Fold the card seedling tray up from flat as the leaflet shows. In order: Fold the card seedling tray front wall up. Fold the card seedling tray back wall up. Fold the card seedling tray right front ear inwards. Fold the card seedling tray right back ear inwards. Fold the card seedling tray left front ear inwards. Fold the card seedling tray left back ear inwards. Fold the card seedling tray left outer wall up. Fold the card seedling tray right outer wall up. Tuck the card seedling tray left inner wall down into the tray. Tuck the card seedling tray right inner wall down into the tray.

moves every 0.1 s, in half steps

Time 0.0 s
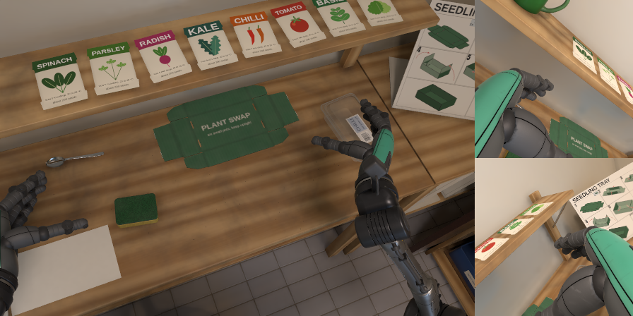C563 R562659351450542576579486559096t515488623i521606624m504606625r487607622l472604602e613708269 L443663311569528566571487431096t515512623i521394624m504394625r487393622l472396602e402719224

hold
Lt507496501i500497499m500499500
Lt537474501i501491496m500491499r500496499
Lt557443487i503475486m500478495r499487495l497496497
Lt549419466i505470479m500462483r497472485l494491493
Lt509414453i504473478m500465480r496470480l490484486
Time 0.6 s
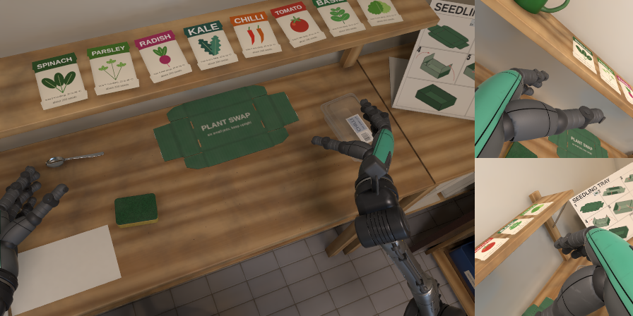C563 R562659351450542576579486559096t515488623i521606624m504606625r487607622l472604602e613708269 L443663311569528566571487431072t574458611i524372612m504369619r486378616l469393601e402719224

Lt485440464i503485485m500479484l491484485
Lt480469481i501495495m501492492r498491492l495493493
Lt489490494i499500500m500499499l498498497
Lt496506506i493523517m499524517r500511509l499501501
Lt493522513i491557526m499578518r502552521l502523512
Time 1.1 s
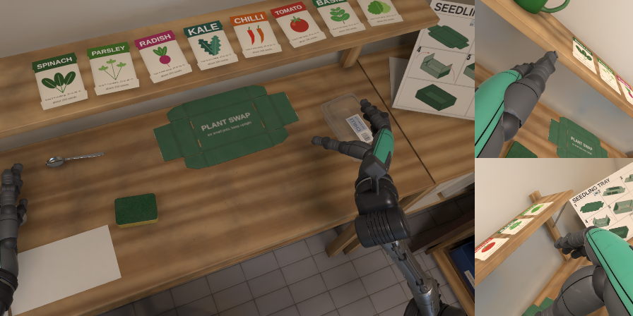C563 R562659351450542576579486559096t515488623i521606624m504606625r487607622l472604602e613708269 L443663311569528566571487431023t558399577i523368609m504354609r483360603l462383592e402719224

Lt483536512i493577518m502601481r505591498l510562506
Lt471543501i498559504m503573454r506584459l515574476
Lt473535494i500531497m503529460r506545450l511549456
Lt482523494r502511470
Lt492509497i500504499m500502493l503501486
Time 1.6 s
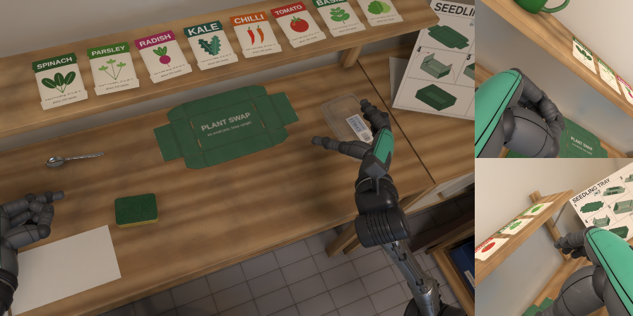C563 R562659351450542576579486559096t515488623i521606624m504606625r487607622l472604602e613708269 L443663311569528566571487431000t526451583i516447626m506456579r490460571l477461564e402719224

Lt496504499i501504499r500500495l501500496
Rm500498500 Lt497502498i501504499
Ri498500500m500481499r500489501l500498501 Li500503499m500500499
Ri496500500m500456485r500458494l502476507
Ri495500500m502446462r502437467l506446496 Li500501500
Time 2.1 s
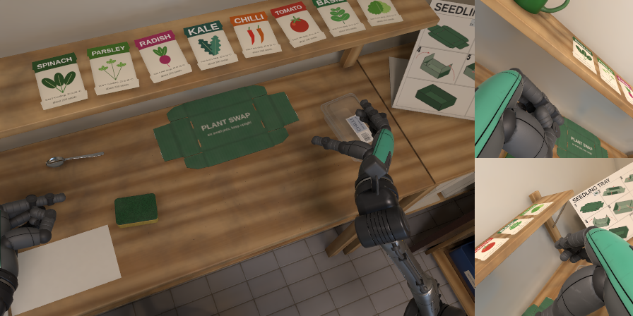C563 R562659351450542576579486559091t515488623i519605624m504582622r487589622l472597606e613708269 L443663311569528566571487431000t521455580i517452624m506457575r490460566l478461560e402719224

Rm502460457r503451448l507440468
Ri498500500m502484470l505463455
Rl501490466
Rm500499494l500500486
Ri500499500m500500496r500500495l500501494
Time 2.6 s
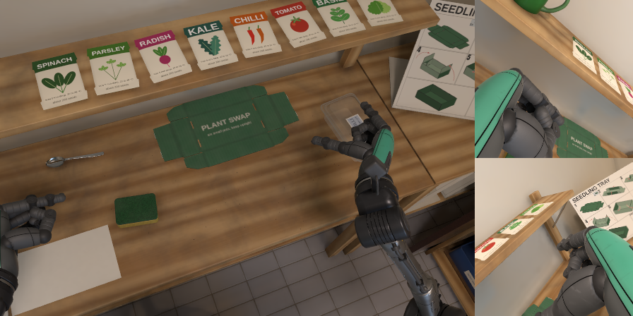C563 R562659351451542576579486559071t515488623i515605624m506544577r490540571l478538563e613708269 L443663311569528566571487431000t521456580i517452625m506457575r490460566l478461560e402719224

R487518507497496495500t500506501i500494501m500500497 L501506508502506507500
R466546519489488486500t500511501i500489501 L502514523503514518500
R451564525485482480500t500512501i500486498 L502522532504518527500
R444566524484480479500t500511499i500486492 L502526532506520531500
R441564519486480479500t500511493i500486484 L503528531506520531500
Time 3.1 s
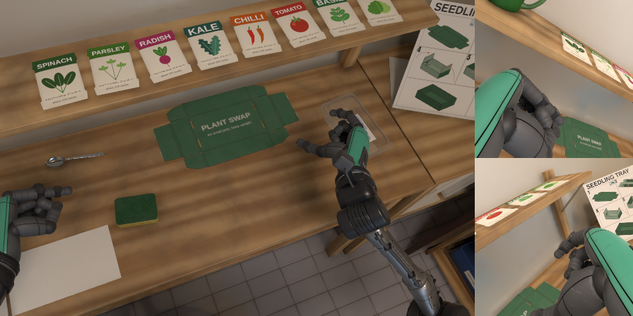C563 R553672355449555566570482569049t515501624i516587622m506544575r490540566l479539560e614705270 L444667316572538559563501422000t521456580i517452625m506457575r490460566l478461560e401719223

R439558515488478480500t500513485i500493489e514456511 L503528528506520528500
R434556511489478478500t500510484i500497492 L501530527506520528500
R431552509490476477500t500506496i500497497 L500532526507520529500
R431548503492476478500t500505503i502491496m500500497r500501498l500501498 L501534524506520528500
R435546501492478481500t500500498i500501500m500500499r500501500l501500500e491466534 L501534521506520528500
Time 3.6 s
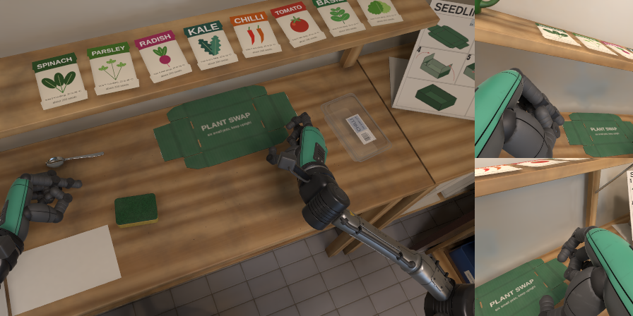C563 R535687358450571550550477583028t516517612i516575608m506544574r490540566l478539559e618689275 L445677323570554548544520413000t521456580i517452625m506457575r490460566l478461560e399717223

R436542497495478481500i499503500m500500501e467530540 L499536520506520528500
R430540495496474479500i499504500r500500501l500500501 L499538517504520529500
R427538492496474479500t500499498m500500501 L500538516504520529500
R428536488499474479500 L499538514507520529500
R429532483499476479500 L497542513507520529500
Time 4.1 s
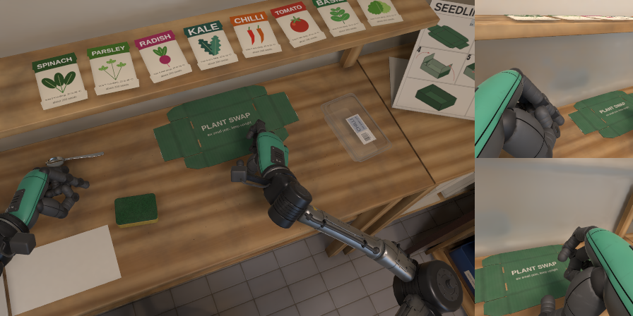C563 R518698356456582537526473593030t516516607i516578607m506544575r490540566l479539560e607699286 L444687327561569538520533408000t521456580i517452625m506457575r490460566l478461560e398715223

R431530483501476480500 L494542511506520528500
R433530481502476478500 L495542509504520529500
R434530480504474480500 L497542507504520529500
R435526475504474480500 L495542506504520529500
R438524475505476478500e458510523 L493542505507520529500
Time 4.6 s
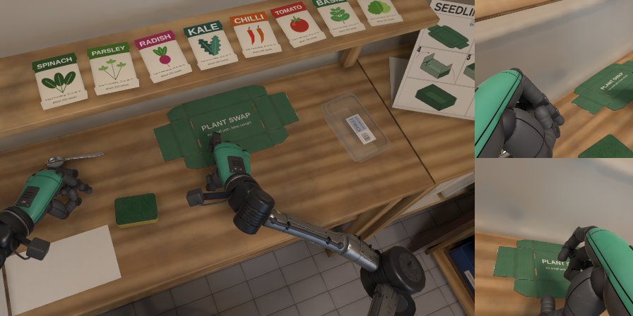C563 R500707350465589529499469595030t516516607i516578607m506544575r490540566l479539560e594706293 L442700330547582531492539408000t521456580i517452625m506457575r490460566l478461560e397714223

R439522474505476478500e460506521 L492542504507520529500
R440522472506476479500e459508518 L490544502504520529500
R441522471506476479500e461510517 L489542501504522529500
R444520470508476481500e461508517 L487542503504522529500
R447518470508476481500 L487540503507520529500
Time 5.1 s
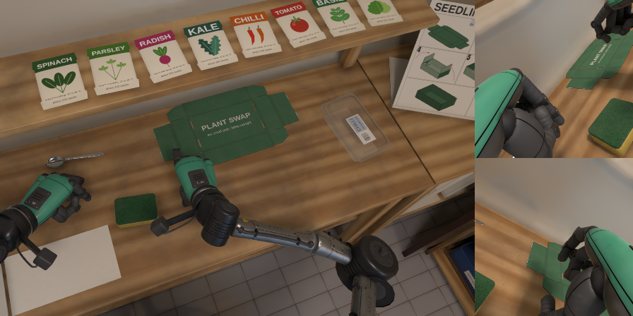C563 R485713343478593528472466590030t516516607i516578607m506544575r490540566l479539560e582708298 L439711330530591528464538415000t521456580i517452625m506457575r490460566l478461560e396713223

R448520468509476479500 L486540501507520529500
R459514474507482485500 L487530500504516524500
R480506486503492493500 L496514499
L501504498
hold
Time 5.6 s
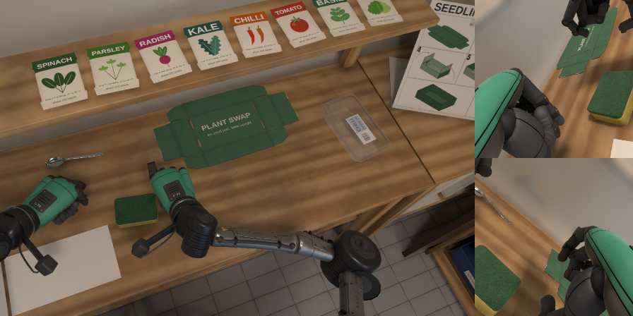C563 R477716338485594531457466584030t516516607i516578607m506544575r490540566l479539560e576709301 L437718331518594529449534421000t521456580i517452625m506457575r490460566l478461560e396712223

L500498500
R500500500
hold
L500498500
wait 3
B501497500
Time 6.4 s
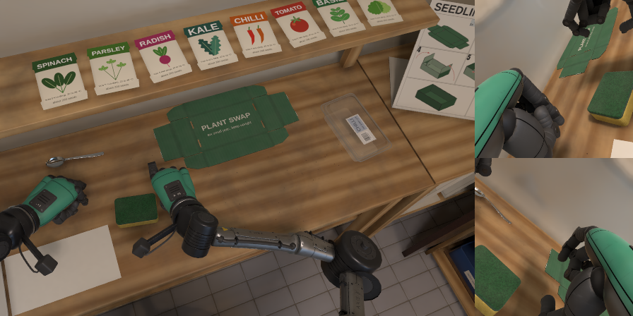C563 R477716338484594530457466584030t516516607i516578607m506544575r490540566l479539560e576709301 L436718331519594529449534421000t521456580i517452625m506457575r490460566l478461560e396712223

B503489500
B506478500
B510466500
B513456500
B516448500
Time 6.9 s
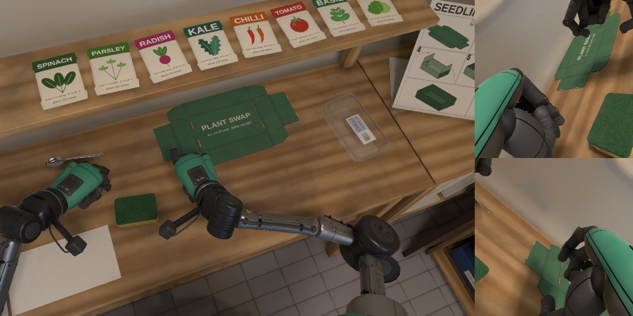C563 R490716349485594531457466584030t516516607i516578607m506544575r490540566l479539560e587709309 L450718341519594529449534421000t521456580i517452625m506457575r490460566l478461560e407712232

B517442500
B518438500
B519436500
B519437500
B517442500
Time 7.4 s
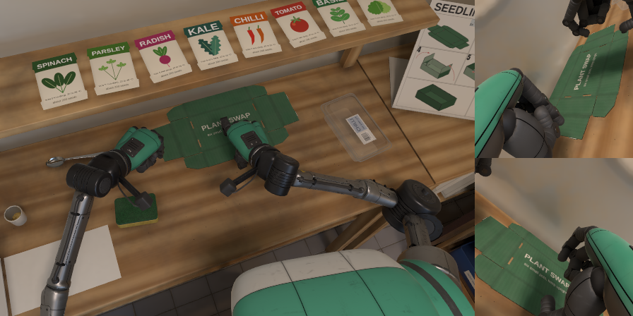C563 R517716371484594530457466584030t516516607i516578607m506544575r490540566l479539560e613709330 L477718363518594528449534421000t521456580i517452625m506457575r490460566l478461560e434712253

B515448500
B513456500
B510466500
B506478500
L495498496 B503490500
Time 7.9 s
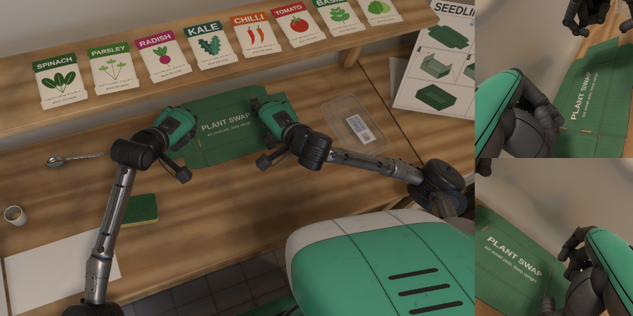C563 R532716383484594530457466584030t516516607i516578607m506544575r490540566l479539560e630709344 L492718375518594528449534421000t521456580i517452625m506457575r490460566l478461560e451712267

hold
hold
hold
hold
R493526499491504495500 L522518533500514500500
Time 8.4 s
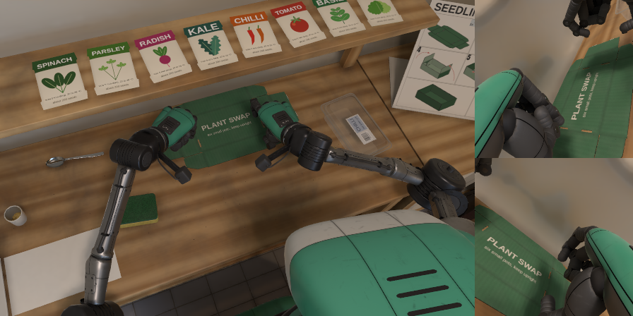C563 R532716382485594530457466584030t516516607i516578607m506544575r490540566l479539560e631709344 L492718375519594528449534421000t521456580i517452625m506457575r490460566l478461560e451712267

R480554496484508492500 L539536563500530500500
R473568499479510491500 L547544579500536500500
R476566498478508490500 L547544579502536501500
R480558496481508492500 L546544571502534501500
R485552496485506493500 L542546560502530501500
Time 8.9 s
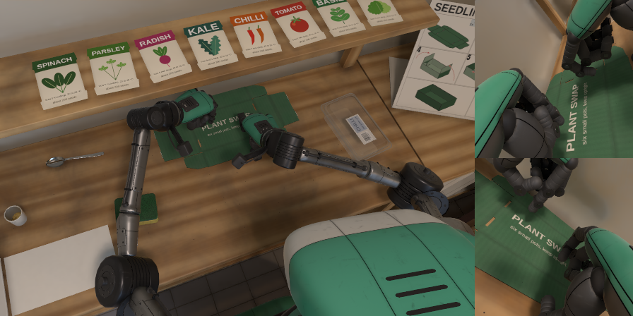C563 R526733381494599513462486592030t516516607i516578607m506544575r490540566l479539560e621714344 L504730394527594521426534441000t521456580i517452625m506457575r490460566l478461560e465710289

R491544498488504496500 L531548541502524501500
R497536500493500497500e497504497 L520548524502518501500
R499530502494500498500e503502500 L508538509
R502526501 L503526503
R500520500 L500520500500500500500
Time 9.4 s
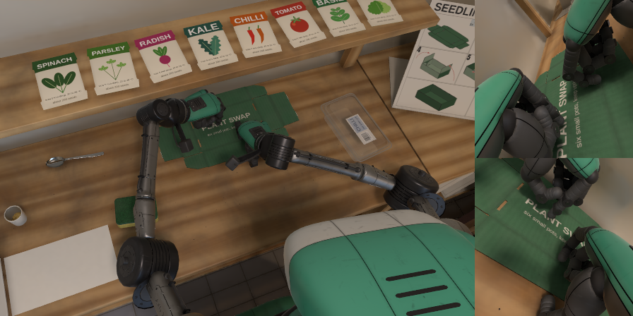C563 R525742381497600507463493592030t516516607i516578607m506544575r490540566l479539560e619716343 L508740398528594518420534450000t521456580i517452625m506457575r490460566l478461560e474708297

R500514500500500500500 L500518500
R499514502 L500516500
R500518503 L500522500
R500520503 L500524500
hold
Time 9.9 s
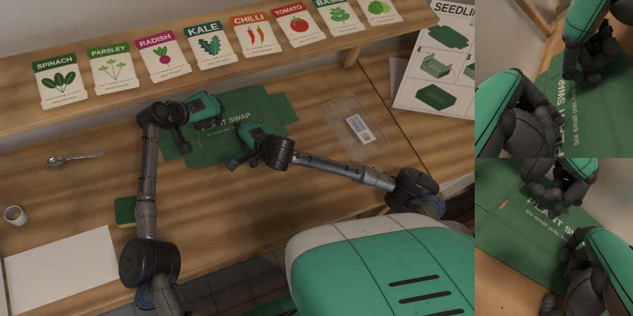C563 R525743380497600507463493592029t514517606i516578607m506544575r490540566l479539560e619716343 L508741398529594519421535450000t521456580i517451625m506457575r490460566l478461560e475708297

Rt502498501
hold
R501518506
R498512512t503497501 L500528503
R495508519 L499532502i500501500
R491508524 L497536500
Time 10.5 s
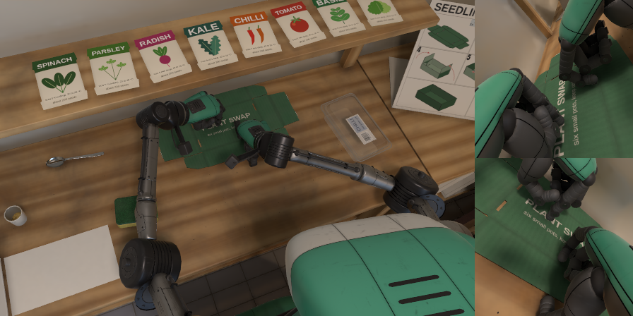C563 R525742382497600506463493592031t517514607i516578607m506544575r490540566l479539560e618716343 L508741398530593520421536450000t521456580i517452625m506457575r490460566l478461560e475708297

R491508524 L496538502
R491510524500500500500t501500500
R491510524 L499538502
R492510522t500503499
hold
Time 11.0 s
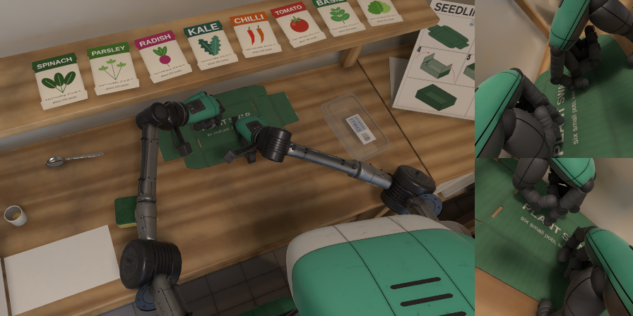C563 R524742384498600505462494592035t516510608i516578607m506544575r490540566l479539560e616715344 L507741398530593520421536451000t521456580i517451625m506457575r490460566l478461560e475708297

Rt500507498
Li500501500
Rt501508498 L499538502
R497502513t501509497
R498494512t501509497 Li501503499
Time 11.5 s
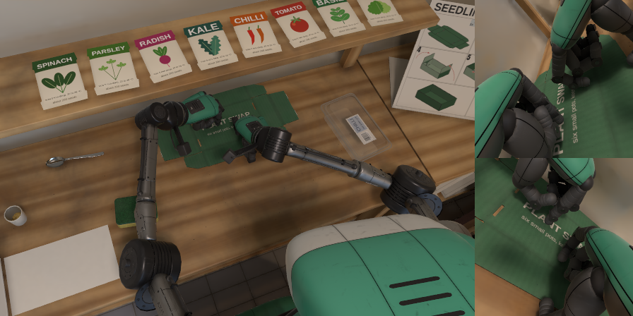C563 R524742384498600506462494592032t516513608i516578607m506544575r490540566l479539560e616715344 L507741398530593520421536450000t521456580i517450625m506457575r490460566l478461560e475708297

R498490512t500509497 Li501504499
R496486515t500508496
R493482518 Li501505498
R491476521
R489474527 Li501506498
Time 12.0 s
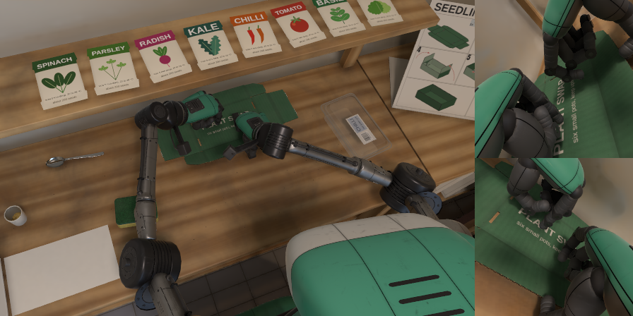C563 R524737385497600506462493592030t516515608i516578607m506544575r490540566l479539560e616714344 L507741399530593521421536450000t521456580i517449625m506457575r490460566l478461560e475708297

R488478531t501507495 Li501504499
R487484536
R485490537t501504497 Li501508497
R485498537t501500499
R487502536t501497500 Li502509497
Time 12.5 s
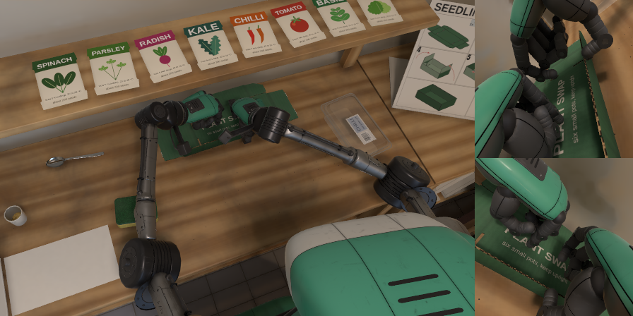C563 R521733392497600506462493592023t516522604i516578607m506544575r490540566l479539560e612711347 L507741399530593521421536450000t521456580i517450625m506457575r490460566l478461560e475708297

R487506536t500496501e487488507
R487508536t500496501 Li502509497
R488512531t499496500
R489516527t499496500 Li501508497
R491518524 Li501508497
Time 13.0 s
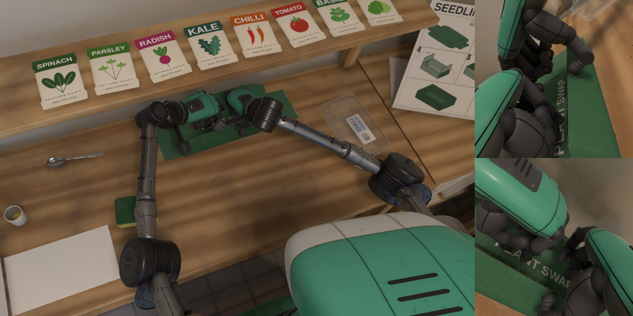C563 R518734399497600506463493592028t516517606i516578607m506544575r490540566l479539560e608709348 L507741399530593520421536450000t521456580i517451625m506457575r490460566l478461560e475708298

R494516521t499497500
R495498516 Li501506498
R493476518
R490464525
R486464533 Li501507497
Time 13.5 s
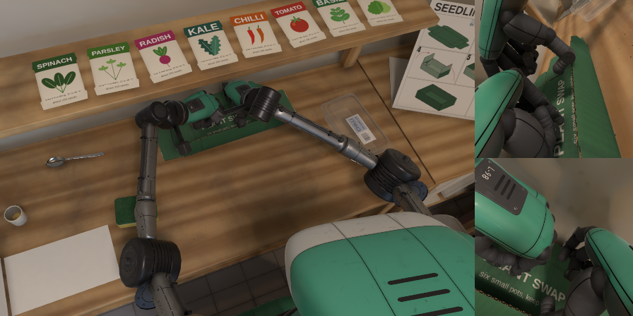C563 R516730404497600506463493592031t515515607i516578607m506544575r490540566l479539560e605707349 L507741399530593520421536450000t521456580i517451625m506457575r490460566l478461560e475708297

R490478525t500500499
Rt500501500 L501538496
Li501506498
hold
hold
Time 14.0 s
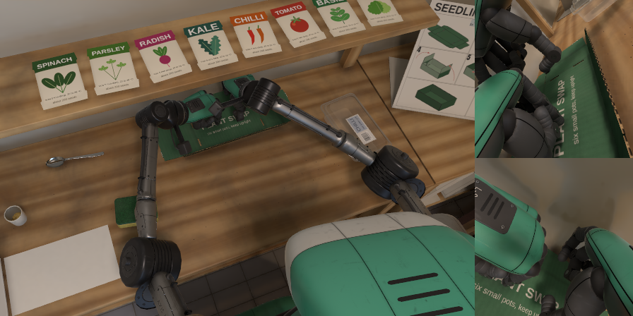C563 R515728406497600507463493592030t515516607i516578607m506544575r490540566l479539560e603705349 L507741399530593520421536450000t521456580i517452625m506457575r490460566l478461560e475708298

Li501506497
R499506504
R498506506 Li501507497
R498506506 Li501506497
hold
Li501505498
Li501504498
R499504502 L499536492
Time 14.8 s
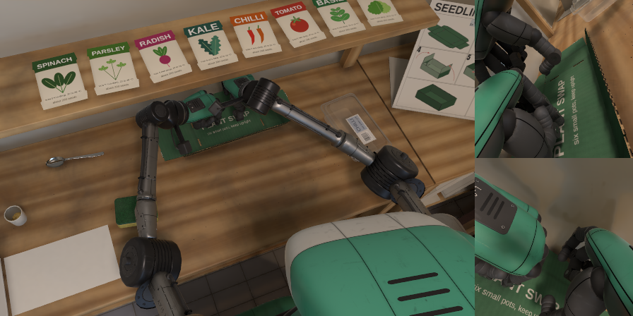C563 R515728406497600507463493592030t515516607i516578607m506544575r490540566l479539560e602705349 L507741399530593520421536450000t521456580i517453624m506457575r490460566l478461560e475708298

R497502495497500497500 L499532486i501503498
R496502489494500498500 L499526479i500503498
R494500485494500498500 L499522466i500503498
R495500483494500498500 L498520455i500503499
R494500482494500498500 L499520448i500502499
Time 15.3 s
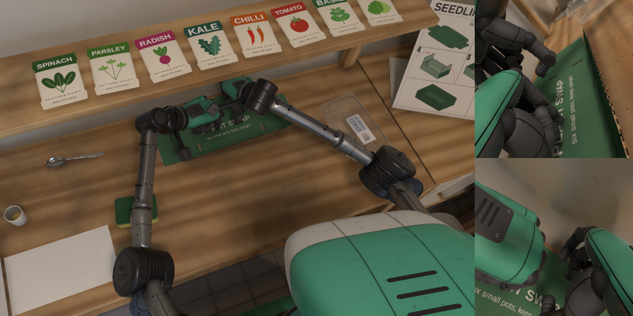C563 R514728403499600503463497593030t515516607i516578607m506544575r490540566l479539560e601705349 L507741393529594520421535450000t521456580i517451625m506457575r490460566l478461560e471712292

R493500484494500498500 L500520443
R494500485494500498500 L501520442i500502499
R497500485494500498500 L501520444e472520452
R495500483494500498500 L501520452496502502500
R495500483494500498500 L500520459
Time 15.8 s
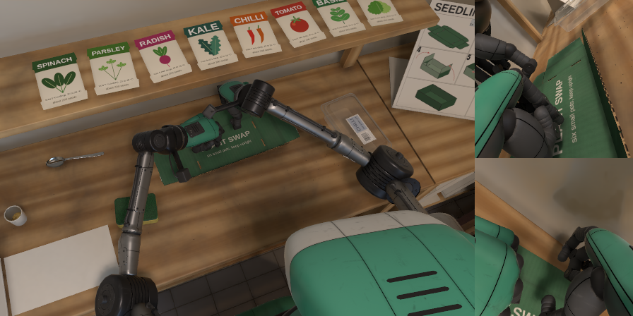C563 R513728399500600498463502593030t515516607i516578607m506544575r490540566l479539560e599704349 L507741382529594520421535450000t521456580i517450625m506457575r490460566l478461560e464718280

R495502483494500498500 L499520463i500501499
R495502483494500498500 L500522469
R494500482494500498500 L501530483
R494500485495500496500 L502538494
R498500493497500497500
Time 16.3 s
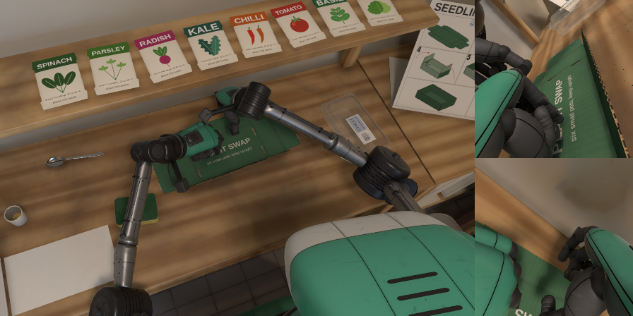C563 R512728393503600493463508592030t515516607i516578607m506544575r490540566l479539560e598704349 L507741376530593521421536450000t521456580i517449625m506457575r490460566l478461560e462720276

hold
R499504504
L501538496
R495508509 L500538497
R486526527500494500500 L498540499
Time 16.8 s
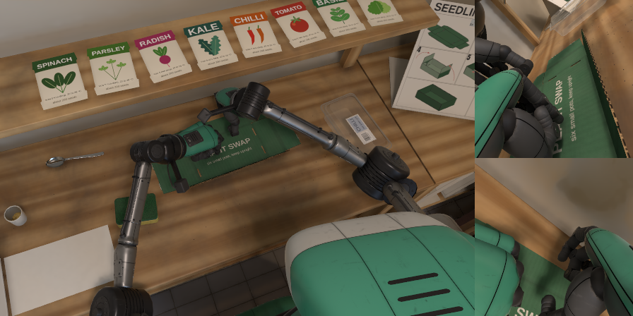C563 R512728393503600492463508592030t515516607i516578607m506544575r490540566l479539560e597704349 L507741376530593520421537451000t521456580i517449625m506457575r490460566l478461560e462720276

R475544544500492500500 L497540500496500505500
R477552541498494499500 L497540500501500508500
R486550527e490502497 L497540500505500509500
R495544516e500506497 L498540499507500511500
R497536510e503508497 L496540499510500510500
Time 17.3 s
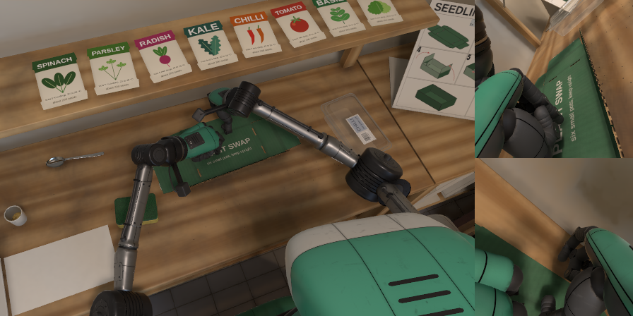C563 R508739400504600492459509591030t515516607i516578607m506544575r490540566l479539560e593704348 L507741376528592526420537453000t521456580i517450625m506457575r490460566l478461560e462721274

R498528506e504508495 L496540499510500510500
R499522502 L496540499508500512500
R501514498 L497540500508498512500
R505512491 L496540502507498511500
R507510488i500500501 L496540502504500508500
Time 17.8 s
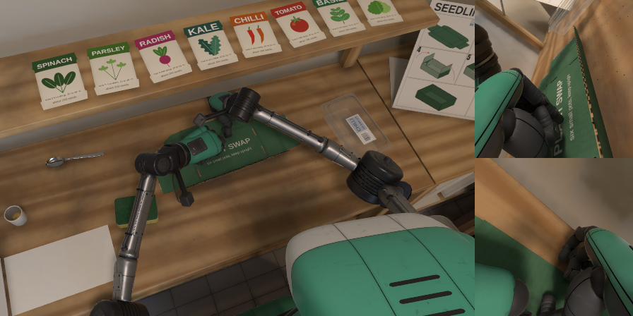C563 R508742399503600493459508591030t515516607i516578607m506544575r490540566l479539560e594706347 L507741376522590538418538458000t521456580i517449625m506457575r490460566l478461560e461723270

R507510488 L495540503
R506510489
R503510493i500500502
R503510497
hold
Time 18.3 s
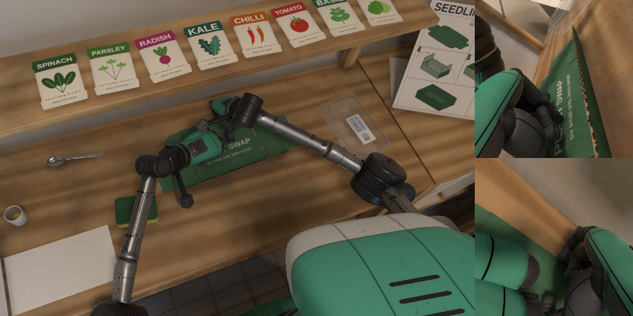C563 R510742397503600493459507591031t515516607i516581608m506544575r490540566l479539560e597708347 L507741376522589540417539459000t521456580i517449625m506457575r490460566l478461560e461723269

Ri500497501 Li500502499
hold
Ri500496500
R501514498
R503514497i500495500
R504512495i500494500 Li500501499
R504512495
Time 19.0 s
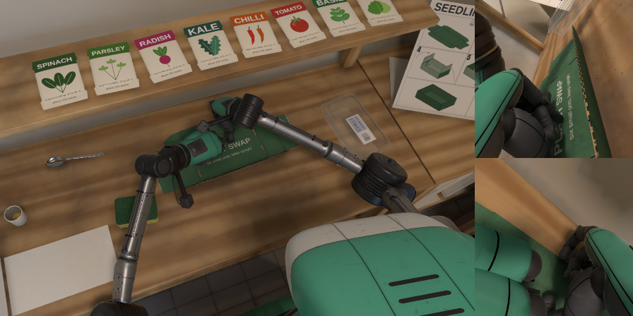C563 R510742396503600493459507591032t515516607i515583608m506544575r490540566l479539560e597708347 L507741375522589540417539459000t521456580i517449625m506457575r490460566l478461560e461723269

R503514497i501491500
Ri501490499
Ri501489499
Ri501488499
R501512498i501487499
R501506498i501486498
R501498498
R503494497i501485497
R504490495i502485496
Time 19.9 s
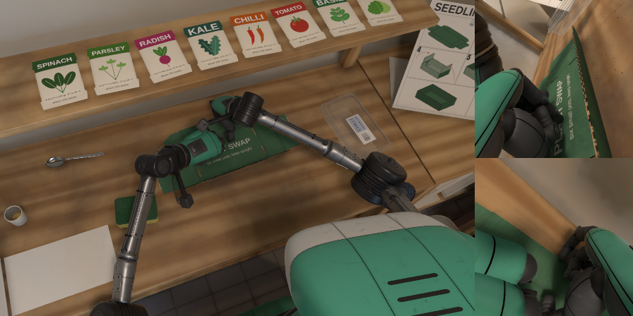C563 R510740396503600493459508591032t515516607i515582609m506544575r490540566l479539560e597708347 L507741375522589539417539459000t521456580i517449625m506457575r490460566l478461560e461723269

R506488492i502484496
R507486488i502484495
R509486482i502483495
R512488476i502483494
R514494473i502483495
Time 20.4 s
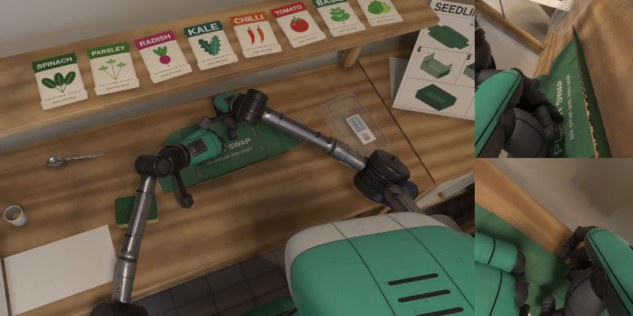C563 R511734393503600494459507591030t515516607i516579606m506544575r490540566l479539560e599707348 L507741375522589539417539459000t521456580i517449625m506457575r490460566l478461560e461723269

R513502472
R511508470
R510510472i499498503
R511512473i498502504
R510514475i498505504
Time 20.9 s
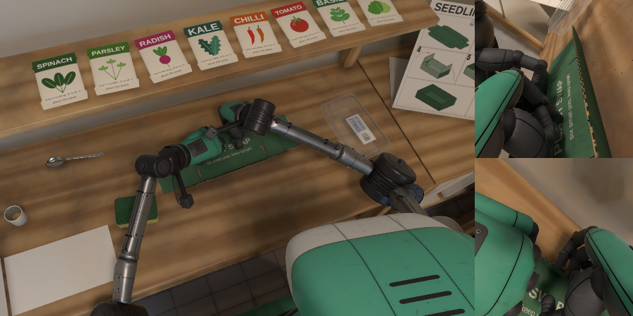C563 R515732385503600493459508591023t515516607i518566604m506544574r490540566l479539560e603709347 L507741375522589540417539459000t521456580i517449625m506457575r490460566l478461560e461723269

R510520478i498507504
R509522482i498509504
R507524485i497510504
R506520489i497510503
R503498493i498507501e510496503
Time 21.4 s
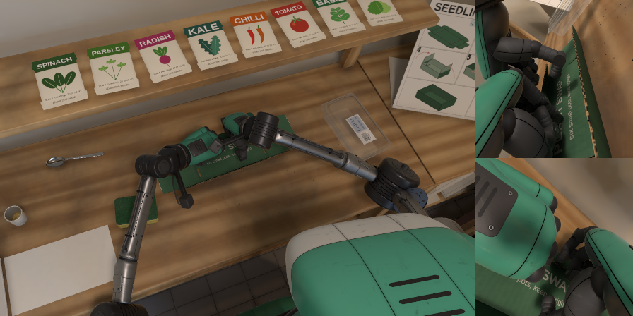C563 R517735380503600493459508591029t515516607i516578608m506544574r490540566l479539560e606712346 L507741375522589540417539459000t521456580i517449625m506457575r490460566l478461560e461723269

R505478491
R510462485 Li501502499
R511458480
R506474489i500497499
R498494499 Li500502499
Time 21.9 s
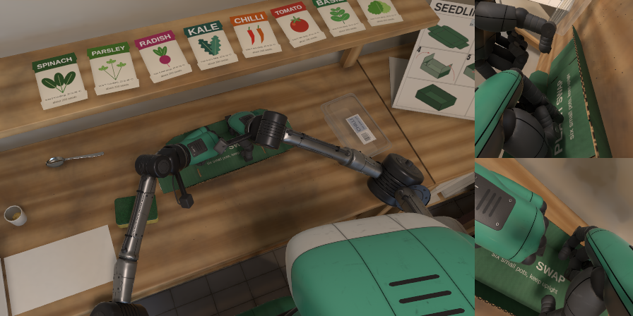C563 R520727375504600493459508591031t515516607i515581609m506544574r490540566l479539560e607709347 L507741376522589540417538459000t521456580i517449625m506457575r490460566l478461560e461723269

R497502503
Ri500499499 Li500502499
R498504506
hold
Rt505502501i500503502m500500501
Rt528516504i500519507m500499515r500499505l500499501
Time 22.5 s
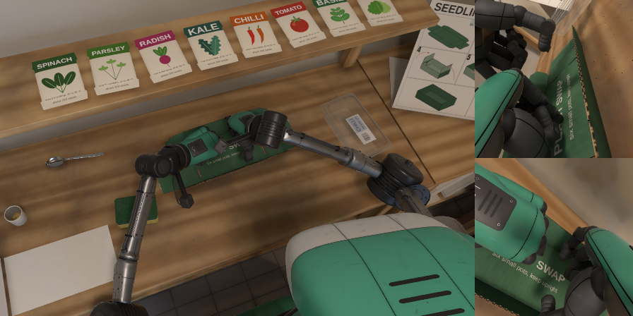C563 R520727375504600492459509591030t516516607i516579607m506544575r490540566l479539560e607709347 L507741375522589540417538459000t521456580i517449625m506457575r490460566l478461560e461723269

Rt547536497i503538506m498529545r498507532l499500516
Rt547554482i508553492m497582543r494547553l493522540
Rt523562469i508542483m499601512r491592533l483566535
R495502506500500503500t498560465i507519489m501573484r494590500l482580507
Rt487553464i505508492m501529483r499552481l487553488 Li501505498
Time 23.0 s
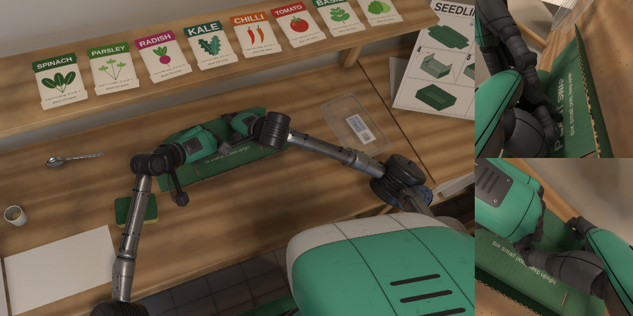C563 R522727374505600492457509590065t573560605i524639601m504641613r482624615l463599602e609710347 L504741377524589539419540458000t521456580i516448626m506457575r490460566l478461560e461723270

Rt491539471i501500500m500506495
R479492516t489525485i494480517m499478513r501494504l499501499 Li501504498
Rt479511491i491446529m499431515r503456517l502483510
Rt469497491i492420522m501405481r506414497l511441508
Rt459485482i497435508m503427454r506417459l517426478
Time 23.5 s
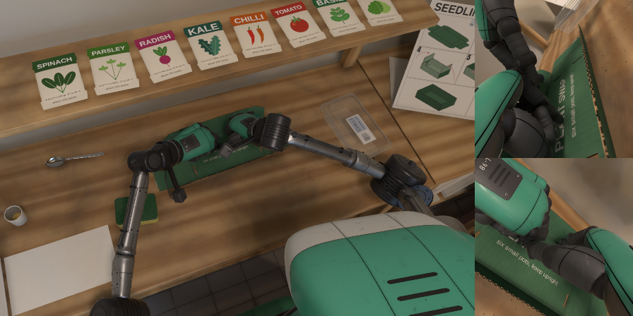C563 R520727374503600493454507589004t559563604i516589628m504575620r486588620l464591603e609710347 L504741378525589537420541457000t521456580i517450625m506457575r490460566l478461560e461722271

Rt464483478i501463498m502468456r504453447l513447461
Ri501488498l509482467
R500504503m500499493r501499489 Li500501499
Ri500497499m500500497l501499494
R510502503503494503500t498498499i500496499l500500496 L503540497
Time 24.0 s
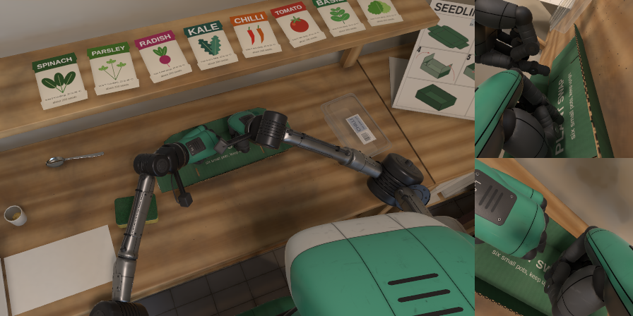C563 R520727375503600493459508591000t524546582i517551626m506543575r490540567l477538563e607709347 L506741376521589540418539458000t521456580i517451625m506457575r490460566l478461560e461723270

R532498502509482508500t498498499i500497499l500501497 L501540498i500500499
R549496503516472513500t499499499 L499540502
R554496503519470515500t499500499 L497540503
R554498503517470514500 Li500500499
R552498503517470514500
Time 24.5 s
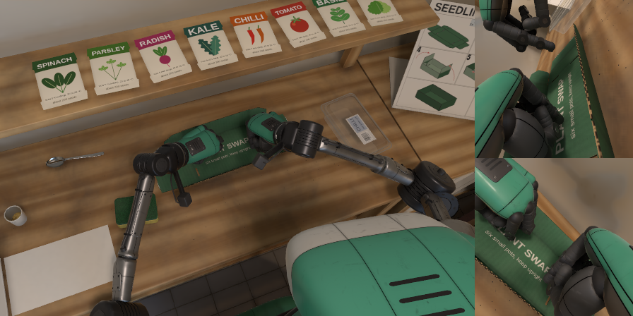C563 R531725375493600506439491579000t522544581i517548625m506544574r490540567l477539560e628711344 L506741376522589540417538459000t521456580i517450625m506457575r490460566l478461560e461723270

R553498504517470514500
R556500501516468513500 L497540503
R567506497511468512500e613454453 Li500499500
R581514489505468507500
R574522485500472503500
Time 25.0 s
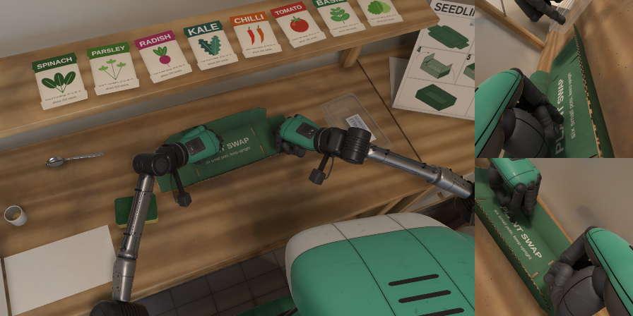C563 R548725373480597515422474556000t521544581i517548625m506544574r490540567l477539560e657702332 L506741376522589540417538459000t521456580i517450625m506457575r490460566l478461560e461723270

R546532491499478502500
R517538501497486500500
R499538514498494499500
R483528530
R471516549 Li500499500
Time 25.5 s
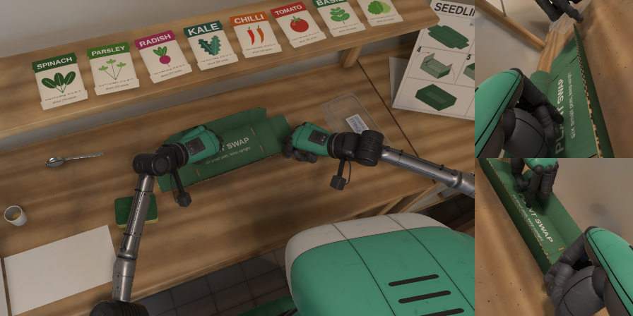C563 R553733374477597513416474547000t521544581i517548625m506544574r490540567l477539560e663699328 L506741376522589540417538459000t521456580i517450625m506457575r490460566l478461560e461723270

R459504554498498499500
R446500544498494499500
R441500525500492500500
R444500506500492500500
R454502491500492500500
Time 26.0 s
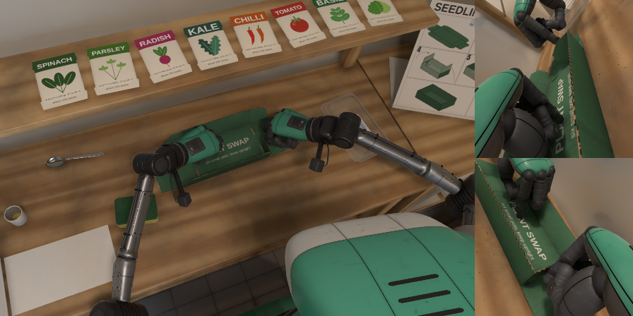C563 R540732381477597511413474543000t521544581i517547624m506544574r490540567l477539560e649707336 L506741376522589540417538459000t521456580i517450625m506457575r490460566l478461560e461723270

R465500479500494500500
R474498497500492500500 Li500498500
R480494538500486500500
R495488576497480500500
R517478596497474500500 Li500499500
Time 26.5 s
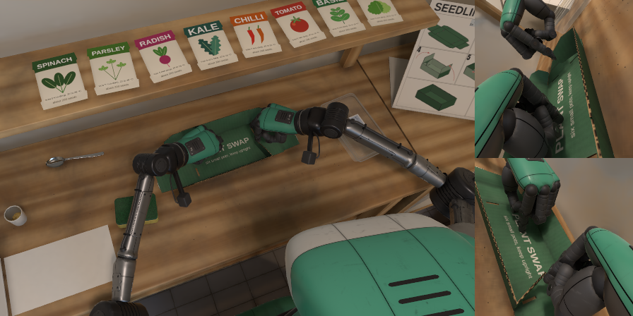C563 R534730385476597509409475533000t521544581i517548624m506544574r490540567l477539560e642708340 L506741376522589540417538459000t521456580i517449625m506457575r490460566l478461560e461723270

R527472607500470500500
R519476610500470500500
R499490600500474500500
R482504583500482500500
R479522560500492500500
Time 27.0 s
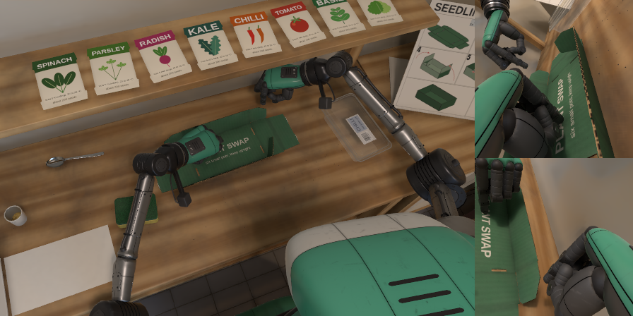C563 R536725410474597502404474510000t521544581i517548625m506544574r490540567l477539560e626703349 L506741376522589540417538459000t521456580i517449625m506457575r490460566l478461560e461723270

R485538537
R496544515
R503540497
R508528478
R514516454e552514480
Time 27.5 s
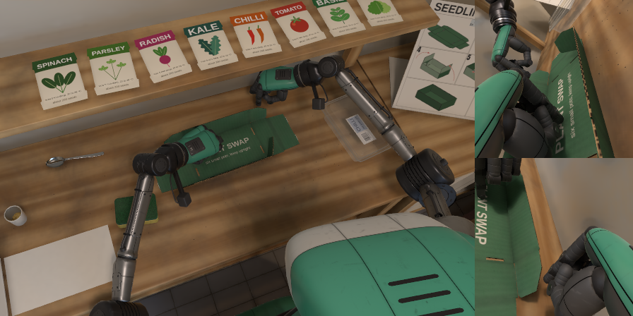C563 R535733411474597503404474509000t521544581i517548625m506544574r490540567l477539560e624705348 L506741376522589540417538459000t521456580i517449625m506457575r490460566l478461560e461723270

R508504442500500500500e558510480
R495500439i500498500
R478502448497496500500 Li500498500
R464502465498494499500i500501500 Li500498500
R455502482498492499500 Li500498500
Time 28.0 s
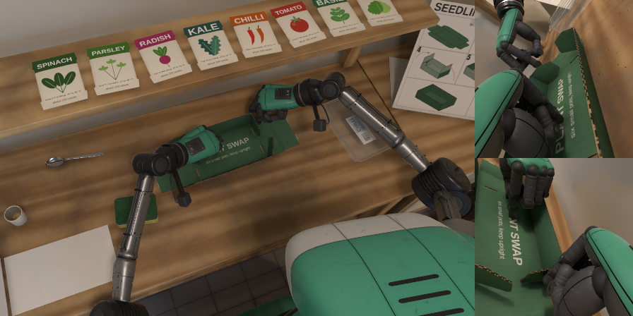C563 R533732397474597503404474508000t521544580i518546624m506544574r490540567l477539560e632707345 L506741376522589540417538459000t521456580i517449625m506457575r490460566l478461560e461723270

R454502496498490499500i500502501 Li500498500
R468502492499488502500
R492500468499484502500
R506500464500486500500i499503501
R507502482i499501500
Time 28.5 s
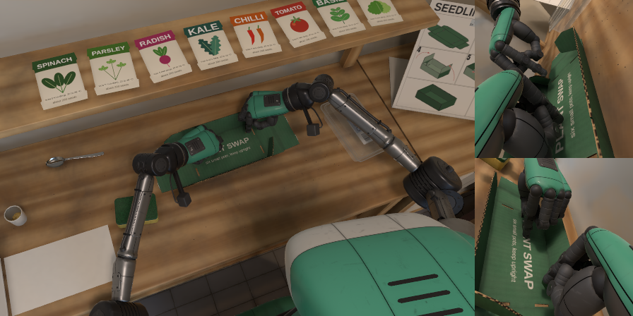C563 R528731390474597500403474497000t521544580i517547624m506544574r490540567l477539560e629708345 L506741376522589540417538459000t521456580i517449625m506457575r490460566l478461560e461723270

hold
hold
hold
Ri500499500
R498504506i500500501
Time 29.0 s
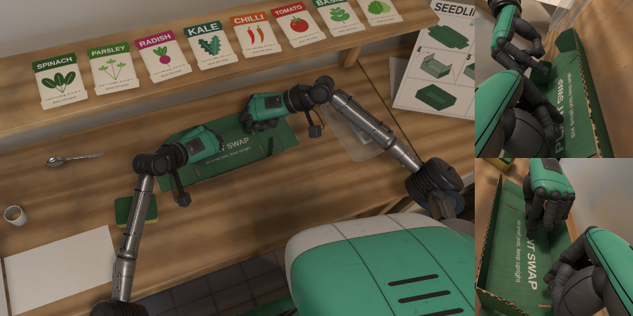C563 R528731389474597500403474496000t521544580i517548624m506544574r490540567l477539560e629708345 L506741376522589540417538459000t521456580i517449625m506457575r490460566l478461560e461723270

hold
R498504506
hold
hold
R492520491497490503500 L497530500
R486536479498482506500 L495518496
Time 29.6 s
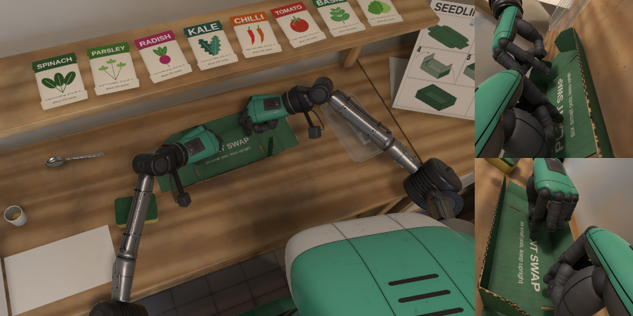C563 R527733387473596498404473492000t521544580i517547624m506544574r490540567l477539560e628709345 L506741376521590539417538458000t521456580i516448626m506457575r490460566l478461560e461722270

R485540480499484504500 L498502493493498502500
R492530488500488503500 L499484489490496500500i500501499
R496522492499492502500 L498462477483492496500
R501518496499496502500 L495446468479490494500i500499500
R501524496498496499500 L492448460475488493500i500499500
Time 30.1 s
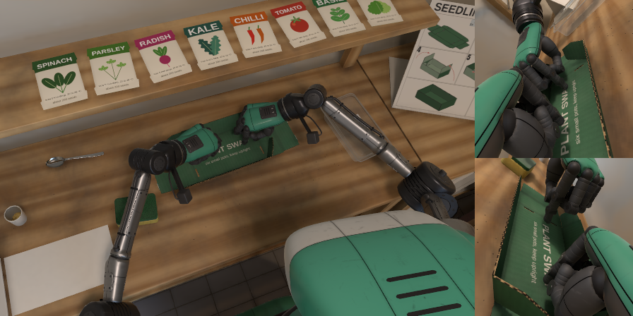C563 R525738386470595495406470484000t521544580i517547624m506544574r490540567l477539560e626712344 L505733370522593528421534449000t521456580i517453624m506457575r490460566l478461560e457720269

R500532497 L488454454476486491500i500499500
L480472442482488493500i500499500
Ri500502501 L474490427490492497500i500499500
Ri500503501 L469500418496494499500i500499500
L467506419498494499500i500499500
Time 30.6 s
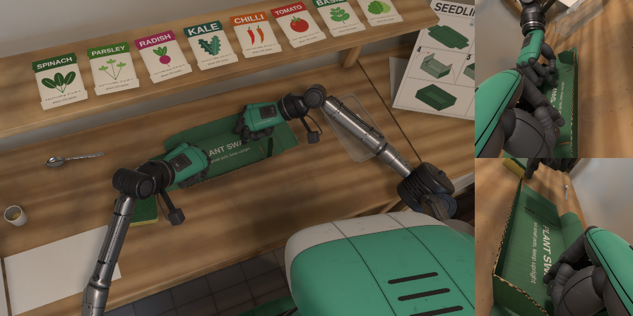C563 R525738386470595495406469483000t521544580i518547624m506544574r490540567l477539560e626712344 L498727351523595521428531438000t521456580i518454624m506457575r490460566l478461560e449716255

Ri499503501 L477518443498494499500i500499500e478482426
L487532471
L493536499498498499500i500499500
L492534519
L487520541500500500500
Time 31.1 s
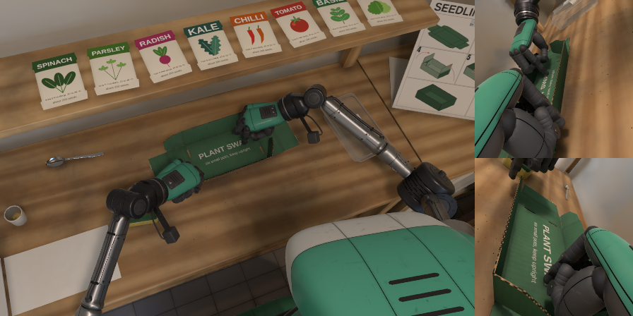C563 R525738386470595495406469483000t521544580i517547624m506544574r490540567l477539560e626712344 L495735348523595521430531436000t521456580i518455624m506457575r490460566l478461560e447715245

Ri499503501 L482506560i499500500
L493498566500498500500
L510496564500496500500i499498501
Ri499504501 L527498553500494500500i499497501
L537498537i499495502
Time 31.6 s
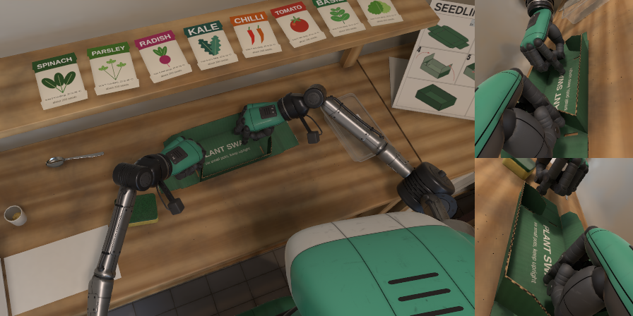C563 R525738386470595495406469483000t521544580i517547624m506544574r490540567l477539560e626712344 L498734363522595521432531434000t521456580i518454624m506457575r490460566l478461560e452718259

L540500517i499495502
Ri499505502 L535498508502498501500
Ri499504501 L505494525500494500500i499497501
Ri499505502 L468488546500492500500
Ri499503501 L431478550500488500500i500501500
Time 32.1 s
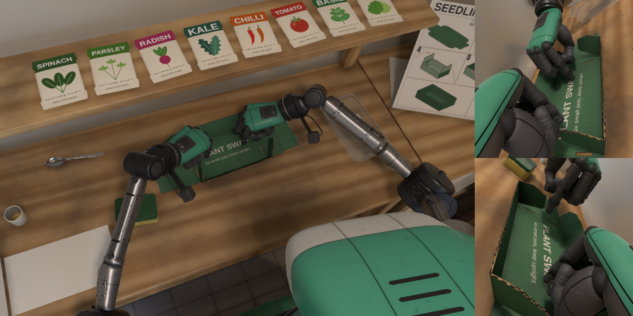C563 R525738386470595495406469483000t521544580i517547624m506544574r490540567l477539560e626712344 L499732370521595522434530431000t521456580i517449625m506457575r490460566l478461560e454718265

Ri499504501 L409470542500486500500i500503499
L405472547501488498500
L415480557501490498500
Ri499506502 L438496563500492500500
L460508562499494502500
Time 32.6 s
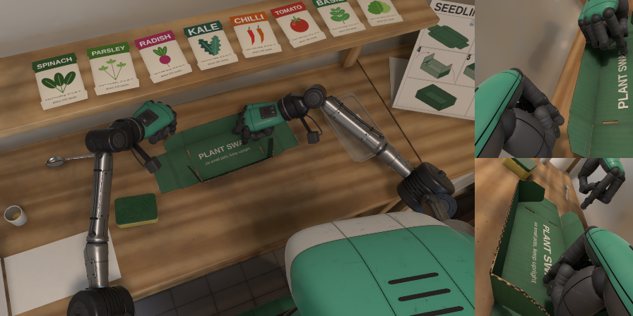C563 R525738386470595495406469483000t521544580i517547624m506544574r490540567l477539560e626712344 L478727383519595524441531425000t521456580i517452625m506457575r490460566l478461560e454712274

L479526545
L490538525502498501500
L499542504
L509534489
L521518468
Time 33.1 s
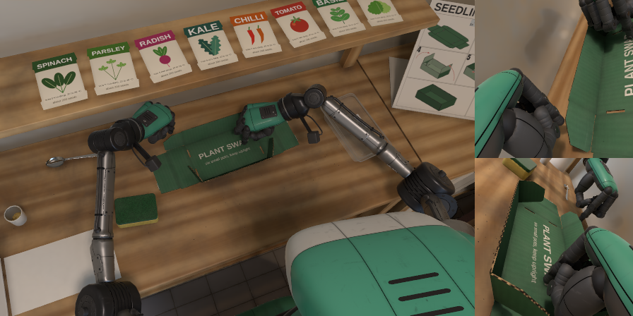C563 R525738386470595495406469483000t521544580i517547624m506544574r490540567l477539560e626712344 L478734386518595525442531425000t521456580i517452625m506457575r490460566l478461560e457713277

L533506452
L547500455
Ri499506502 L555500470498502499500
L556500494498506499500
L549502509498510499500i500499500
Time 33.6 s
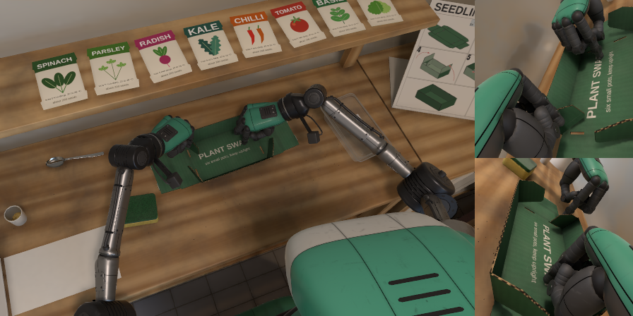C563 R525738385470595495406469483000t521544580i517548624m506544574r490540567l477539560e626712344 L491734378519595525440531426000t521456580i517453624m506457575r490460566l478461560e456717269

L528500513498508499500
Li500501500e498494509
Li500499501
L497502503i500500501
Li500498501
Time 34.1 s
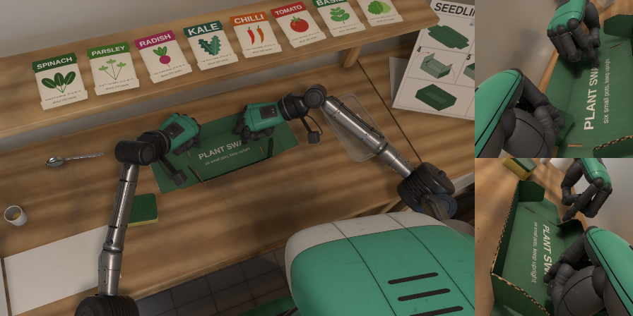C563 R525738385470595495406469483000t521544580i517548624m506544574r490540567l477539560e626712344 L493734378520595524439531427000t521456580i518454624m506457575r490460566l478461560e456717272

L501502506500502500500
L507502516500506500500
L515498523500512500500i500501500
L511484493500522500500i499500500
Ri499506502 L498466455500530500500
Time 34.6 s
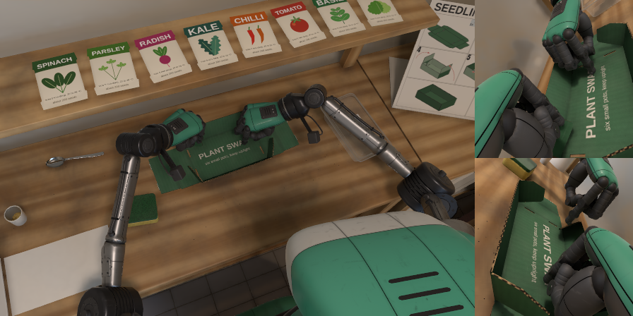C563 R525738385470595495406469483000t521544580i517548625m506544574r490540567l477539560e626712344 L496731378522595522430531436000t521456580i517453624m506457575r490460566l478461560e458715275

L466460437500534500500i500499500
L438464440497536500500
L421470449495536503500
L423478458495534506500
Ri499505502 L449488474496522505500i500498501
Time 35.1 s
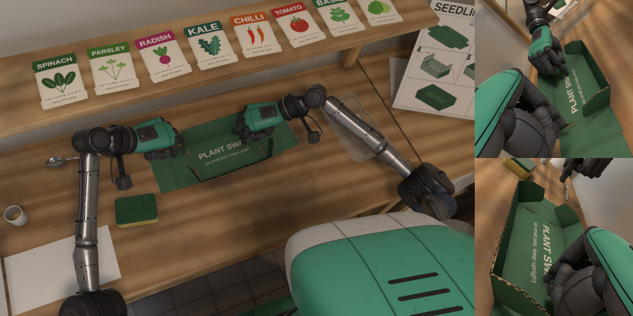C563 R525738385470595495406469483000t521544580i517548624m506544574r490540567l477539560e626712344 L480722364525596513413528459000t521456580i518454624m506457575r490460566l478461560e452709272

hold
Ri499506502
L497502503
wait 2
L496504505
L496508505
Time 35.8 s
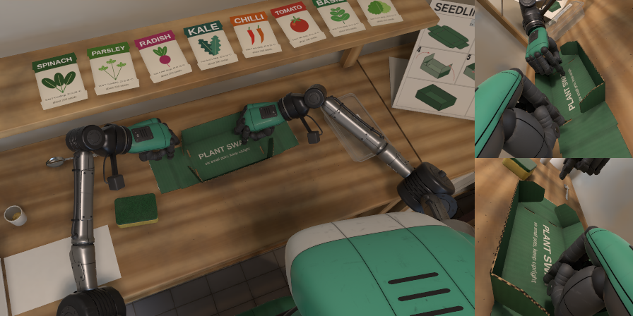C563 R525738385470595495406469483000t521544580i517548624m506544574r490540567l477539560e626712344 L479722363525596512412527460000t521456580i518452625m506457575r490460566l478461560e451708273

hold
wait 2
Li499499500
Lt500500508i498491502
Lt498507527i497475504
Lt495530542i496455502
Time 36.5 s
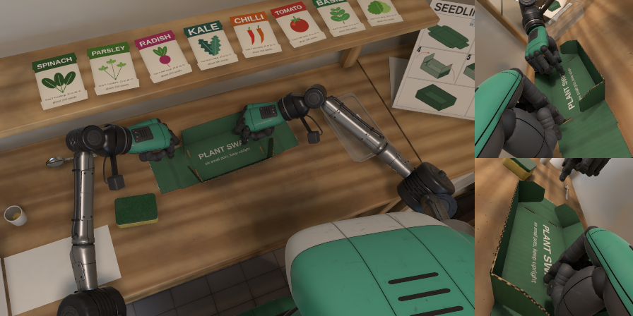C563 R525738385470595495406469483000t521544580i517548624m506544574r490540567l477539560e626712344 L479723363525596512412527460000t520456591i516445626m506457575r490460566l478461560e451708273

Ri499505502 Lt495553533i499455499l501500500
Lt497547515i501463495
Lt499525500i501479495
Ri499506502 Lt500510498
hold
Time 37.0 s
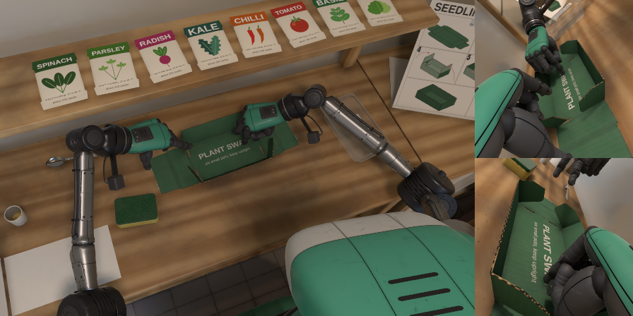C563 R525738385470595495406469483000t521544580i517547624m506544574r490540567l477539560e626712344 L479723363525596512412527460067t515510624i515399625m506457575r490460566l478461560e451708273

hold
R501532498 L495510503499500502500t500492501i500503500
R503532500 L493516502497500503500t500486501i500508500
R503530500 L492518501496500505500t500486500i500509500
R504530501 L492518501498500506500t500488494i500506498
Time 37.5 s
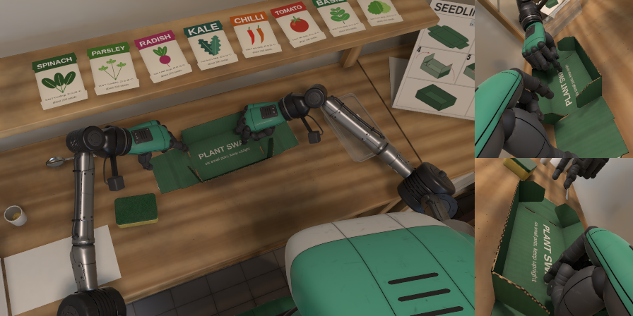C563 R526738385470595495406469483000t521544580i517549625m506544574r490540567l477539560e626712344 L478725363523597510412525460052t516499624i515408626m506457575r490460566l479461560e451708273

L493518502498500506500t500488487i500508490
L493518502498500506500t500489484i500511483
L492518501495500506500t500493496i500506496m500500499
Ri500502501 L492520501495500506500t500491499i501510496m500500497r500500498l500499498
L493520502498500506500t500500497i501502494m500499500r500499500l501500500
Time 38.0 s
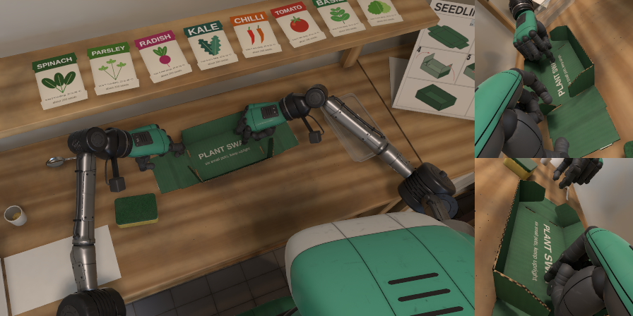C563 R526738386470595495406469483000t521544580i517551625m506544574r490540567l477539560e626712344 L476729362517598508411519459031t516484612i515419616m506457574r490460566l479461560e451708273

Ri500501500 L494518501498500506500t500498498i501503497m500500499r500500499l501500499
L493518499498500506500t500492498i500507499m500500498r500500498l500500498
L492518501496500505500t500503498i500498497m500500501r500500501l500500501
Ri500501500 L492518501496500505500t500502500i500499498m500500501r500500501l500500501
L494518501498500506500t501504497i500496497m500500502r500500502
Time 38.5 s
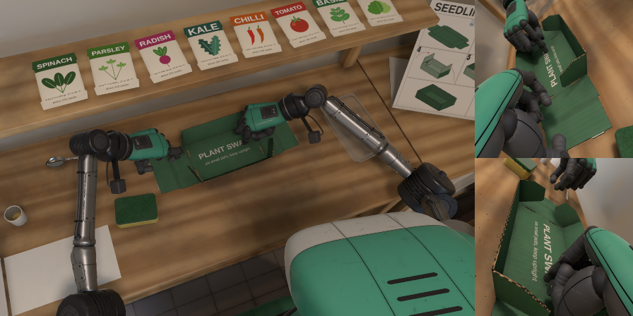C563 R526738386470595495406469483000t521544580i517549625m506544574r490540567l477539560e626712344 L475733362513599506410514459024t516480608i516426609m506456573r490460565l479461559e451709272

L494518501498500506500t500503499i500497499
L494518501496500505500
L494518501496500505500
L494520501498500506500
L496526502
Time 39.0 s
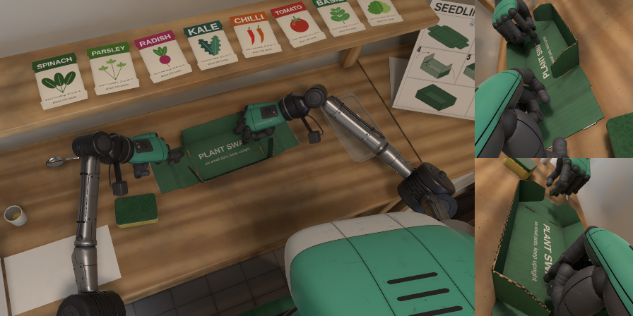C563 R526738386470595495406469483000t521544580i517549625m506544574r490540567l477539560e626712344 L473738361507600504409508459030t516485607i516422608m506456574r490460566l479461559e451709272

L500534503499500502500
L502534504
L503528505
L505518507
Ri499501500 L508510506
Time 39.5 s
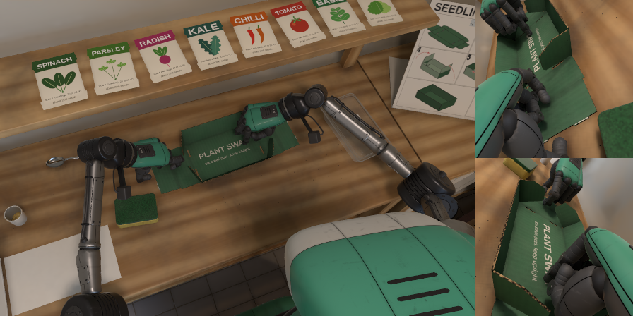C563 R526738386470595495406469483000t521544580i517549625m506544574r490540567l477539560e626712344 L473744361506600503409507459031t516485607i516422608m506456574r490460566l479461559e452711272

L512510507
L517510511
L517510511
L515510510
L515510510
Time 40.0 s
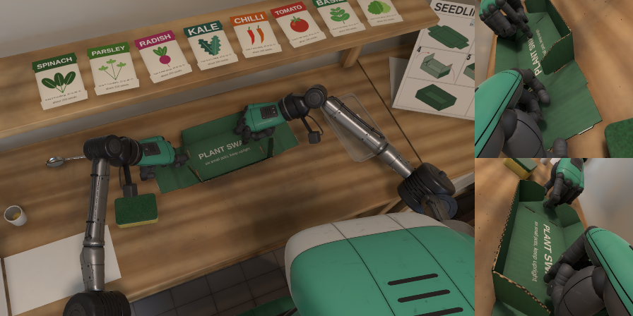C563 R526738386470595495406469483000t521544580i517548625m506544574r490540567l477539560e626712344 L476744362505600503409506458032t516486608i516422608m506456574r490460566l479461559e453711273

L515512510t500498499
Lt500496499
Lt500495498
hold
Lt499494498
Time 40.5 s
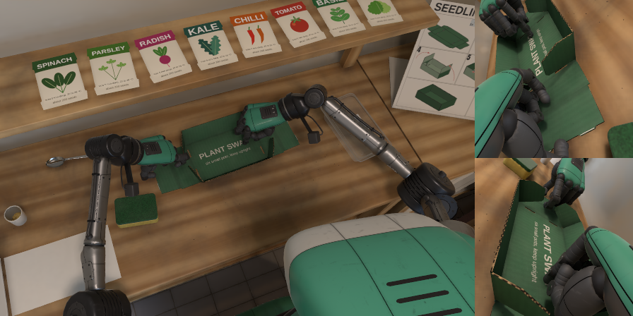C563 R526738386470595495406469483000t521544580i517547624m506544574r490540567l477539560e626712344 L476744363505600503409506458033t517487608i516422608m506456574r490460566l479461559e453711273

hold
L512506504501500493500t499494498
L506494502505500484500e496502489
Ri499504501 L503480503510502475500
L505468504514502470500t499495498
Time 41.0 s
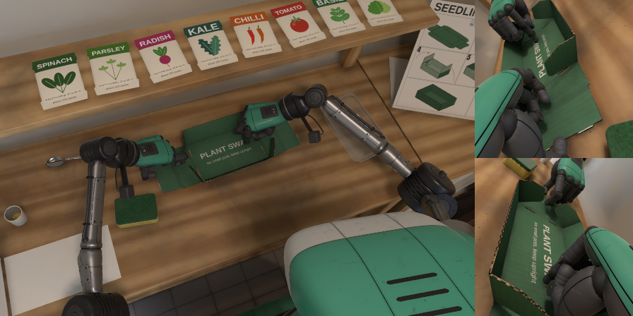C563 R526738386470595495406469483000t521544580i518546624m506544574r490540567l477539560e626712344 L476742363514599507410516459030t516484608i516422608m506456574r490460566l479461559e453711272

Ri499505501 L511466506514502470500
Ri499506501 L516468508510500475500
Ri499506501 L520470511507500482500t499497498
Ri499507501 L523468513
Ri499508502 L524466515501500496500t500500499
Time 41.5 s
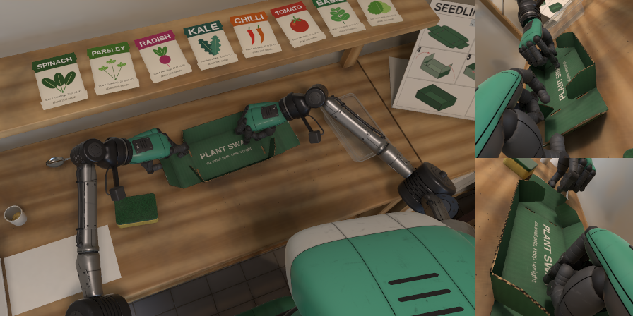C563 R526738386470595495406469483000t521544580i517547624m506544574r490540567l477539560e626712344 L481733364531594515415535461026t515480605i516422608m506456574r490460566l479461559e453713271

L526464516t500501500
Ri498509502 L529466516t500502501
Ri498509502 L532468518t501503501
Ri498510502 L536476519503502497500
Ri498510502 L541486523505502491500t501502500
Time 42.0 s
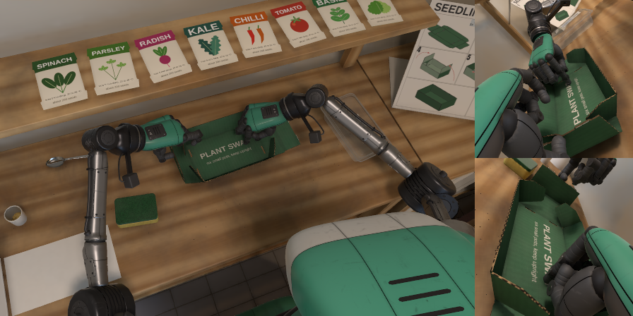C563 R526738386470595495406469483000t521544580i517548624m506544574r490540567l477539560e626712344 L489724368533593516415536462029t516483607i516422608m506456574r490460566l479461559e455711276

Ri498511502 L542498524505500484500t500502500
Ri498512502 L538512523507498482500
L533524519508500484500
Ri498513502 L527534517508500484500
L521538515506500487500
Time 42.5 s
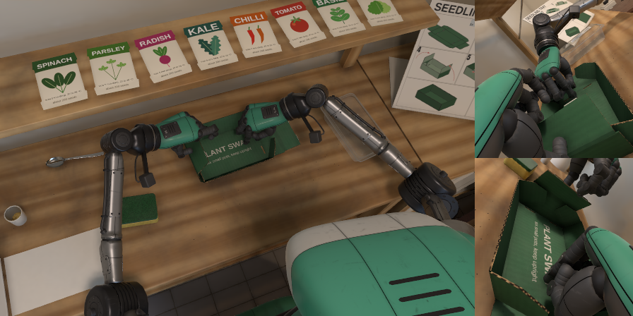C563 R527738386470595495406469483000t521544580i517548625m506544574r490540567l477539560e627712344 L499725372544587521420549464030t516484607i516422608m506456574r490460566l479461559e461717277

Ri498513502 L516542513502500491500
Ri498514502 L511536509502500494500
L505524507
L502502504500500500500
Ri497515503 L496478502496500505500
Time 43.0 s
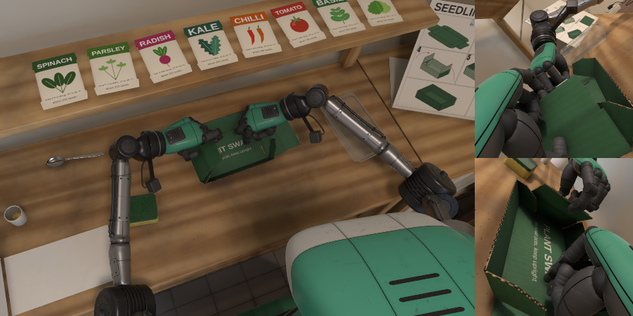C563 R527738386470595495406469483000t521544580i517549625m506544574r490540567l477539560e627712344 L502732374549584523423554465031t516485607i516422608m506456574r490460566l479461559e464720277

L493456499495500509500e479474506
L493446499494500513500e476466511
L496446502493500515500
L503450505491500518500
L505462507491500518500
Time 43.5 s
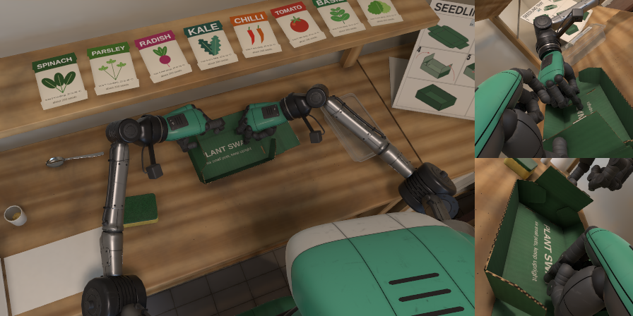C563 R527738386470595495406469483000t521544580i517549625m506544574r490540567l477539560e627712344 L502719374538591518417542463031t516485607i516422608m506456574r490460566l479461559e459712281

L502482507
L497496503
hold
hold
Ri498514502
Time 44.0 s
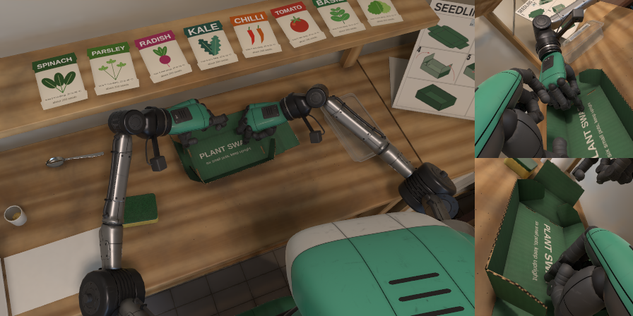C563 R527738386470595495406469483000t521544580i516552626m506544574r490540567l477539560e627712344 L502716374534593516415537462031t516485607i516422608m506456574r490460566l479461559e459709283

hold
Ri498510501
Ri498509501
hold
Ri499504500
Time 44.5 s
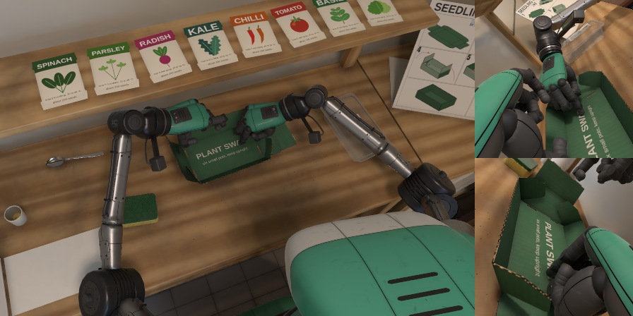C563 R526739386470595495406469483000t521544580i515560627m506544574r490540567l477539560e626713343 L502716374534593516415537462031t516485607i516422608m506456574r490460566l479461559e459709283

Ri499502500
Ri500501500
Ri500500499
Ri500499499 Lt500501502i499499503
Ri500498499 Lt502506510i498492512
Ri500497499 Lt501514516i498482516
Ri500496499 Lt500522513i500477511
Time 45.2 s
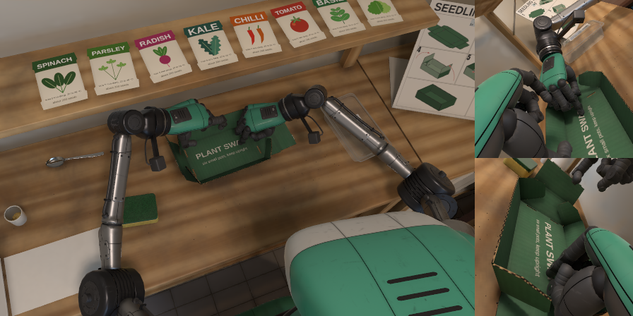C563 R526739386469595495407469483000t521544580i516558627m506544574r490540567l477539560e626713343 L502716374534593516416538462043t517492618i514411621m506456574r490460566l479461559e459709283

Ri501496499 Lt499520505i502487504
Ri501495498 Lt499511500i501493499
Ri501494498 Lt499504500
Ri501493498 Lt499502500
Ri501492497 Lt499502500
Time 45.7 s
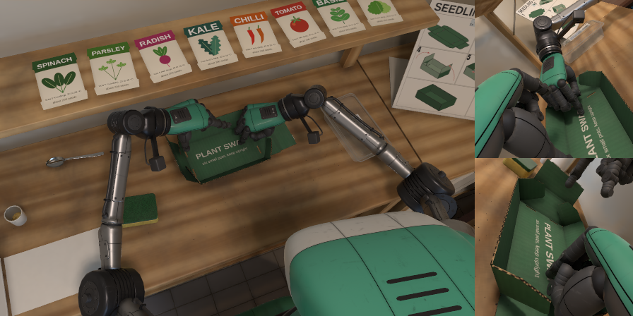C563 R525739386469595495407469483000t521544580i516557627m506544574r490540567l477539560e626713343 L502716374534593516416538462069t515511623i515398625m506456574r490460566l479461559e459709283

R506524499i501491497 L502504504499498502500t500493501i500502500
R513516500i502491497 L506514505497498507500t500487501i500508500
R518506500499498494500i502490497 L511526506491496514500t500485501i500510500
R516486503i502489496 L512530507492496516500t500488500i500508499
R511462506499498494500i501492497e504474514 L512530507493496515500t500488500i500509500
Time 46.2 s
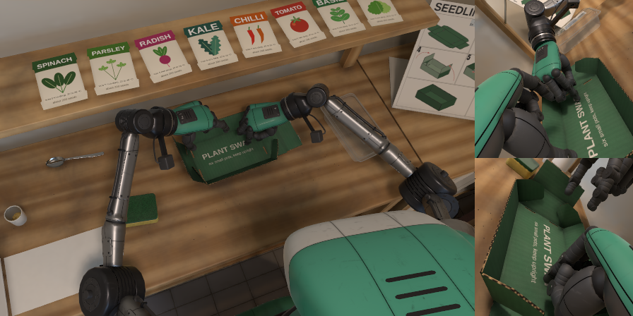C563 R528738386471596494406471482000t521544580i518546624m506544574r490540567l477539560e628712344 L503721375526596513414529458048t515496624i515410625m506456574r490460566l479461559e459709284

R518438512501492498500 L507530503495496509500t500487500i500512500
R537434517500484500500i500499500 L503532500t500488500i500512500
R561448526499480502500i500501500 L500532497t500490500i500511500
R578462537500478500500 L500530500t500499500i500503500
R587474542500478497500i500502501 L499530502t500489498i501513498m500500498r500500498l500500499
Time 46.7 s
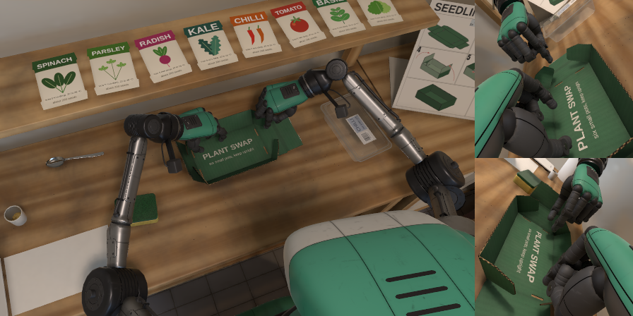C563 R540724391472596491409471469000t521544580i518544623m506544574r490540567l477539560e629704347 L504729375522597511413525456025t515480625i515425626m506456574r490460566l479461559e460711283

R584478540501478496500 L500530500t500499500i500504500m500500501r499500500l500500501
R554488523500486497500 L500520500t500495499i500506499m500500501r500500499l501500500
R519496508i499502501 Lt501487497i501513497m500500498r500500498l501499498
Lt500501500i500498500m500499500r500500501l501500500
Li499494501m500500501l500500501
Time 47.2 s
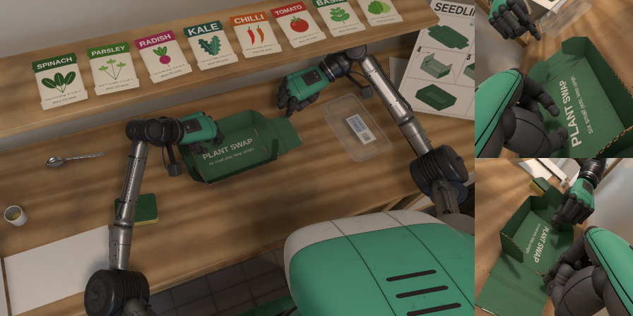C563 R551721397474596489413472460000t521544580i517547624m506544574r490540566l477539560e629701349 L504733375522597511413525456007t516469622i516438624m506456572r490460564l479461558e461712282

hold
hold
R501498498 L500498497
R501498496 L501498496
R502498494 L503498497
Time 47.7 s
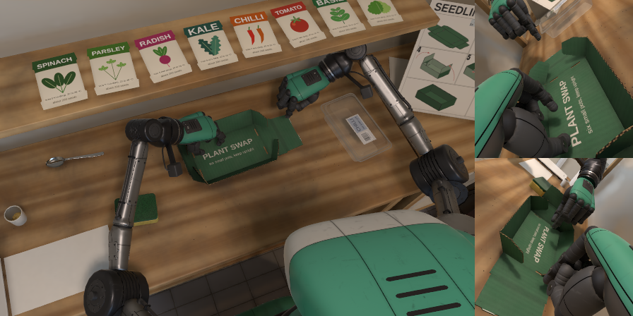C563 R551721396475596489412472460000t521544580i517547624m506544574r490540566l477539560e629701349 L504733375522597511413524456019t515477624i515429625m506457574r490460566l479461560e460712282

hold
hold
hold
hold
Rt500501505i499509502
Rt498494526i497527505
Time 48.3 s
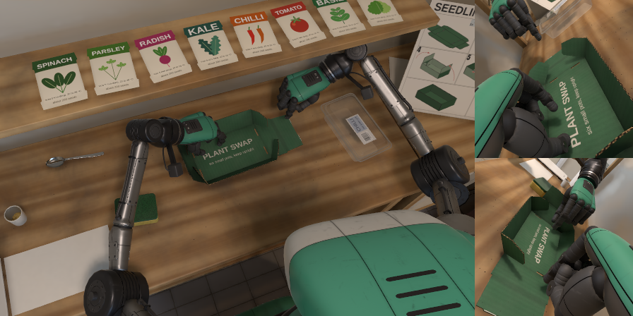C563 R552721396475596488412472460000t521545584i517550625m506544574r490540566l477539560e630701349 L504732375522597511413525456020t515478624i515429625m506457574r490460566l479461560e460712282

Rt496471542i497544503l501500500
Rt494447535i499543500
Rt496454516i500530496l501500500
Rt498471500i501518496
Ri500511497
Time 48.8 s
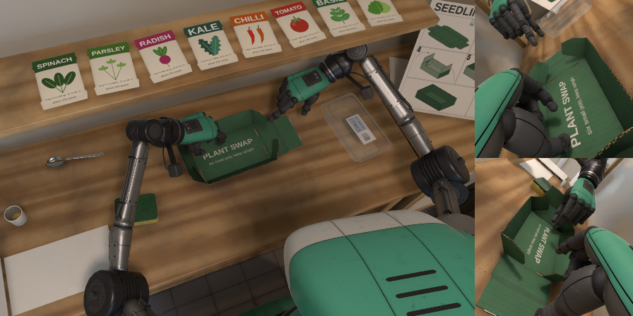C563 R552721396475596488412472460066t515491624i515601625m506544574r490540566l478539560e630701349 L504733375522597511413525456020t515478624i515429625m506457574r490460566l479461560e461712282

Rt500496499
hold
R500500500t500504501i500496501 L501500498
R502506501503500497500t500510501i500490502 L506506499
R506512502502500494500t500511501i500489501 L511512499500502500500
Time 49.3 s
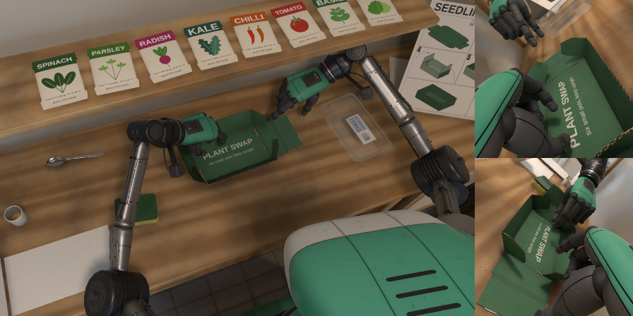C563 R552722396476597489412474460059t515496625i515598626m506544574r490540566l478539560e630701349 L505733375522597511413525457020t515478624i515429625m506457574r490460566l479461560e461713282

R507516501502500494500t500511499i500487496 L513516500
R507516501502500494500t500510494i500489491 L513516500
R507516501502500494500t499511487i500488484 L513516500
R507514501502500494500t501511488i500494493 L510514500
R507516501502500494500t500508498i500494499m500500499r500500498l501500499 L506512499
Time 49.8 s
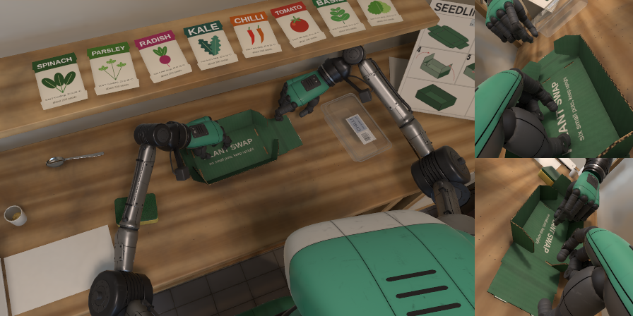C563 R554726397481598491411479460032t516514613i515580613m506544574r490540566l478539560e630701348 L508738375522597511413525457020t515478624i515429625m506457574r490460566l479461560e462714282

R506516502502500494500t500501496i500499496m500500501r500500499l501500500 L503512500
R506516502504500495500t500502496i501498498m500500499 L500512500
R506514502504500495500t500509494i501493498m500500497r500500498l500501498 L500516500499502502500
R506516502502502494500t501516495i502486498r500500497l500500497 L502520501t500501501
R506516502502502494500t500497501i500503500m500500501r500500501l500500501 L502524501500500500500
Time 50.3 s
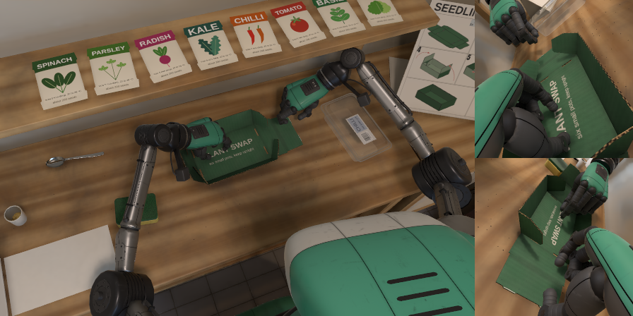C563 R556730397486599494410485460014t516526607i517568610m506544571r490540563l479539557e631701348 L508738375521597511413524458018t516476624i515429625m506457574r490460566l479461560e463715282

R506518502502500494500t500494498i499506497m500500503l500500502 Lt499502501
R506516505502500494500t500490499i499509498l500500502 Lt499503501
R505516507502500494500
R506516505502500494500e506494499 Lt499505502
R505518504502500494500
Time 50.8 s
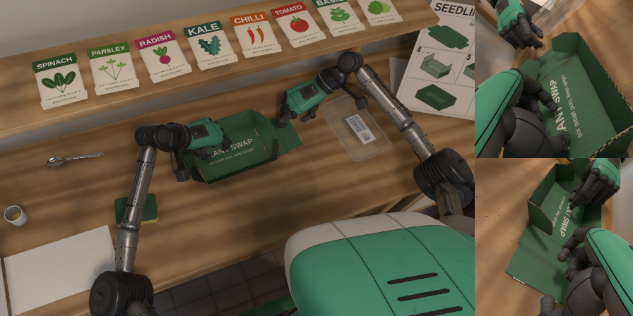C563 R558734397492600496409491460030t516516607i516578608m506544574r490540566l479539560e632701348 L507738375521597511413523457017t516475624i515429625m506457574r490460566l479461560e462715282

R505518504504500495500 Lt498506502
R500528503
R499532502 Lt498506501
R496532502498500499500 Lt498507501
R496526502
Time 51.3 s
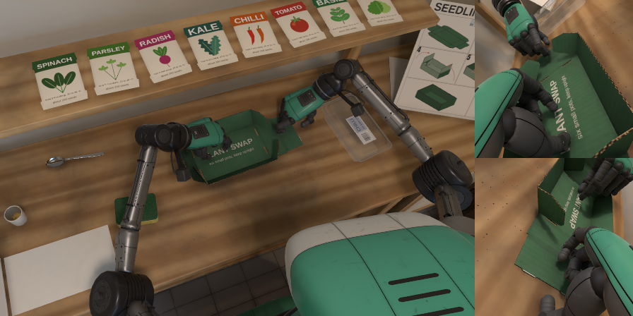C563 R558741397493600497409493460030t516516607i516578608m506544574r490540566l479539560e632703347 L508738375521597511413523458018t515476624i515429625m506457574r490460566l479461560e463714282

R493516499 Lt498507501
R491510498 Lt498508501
R487508497
R483508496 L502526501
R483508496 Lt498508501
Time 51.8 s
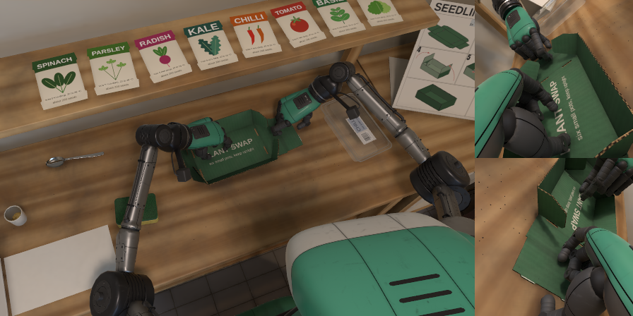C563 R556742396494600497409493460030t516516607i516578608m506544574r490540566l479539560e630704347 L508738375521597511413523458019t515477624i515429625m506457574r490460566l479461560e463714282

R483506496
R485506496
R488506498
hold
R494508501 Lt499508501
hold
Rt499501500 Lt499508501
R497504500497500503500
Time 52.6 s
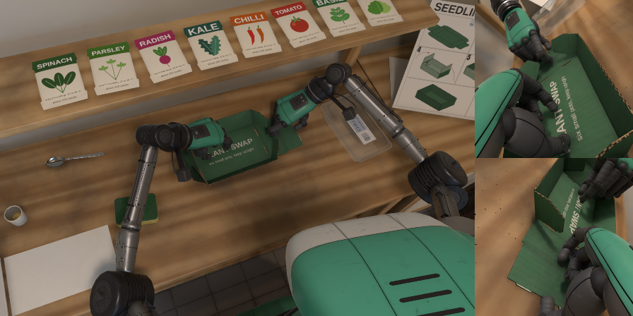C563 R553742395494600498409494460031t516515607i516578608m506544574r490540566l479539560e629704347 L508738375521597511413523458019t515477624i515429625m506457574r490460566l479461560e463714282

R497494500494500513500
R496480502490500522500
R493470502487500528500 Lt499509501
R490468500486500530500 Lt498509501
R485468496487500526500t499503499
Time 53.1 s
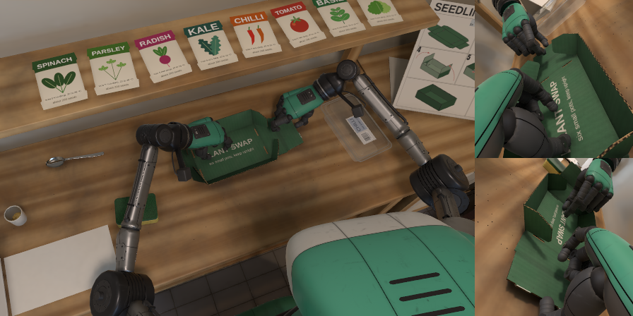C563 R552736395475596490412474462032t516514608i516578608m506544574r490540566l479539560e631706346 L508738375520597511412523458020t515478624i515429625m506457574r490460566l479461560e463714282

R481468495491498518500t499503498
R475466493494498511500
R474466491t500502499
R472466490e498488509
R469466490
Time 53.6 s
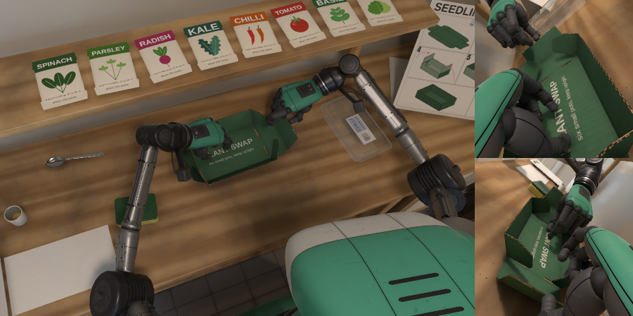C563 R547727392467593486415464462028t516517607i516578608m506544574r490540566l479539560e630705346 L508738375521597511413524458019t515477624i515429625m506457574r490460566l479461560e463715282

R465466489
R462472487499500502500
R457482483497500507500t499499500
R454494483493500515500
R456510485492500516500t500499500
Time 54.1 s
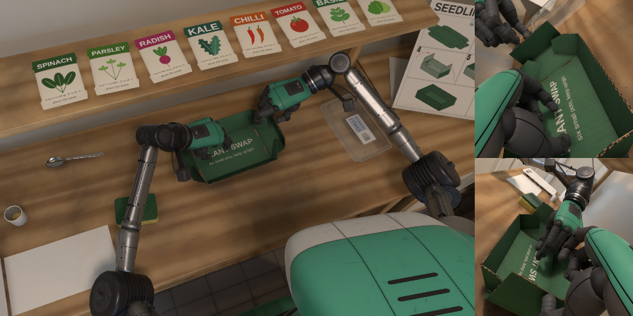C563 R538720388464592484416461463029t515517607i516578608m506544574r490540566l479539560e626706347 L508738375521597511413523458019t515477624i515429625m506457574r490460566l479461560e463715282

R460520486492500516500t500499500
R468532489492500516500
R475538493493502515500
R481542495497500510500t501499500
R484538495498500506500
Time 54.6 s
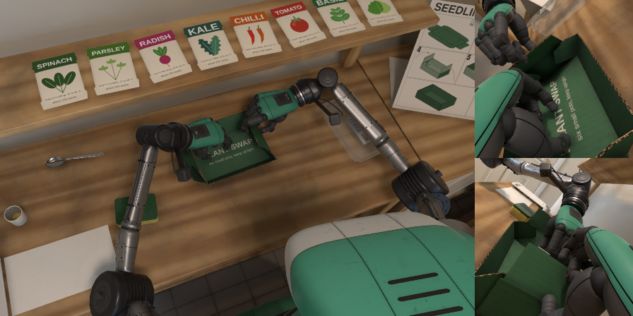C563 R528727384451585479423447466029t515516607i516578608m506544574r490540566l479539560e622713344 L508738375521597511413523458020t515478624i515429625m506457574r490460566l479461560e463715282

R488526498
R496508502
R501482506501500496500t500499500
R503460505503502493500
R503446505506510487500t500499500e524470512
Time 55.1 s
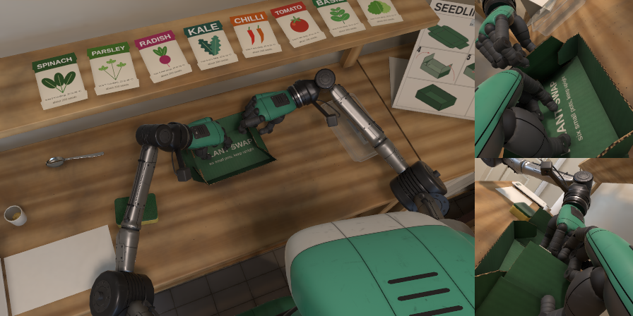C563 R528726384452585479422448466030t516515607i516578608m506544574r490540566l479539560e622712345 L508738375521597511413523458019t515477624i515429625m506457574r490460566l479461560e463715282

R502446501505520484500e532468511
R497448500506526479500
R493458499505528481500 Lt498510501
R494478498503532487500t500501500
R498496496501536496500
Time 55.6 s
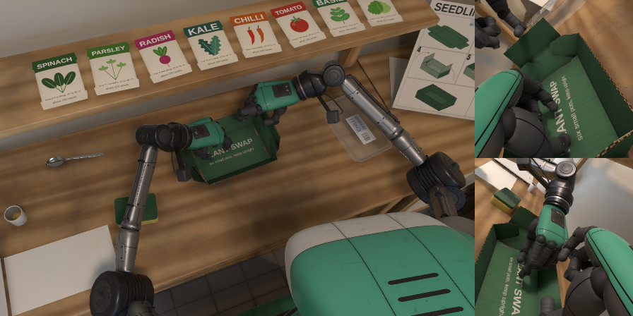C563 R528714384463593493409463484030t516515607i516578608m506544574r490540566l479539560e630705347 L508738375521597511413524458019t515477624i515429625m506457574r490460566l479461560e463715282

R503506497500538500500
R501504498500538500500
R500506497498538499500
R500506497498538499500 Lt499509501
R501506496501536498500
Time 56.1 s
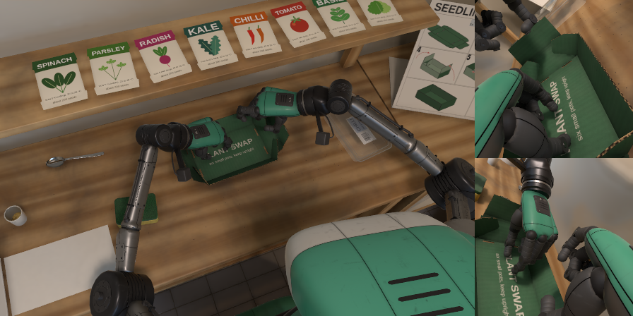C563 R528715383464593506408464516030t516516607i516578608m506544574r490540566l479539560e640705343 L508738375521597511413524458020t515478624i515429625m506457574r490460566l479461560e463715282

R501504496501536498500
R498504496498538499500e511496496
R495506496497538497500
R495506496497538497500
R494508498495538496500
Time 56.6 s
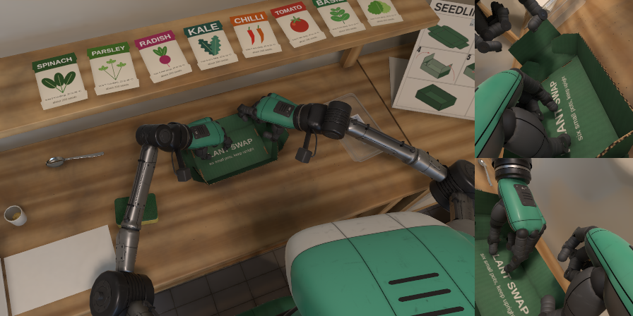C563 R528716381470594516418466546030t516516607i516578608m506544574r490540566l479539560e641705342 L508738375521597511413524458020t515478624i515429625m506457574r490460566l479461560e463714282

R494508498497538495500
R494508498497536495500 Lt499509501
R494508498497536495500
R493508499494538495500
R493506499494538495500
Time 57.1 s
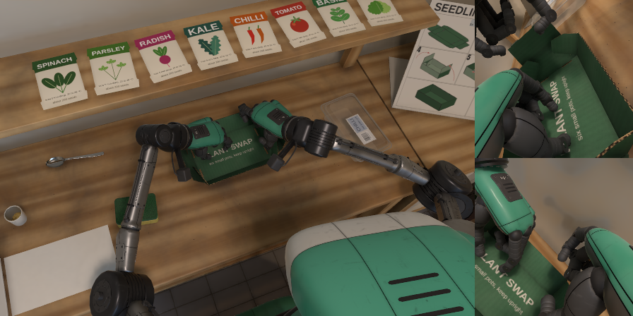C563 R528718380480596521438471573030t516516607i516578608m506544574r490540566l479539560e632709343 L508738375521597511413523458020t515478624i515429625m506457574r490460566l479461560e463714282

R494506498497538495500
R494508498497536495500 Lt499508502
R494508498497534495500
R494506501497520495500e470498509
hold
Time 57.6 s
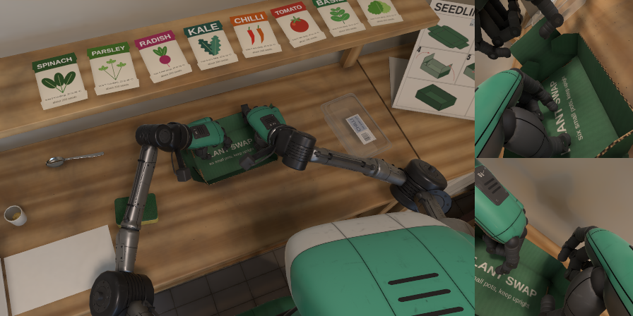C563 R527719379490597522461476589030t516516607i516578608m506544574r490540566l479539560e621711345 L508738375521597511413524458019t515477625i515429625m506457574r490460566l479461560e463714282

Lt498509501
R500502503500500500500
hold
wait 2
Lt498509501
R498504506
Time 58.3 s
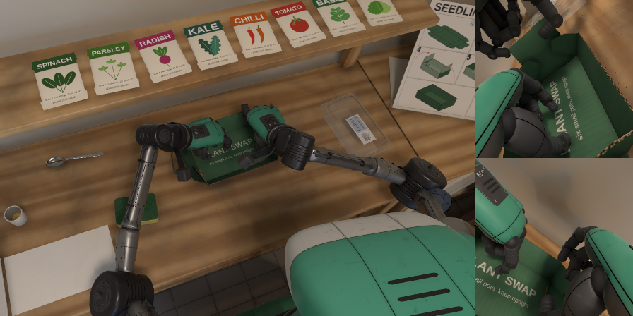C563 R527719379490597522461476589030t516516607i516578608m506544574r490540566l479539560e621711346 L508738375521597511413523458019t515477625i515429625m506457574r490460566l479461560e463715282

hold
hold
Lt498510500
Rt500499501i500503501m500500501
Rt501489509i500514505m499505515r499500503l500500502
Rt501474512i502534505m498530536r498510530l500501518
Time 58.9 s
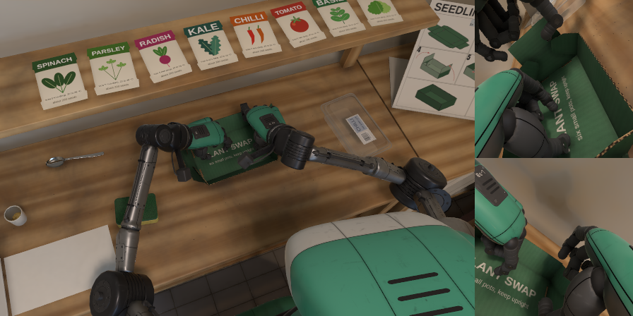C563 R527719380490597522461476589042t517509613i516588612m505546585r490540569l479539562e621711346 L508738375521597511413523458020t515478623i515429625m506457574r490460566l479461560e463715282

Rt500461504i504543498m498560536r495547548l496524542
Rt497460490i505531495m499571518r497578536l490564536 Lt499509502
Ri504515494m500558497r499576507l490578507
Rt499489491i502507497r502540493l494557484
Rt500497497r501515493l499526481
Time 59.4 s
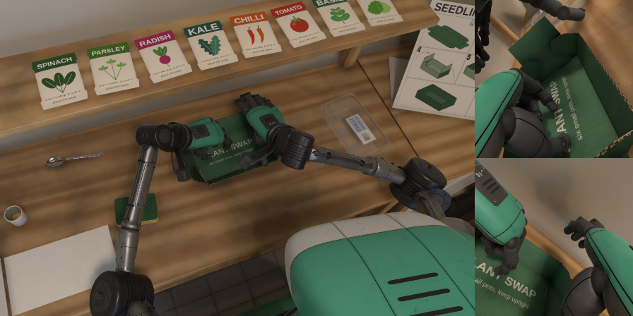C563 R527719380490597522461476589096t515464607i521629607m504629609r487624609l468619590e621711346 L508738375521597511413524458019t515477624i515429625m506457574r490460566l479461560e463715282

Rr500508495l501509490 Lt499509501
R499514502r500506496
R501532498500500500500
R503546497502500501500
R501548496
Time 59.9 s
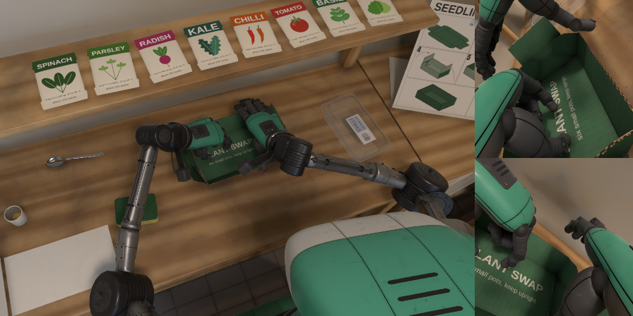C563 R527726379490597523461475589096t515463607i521630607m504630608r487631604l470622587e623713344 L508738375521597511413524458019t515477624i515429625m506457574r490460566l479461560e463715282

R499540502 Lt498508502
R495530509
R495518516497500497500
R491512521494500498500
R491508524493500497500t498501500
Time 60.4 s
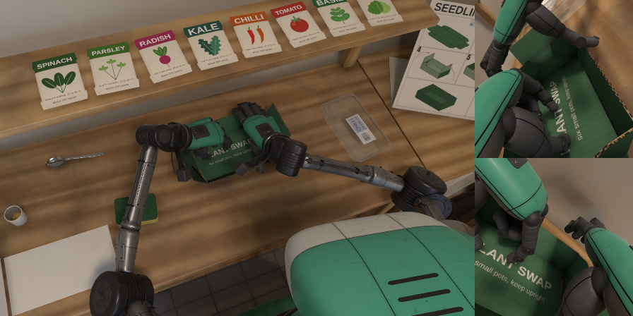C563 R526731381491597520461478589096t515463606i521630607m504630608r487631604l470623586e623715343 L508738375521597511413523458019t515477625i515429625m506457574r490460566l479461560e463715282

R491510524491500495500t498501500 Lt499509501
R491512524489500494500t499501500
R492514522487500494500t501501500
R493516518487500494500e485490509
R495516516485500493500t501501501
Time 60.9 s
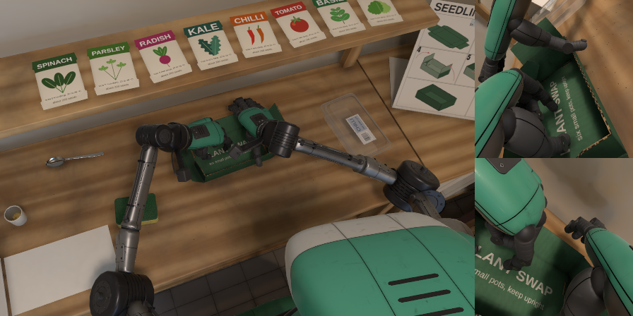C563 R524732385496600508460491591096t515463605i521630607m504630608r487631604l470623586e618713345 L508738375521597511413524458019t515477625i515429625m506457574r490460566l479461560e463715282

R494516513485500493500
R496518512485500493500t501502502
R498514506488500496500
R501512498493500497500 Lt500510500
R503510497t501502502
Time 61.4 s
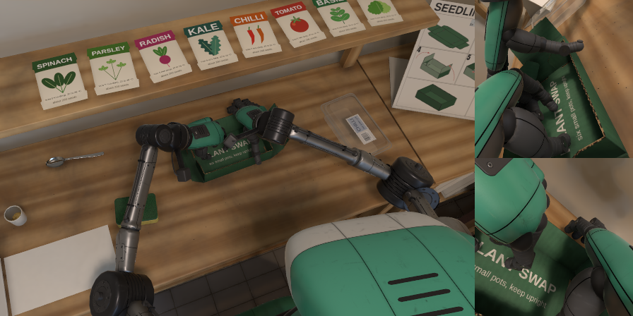C563 R524734385501600497459503591096t515463605i521630607m504630608r487631604l470623586e614711346 L508738375521597511413523458019t515477624i515429625m506457574r490460566l479461560e463715282

hold
R499506502500500500500
Rt500502502 Lt499509502
Rt499500500
Rt500501501i500498502
Rt501505505i500493507m500496504r500498502 Lt499508502
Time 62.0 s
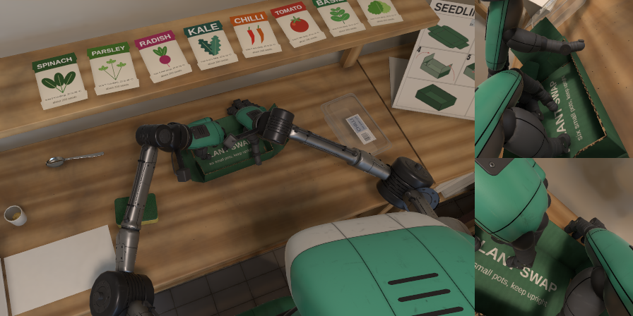C563 R524734385501600496459504591096t515464606i521629608m504630608r487631604l470623586e614711346 L508738375521597511413524458019t515477624i515429625m506457574r490460566l479461560e463715282

R500506503t499513511i500487512m500492508r500494506l500499502
Rt500520515i500481513m500483513r500484513l500493508
Rt500521513i500482510m500481512r500482513l501485514
Rt499519510i500486507m500486508r500488508l501487511 Lt500509501
Rt502519509i500490505m500492504r500491505
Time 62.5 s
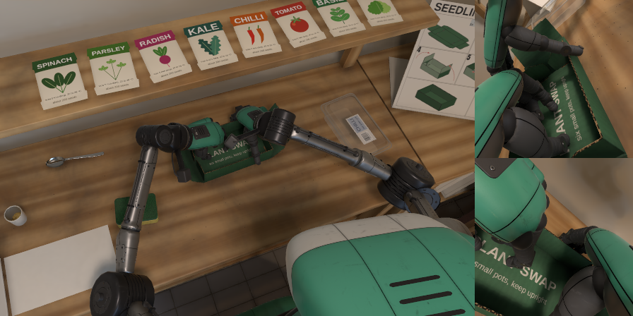C563 R525734384501600497459504591096t513473616i521611622m504609624r488612619l471607600e614711346 L508738375521597512413524458019t514477624i515429625m506457574r490460566l479461560e463715282

Rt503521509i500491504l501495503
Rt503523509r500496502 Lt501509501
Rt503526509i500491503 L499524502
R499514504t503529510i500490503 L499510502t502509501
R500514500t503532510i499490503 L496490502
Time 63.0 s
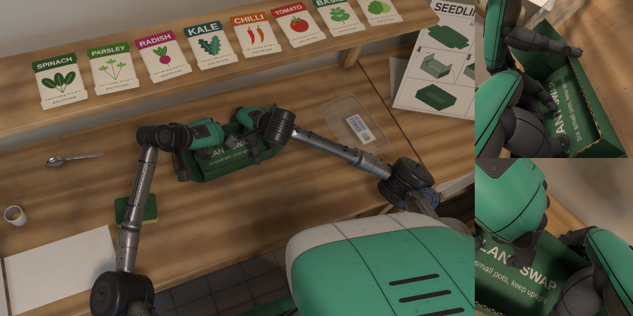C563 R525733384501600497459504591096t514475618i522608623m504606625r488607622l473602603e614711346 L508738375521597511412523458020t514478624i515429625m506457574r490460566l479461560e463715282

R503514497t503533510i499490503l499503499 L496456502501502493500
R505514494t503535509l499503498 L496422499504502488500t501501500e486478504
Rt504536509i499488504l499502499 L489412494509504482500t500494499
Rt504536508i499485505l499500500 L476420488512504476500t499493499
Ri499483505 L451444481509504479500
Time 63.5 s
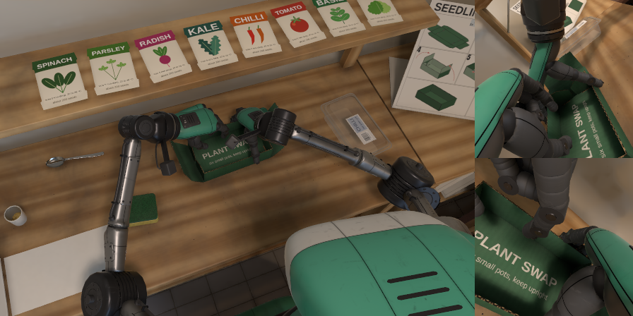C563 R525733383502600495459505591096t515482621i522613621m504609625r488608621l472606601e614711346 L505719373535592517416538462022t515480624i515429625m506457574r490460566l479461560e459711282

Rt503535507i499480506m500497500 L427468469504504488500t499497500
Ri499479506r500498501l499500500 L408486461502502494500
Rt503534507i499479506m500496501r500497501 L400494458t500499500
Rt503533507m499495501 L402504459497500500500
Rt503532507 L409514460496500505500
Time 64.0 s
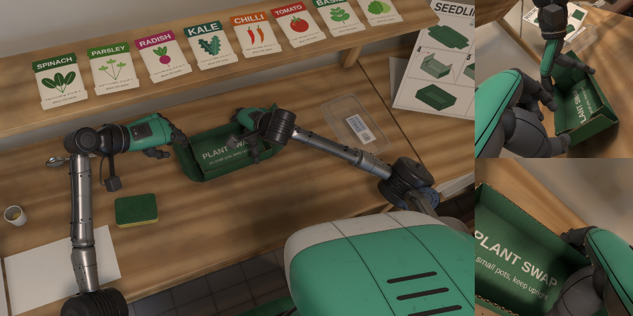C563 R525733383502600496459505591096t515482620i522611621m504608625r488608621l471607601e614711346 L481716363538591518417542463020t515478624i515429625m506457574r490460566l479461560e452710272

R501514498i499479506l501500500 L427532469495500506500
Rm500495501r500497501l501498502 L450550480495500509500e486494479
Rt502532507m500494501r500496501 L479558494494502511500
L506550505495500509500
L530528514
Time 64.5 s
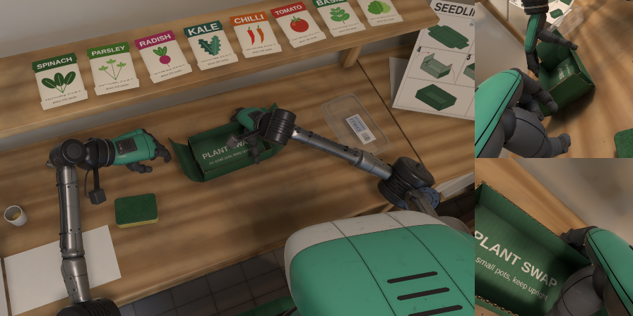C563 R525733383502600496459504591096t515481620i521611622m504608625r488607621l472605602e614711346 L473728359532594514414535462020t515478624i515429625m506457574r490460566l479461560e450710268

Rm500494501 L543504520499500502500
L549488522
Rm500493501l500498501 L552484524
L551488523
Rr500496501 L551496523
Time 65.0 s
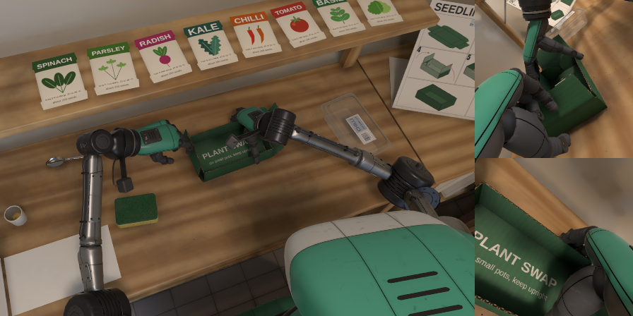C563 R525733383502600496459504591096t515481620i521610622m504607625r488607622l472605602e614711346 L486725365531594514414534462019t515478624i515430625m506457574r490460566l479461560e453711273

Rm500493502 L546504522
L540508520
L533512516
L528516513i500497501
Rm499493501r499496500 L522522510
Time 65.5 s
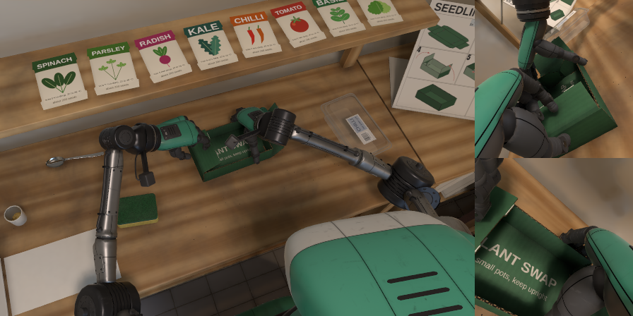C563 R525733383502600496459504591096t515481620i521610622m504607626r488607622l472604602e614711346 L496728369531594514414534462019t515477624i515430625m506457574r490460566l479461560e457713277

L516522508i500497501
L509514505
Rr500497501l500499500 L503506503
Rt501534508m500493501 Li499499500
Rm500492500
Rt500508503i500495502m500500499r500500501l500501500
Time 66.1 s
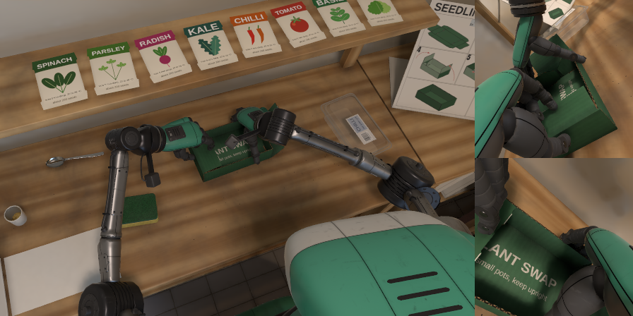C563 R525733383502600496459504591096t515479619i521610622m504607625r487607621l472604602e614711346 L498730370531594514414534462021t515478624i515427626m506457574r490460566l479461560e458714277

Rt501506503i500499501m500501499 Li500501499
Rt500500499i500507496m500507496r500504498l500502499
Rt504492494i499511492m500510493r500512493l500504497
Rt502489490i499512489m500518487r501515490l499513490 Li500502500
Rt505490490i500511490m500513490r501515489l498515486
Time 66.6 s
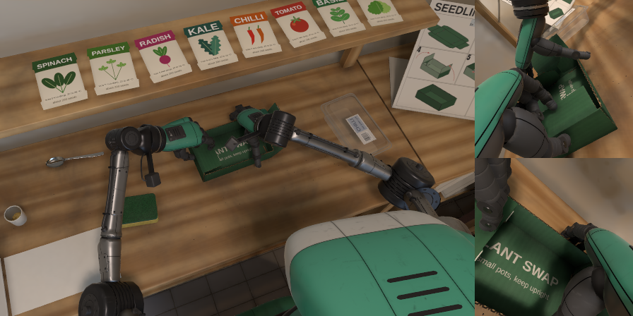C563 R525735383502600496459504591096t517466610i521625612m504622615r488620613l472613596e615712346 L498730370531594514414534462021t515478624i515427625m506457574r490460566l479461560e458714277

Rt498495494i500507492m500510492
Rt497499497m500506495r500507494 Li500502500
Rr500505495
R500500500i500501500l499503496 Li500503500
R500484500504500501500 L502508501
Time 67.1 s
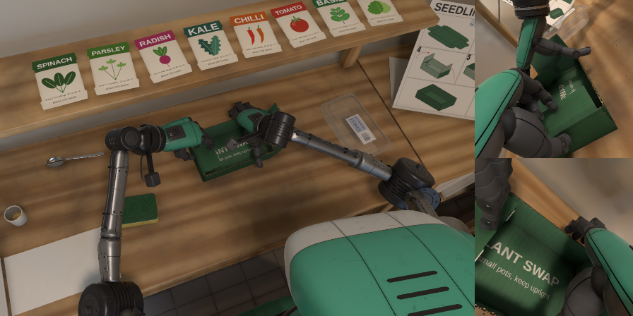C563 R525735383502600496459504591096t515463605i521630607m504630608r488630605l471620589e615712346 L498730370531594514414534462021t515478624i515428625m506457574r490460566l479461560e458714277

R500464500507500503500t499501501l499503496 L502516501
R500454500511498506500t500500501 L504518501
R500456500512494507500t501500501l499503496 L504518501
R503462500512484507500
R506470499514476509500l499503496 L502506501
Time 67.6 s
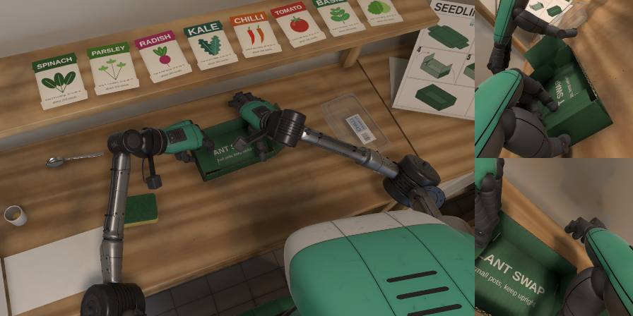C563 R525724383496600507452492588096t515464606i521630607m504630608r488631604l470621588e617710347 L498734370531594514414534462020t515478624i515430625m506457574r490460566l479461560e459715277

R505474497514472509500
R505476497514472509500l499503496
R504484498509482505500
Rl499503496
R498500499500498500500l499503496 Li500500499
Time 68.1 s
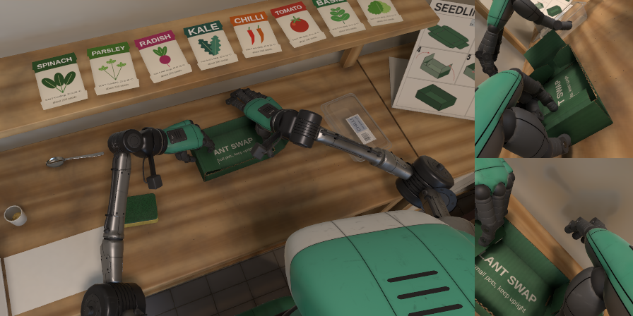C563 R526720383490598514440483578096t515464606i521630607m504630608r488631604l470622587e624709346 L498734370531594514414534462020t515478624i515430625m506457574r490460566l479461560e459715277

Li500499500
R500500500 Lt500499500
Rt500502502i499497503m500494503r500499501
Rt501508508i498490509m500466508r499480509l500497503
Rt500515512i496482513m501430493r499439506l502465518 Li500501500
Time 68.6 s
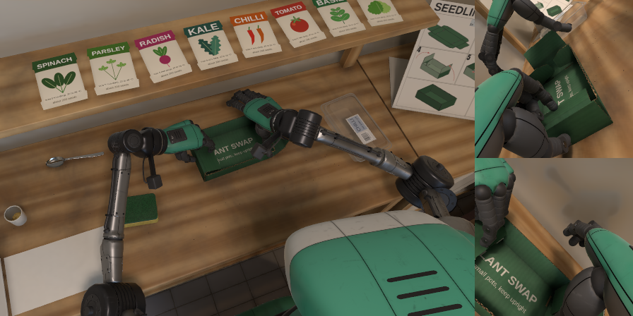C563 R526720383490598514439483578096t515468612i519624613m504607615r487617611l470619591e624709346 L498734370531594514414534462020t515478624i515428625m506457574r490460566l479461560e459715277

Rt500518513i496482512m502427469r501417475l507429506
Rt500516509i497485508m502454463r503437455l508426472
Rr502473462l506457455
Rt500505502m501496491r501495485
Rm500498495 Lt501499500
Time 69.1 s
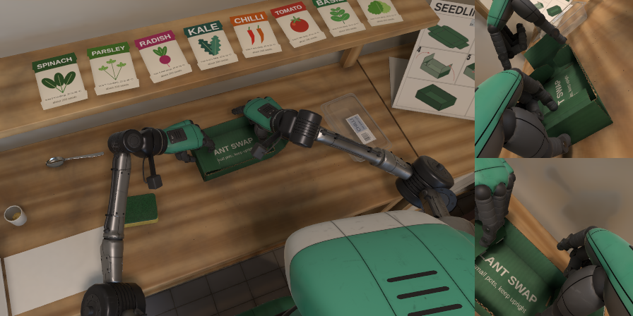C563 R526720383490598514440483578072t515487623i516606624m506544577r490540570l479539562e624709346 L498734370531594514414534462020t515478624i515429625m506457574r490460566l479461560e459715277

R500500500500498500500t500503501i500498501r500500496l500500497
R500500500500486503500t500508502i500493502
R502502501500472503500t500511501i500489501l500500499
R502502501500464503500t500512500i500488500
R502502501502460504500t500510499e528488500
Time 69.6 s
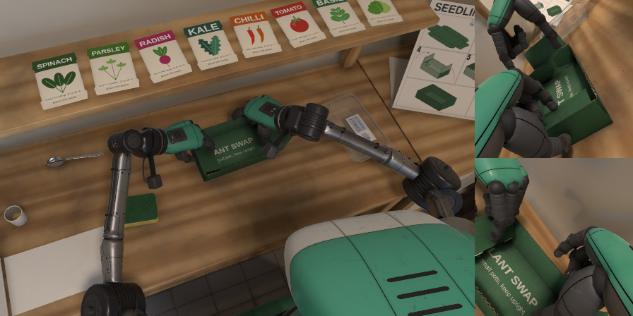C563 R526720383485598512425481564051t515501624i516591625m506544574r490540567l478539560e628709345 L498734371531594514414534462020t515478624i515429625m506457574r490460566l479461560e459715277

R502502501502460504500t500511500i500491500
R500500503502462504500t500513500i500488500
R499500502500462503500t500513500i500487500 Lt500499501
R502502501500462503500t500511500i500488500
R502502501502460504500t500508500i500495500
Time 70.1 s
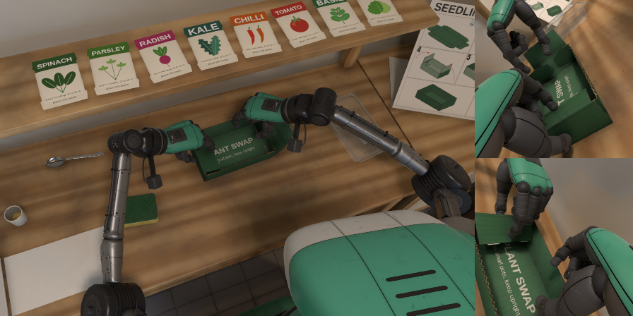C563 R526721383479598507408478533025t515519624i516574625m506543574r490540567l479539560e633706345 L498734370531594514414534462020t515478625i515429625m506457574r490460566l479461560e459716277

R502502501502460504500t500501500i500495500 Li500501500
R499502502500462503500t500502500i499497500 Lt500499499
R499504502500462503500t500501500i500497500r500500499 Lt499499499
R499512502500462503500t500509498i500491498m500500498r500501498l500500498
R502518501500460500500t500501500i500498500m501500500r500500499l501500500
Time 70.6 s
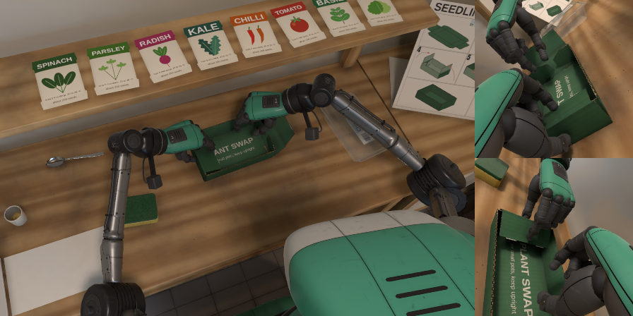C563 R525723383475597500403475499015t515525623i516567625m506543573r490540565l478539559e630707346 L498734370531594514414534462020t515478625i515429625m506457574r490460566l479461560e459716277

R502520501500460500500i500502500m500500501
R500520503500462500500t500497501r500500501l500500501 Lt500499499
R500522503500464500500
R500522500500466500500i499501500
R500528500500476500500
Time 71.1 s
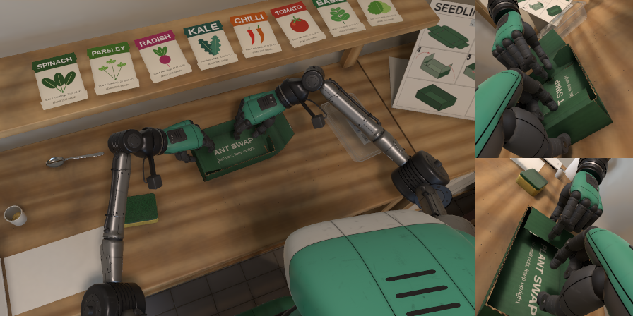C563 R525728384476597492409475467020t515522624i515571625m506543575r490540566l478539560e621707348 L498734371531594514414534462020t515478624i515429625m506457574r490460566l479461560e459716277

R500534500501486498500
R502536501
R500534500 Li500502500
R500528500 Lt500499501
R501520498
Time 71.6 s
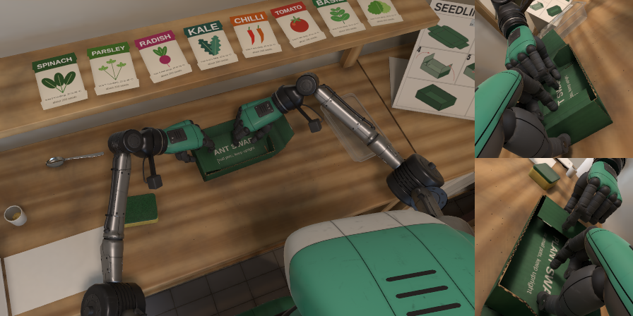C563 R526736384477597492410476464019t515523624i515571625m506543575r490540566l478539560e619709347 L498734370531594514414534462020t515478624i515429626m506457574r490460566l479461560e459716277

R501520498
R498524499498500499500
R498526499
Rt500497501 Li500501499
hold
Rt500496501
Rt500495502 Lt501494499i500503500
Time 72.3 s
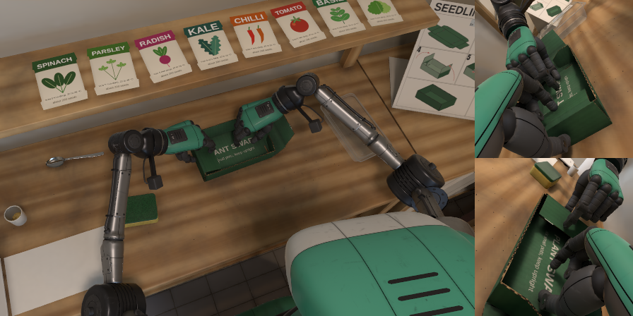C563 R526736384478597492410477464017t515525623i515571625m506543575r490540566l478539560e619709347 L498734370531594514414534462020t514478625i515429625m506457574r490460566l479461560e459716277

L500506503497500507500t501490498i501507499m500500498r500500498l500500499
Rt500494502 L502512504492500516500r500500497l500500498
L501514506489500520500m500500497
L499514504490500522500l501500498
Rt500494501 L500512503490500522500t501494499i500504499r500499499
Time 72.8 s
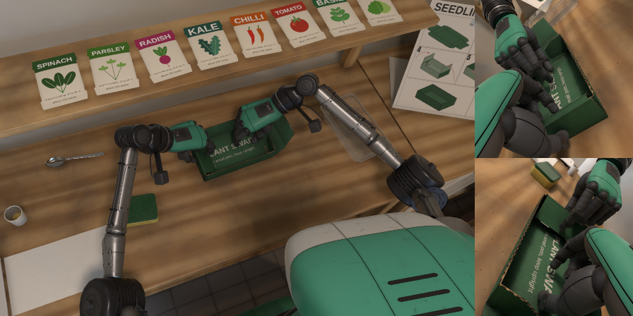C563 R526736384479597492410477464018t515524624i515571625m506543575r490540566l478539560e619709347 L498736370520598509411522461013t515473624i516433624m506457571r490460564l478461558e459713280

L499510502490500522500t501493499i501505499m500500499r500499498e496478515
Rt500493502 L499506502489500520500t501492498i501506499m500500498l500499499
L497502503492500516500t501492498i501506499
Rt500492502 L499500502496500512500t501492498i501507499r500500499l500500499
L499498502497500507500t501491498i500507498m500499499r500500499
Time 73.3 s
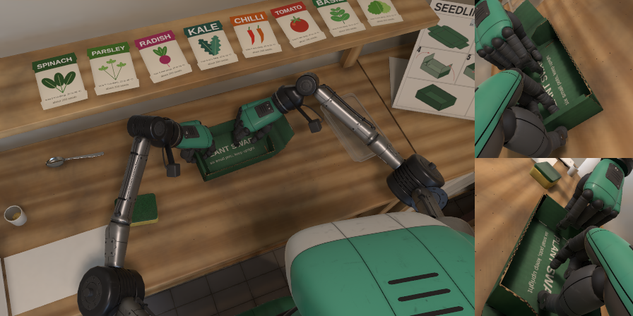C563 R526736384478597492410477464018t515524625i515571625m506543575r490540566l478539560e619709347 L497737370501600501408502460005t515468623i517439624m506457569r490459562l478460556e459708283

Lt501489498i500508498r500500498l500500499
Rt500491501 Lt502488497i501508498m500500499
Lt502487496i501508498m500500499r500499499l501499499
L502498504t502485495i501508497r500499499
L502498504t502484494i501508497m500500499
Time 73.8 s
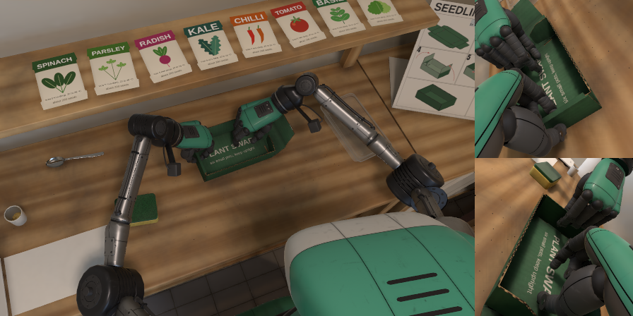C563 R525736384479597492410477463019t515523625i515571625m506543575r490540566l478539560e619709347 L496737369500600500409500460000t515464623i517447622m506456567r490458560l479459554e458708284

Lt502483494r500500499l500500499
Rt500492501 Lt502482493i501508497m500500499
Lt503480493i502510497r500499499l500500499
Lt503479492i502511496m500499499r500499499
Rt500491501 Lt503477491i502513495m500499499r500499499l500500499
Li502514493m500499498r500500499
Lt503478491i502513494r500500498l500499499
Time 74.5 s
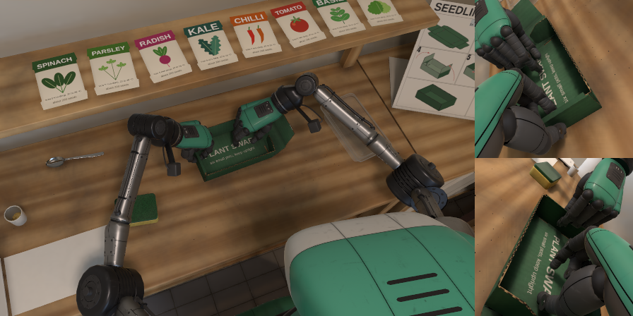C563 R525736384478597492410477463020t515522624i515571625m506543575r490540566l478539560e619709347 L496737369500600500409500460000t515463623i517447623m507455565r490458558l478459553e458708284

L503504505t503481493i502510496m500500498l500499499
L503508505t502483494i501508497r499499498l500499499
L505512504t502484494i501506497
L503516505t502485495i501505498
L502520504i500504499
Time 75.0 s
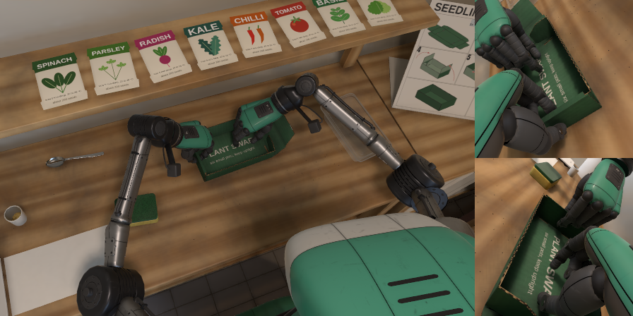C563 R525736383478597492410477463020t514522624i515571625m506543575r490540566l478539560e619709347 L496737369500600501408500460000t516463624i517447623m507455563r489457556l478458551e459708284

L503524505t502486495
L503524505
L505518504t502487496i501504498
Rt501492501
hold
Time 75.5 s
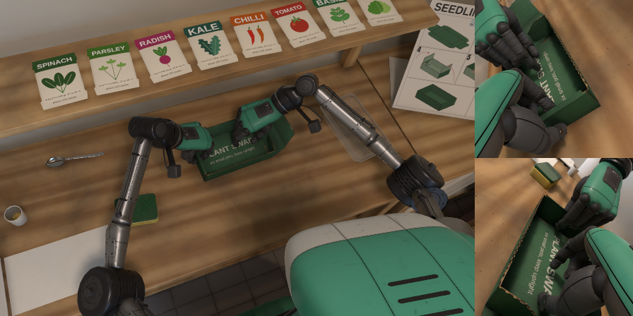C563 R525736383478597492410477463020t514522624i515571625m506543575r490540566l478539560e619709347 L496739369500600501408500460000t516464624i517447623m507455562r489457556l478458551e459709283

Li500503499
Rt502492501 Lt501489497i500502500
L503520505496500505500t500496499i500501500
L506524505495500509500t500501500i500500499m500500501
L505524504495500506500i500499500m500500501
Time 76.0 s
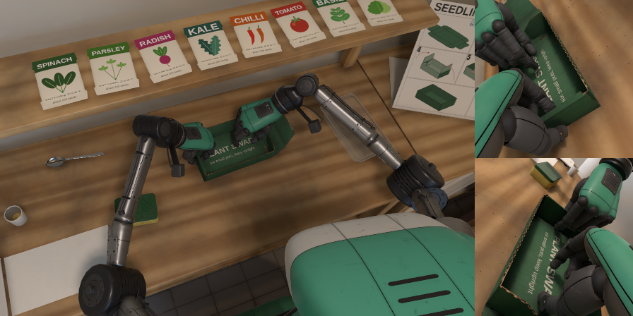C563 R526736384478597492410477463019t514523624i515571625m506543575r490540566l478539560e619709347 L497740370496600499409496460001t515467624i517447622m507455560r489457556l478458551e459708284

L502522504t500500499i500497500
Rt502491502 L499520502497500500500t501500499i500496500
Rt502490502 Li500499500
Lt501498499
L496518502
L496516502t501497499
L496512502t501496500m500501504
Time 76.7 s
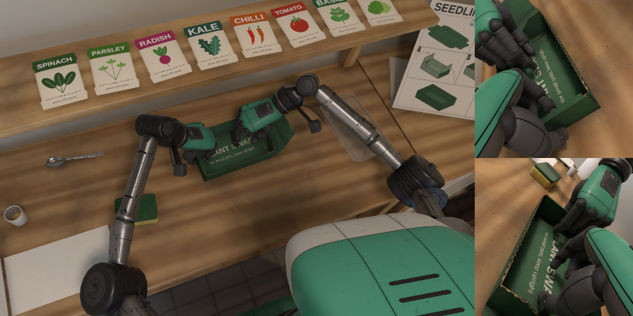C563 R526736384478597492410477463019t515523624i515571625m506543575r490540566l478539560e619709347 L497740370495600499409495460005t516470624i517445623m507455559r489457556l478458551e460708285

Rt503490501 L496508502
L496506502t501496499m500501505
Lt501496499m500501505
Rt503490502 Lt501496499m500500505
hold
Rt503491502 Lt500496499
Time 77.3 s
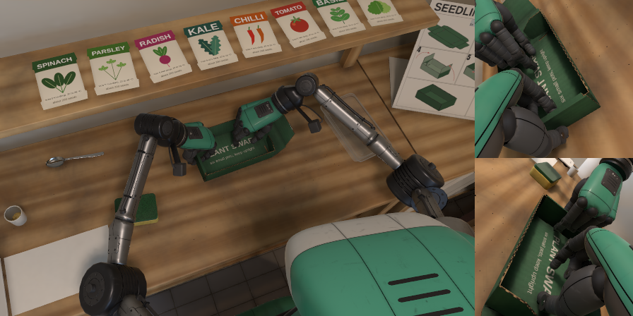C563 R525736384478597492410477463019t515523624i515571625m506543575r490540566l478539560e619709347 L497739370495600499409495460003t516468624i517445623m507455562r489457556l478458551e459708285

Lt499499500i498494503m499501515r501503510l501503508
L497510503501500496500t499500501i499496503m499501513
L496512502502500491500t499501501i499499502
L494518501502500491500t499499500i500505500
Li501506500
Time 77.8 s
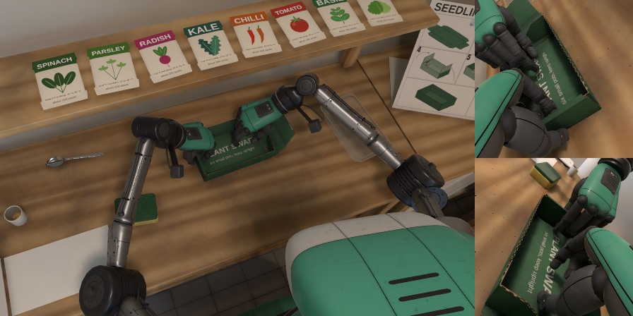C563 R526736384478597492410477463019t515523624i515571625m506543575r490540566l478539560e619709347 L497739370499600501408500460006t515471625i516443626m506456574r490459564l479461559e459709284

L494514501t500498499i501506500
Lt500496499
Lt501490498i501506498m500500499r500500501
Lt501483495i502512494m500500497r500500499l500499498
Rt502490501 Lt502476492i503517491r500500497l501500497
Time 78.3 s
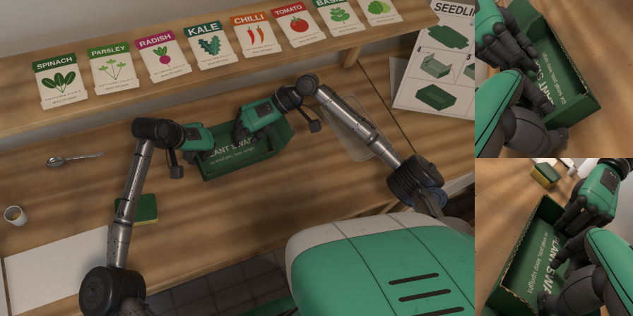C563 R526736384478597492410477463019t515523624i515571625m506543575r490540566l478539560e619709347 L497740370499600502408500460000t515469625i517452624m506456573r490458563l478460558e459709283

L494514501497498497500t502476491m500500497r500500498l501499497
Li502512494m500500497r500500498l501499498
L496512502497498500500t501483495i501509496m500500498l500500499
L496518502495498503500t500496499i500503499m500501500r500500501l500501501
L497522503495500506500t500501500i499500500m500501501
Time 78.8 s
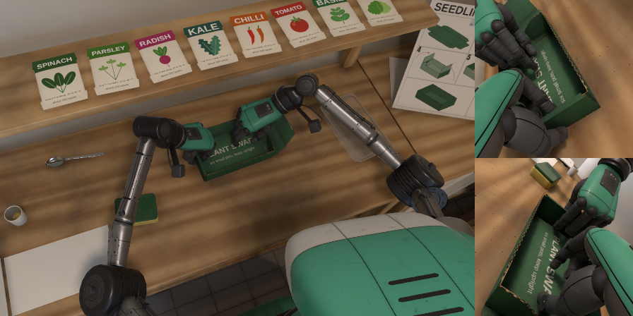C563 R525736384478597492410477463019t515523624i515571625m506543575r490540566l478539560e619709347 L497740370497600500409497460000t515468624i518452624m506454571r490458561l479460556e459709284

L497526503496500505500t500502500i500499499
L496526502t500502500i500498500
L494526501t500502500i499496501
L494526501t500504500i498488502r500500502l500500501
Lt500504500i497482503m500501501r500501504l500500502
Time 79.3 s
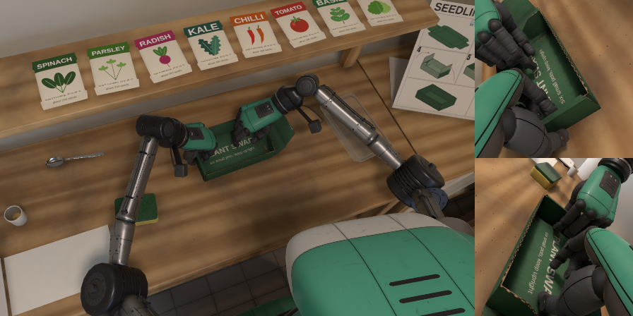C563 R526736384478597492410477463019t515523624i515571625m506543575r490540566l478539560e619709347 L497740370495600499409495460004t515471624i518451622m506455572r490458561l479461557e460708285

Li496479503m500501502r500502505
Rt504490502 L494522501t500505500i496478504m500501501r500502506l500500502
L494518501t500503500i496478504r499502507
L494516501t500499500i496479504r499502507
L494516501t500496500i497482503r499501506
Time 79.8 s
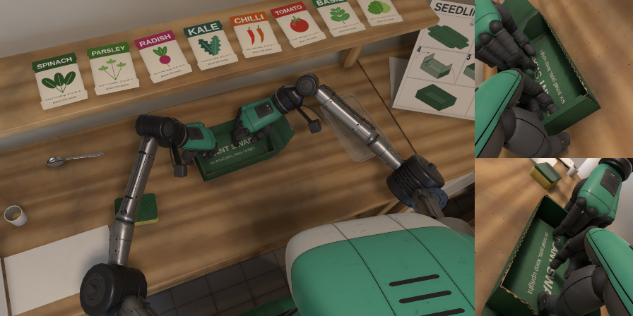C563 R526736384478597492410477463019t515523624i515571625m506543575r490540566l478539560e619709347 L497739370495600500409495460016t515475624i515433625m506456574r490461565l478461559e460708285

Lt500495500r500500506
Lm500500501l501500500
Li499493501
Li499495501
Li499497501
Li499499501
Li499500501
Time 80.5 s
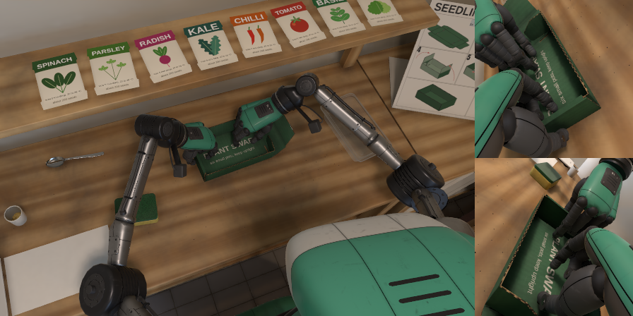C563 R526736384478597492410477463019t515523625i515571625m506543575r490540566l478539560e619709347 L497739370495600500409496460013t515471624i514429626m506456575r490460567l479461560e459708284

R500518503t504490501 Lt500499500i500502500r500499501
R499504504 Lt501493498i502511497m500500498r500500498l500500499
R501476506496500505500 Lt501487497i503516496m500500497r500500497l500500497
R505442507495500509500 L494520501m500500497r500500497l501500497
R511420506493498515500t498503499e511478509 Lt501484495i503516495m500500497r500500497
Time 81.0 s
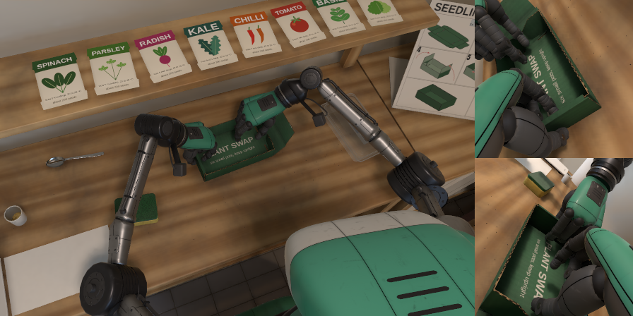C563 R526728384474596490411472464028t518514625i515571625m506543575r490540566l478539560e619708348 L497740370495600499409495460004t516469624i517444623m506456571r490459565l479461557e459709284

R515416507490496522500t497508499 Lt501486496i501507498m500500497r500500497l501499498
R531430515490496522500 Lt500490497i499500500m500500497r500500497l500500498
R555456527492498516500 Lt500495499i499497502m500500497r500500497l500500498
R576478536495498509500t499502500 Lt500497500i499494503m500500497r500500497l500500498
R590490542 Lt500499500i499492503m500500497r500500497l500499498
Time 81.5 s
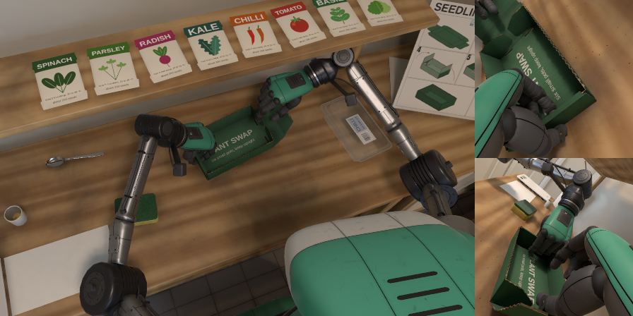C563 R539714390461591483417458463020t515522625i515571625m506543575r490540566l478539560e625705348 L497740370495600499409495460000t516466624i517448621m506455568r490459561l479460554e460708284

R596498544 Lt499500500i499491503
R596504544500500497500 Lt500501500i498489504m500501499r500499498l500499500
R585518538499500494500 Lt500501500m500501501r500499500l500500502
R569534530502500491500e521486499 Lt500501500i498488504m500501502r500500502l501501503
R542550518503500490500 Lt500501500m500501503r500501503l501501503
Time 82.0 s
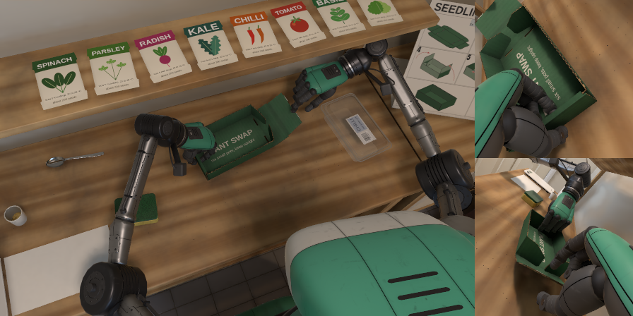C563 R561718399464592484416461463020t515522625i515571625m506543575r490540566l478539560e632702347 L497740370495600499409495460001t516468624i517447622m506456568r490459561l479460555e460708285

R514558509503500490500 Lt500502500m500501503r500501503
R488550496502500491500 Lt500503501i498488504m500500503l500500502
R469524488 Li497486504m500500503r500500503
R455502482501500498500 Li497484504m500500504l500500502
R450488480 Li497483505m500500505r500500504l500500502
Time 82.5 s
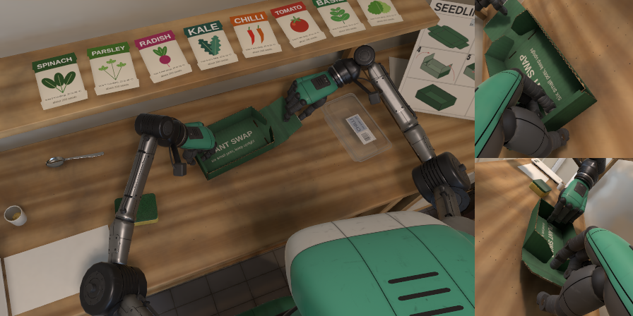C563 R555725397468594486414465462020t515522625i515571625m506543575r490540566l478539560e632704346 L497740370495600499409495460006t515471625i516443623m506456573r490459563l479460558e460708285

R450486480 Li497482505r500500504
R450488480 Li497482504m500500503r500500504
R451496481500500500500 Li497482503r500501504
R453504482 Li497482502m499501501
R459510484t500502499 Li497482502
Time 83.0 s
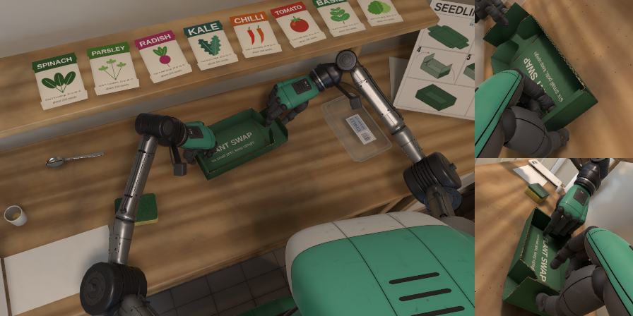C563 R543724391469594486414466462022t515520625i515571625m506543575r490540566l478539560e627706347 L497739370495600499409495460010t515471625i515436626m506456576r490460567l478460559e460708285

R464514487t500503499
R469516490e494504501 Lm500501499
R477520494
R484522495t500503500 Li498488501
R487524494t499503500 Li498489501m500502498
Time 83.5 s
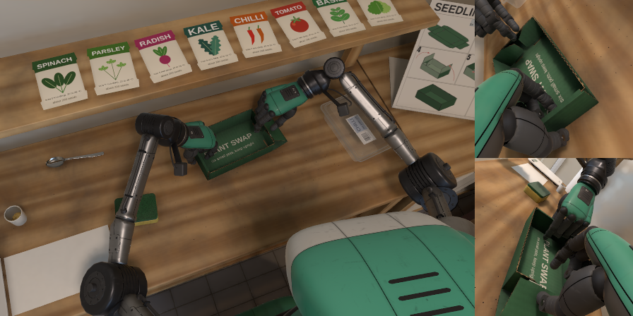C563 R537728389469594486414466462020t515522624i515571625m506543575r490540566l478539560e625707347 L497739370495600500408495460011t515471625i515433626m506456576r490460567l478460559e460708285

R488530496 Lr500501501
R492526501 Li498490501m500502497
R494520501 Li498491501
R497510500 Lr500500501
Li498491501m501501497
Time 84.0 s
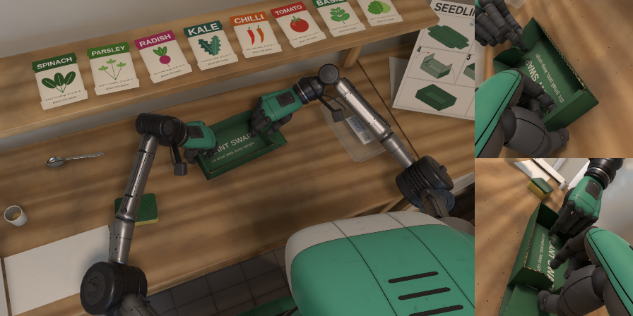C563 R536732388469594486414466462018t515524624i515571625m506543575r490540566l478539560e624709346 L498739370495600500408495460011t515471625i515433626m506456575r490460566l478460559e460708285

Rt500500501 Li498492501
Rt500499500
Rt500499500
Li499493501
R497502500t500498500 Li499494500m500502499
hold
Lm499502499r500500501
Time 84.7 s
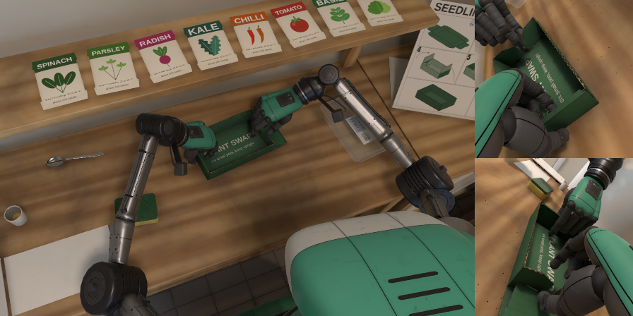C563 R536732388468594486414466462019t515523624i515571625m506543575r490540566l478539560e624709346 L498739370495600500408495460011t515471625i515434625m507457573r490460566l478460559e460708285

Li499495501m499501500
Rt501498500
R499498502 Li499496501
R500488503t501498501 Lm500501501
R499476504
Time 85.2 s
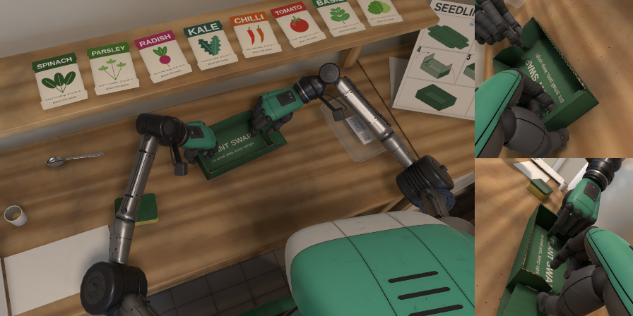C563 R536730388469594486414466462021t515521625i515571625m506543575r490540566l478539560e624709346 L498739370495600500408495460011t515471625i515434625m506457573r490460566l478460559e460708285

R501472506 Li499497502
R499470507500498500500
R499462514500494500500t500501500 Li499497501m500501501
R502456523499488502500 Li499497500
R514454530497488503500 Li499498500
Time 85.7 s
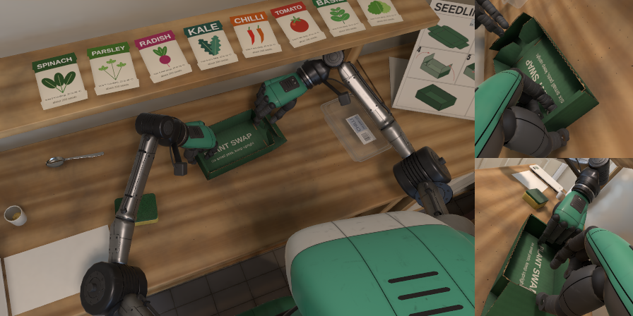C563 R537720392468594484417465457021t516521625i515571625m506543575r490540566l478539560e621704349 L498739370496600500408496460010t515471625i515434626m506457574r490460566l478460559e460708285

R529456534496490505500t499501499
R553470540 Lm500500501
R564488542497498503500
R546500529497500503500 Li500499500r500499500
Lm500500501
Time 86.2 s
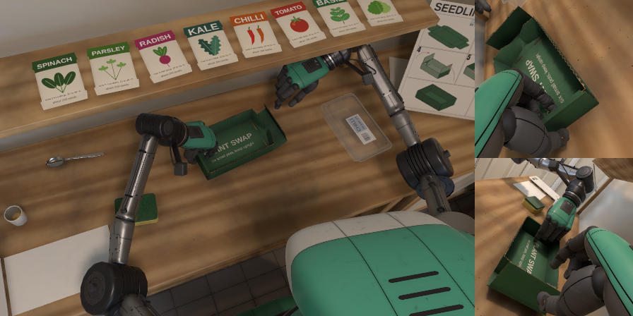C563 R549715400465592481420460456020t515522624i515571625m506543575r490540566l478539560e620698352 L498739370496600500409496460010t515471625i515434626m506457574r490460566l478460559e460708285

hold
R497502500 Li500500501
Li500501500r500501500
Rt500496501i500505501m500500504r500500501
Rt500486502i500513502m499502519r500498512l501498505
Rt500475501i501525500m498522541r499508537l501500525 Li500501500
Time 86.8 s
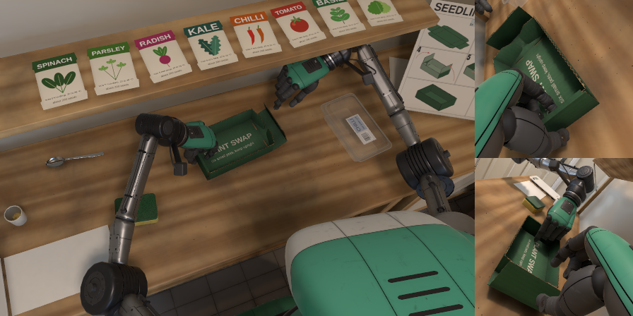C563 R549715400466592481419461456028t515517625i515578626m506543582r490539570l479538561e620698352 L498739370496600500408496460010t515471625i515434625m506457575r490460566l478460559e460708285

Rt500472498i503524499m498555544r496544553l497524545
Rt500480497i505518498m499552528r498567539l492559538 Li500502500
Ri505509498m500534508l493562515
Ri503504499m500517500l496539496
Rr500508498l500512495 Lr499501500
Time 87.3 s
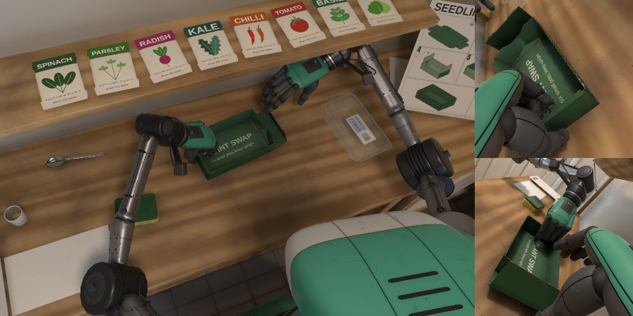C563 R549715400466592481419461456096t515489623i521603625m504601626r488604623l472600605e620698352 L498739370496600500408496460010t515471625i515435625m506457575r490460566l478460559e460708285

R497502500l500505497 Lm500500499
R490516497498500506500 Li500503500
R482532493493500512500
R481540492490500515500
R481538492492500516500
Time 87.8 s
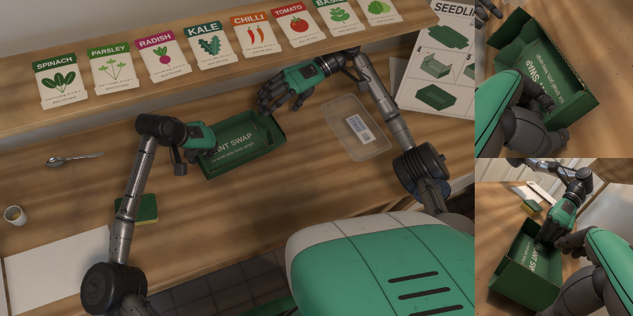C563 R546720398459588477423453457096t515488623i521606624m504606626r487607622l472605602e619702350 L498739370496600500409496460010t515471625i515435626m506457574r489460566l478460559e460708285

R481536492493500515500 Lr501500501
R484534492491500514500
R487530494491500514500 Li500503500
R487528494493500512500e494512495
R485520493495500509500 Li501504499
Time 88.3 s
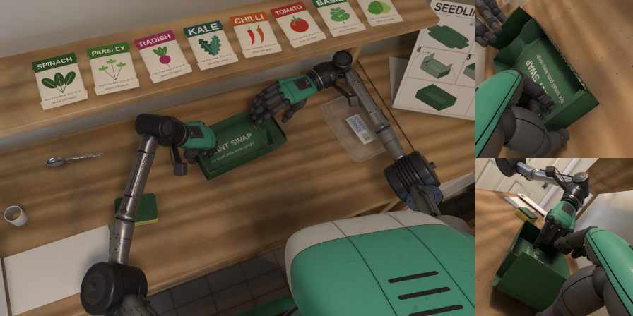C563 R542728396448581471430441461096t515488623i521606624m504606626r487607622l472605602e617707348 L498739370496600500408496460010t515471625i515435626m506457574r490460566l478460559e460708285

R482510493496500505500
R481498492
R482492491 Lr500499500
R484488492
R485484493501500498500
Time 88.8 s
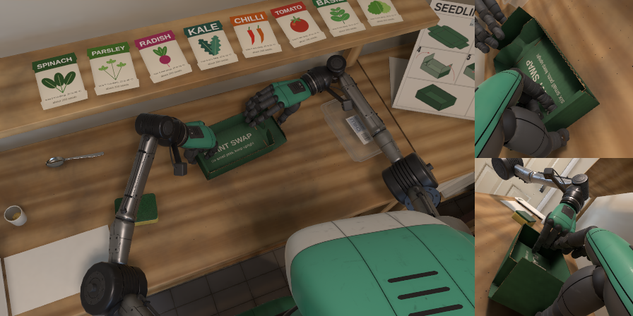C563 R538728394446579470431439462096t515488623i521606624m504606626r487607622l472605602e616709348 L498739370496600500409496460010t515471625i515435626m506457574r490459566l478460559e460708285

R482482493 Li501505499
R479484491501500498500
R478488490503500497500t501501500
R476490488 Lt499500499
R478492490501500496500
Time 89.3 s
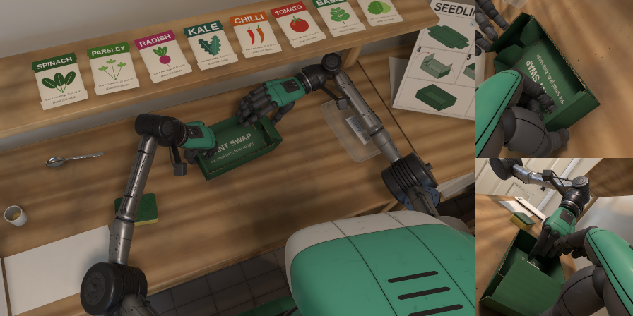C563 R533724391448581472430441461096t515488623i521606624m504606626r487607622l472605602e615709348 L498740370496600500409497460010t515471625i515436625m506457574r490459566l478460559e460708285

R479496491501500496500
R484498495 Li500503500
R488500496
R493502497
hold
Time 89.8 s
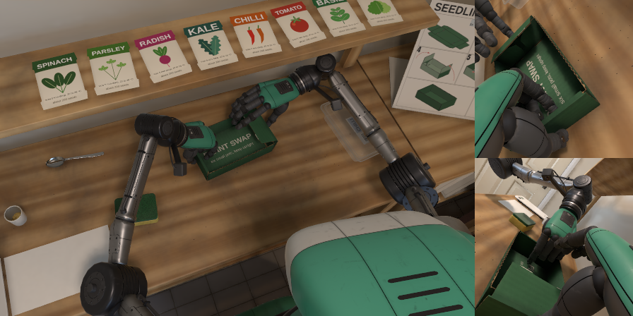C563 R529723389450582472428442460096t516487622i521606624m504606626r487607622l472605602e614709348 L498739370496600500409497460010t515471624i515436625m506457574r490459566l478460559e460708285

hold
Rt500502500
hold
Rt500502500
Rt500503501
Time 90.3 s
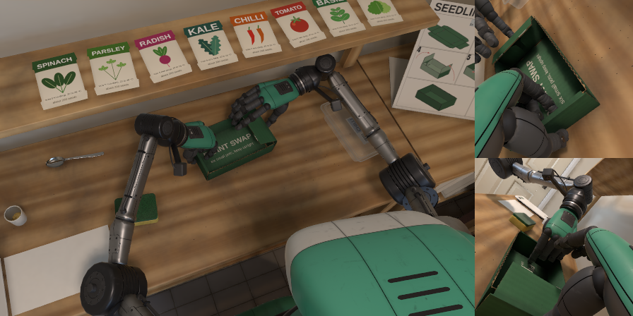C563 R529723389450582472429442460096t515489622i521606624m504606626r487607622l472605602e614709348 L498739370496600500409497460010t515471624i515436625m506457574r490459566l478460559e460708285

Rt500503501
hold
hold
Rt500502500
hold
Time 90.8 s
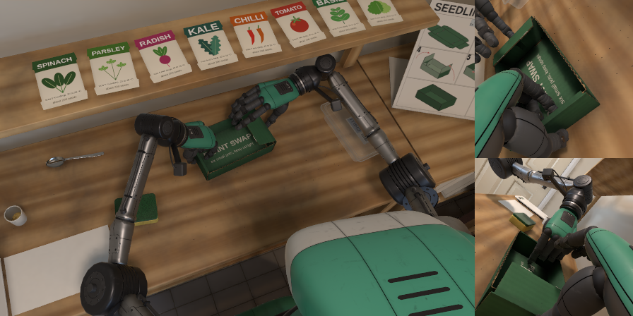C563 R529723389450582472429442460096t515490623i521606624m504606626r487607622l472605602e614709347 L498739370496600500409497460010t515471624i515436625m506457574r490459566l478460559e460708285

Rt500503501 Li500502499
hold
hold
hold
Rt500501500
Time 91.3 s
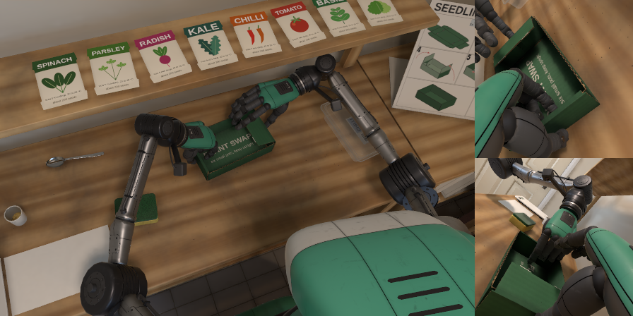C563 R529723389450582472429442460096t515492624i521606624m504606626r487607622l472605602e614709348 L498740370496600500409496460010t515471624i515436625m506457574r490459566l478460559e460708285

Li500503500
hold
hold
Li500503500
hold
hold
hold
hold
hold
hold
Li500502500
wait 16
Rt501500500
hold
hold
hold
hold
hold
hold
Rt499500500
hold
R500500503499500502500
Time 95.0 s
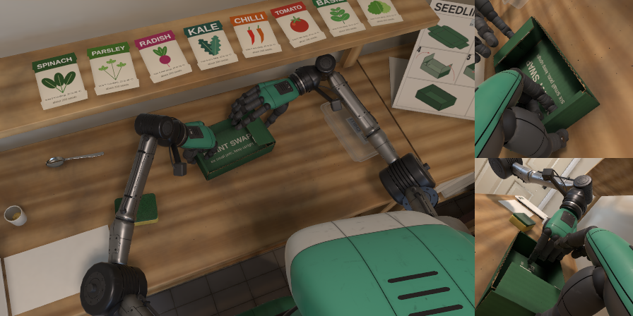C563 R529723389450582472429442460096t515492623i521606624m504606626r487607622l472605602e614709348 L498739370496600500409497460010t515471624i515436625m506457574r490459566l478460559e460708285

R503496505493500512500
R508494506487500523500
R505496504491500518500
R500498503t500501500
hold
hold
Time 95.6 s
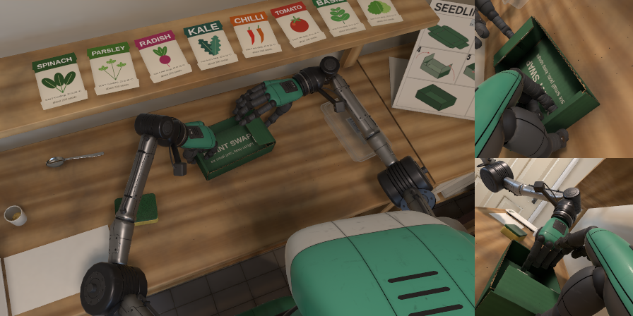C563 R531721390441574467436432464096t515492623i521606624m504606626r487607622l472605602e614711347 L498739370496600500409497460010t515471624i515436625m506457574r490459566l478460559e460708285

hold
Rt500496500l500499501
Ri499500500m500486500r500493501
Ri496500500m500459489r500467498l501485506
Ri495500500m502444466r502439474l505452501
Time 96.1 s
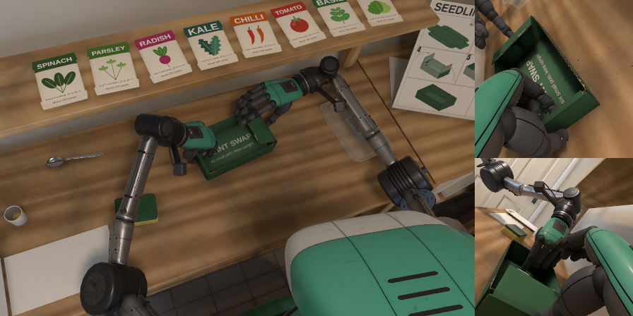C563 R531721390441574467436432464094t515487623i520606624m504587624r487594623l472600605e614711347 L498739370496600500409497460010t515471624i515436625m506457574r490459566l478460559e460708285

Ri496500499m503457453r502446453l508438475
Rm502481463r503472450l506456453
Rr501494471l503484462
Rm500499494l500500481
hold
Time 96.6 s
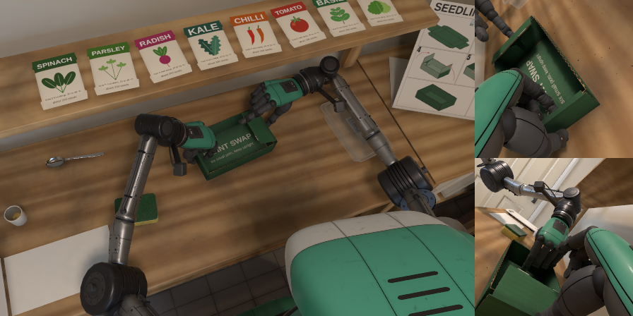C563 R531721390441574467436432464070t515487623i516602625m506544575r490540567l478538563e614711347 L498739370496600500409497460010t515471624i515436625m506457574r490459566l478460559e460708285

R499502502i499496500l500501497
R502504504i499490500
R505504504500500497500i500491500
R505504504i500494499
R503504503501500498500i500493499
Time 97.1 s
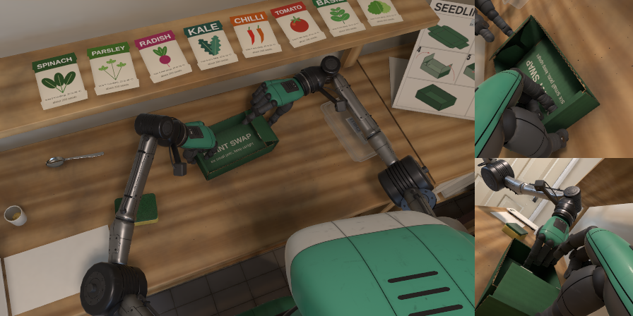C563 R532722390442574467435433464064t515487623i515590626m506543574r490540567l478539560e614710347 L498739370496600500409497460010t515471624i515436625m506457574r490459566l478460559e460708285

R502504504501500498500i500490499
R502504504i500489500
R502504504500500497500i500488500
R503504503503500497500t500508502i501495500r500501499l501500499
R505504504503500497500t500521505i502486498m500500497r500500497l501500497
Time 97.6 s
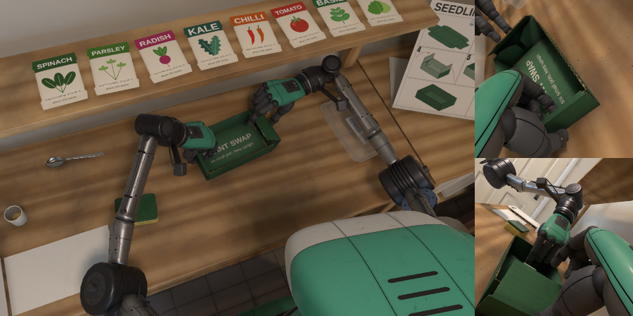C563 R533723391443576468434435463055t515489623i515575625m506543574r490540566l478539560e614710347 L498739370496600500409497460010t515471624i515436625m506457574r490459566l478460559e460708285

R502504504t501535503i503475493r500500497
R502504504t501534500i503473491m500500497r500500497l501500497
R502504504500500497500i502484495m500500497r500500497l501500497
R502504504t500509497i500499501m500500497r500500497 Li500501500
R500504503501500498500t499502498i496521508m500500502r500501503l500500502 Lt500498500
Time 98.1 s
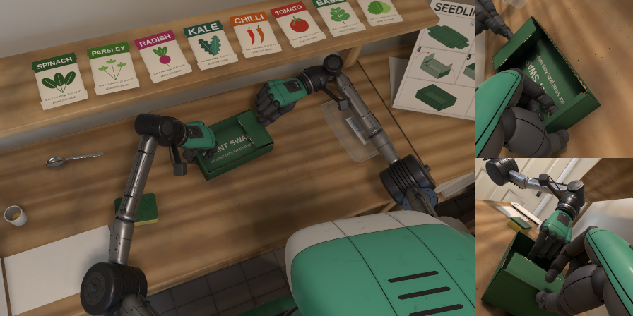C563 R534724392444577469433436463008t516522626i519547618m506543569r490540562l479539556e615710347 L498739370496600500409496460010t515472624i515437625m506457574r490459566l478460559e460708285

R499504502501500498500t499500498i496524507m500501504 Li500500501
R502504501 Lt501498501
R503506503501500498500m500500502r500500502l500500502
R503508505503500497500 Li501499500
R502506504m500499501 Li500499500
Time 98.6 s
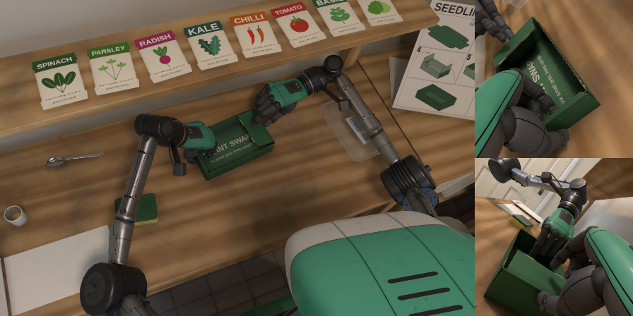C563 R535725392446578470432438462020t515522624i515571625m506544573r490540566l479539559e615710347 L497739370496600500409496460009t515471625i515437626m506457574r490459566l478460559e460708285

R502506504500500497500
R503506503 Lt500498499i500499500
R502506504503500497500
R500508503504500495500
R499506502503500493500
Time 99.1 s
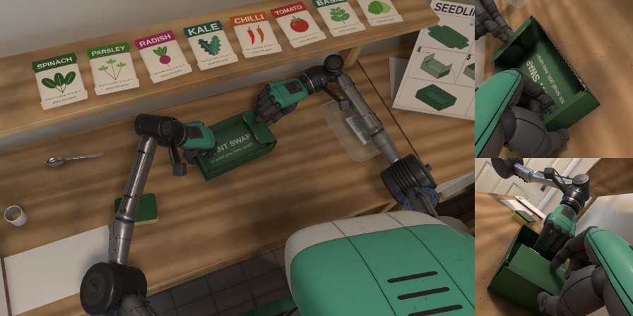C563 R536727393448580471430440461020t515522624i515571625m506543574r490540566l479539559e615709347 L497740370496600499409496460009t515471625i515436625m506457574r490459566l478460559e460708285

R499506502503500493500
R499504502506500489500
R494504498511500480500e511484506
R491504498514500473500
R491504498514500473500
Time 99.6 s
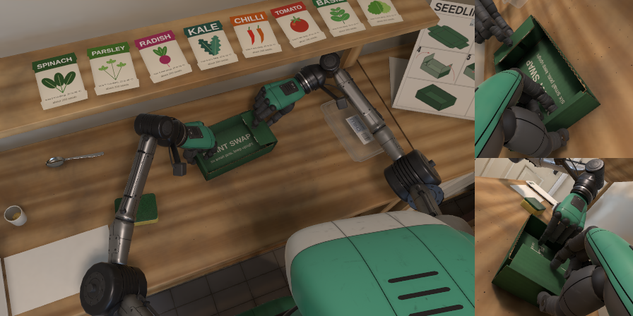C563 R536728393460589478422454457020t515522624i515572625m506543574r490540566l479539559e617706349 L497740370496600499409496460009t515471625i515436625m506457574r490459566l478460559e460708284

R493512499512500479500 Lt499498499
R493518499507500488500
R496524499502500494500 Li499499501
Ri500499500
hold
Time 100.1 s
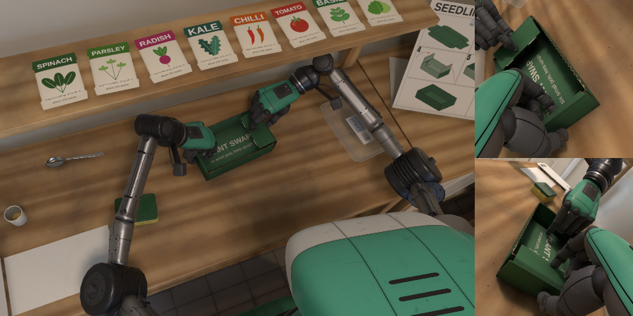C563 R535731393469594483418465455020t515522624i515572625m506543574r490540566l479539559e616705349 L497739370496600500409496460009t515471624i515436625m506457574r490459566l478460559e460708284

hold
Lt500498500
R497508500
R496506499
R493502497i500498500
R490502497
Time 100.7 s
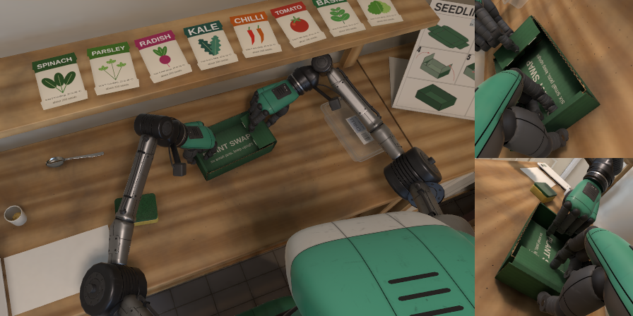C563 R534731392470594483418465455020t515522624i515571625m506543574r490540566l479539559e616705349 L497739370496600500409496460009t515471624i515436625m506457574r490459566l478460559e460708284

R490504497t500500501
R491506498 Li500498501
R496508499i500500501 Lt501498500
Rt501502500i500501500
L496520499
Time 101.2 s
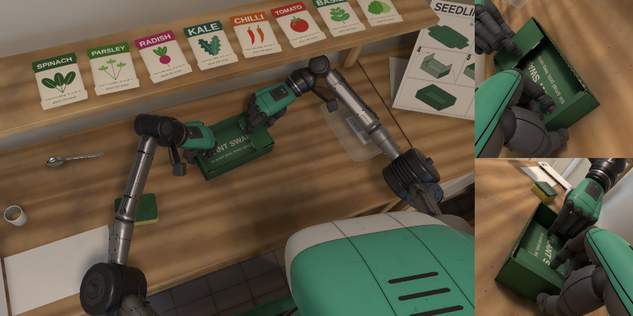C563 R533732391470594483418465455021t515521625i515571626m506543574r490540566l479539559e615706349 L497739370496600500409496460009t515471625i515436626m506457574r490459566l478460559e460708284

hold
Rt501502500 Li499498500
Rt501503499 Lt500499499
R499504502503500497500i500497500
R500508503506500489500t500501500i500495500
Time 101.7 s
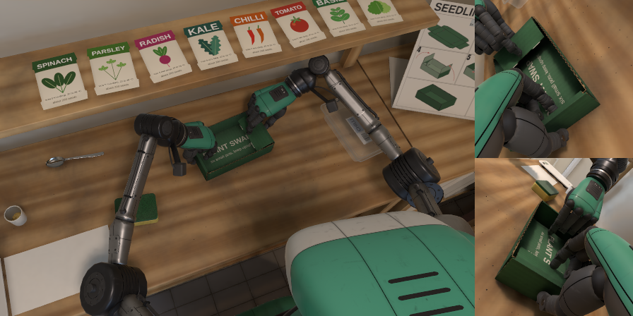C563 R533732391471595484417467454019t515523624i515571625m506543574r490540566l479539559e615706349 L497740370496600499409496460010t515471624i515436625m506457574r490459566l478460559e460708284

R503510503508500484500 Li499497501
R505512504511500480500i500499500
R505512504512500479500t501507498i501493498m500500499r500500499l500500499
R502510504512500479500m500500498r500500498l500500498
R500506503511500480500t500507499i501492499r500500497
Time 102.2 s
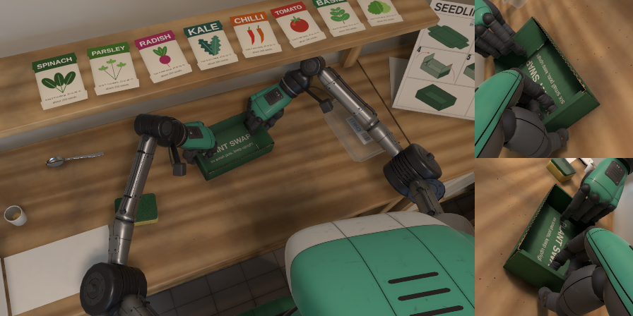C563 R535735392489599494413487452010t516528623i516565624m506543572r490540565l478539558e615703350 L497739370496600499409496460009t515471624i515436625m506457574r490459566l478460559e460708284

R500502503511500480500m500500498
R502500504508500484500t500503500l500500499 Lt500498500
R502500504506500489500t500505499i500493498m500501498r500501499
R502498504503500493500t500506499i500491498r500501498l501500499
Rt500506498i501490497l501501499
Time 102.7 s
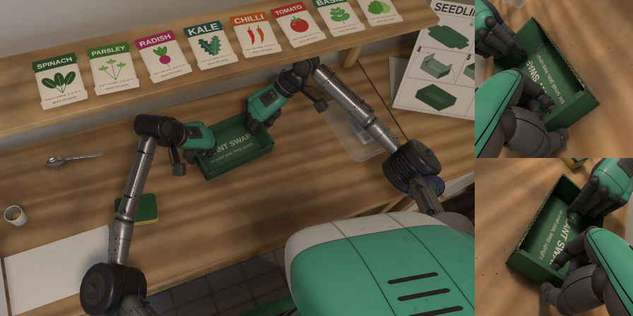C563 R535735393500600500413500451003t516535622i515563625m507544570r490541562l479539557e614701351 L497739370496600500409496460009t515470624i515436625m506457574r490459566l478460559e460708284

Rt500506499i502488497m500500499l500501499 Lt500499500
Rt500506498i502487496m500500499r500500499l500500499
Rt500507499i502486496m500500499l500500499 Li500498500
Rt501508498i503484495m500500499r500500499
R500500503t501509497i503483494m500500499l500500499 Lt500499500
Rt501511496i503481494m500500499r500501499
Rt501512496i503480493m500500499r499501499l500500499
Rt501513495m500500499r499501498
R503502503t501514495i503479492m500500499l500501499 Li499498501
Rt501515494i503478491m500500498
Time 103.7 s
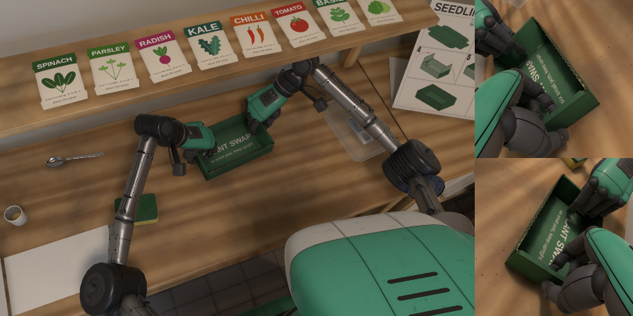C563 R535735392500600500413500451001t516537623i515562625m507544567r490542559l478541554e614700351 L497740370496600499409496460009t515470625i515435625m506457574r490459566l478460559e460708284

R503504503t502516494i504477491m500501498r500500499l501501498
R502508504t502514494i504479492m500501498r500501498 Li500499502
R502512504t502512495i503481493m500501498
R503516503t500511496i501482493r500501498l500500499
R503520503t501510497i502483494 Lt500499500
R503524503t501509497i502484495m500500499
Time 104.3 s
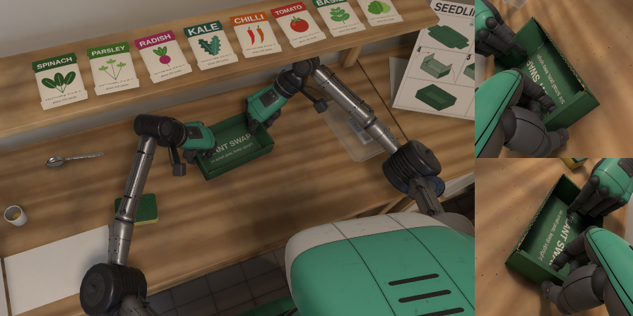C563 R535735392499600500413500451001t516537622i516561625m507545563r490543556l478541551e614701351 L497739370496600500409497460009t515470625i515436626m506457574r490459566l478460559e460708284

R503528505i502485495 Lt500500499i500498500
R505528504
R505528504t500509497
Li500499499
Ri502487496 Lt500500501
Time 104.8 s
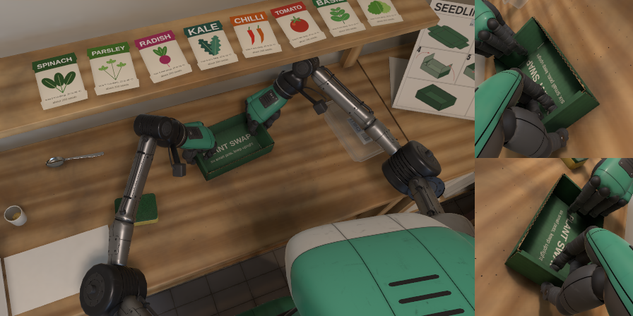C563 R535736392499600500413499451002t516535623i516560624m507545563r490543556l478541551e614701351 L497739370496600500409497459010t515471624i515435626m506457574r490459566l478460559e460708284

Li500499500
R499504504500500500500 Lr500501500
hold
hold
hold
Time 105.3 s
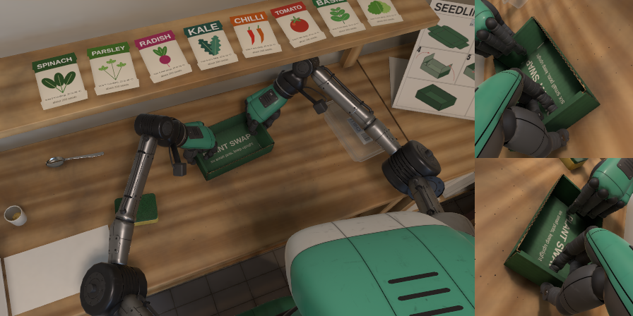C563 R535735392498600500413499451003t516534623i516560624m507545563r490543556l478541551e614701351 L497740370496600500409496460010t515471625i515436625m506457574r490460566l478460559e460708285

hold
R499502502
hold
hold
Lt500499499
R499502502 Li500499501
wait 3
R502516504502500494500t500509497i501491497 Li499498501
R505526504504500488500t500504499i500497499
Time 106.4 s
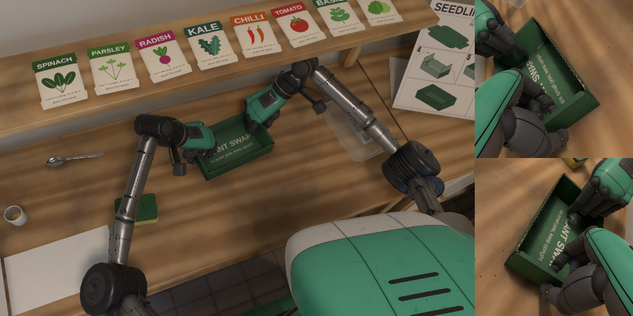C563 R534735392499600501413500451003t516534623i516559624m507545563r490543556l478541551e614701351 L497739370496600500409496460010t515471624i515436625m506457574r490460566l478460559e460708284

R505528504t500499500i500501500
R503528505501500493500t500498500
R503520505
hold
Lr500499500
Ri500496499 Li500499501
R506512505i500498500m499498512r500497510l501498508
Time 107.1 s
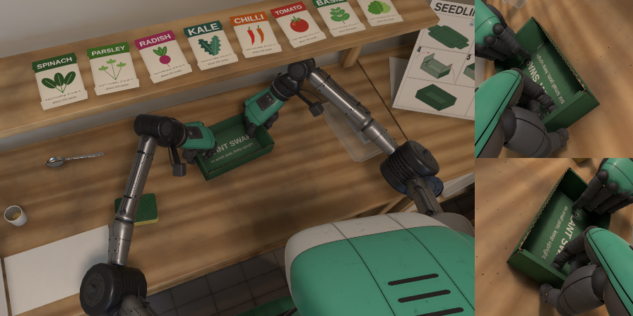C563 R535737392503600503413504451007t516532623i515564625m507545562r490543556l478541551e613701351 L497739370496600500409496460009t515471624i515436626m506457574r490459566l478460559e460708284

R506508505t500504500i501494499m500498509r500497507l501498506
R503506505t500506499i501491498m500500505r500500502l500500502 Li500499500
R502510504t499496501i500499500m500501506r500500502l500500502
R502510504i500499500m499501507r500500502l500500502 Lt500500501r500501500
Rt499493502i500498500m499501508r500500502l500500502
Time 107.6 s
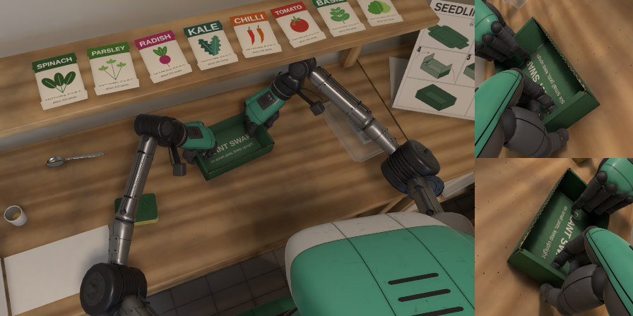C563 R535736392504600503413505451008t515531624i515567626m507543567r490541564l478539558e613701351 L497739370496600500409496460010t515471624i515436626m506457574r490459566l478460559e460708285

Rt500498501m499501509r500500502l500500501
Ri500496499m500502509
Rt500504500m500501509l501499501
R502518504495502503500t500506500m500501506 Lt500499499
R502522504492502507500t500506500i500497500 Li500498500
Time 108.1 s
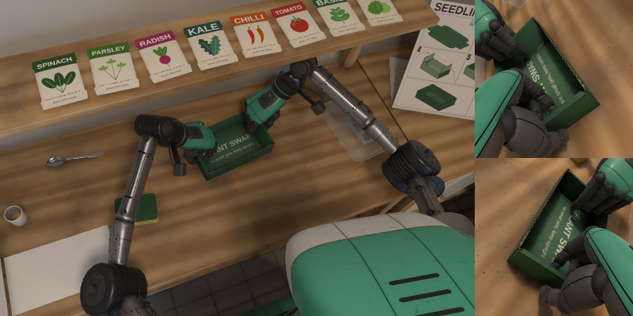C563 R535736393502600503412503452007t515532625i515567626m507542570r490540566l479539559e613701351 L497739370496600500409496460010t515471625i515436626m506457574r490460566l478460559e460708285

R502524504493500505500t500506500i500498500m500501505
R502524504t500505500
Rt500502499i500496499
R502526504t501509497i502488497m499501504r500500499l500501499
Rt502517493i503481494m499501502r500500497l500500497 Lr500499500
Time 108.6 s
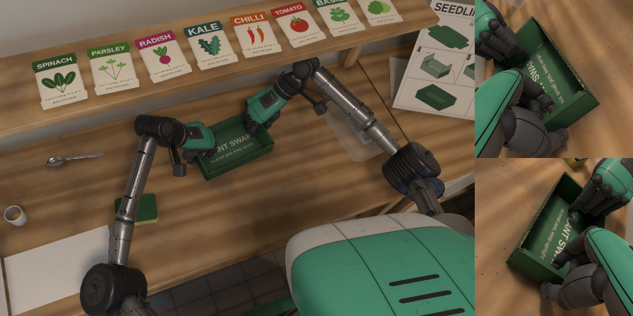C563 R535736392499600501413499451002t515536625i515564626m506544567r490540565l479539559e614702351 L497740370496600500409496460010t515471624i515435625m506457574r490460566l478460559e460708285

Rt502522491i504477492m500501499l501500497
Rm500501498r500500497l501500497
Rm500500498r500500497l501501497 Li500500501
R505522504m500500498
R505522504498500496500t501515495i502485495l500500499
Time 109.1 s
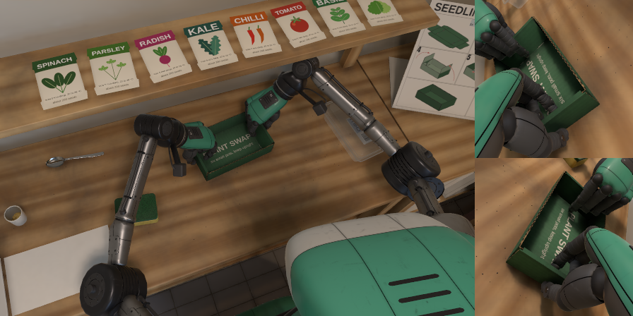C563 R535737392499600501413499451002t515537624i515563625m506545564r490540561l479540554e614702351 L497739370496600500409496460009t515471624i515436626m506457574r490459566l478460559e460708284

R503522503502500491500t501504499i501495499m500500501r500500501l500499501
R500524503504500488500t500499500i501500500
R500526503t500498500i500501500
R503524503t500498500r500500501
R503526503t500498500i500501500
Ri500501500
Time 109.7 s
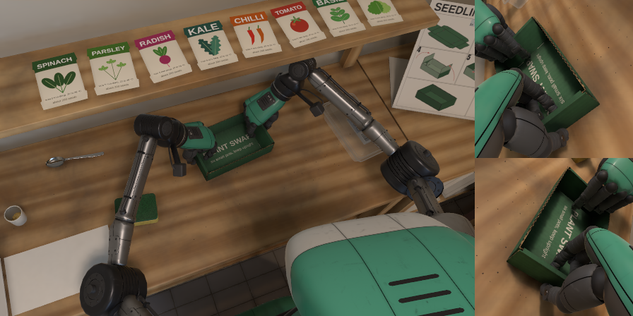C563 R535737392503600503413504451007t515533624i515565625m506545562r490540562l479539556e613701351 L497739370496600500409496460009t515471624i515436626m506457574r490459566l478460559e460708284

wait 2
R505520504i499502501m500500504
R505516504
R503514503m500500505
R503512503m500500505
Rm500500505
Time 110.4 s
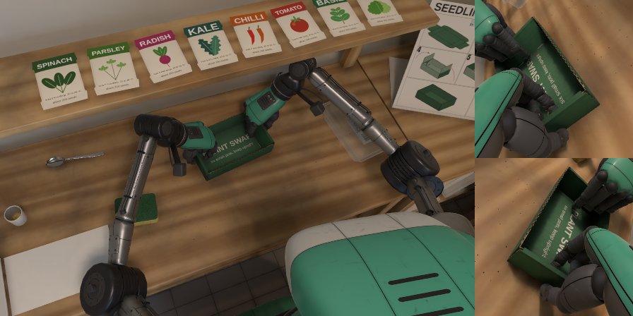C563 R535737393503600503413505451009t515533624i515568626m507546564r490540562l479539556e613701351 L497739370496600500409496460009t515471624i515436626m506457574r490459566l478460559e460708285

Rm500500505 Li500499500
hold
Rm500500505 Lt500500501
R502512501i501498500
R500504503499500494500i501498499m499499505
R499496502502502491500i501497499
R497492500503502490500m499500504 Lt500499499
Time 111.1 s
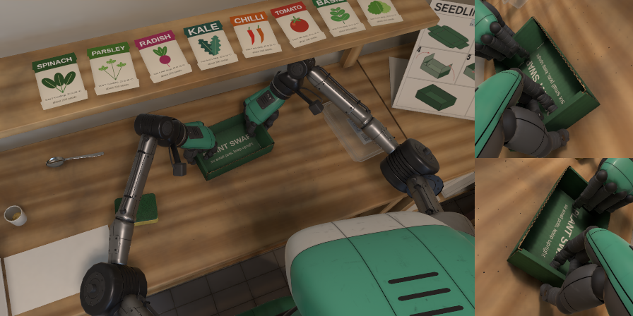C563 R535736393507600504413509452008t515533624i516568625m506544568r490540562l479539556e612700352 L497740370496600499409496460010t515471625i515436625m506457574r490459566l478460559e460708285

R497490500505500491500i500497499
R497492500m500500499
Ri500497500
Rm501500498
Ri500497500m501500498
Rt500503500i500499500m500499507r500500504l500500504
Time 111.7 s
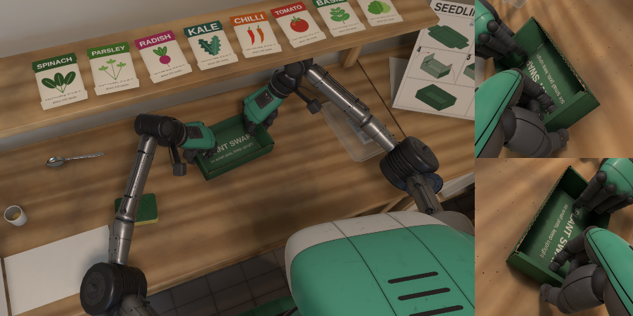C563 R535734393510599506413512452007t515533624i515566626m507545567r490540562l479539556e612699352 L497740370496600499409496460010t515471624i515436625m506457574r490459566l478460559e460708285

Rt500504500i500501500
Rt500504500
Rt500504500 Li500499501
Rt500504500
Rt500505498i500493498r500500499
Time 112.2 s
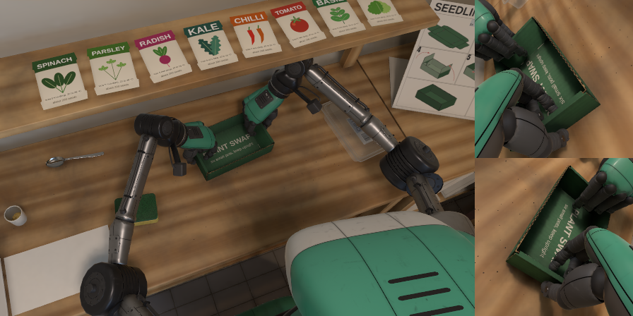C563 R535734393510599506413512452003t515537625i515568626m506543574r490540566l479539559e612699352 L497739370496600500409496460010t515471624i515436625m506457574r490459566l478460559e460708285

Rt501516493i502482494m500500497r500500497l500501498 Lt500498500
Rt503526487i504472489l501500497
Rt504528486i505472489m500500497r500500497l501500497 Li499498501
R499500502499500502500i505474490m500500497r500500497l501501497
R499500502496500505500m500500497r500500497l500500498
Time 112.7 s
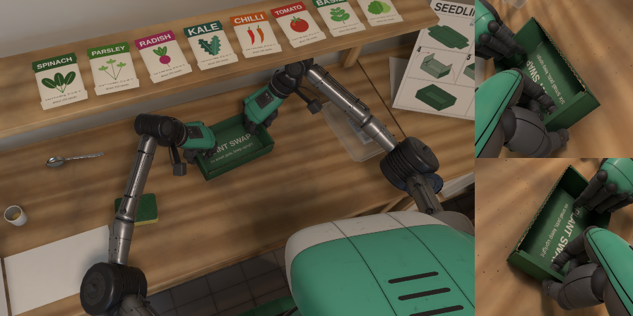C563 R536735393510599506413512452000t516542623i516557623m506543570r490540562l479539556e612699352 L497739370496600499409496460009t515471625i515437625m506457574r490459566l478460559e460708285

R497498500492500509500t503526487i503482492m500500497r500500497l500500498 Lt500498499
R497498500491500514500m500500497r500500497l500500498 Li499497501
R499496502492500516500 Li499496501
R499496502491498518500m500500497r500501498l500501498
R499498502491500518500
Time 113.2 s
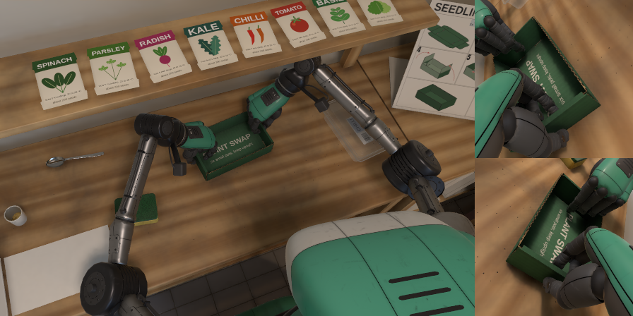C563 R536734393498600499412498452000t515542623i516558623m507544566r491540558l479540553e614701351 L497739370496600499409496460010t515472624i515437626m506457574r490459566l478460559e460708284

R499498502490500515500 Lt500497499
R497496500491500514500m500501498r499501499l500501499 Li499495500
R497496500494500511500 Lt500497500
hold
Ri504480491r500501499
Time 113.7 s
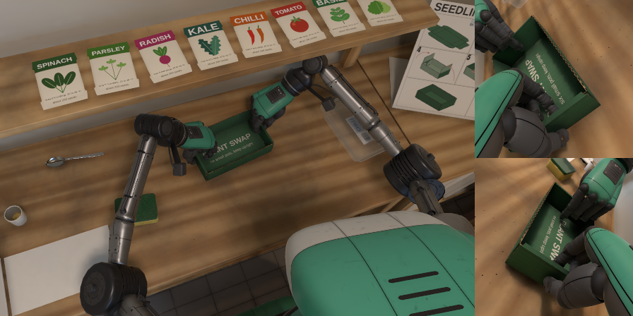C563 R536734393488599494413487452000t515543622i516558624m507545563r490541557l478541551e615703350 L497740370496600499409496460010t515471624i515436625m506457574r490459566l478460559e460708284

Lt500497500i499495502
hold
Lt500497499
hold
R496500499500498500500 Lt500497499
R496500499503498493500
R493500499507500488500
R493500499510500485500
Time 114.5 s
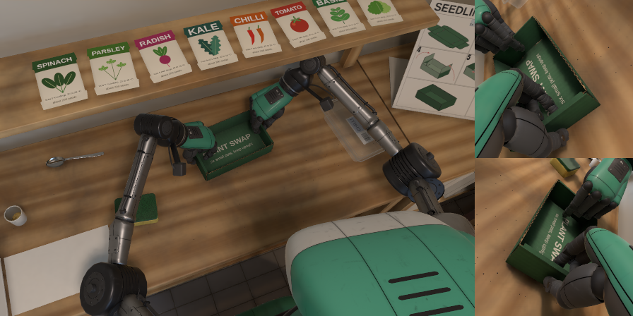C563 R536735393493600496413492452000t515543622i516558624m507545563r490542556l478541551e615702351 L497739370496600499409496460009t515471624i515436625m506457574r490459566l478460559e460708284

R494502498508500484500 Li499494501
R494504498507500485500
R493506499507500488500
R494510498506500489500
R496512499505500491500 Li499495502
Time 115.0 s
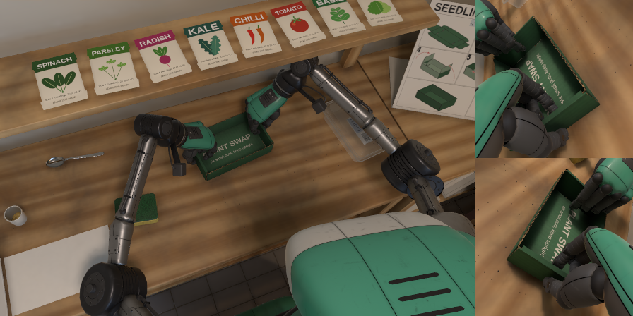C563 R536735393504600503412505452000t516543622i516558624m507545563r490542556l478541551e613700351 L497740370496600499409496460009t515470624i515436625m506457574r490459566l478460559e460708284

R496516499502498494500
hold
R497516500t504524488r500501499
hold
Li499494501
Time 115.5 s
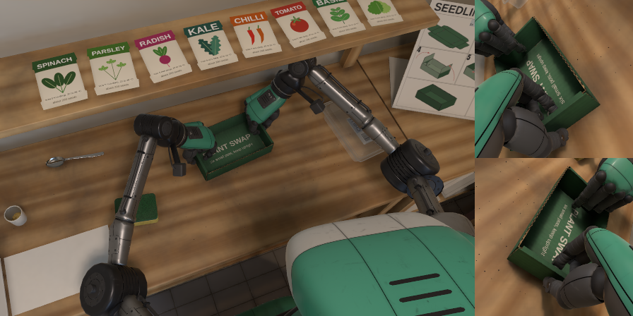C563 R536735393507600505413508452000t516543622i516558623m507545563r490543556l478541551e612700352 L497739370496600500409496460009t515470624i515436626m506457574r490459566l478460559e460708284

hold
R497516500498500499500t503522489i503482492
R499518502495500503500t503519492i503486495
R500522503494500508500t502516493i502489496e510506498
R500524503t502514495i501491497 Lt501498500
R502524501t502513495i501492497
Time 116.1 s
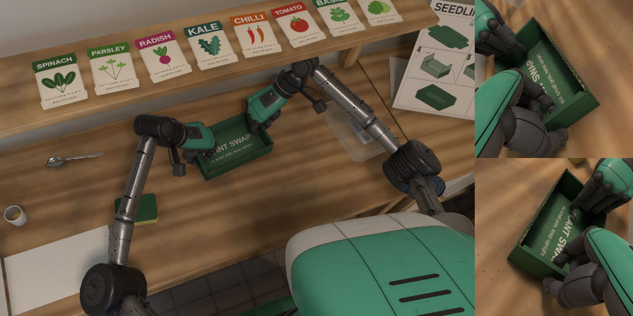C563 R536736393502600502412503452000t516542623i516558623m507545563r490543556l478541551e614700351 L497739370496600500409496460009t515470624i515436626m506457574r490459566l478460559e460708284

R500526500t502512496i501493498 Li499494500
R499524502t502512496i501494498
R500526503t501511496 Lt500499499
R502526501i501493498m500500501 Lr500501500
hold
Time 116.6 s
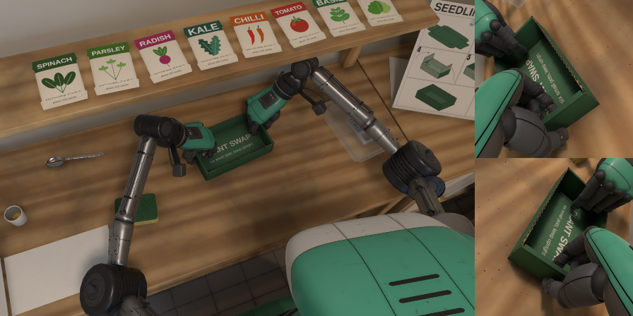C563 R536737393502600503412503452000t516541623i516558623m507545561r490543556l478541551e614701351 L497740370496600500409496460009t515470624i515435625m506457574r490459566l478460559e460708284

Li499496502
Rt501511496i501494498 Lt500499500
hold
Rt500508497i500496498
R500524500498500496500t500502499i500499500m500500501
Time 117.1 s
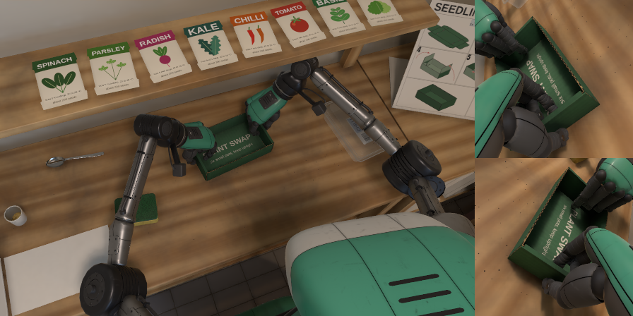C563 R536737393502600503412503452000t516540623i516557623m507546560r490543556l478541551e614701351 L497739370496600500409496460009t515470624i515436626m506457574r490460566l478460559e460708284

R499526502499500494500t500499500i500501500 Lt500499500
R499526502t500499500i500502501m500500501
Rt500500499i500503500
R502524501t500499499i500503500m500500502 Lt501500500
R502524501t500499500i500501500m500500504r500500501
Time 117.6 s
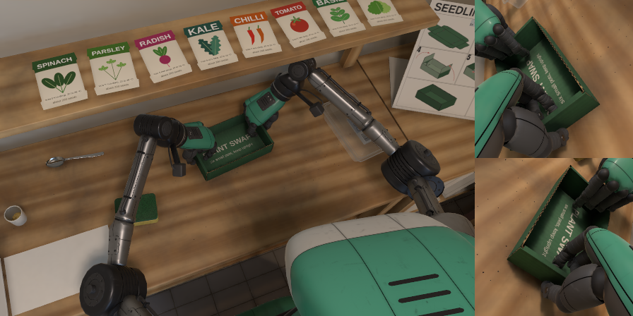C563 R535738393504600504413505452001t516536623i516561623m507545558r490543556l478541551e613701351 L497739370496600500409496460009t515470624i515435626m506457574r490460566l478460559e460708284

Ri500499500 Lr499499500
Ri500497500m500501505 Lt499500500
R503518503m500500506 Lt499500500
R505514504m500500505
R505512504t501502499i500498500m499500505
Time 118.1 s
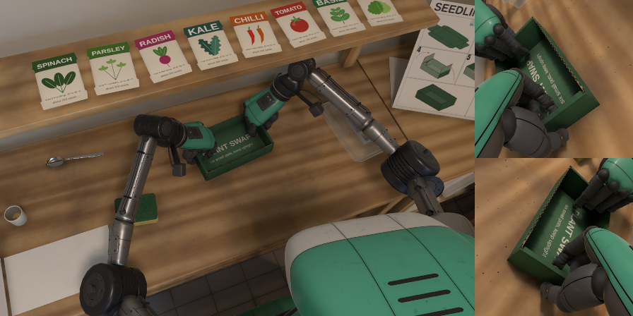C563 R535738392504600503413505452001t516535624i516558623m507546560r490543557l478541551e613701351 L497739370496600500409496460010t515471624i515436626m506457574r490459566l478460559e460708284

R503510503 Lr501500500
Rt501502499m500500505 Li500496500
hold
hold
Rm500499504
R503510503t500500499i500502500 L497516500t500505500i499491501
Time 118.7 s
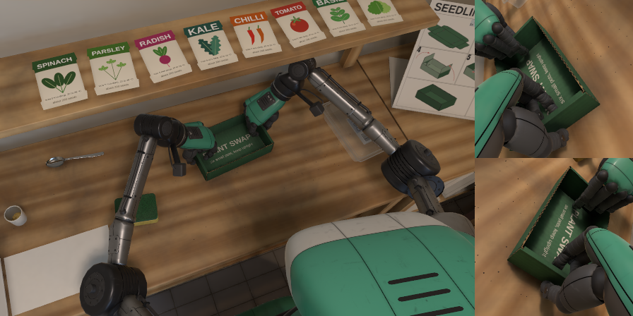C563 R535737392504600503413505452001t516536623i516558624m507546562r490543557l478541551e613701351 L497740370496600499409496460010t515471624i515435625m506457574r491459566l478460559e460708284

R503504503t499488500i499510501m499499507r500498503l500499501 L497510500t500512500i499484501
R502500504t499478501i499517502m499499510r500499504l500498505 L497504500t500516500i500476500
R500496503t499479501i499518501m499500513r500499503l500499504 L497500500t500511500i500475500
R502492501497500500500i500512501m499498514r500500502 L500492500498498499500i500481499r499501500
R502476501494500508500t500496500i500506500m500501514r500500502l501500502 L500472500503494493500
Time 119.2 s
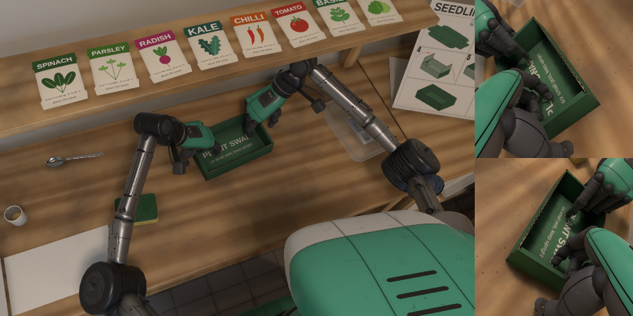C563 R535735393503600502413504452031t515514624i515578626m506542576r490541561l478540555e613700352 L497738370496600498409496459039t515487624i515408624m506457574r490460566l478460559e459708285

R504462501491500514500m500502511r500500502 L498454499507490485500i500506501
R509452502491502518500i500501500m500502501r500500502l500500502 L498448496508490484500i500511501
R517452501489506520500m500501495r500500502l500500502 L495450491509486482500i500511501
R532460498489514520500r500500502 L487456474512482482500
R549468496492520519500m500500496r500500502 L478464457512476482500
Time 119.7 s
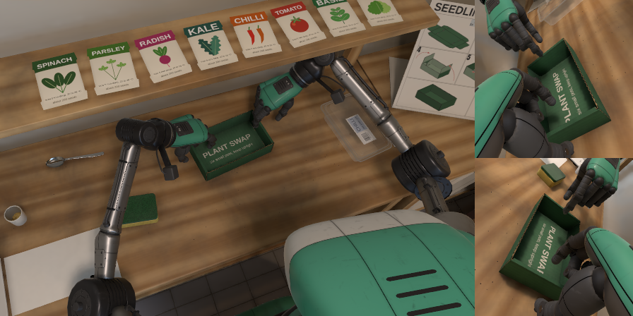C563 R540723393486599494410485458034t515514624i515580626m506545577r490541564l478540558e619700351 L495725367511599509416514447034t515487624i515419625m506457574r490460566l478460559e455709278

R561470495494526521500l500500501 L473468445512474482500
R565470493492528522500m500498497r500499501 L470470439512472482500
R568472493491528521500e590510462 L468472438515472481500
R561476495491524518500r500499501 L473476445514474483500
R535486498494516511500 L485486465506484489500
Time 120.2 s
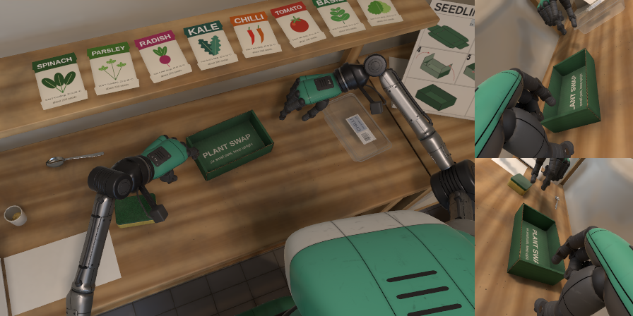C563 R555715391467594494408467481033t515514624i515580626m506543574r490540566l478540559e642704342 L488717353523594525435534432034t515487624i515420625m506457574r490460566l478460559e446712252

R511496499
hold
hold
hold
hold
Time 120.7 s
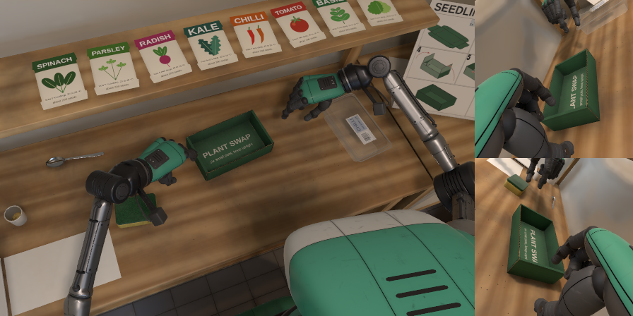C563 R556715391467594493408466482033t515514624i515580626m506543574r490540566l478540559e644704341 L488717352523594525436534431034t515487624i515420625m506457574r490460566l478460559e446712250

R501500498
R503500497
L501500498
hold
hold
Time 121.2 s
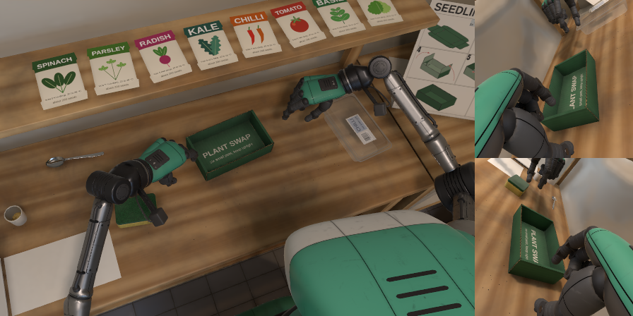C563 R556715391467594493408466482033t515514624i515580626m506543574r490540566l478540559e644704341 L488717352523594525436534431034t515487624i515420625m506457574r490460566l478460559e446712250

L500500500
hold
hold
hold
hold
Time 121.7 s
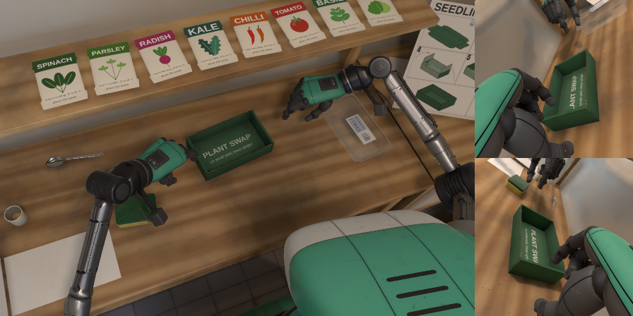C563 R556715391467594493408466482033t515514624i515580626m506543574r490540566l478540559e644704341 L488717352523594525436534431034t515487624i515420625m506457574r490460566l478460559e446712250

hold
hold
hold
hold
hold
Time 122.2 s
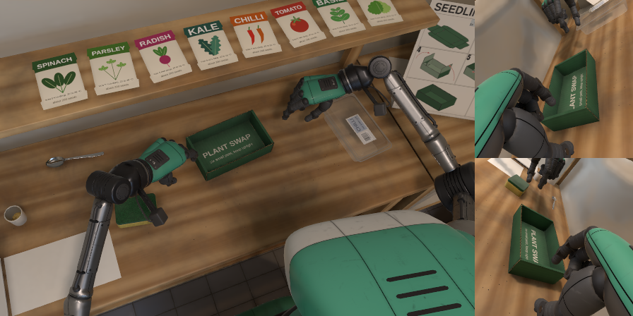C563 R556715391467594493408466482033t515514624i515580626m506543574r490540566l478540559e644704341 L488717352523594525436534431034t515487624i515420625m506457574r490460566l478460559e446712250

done
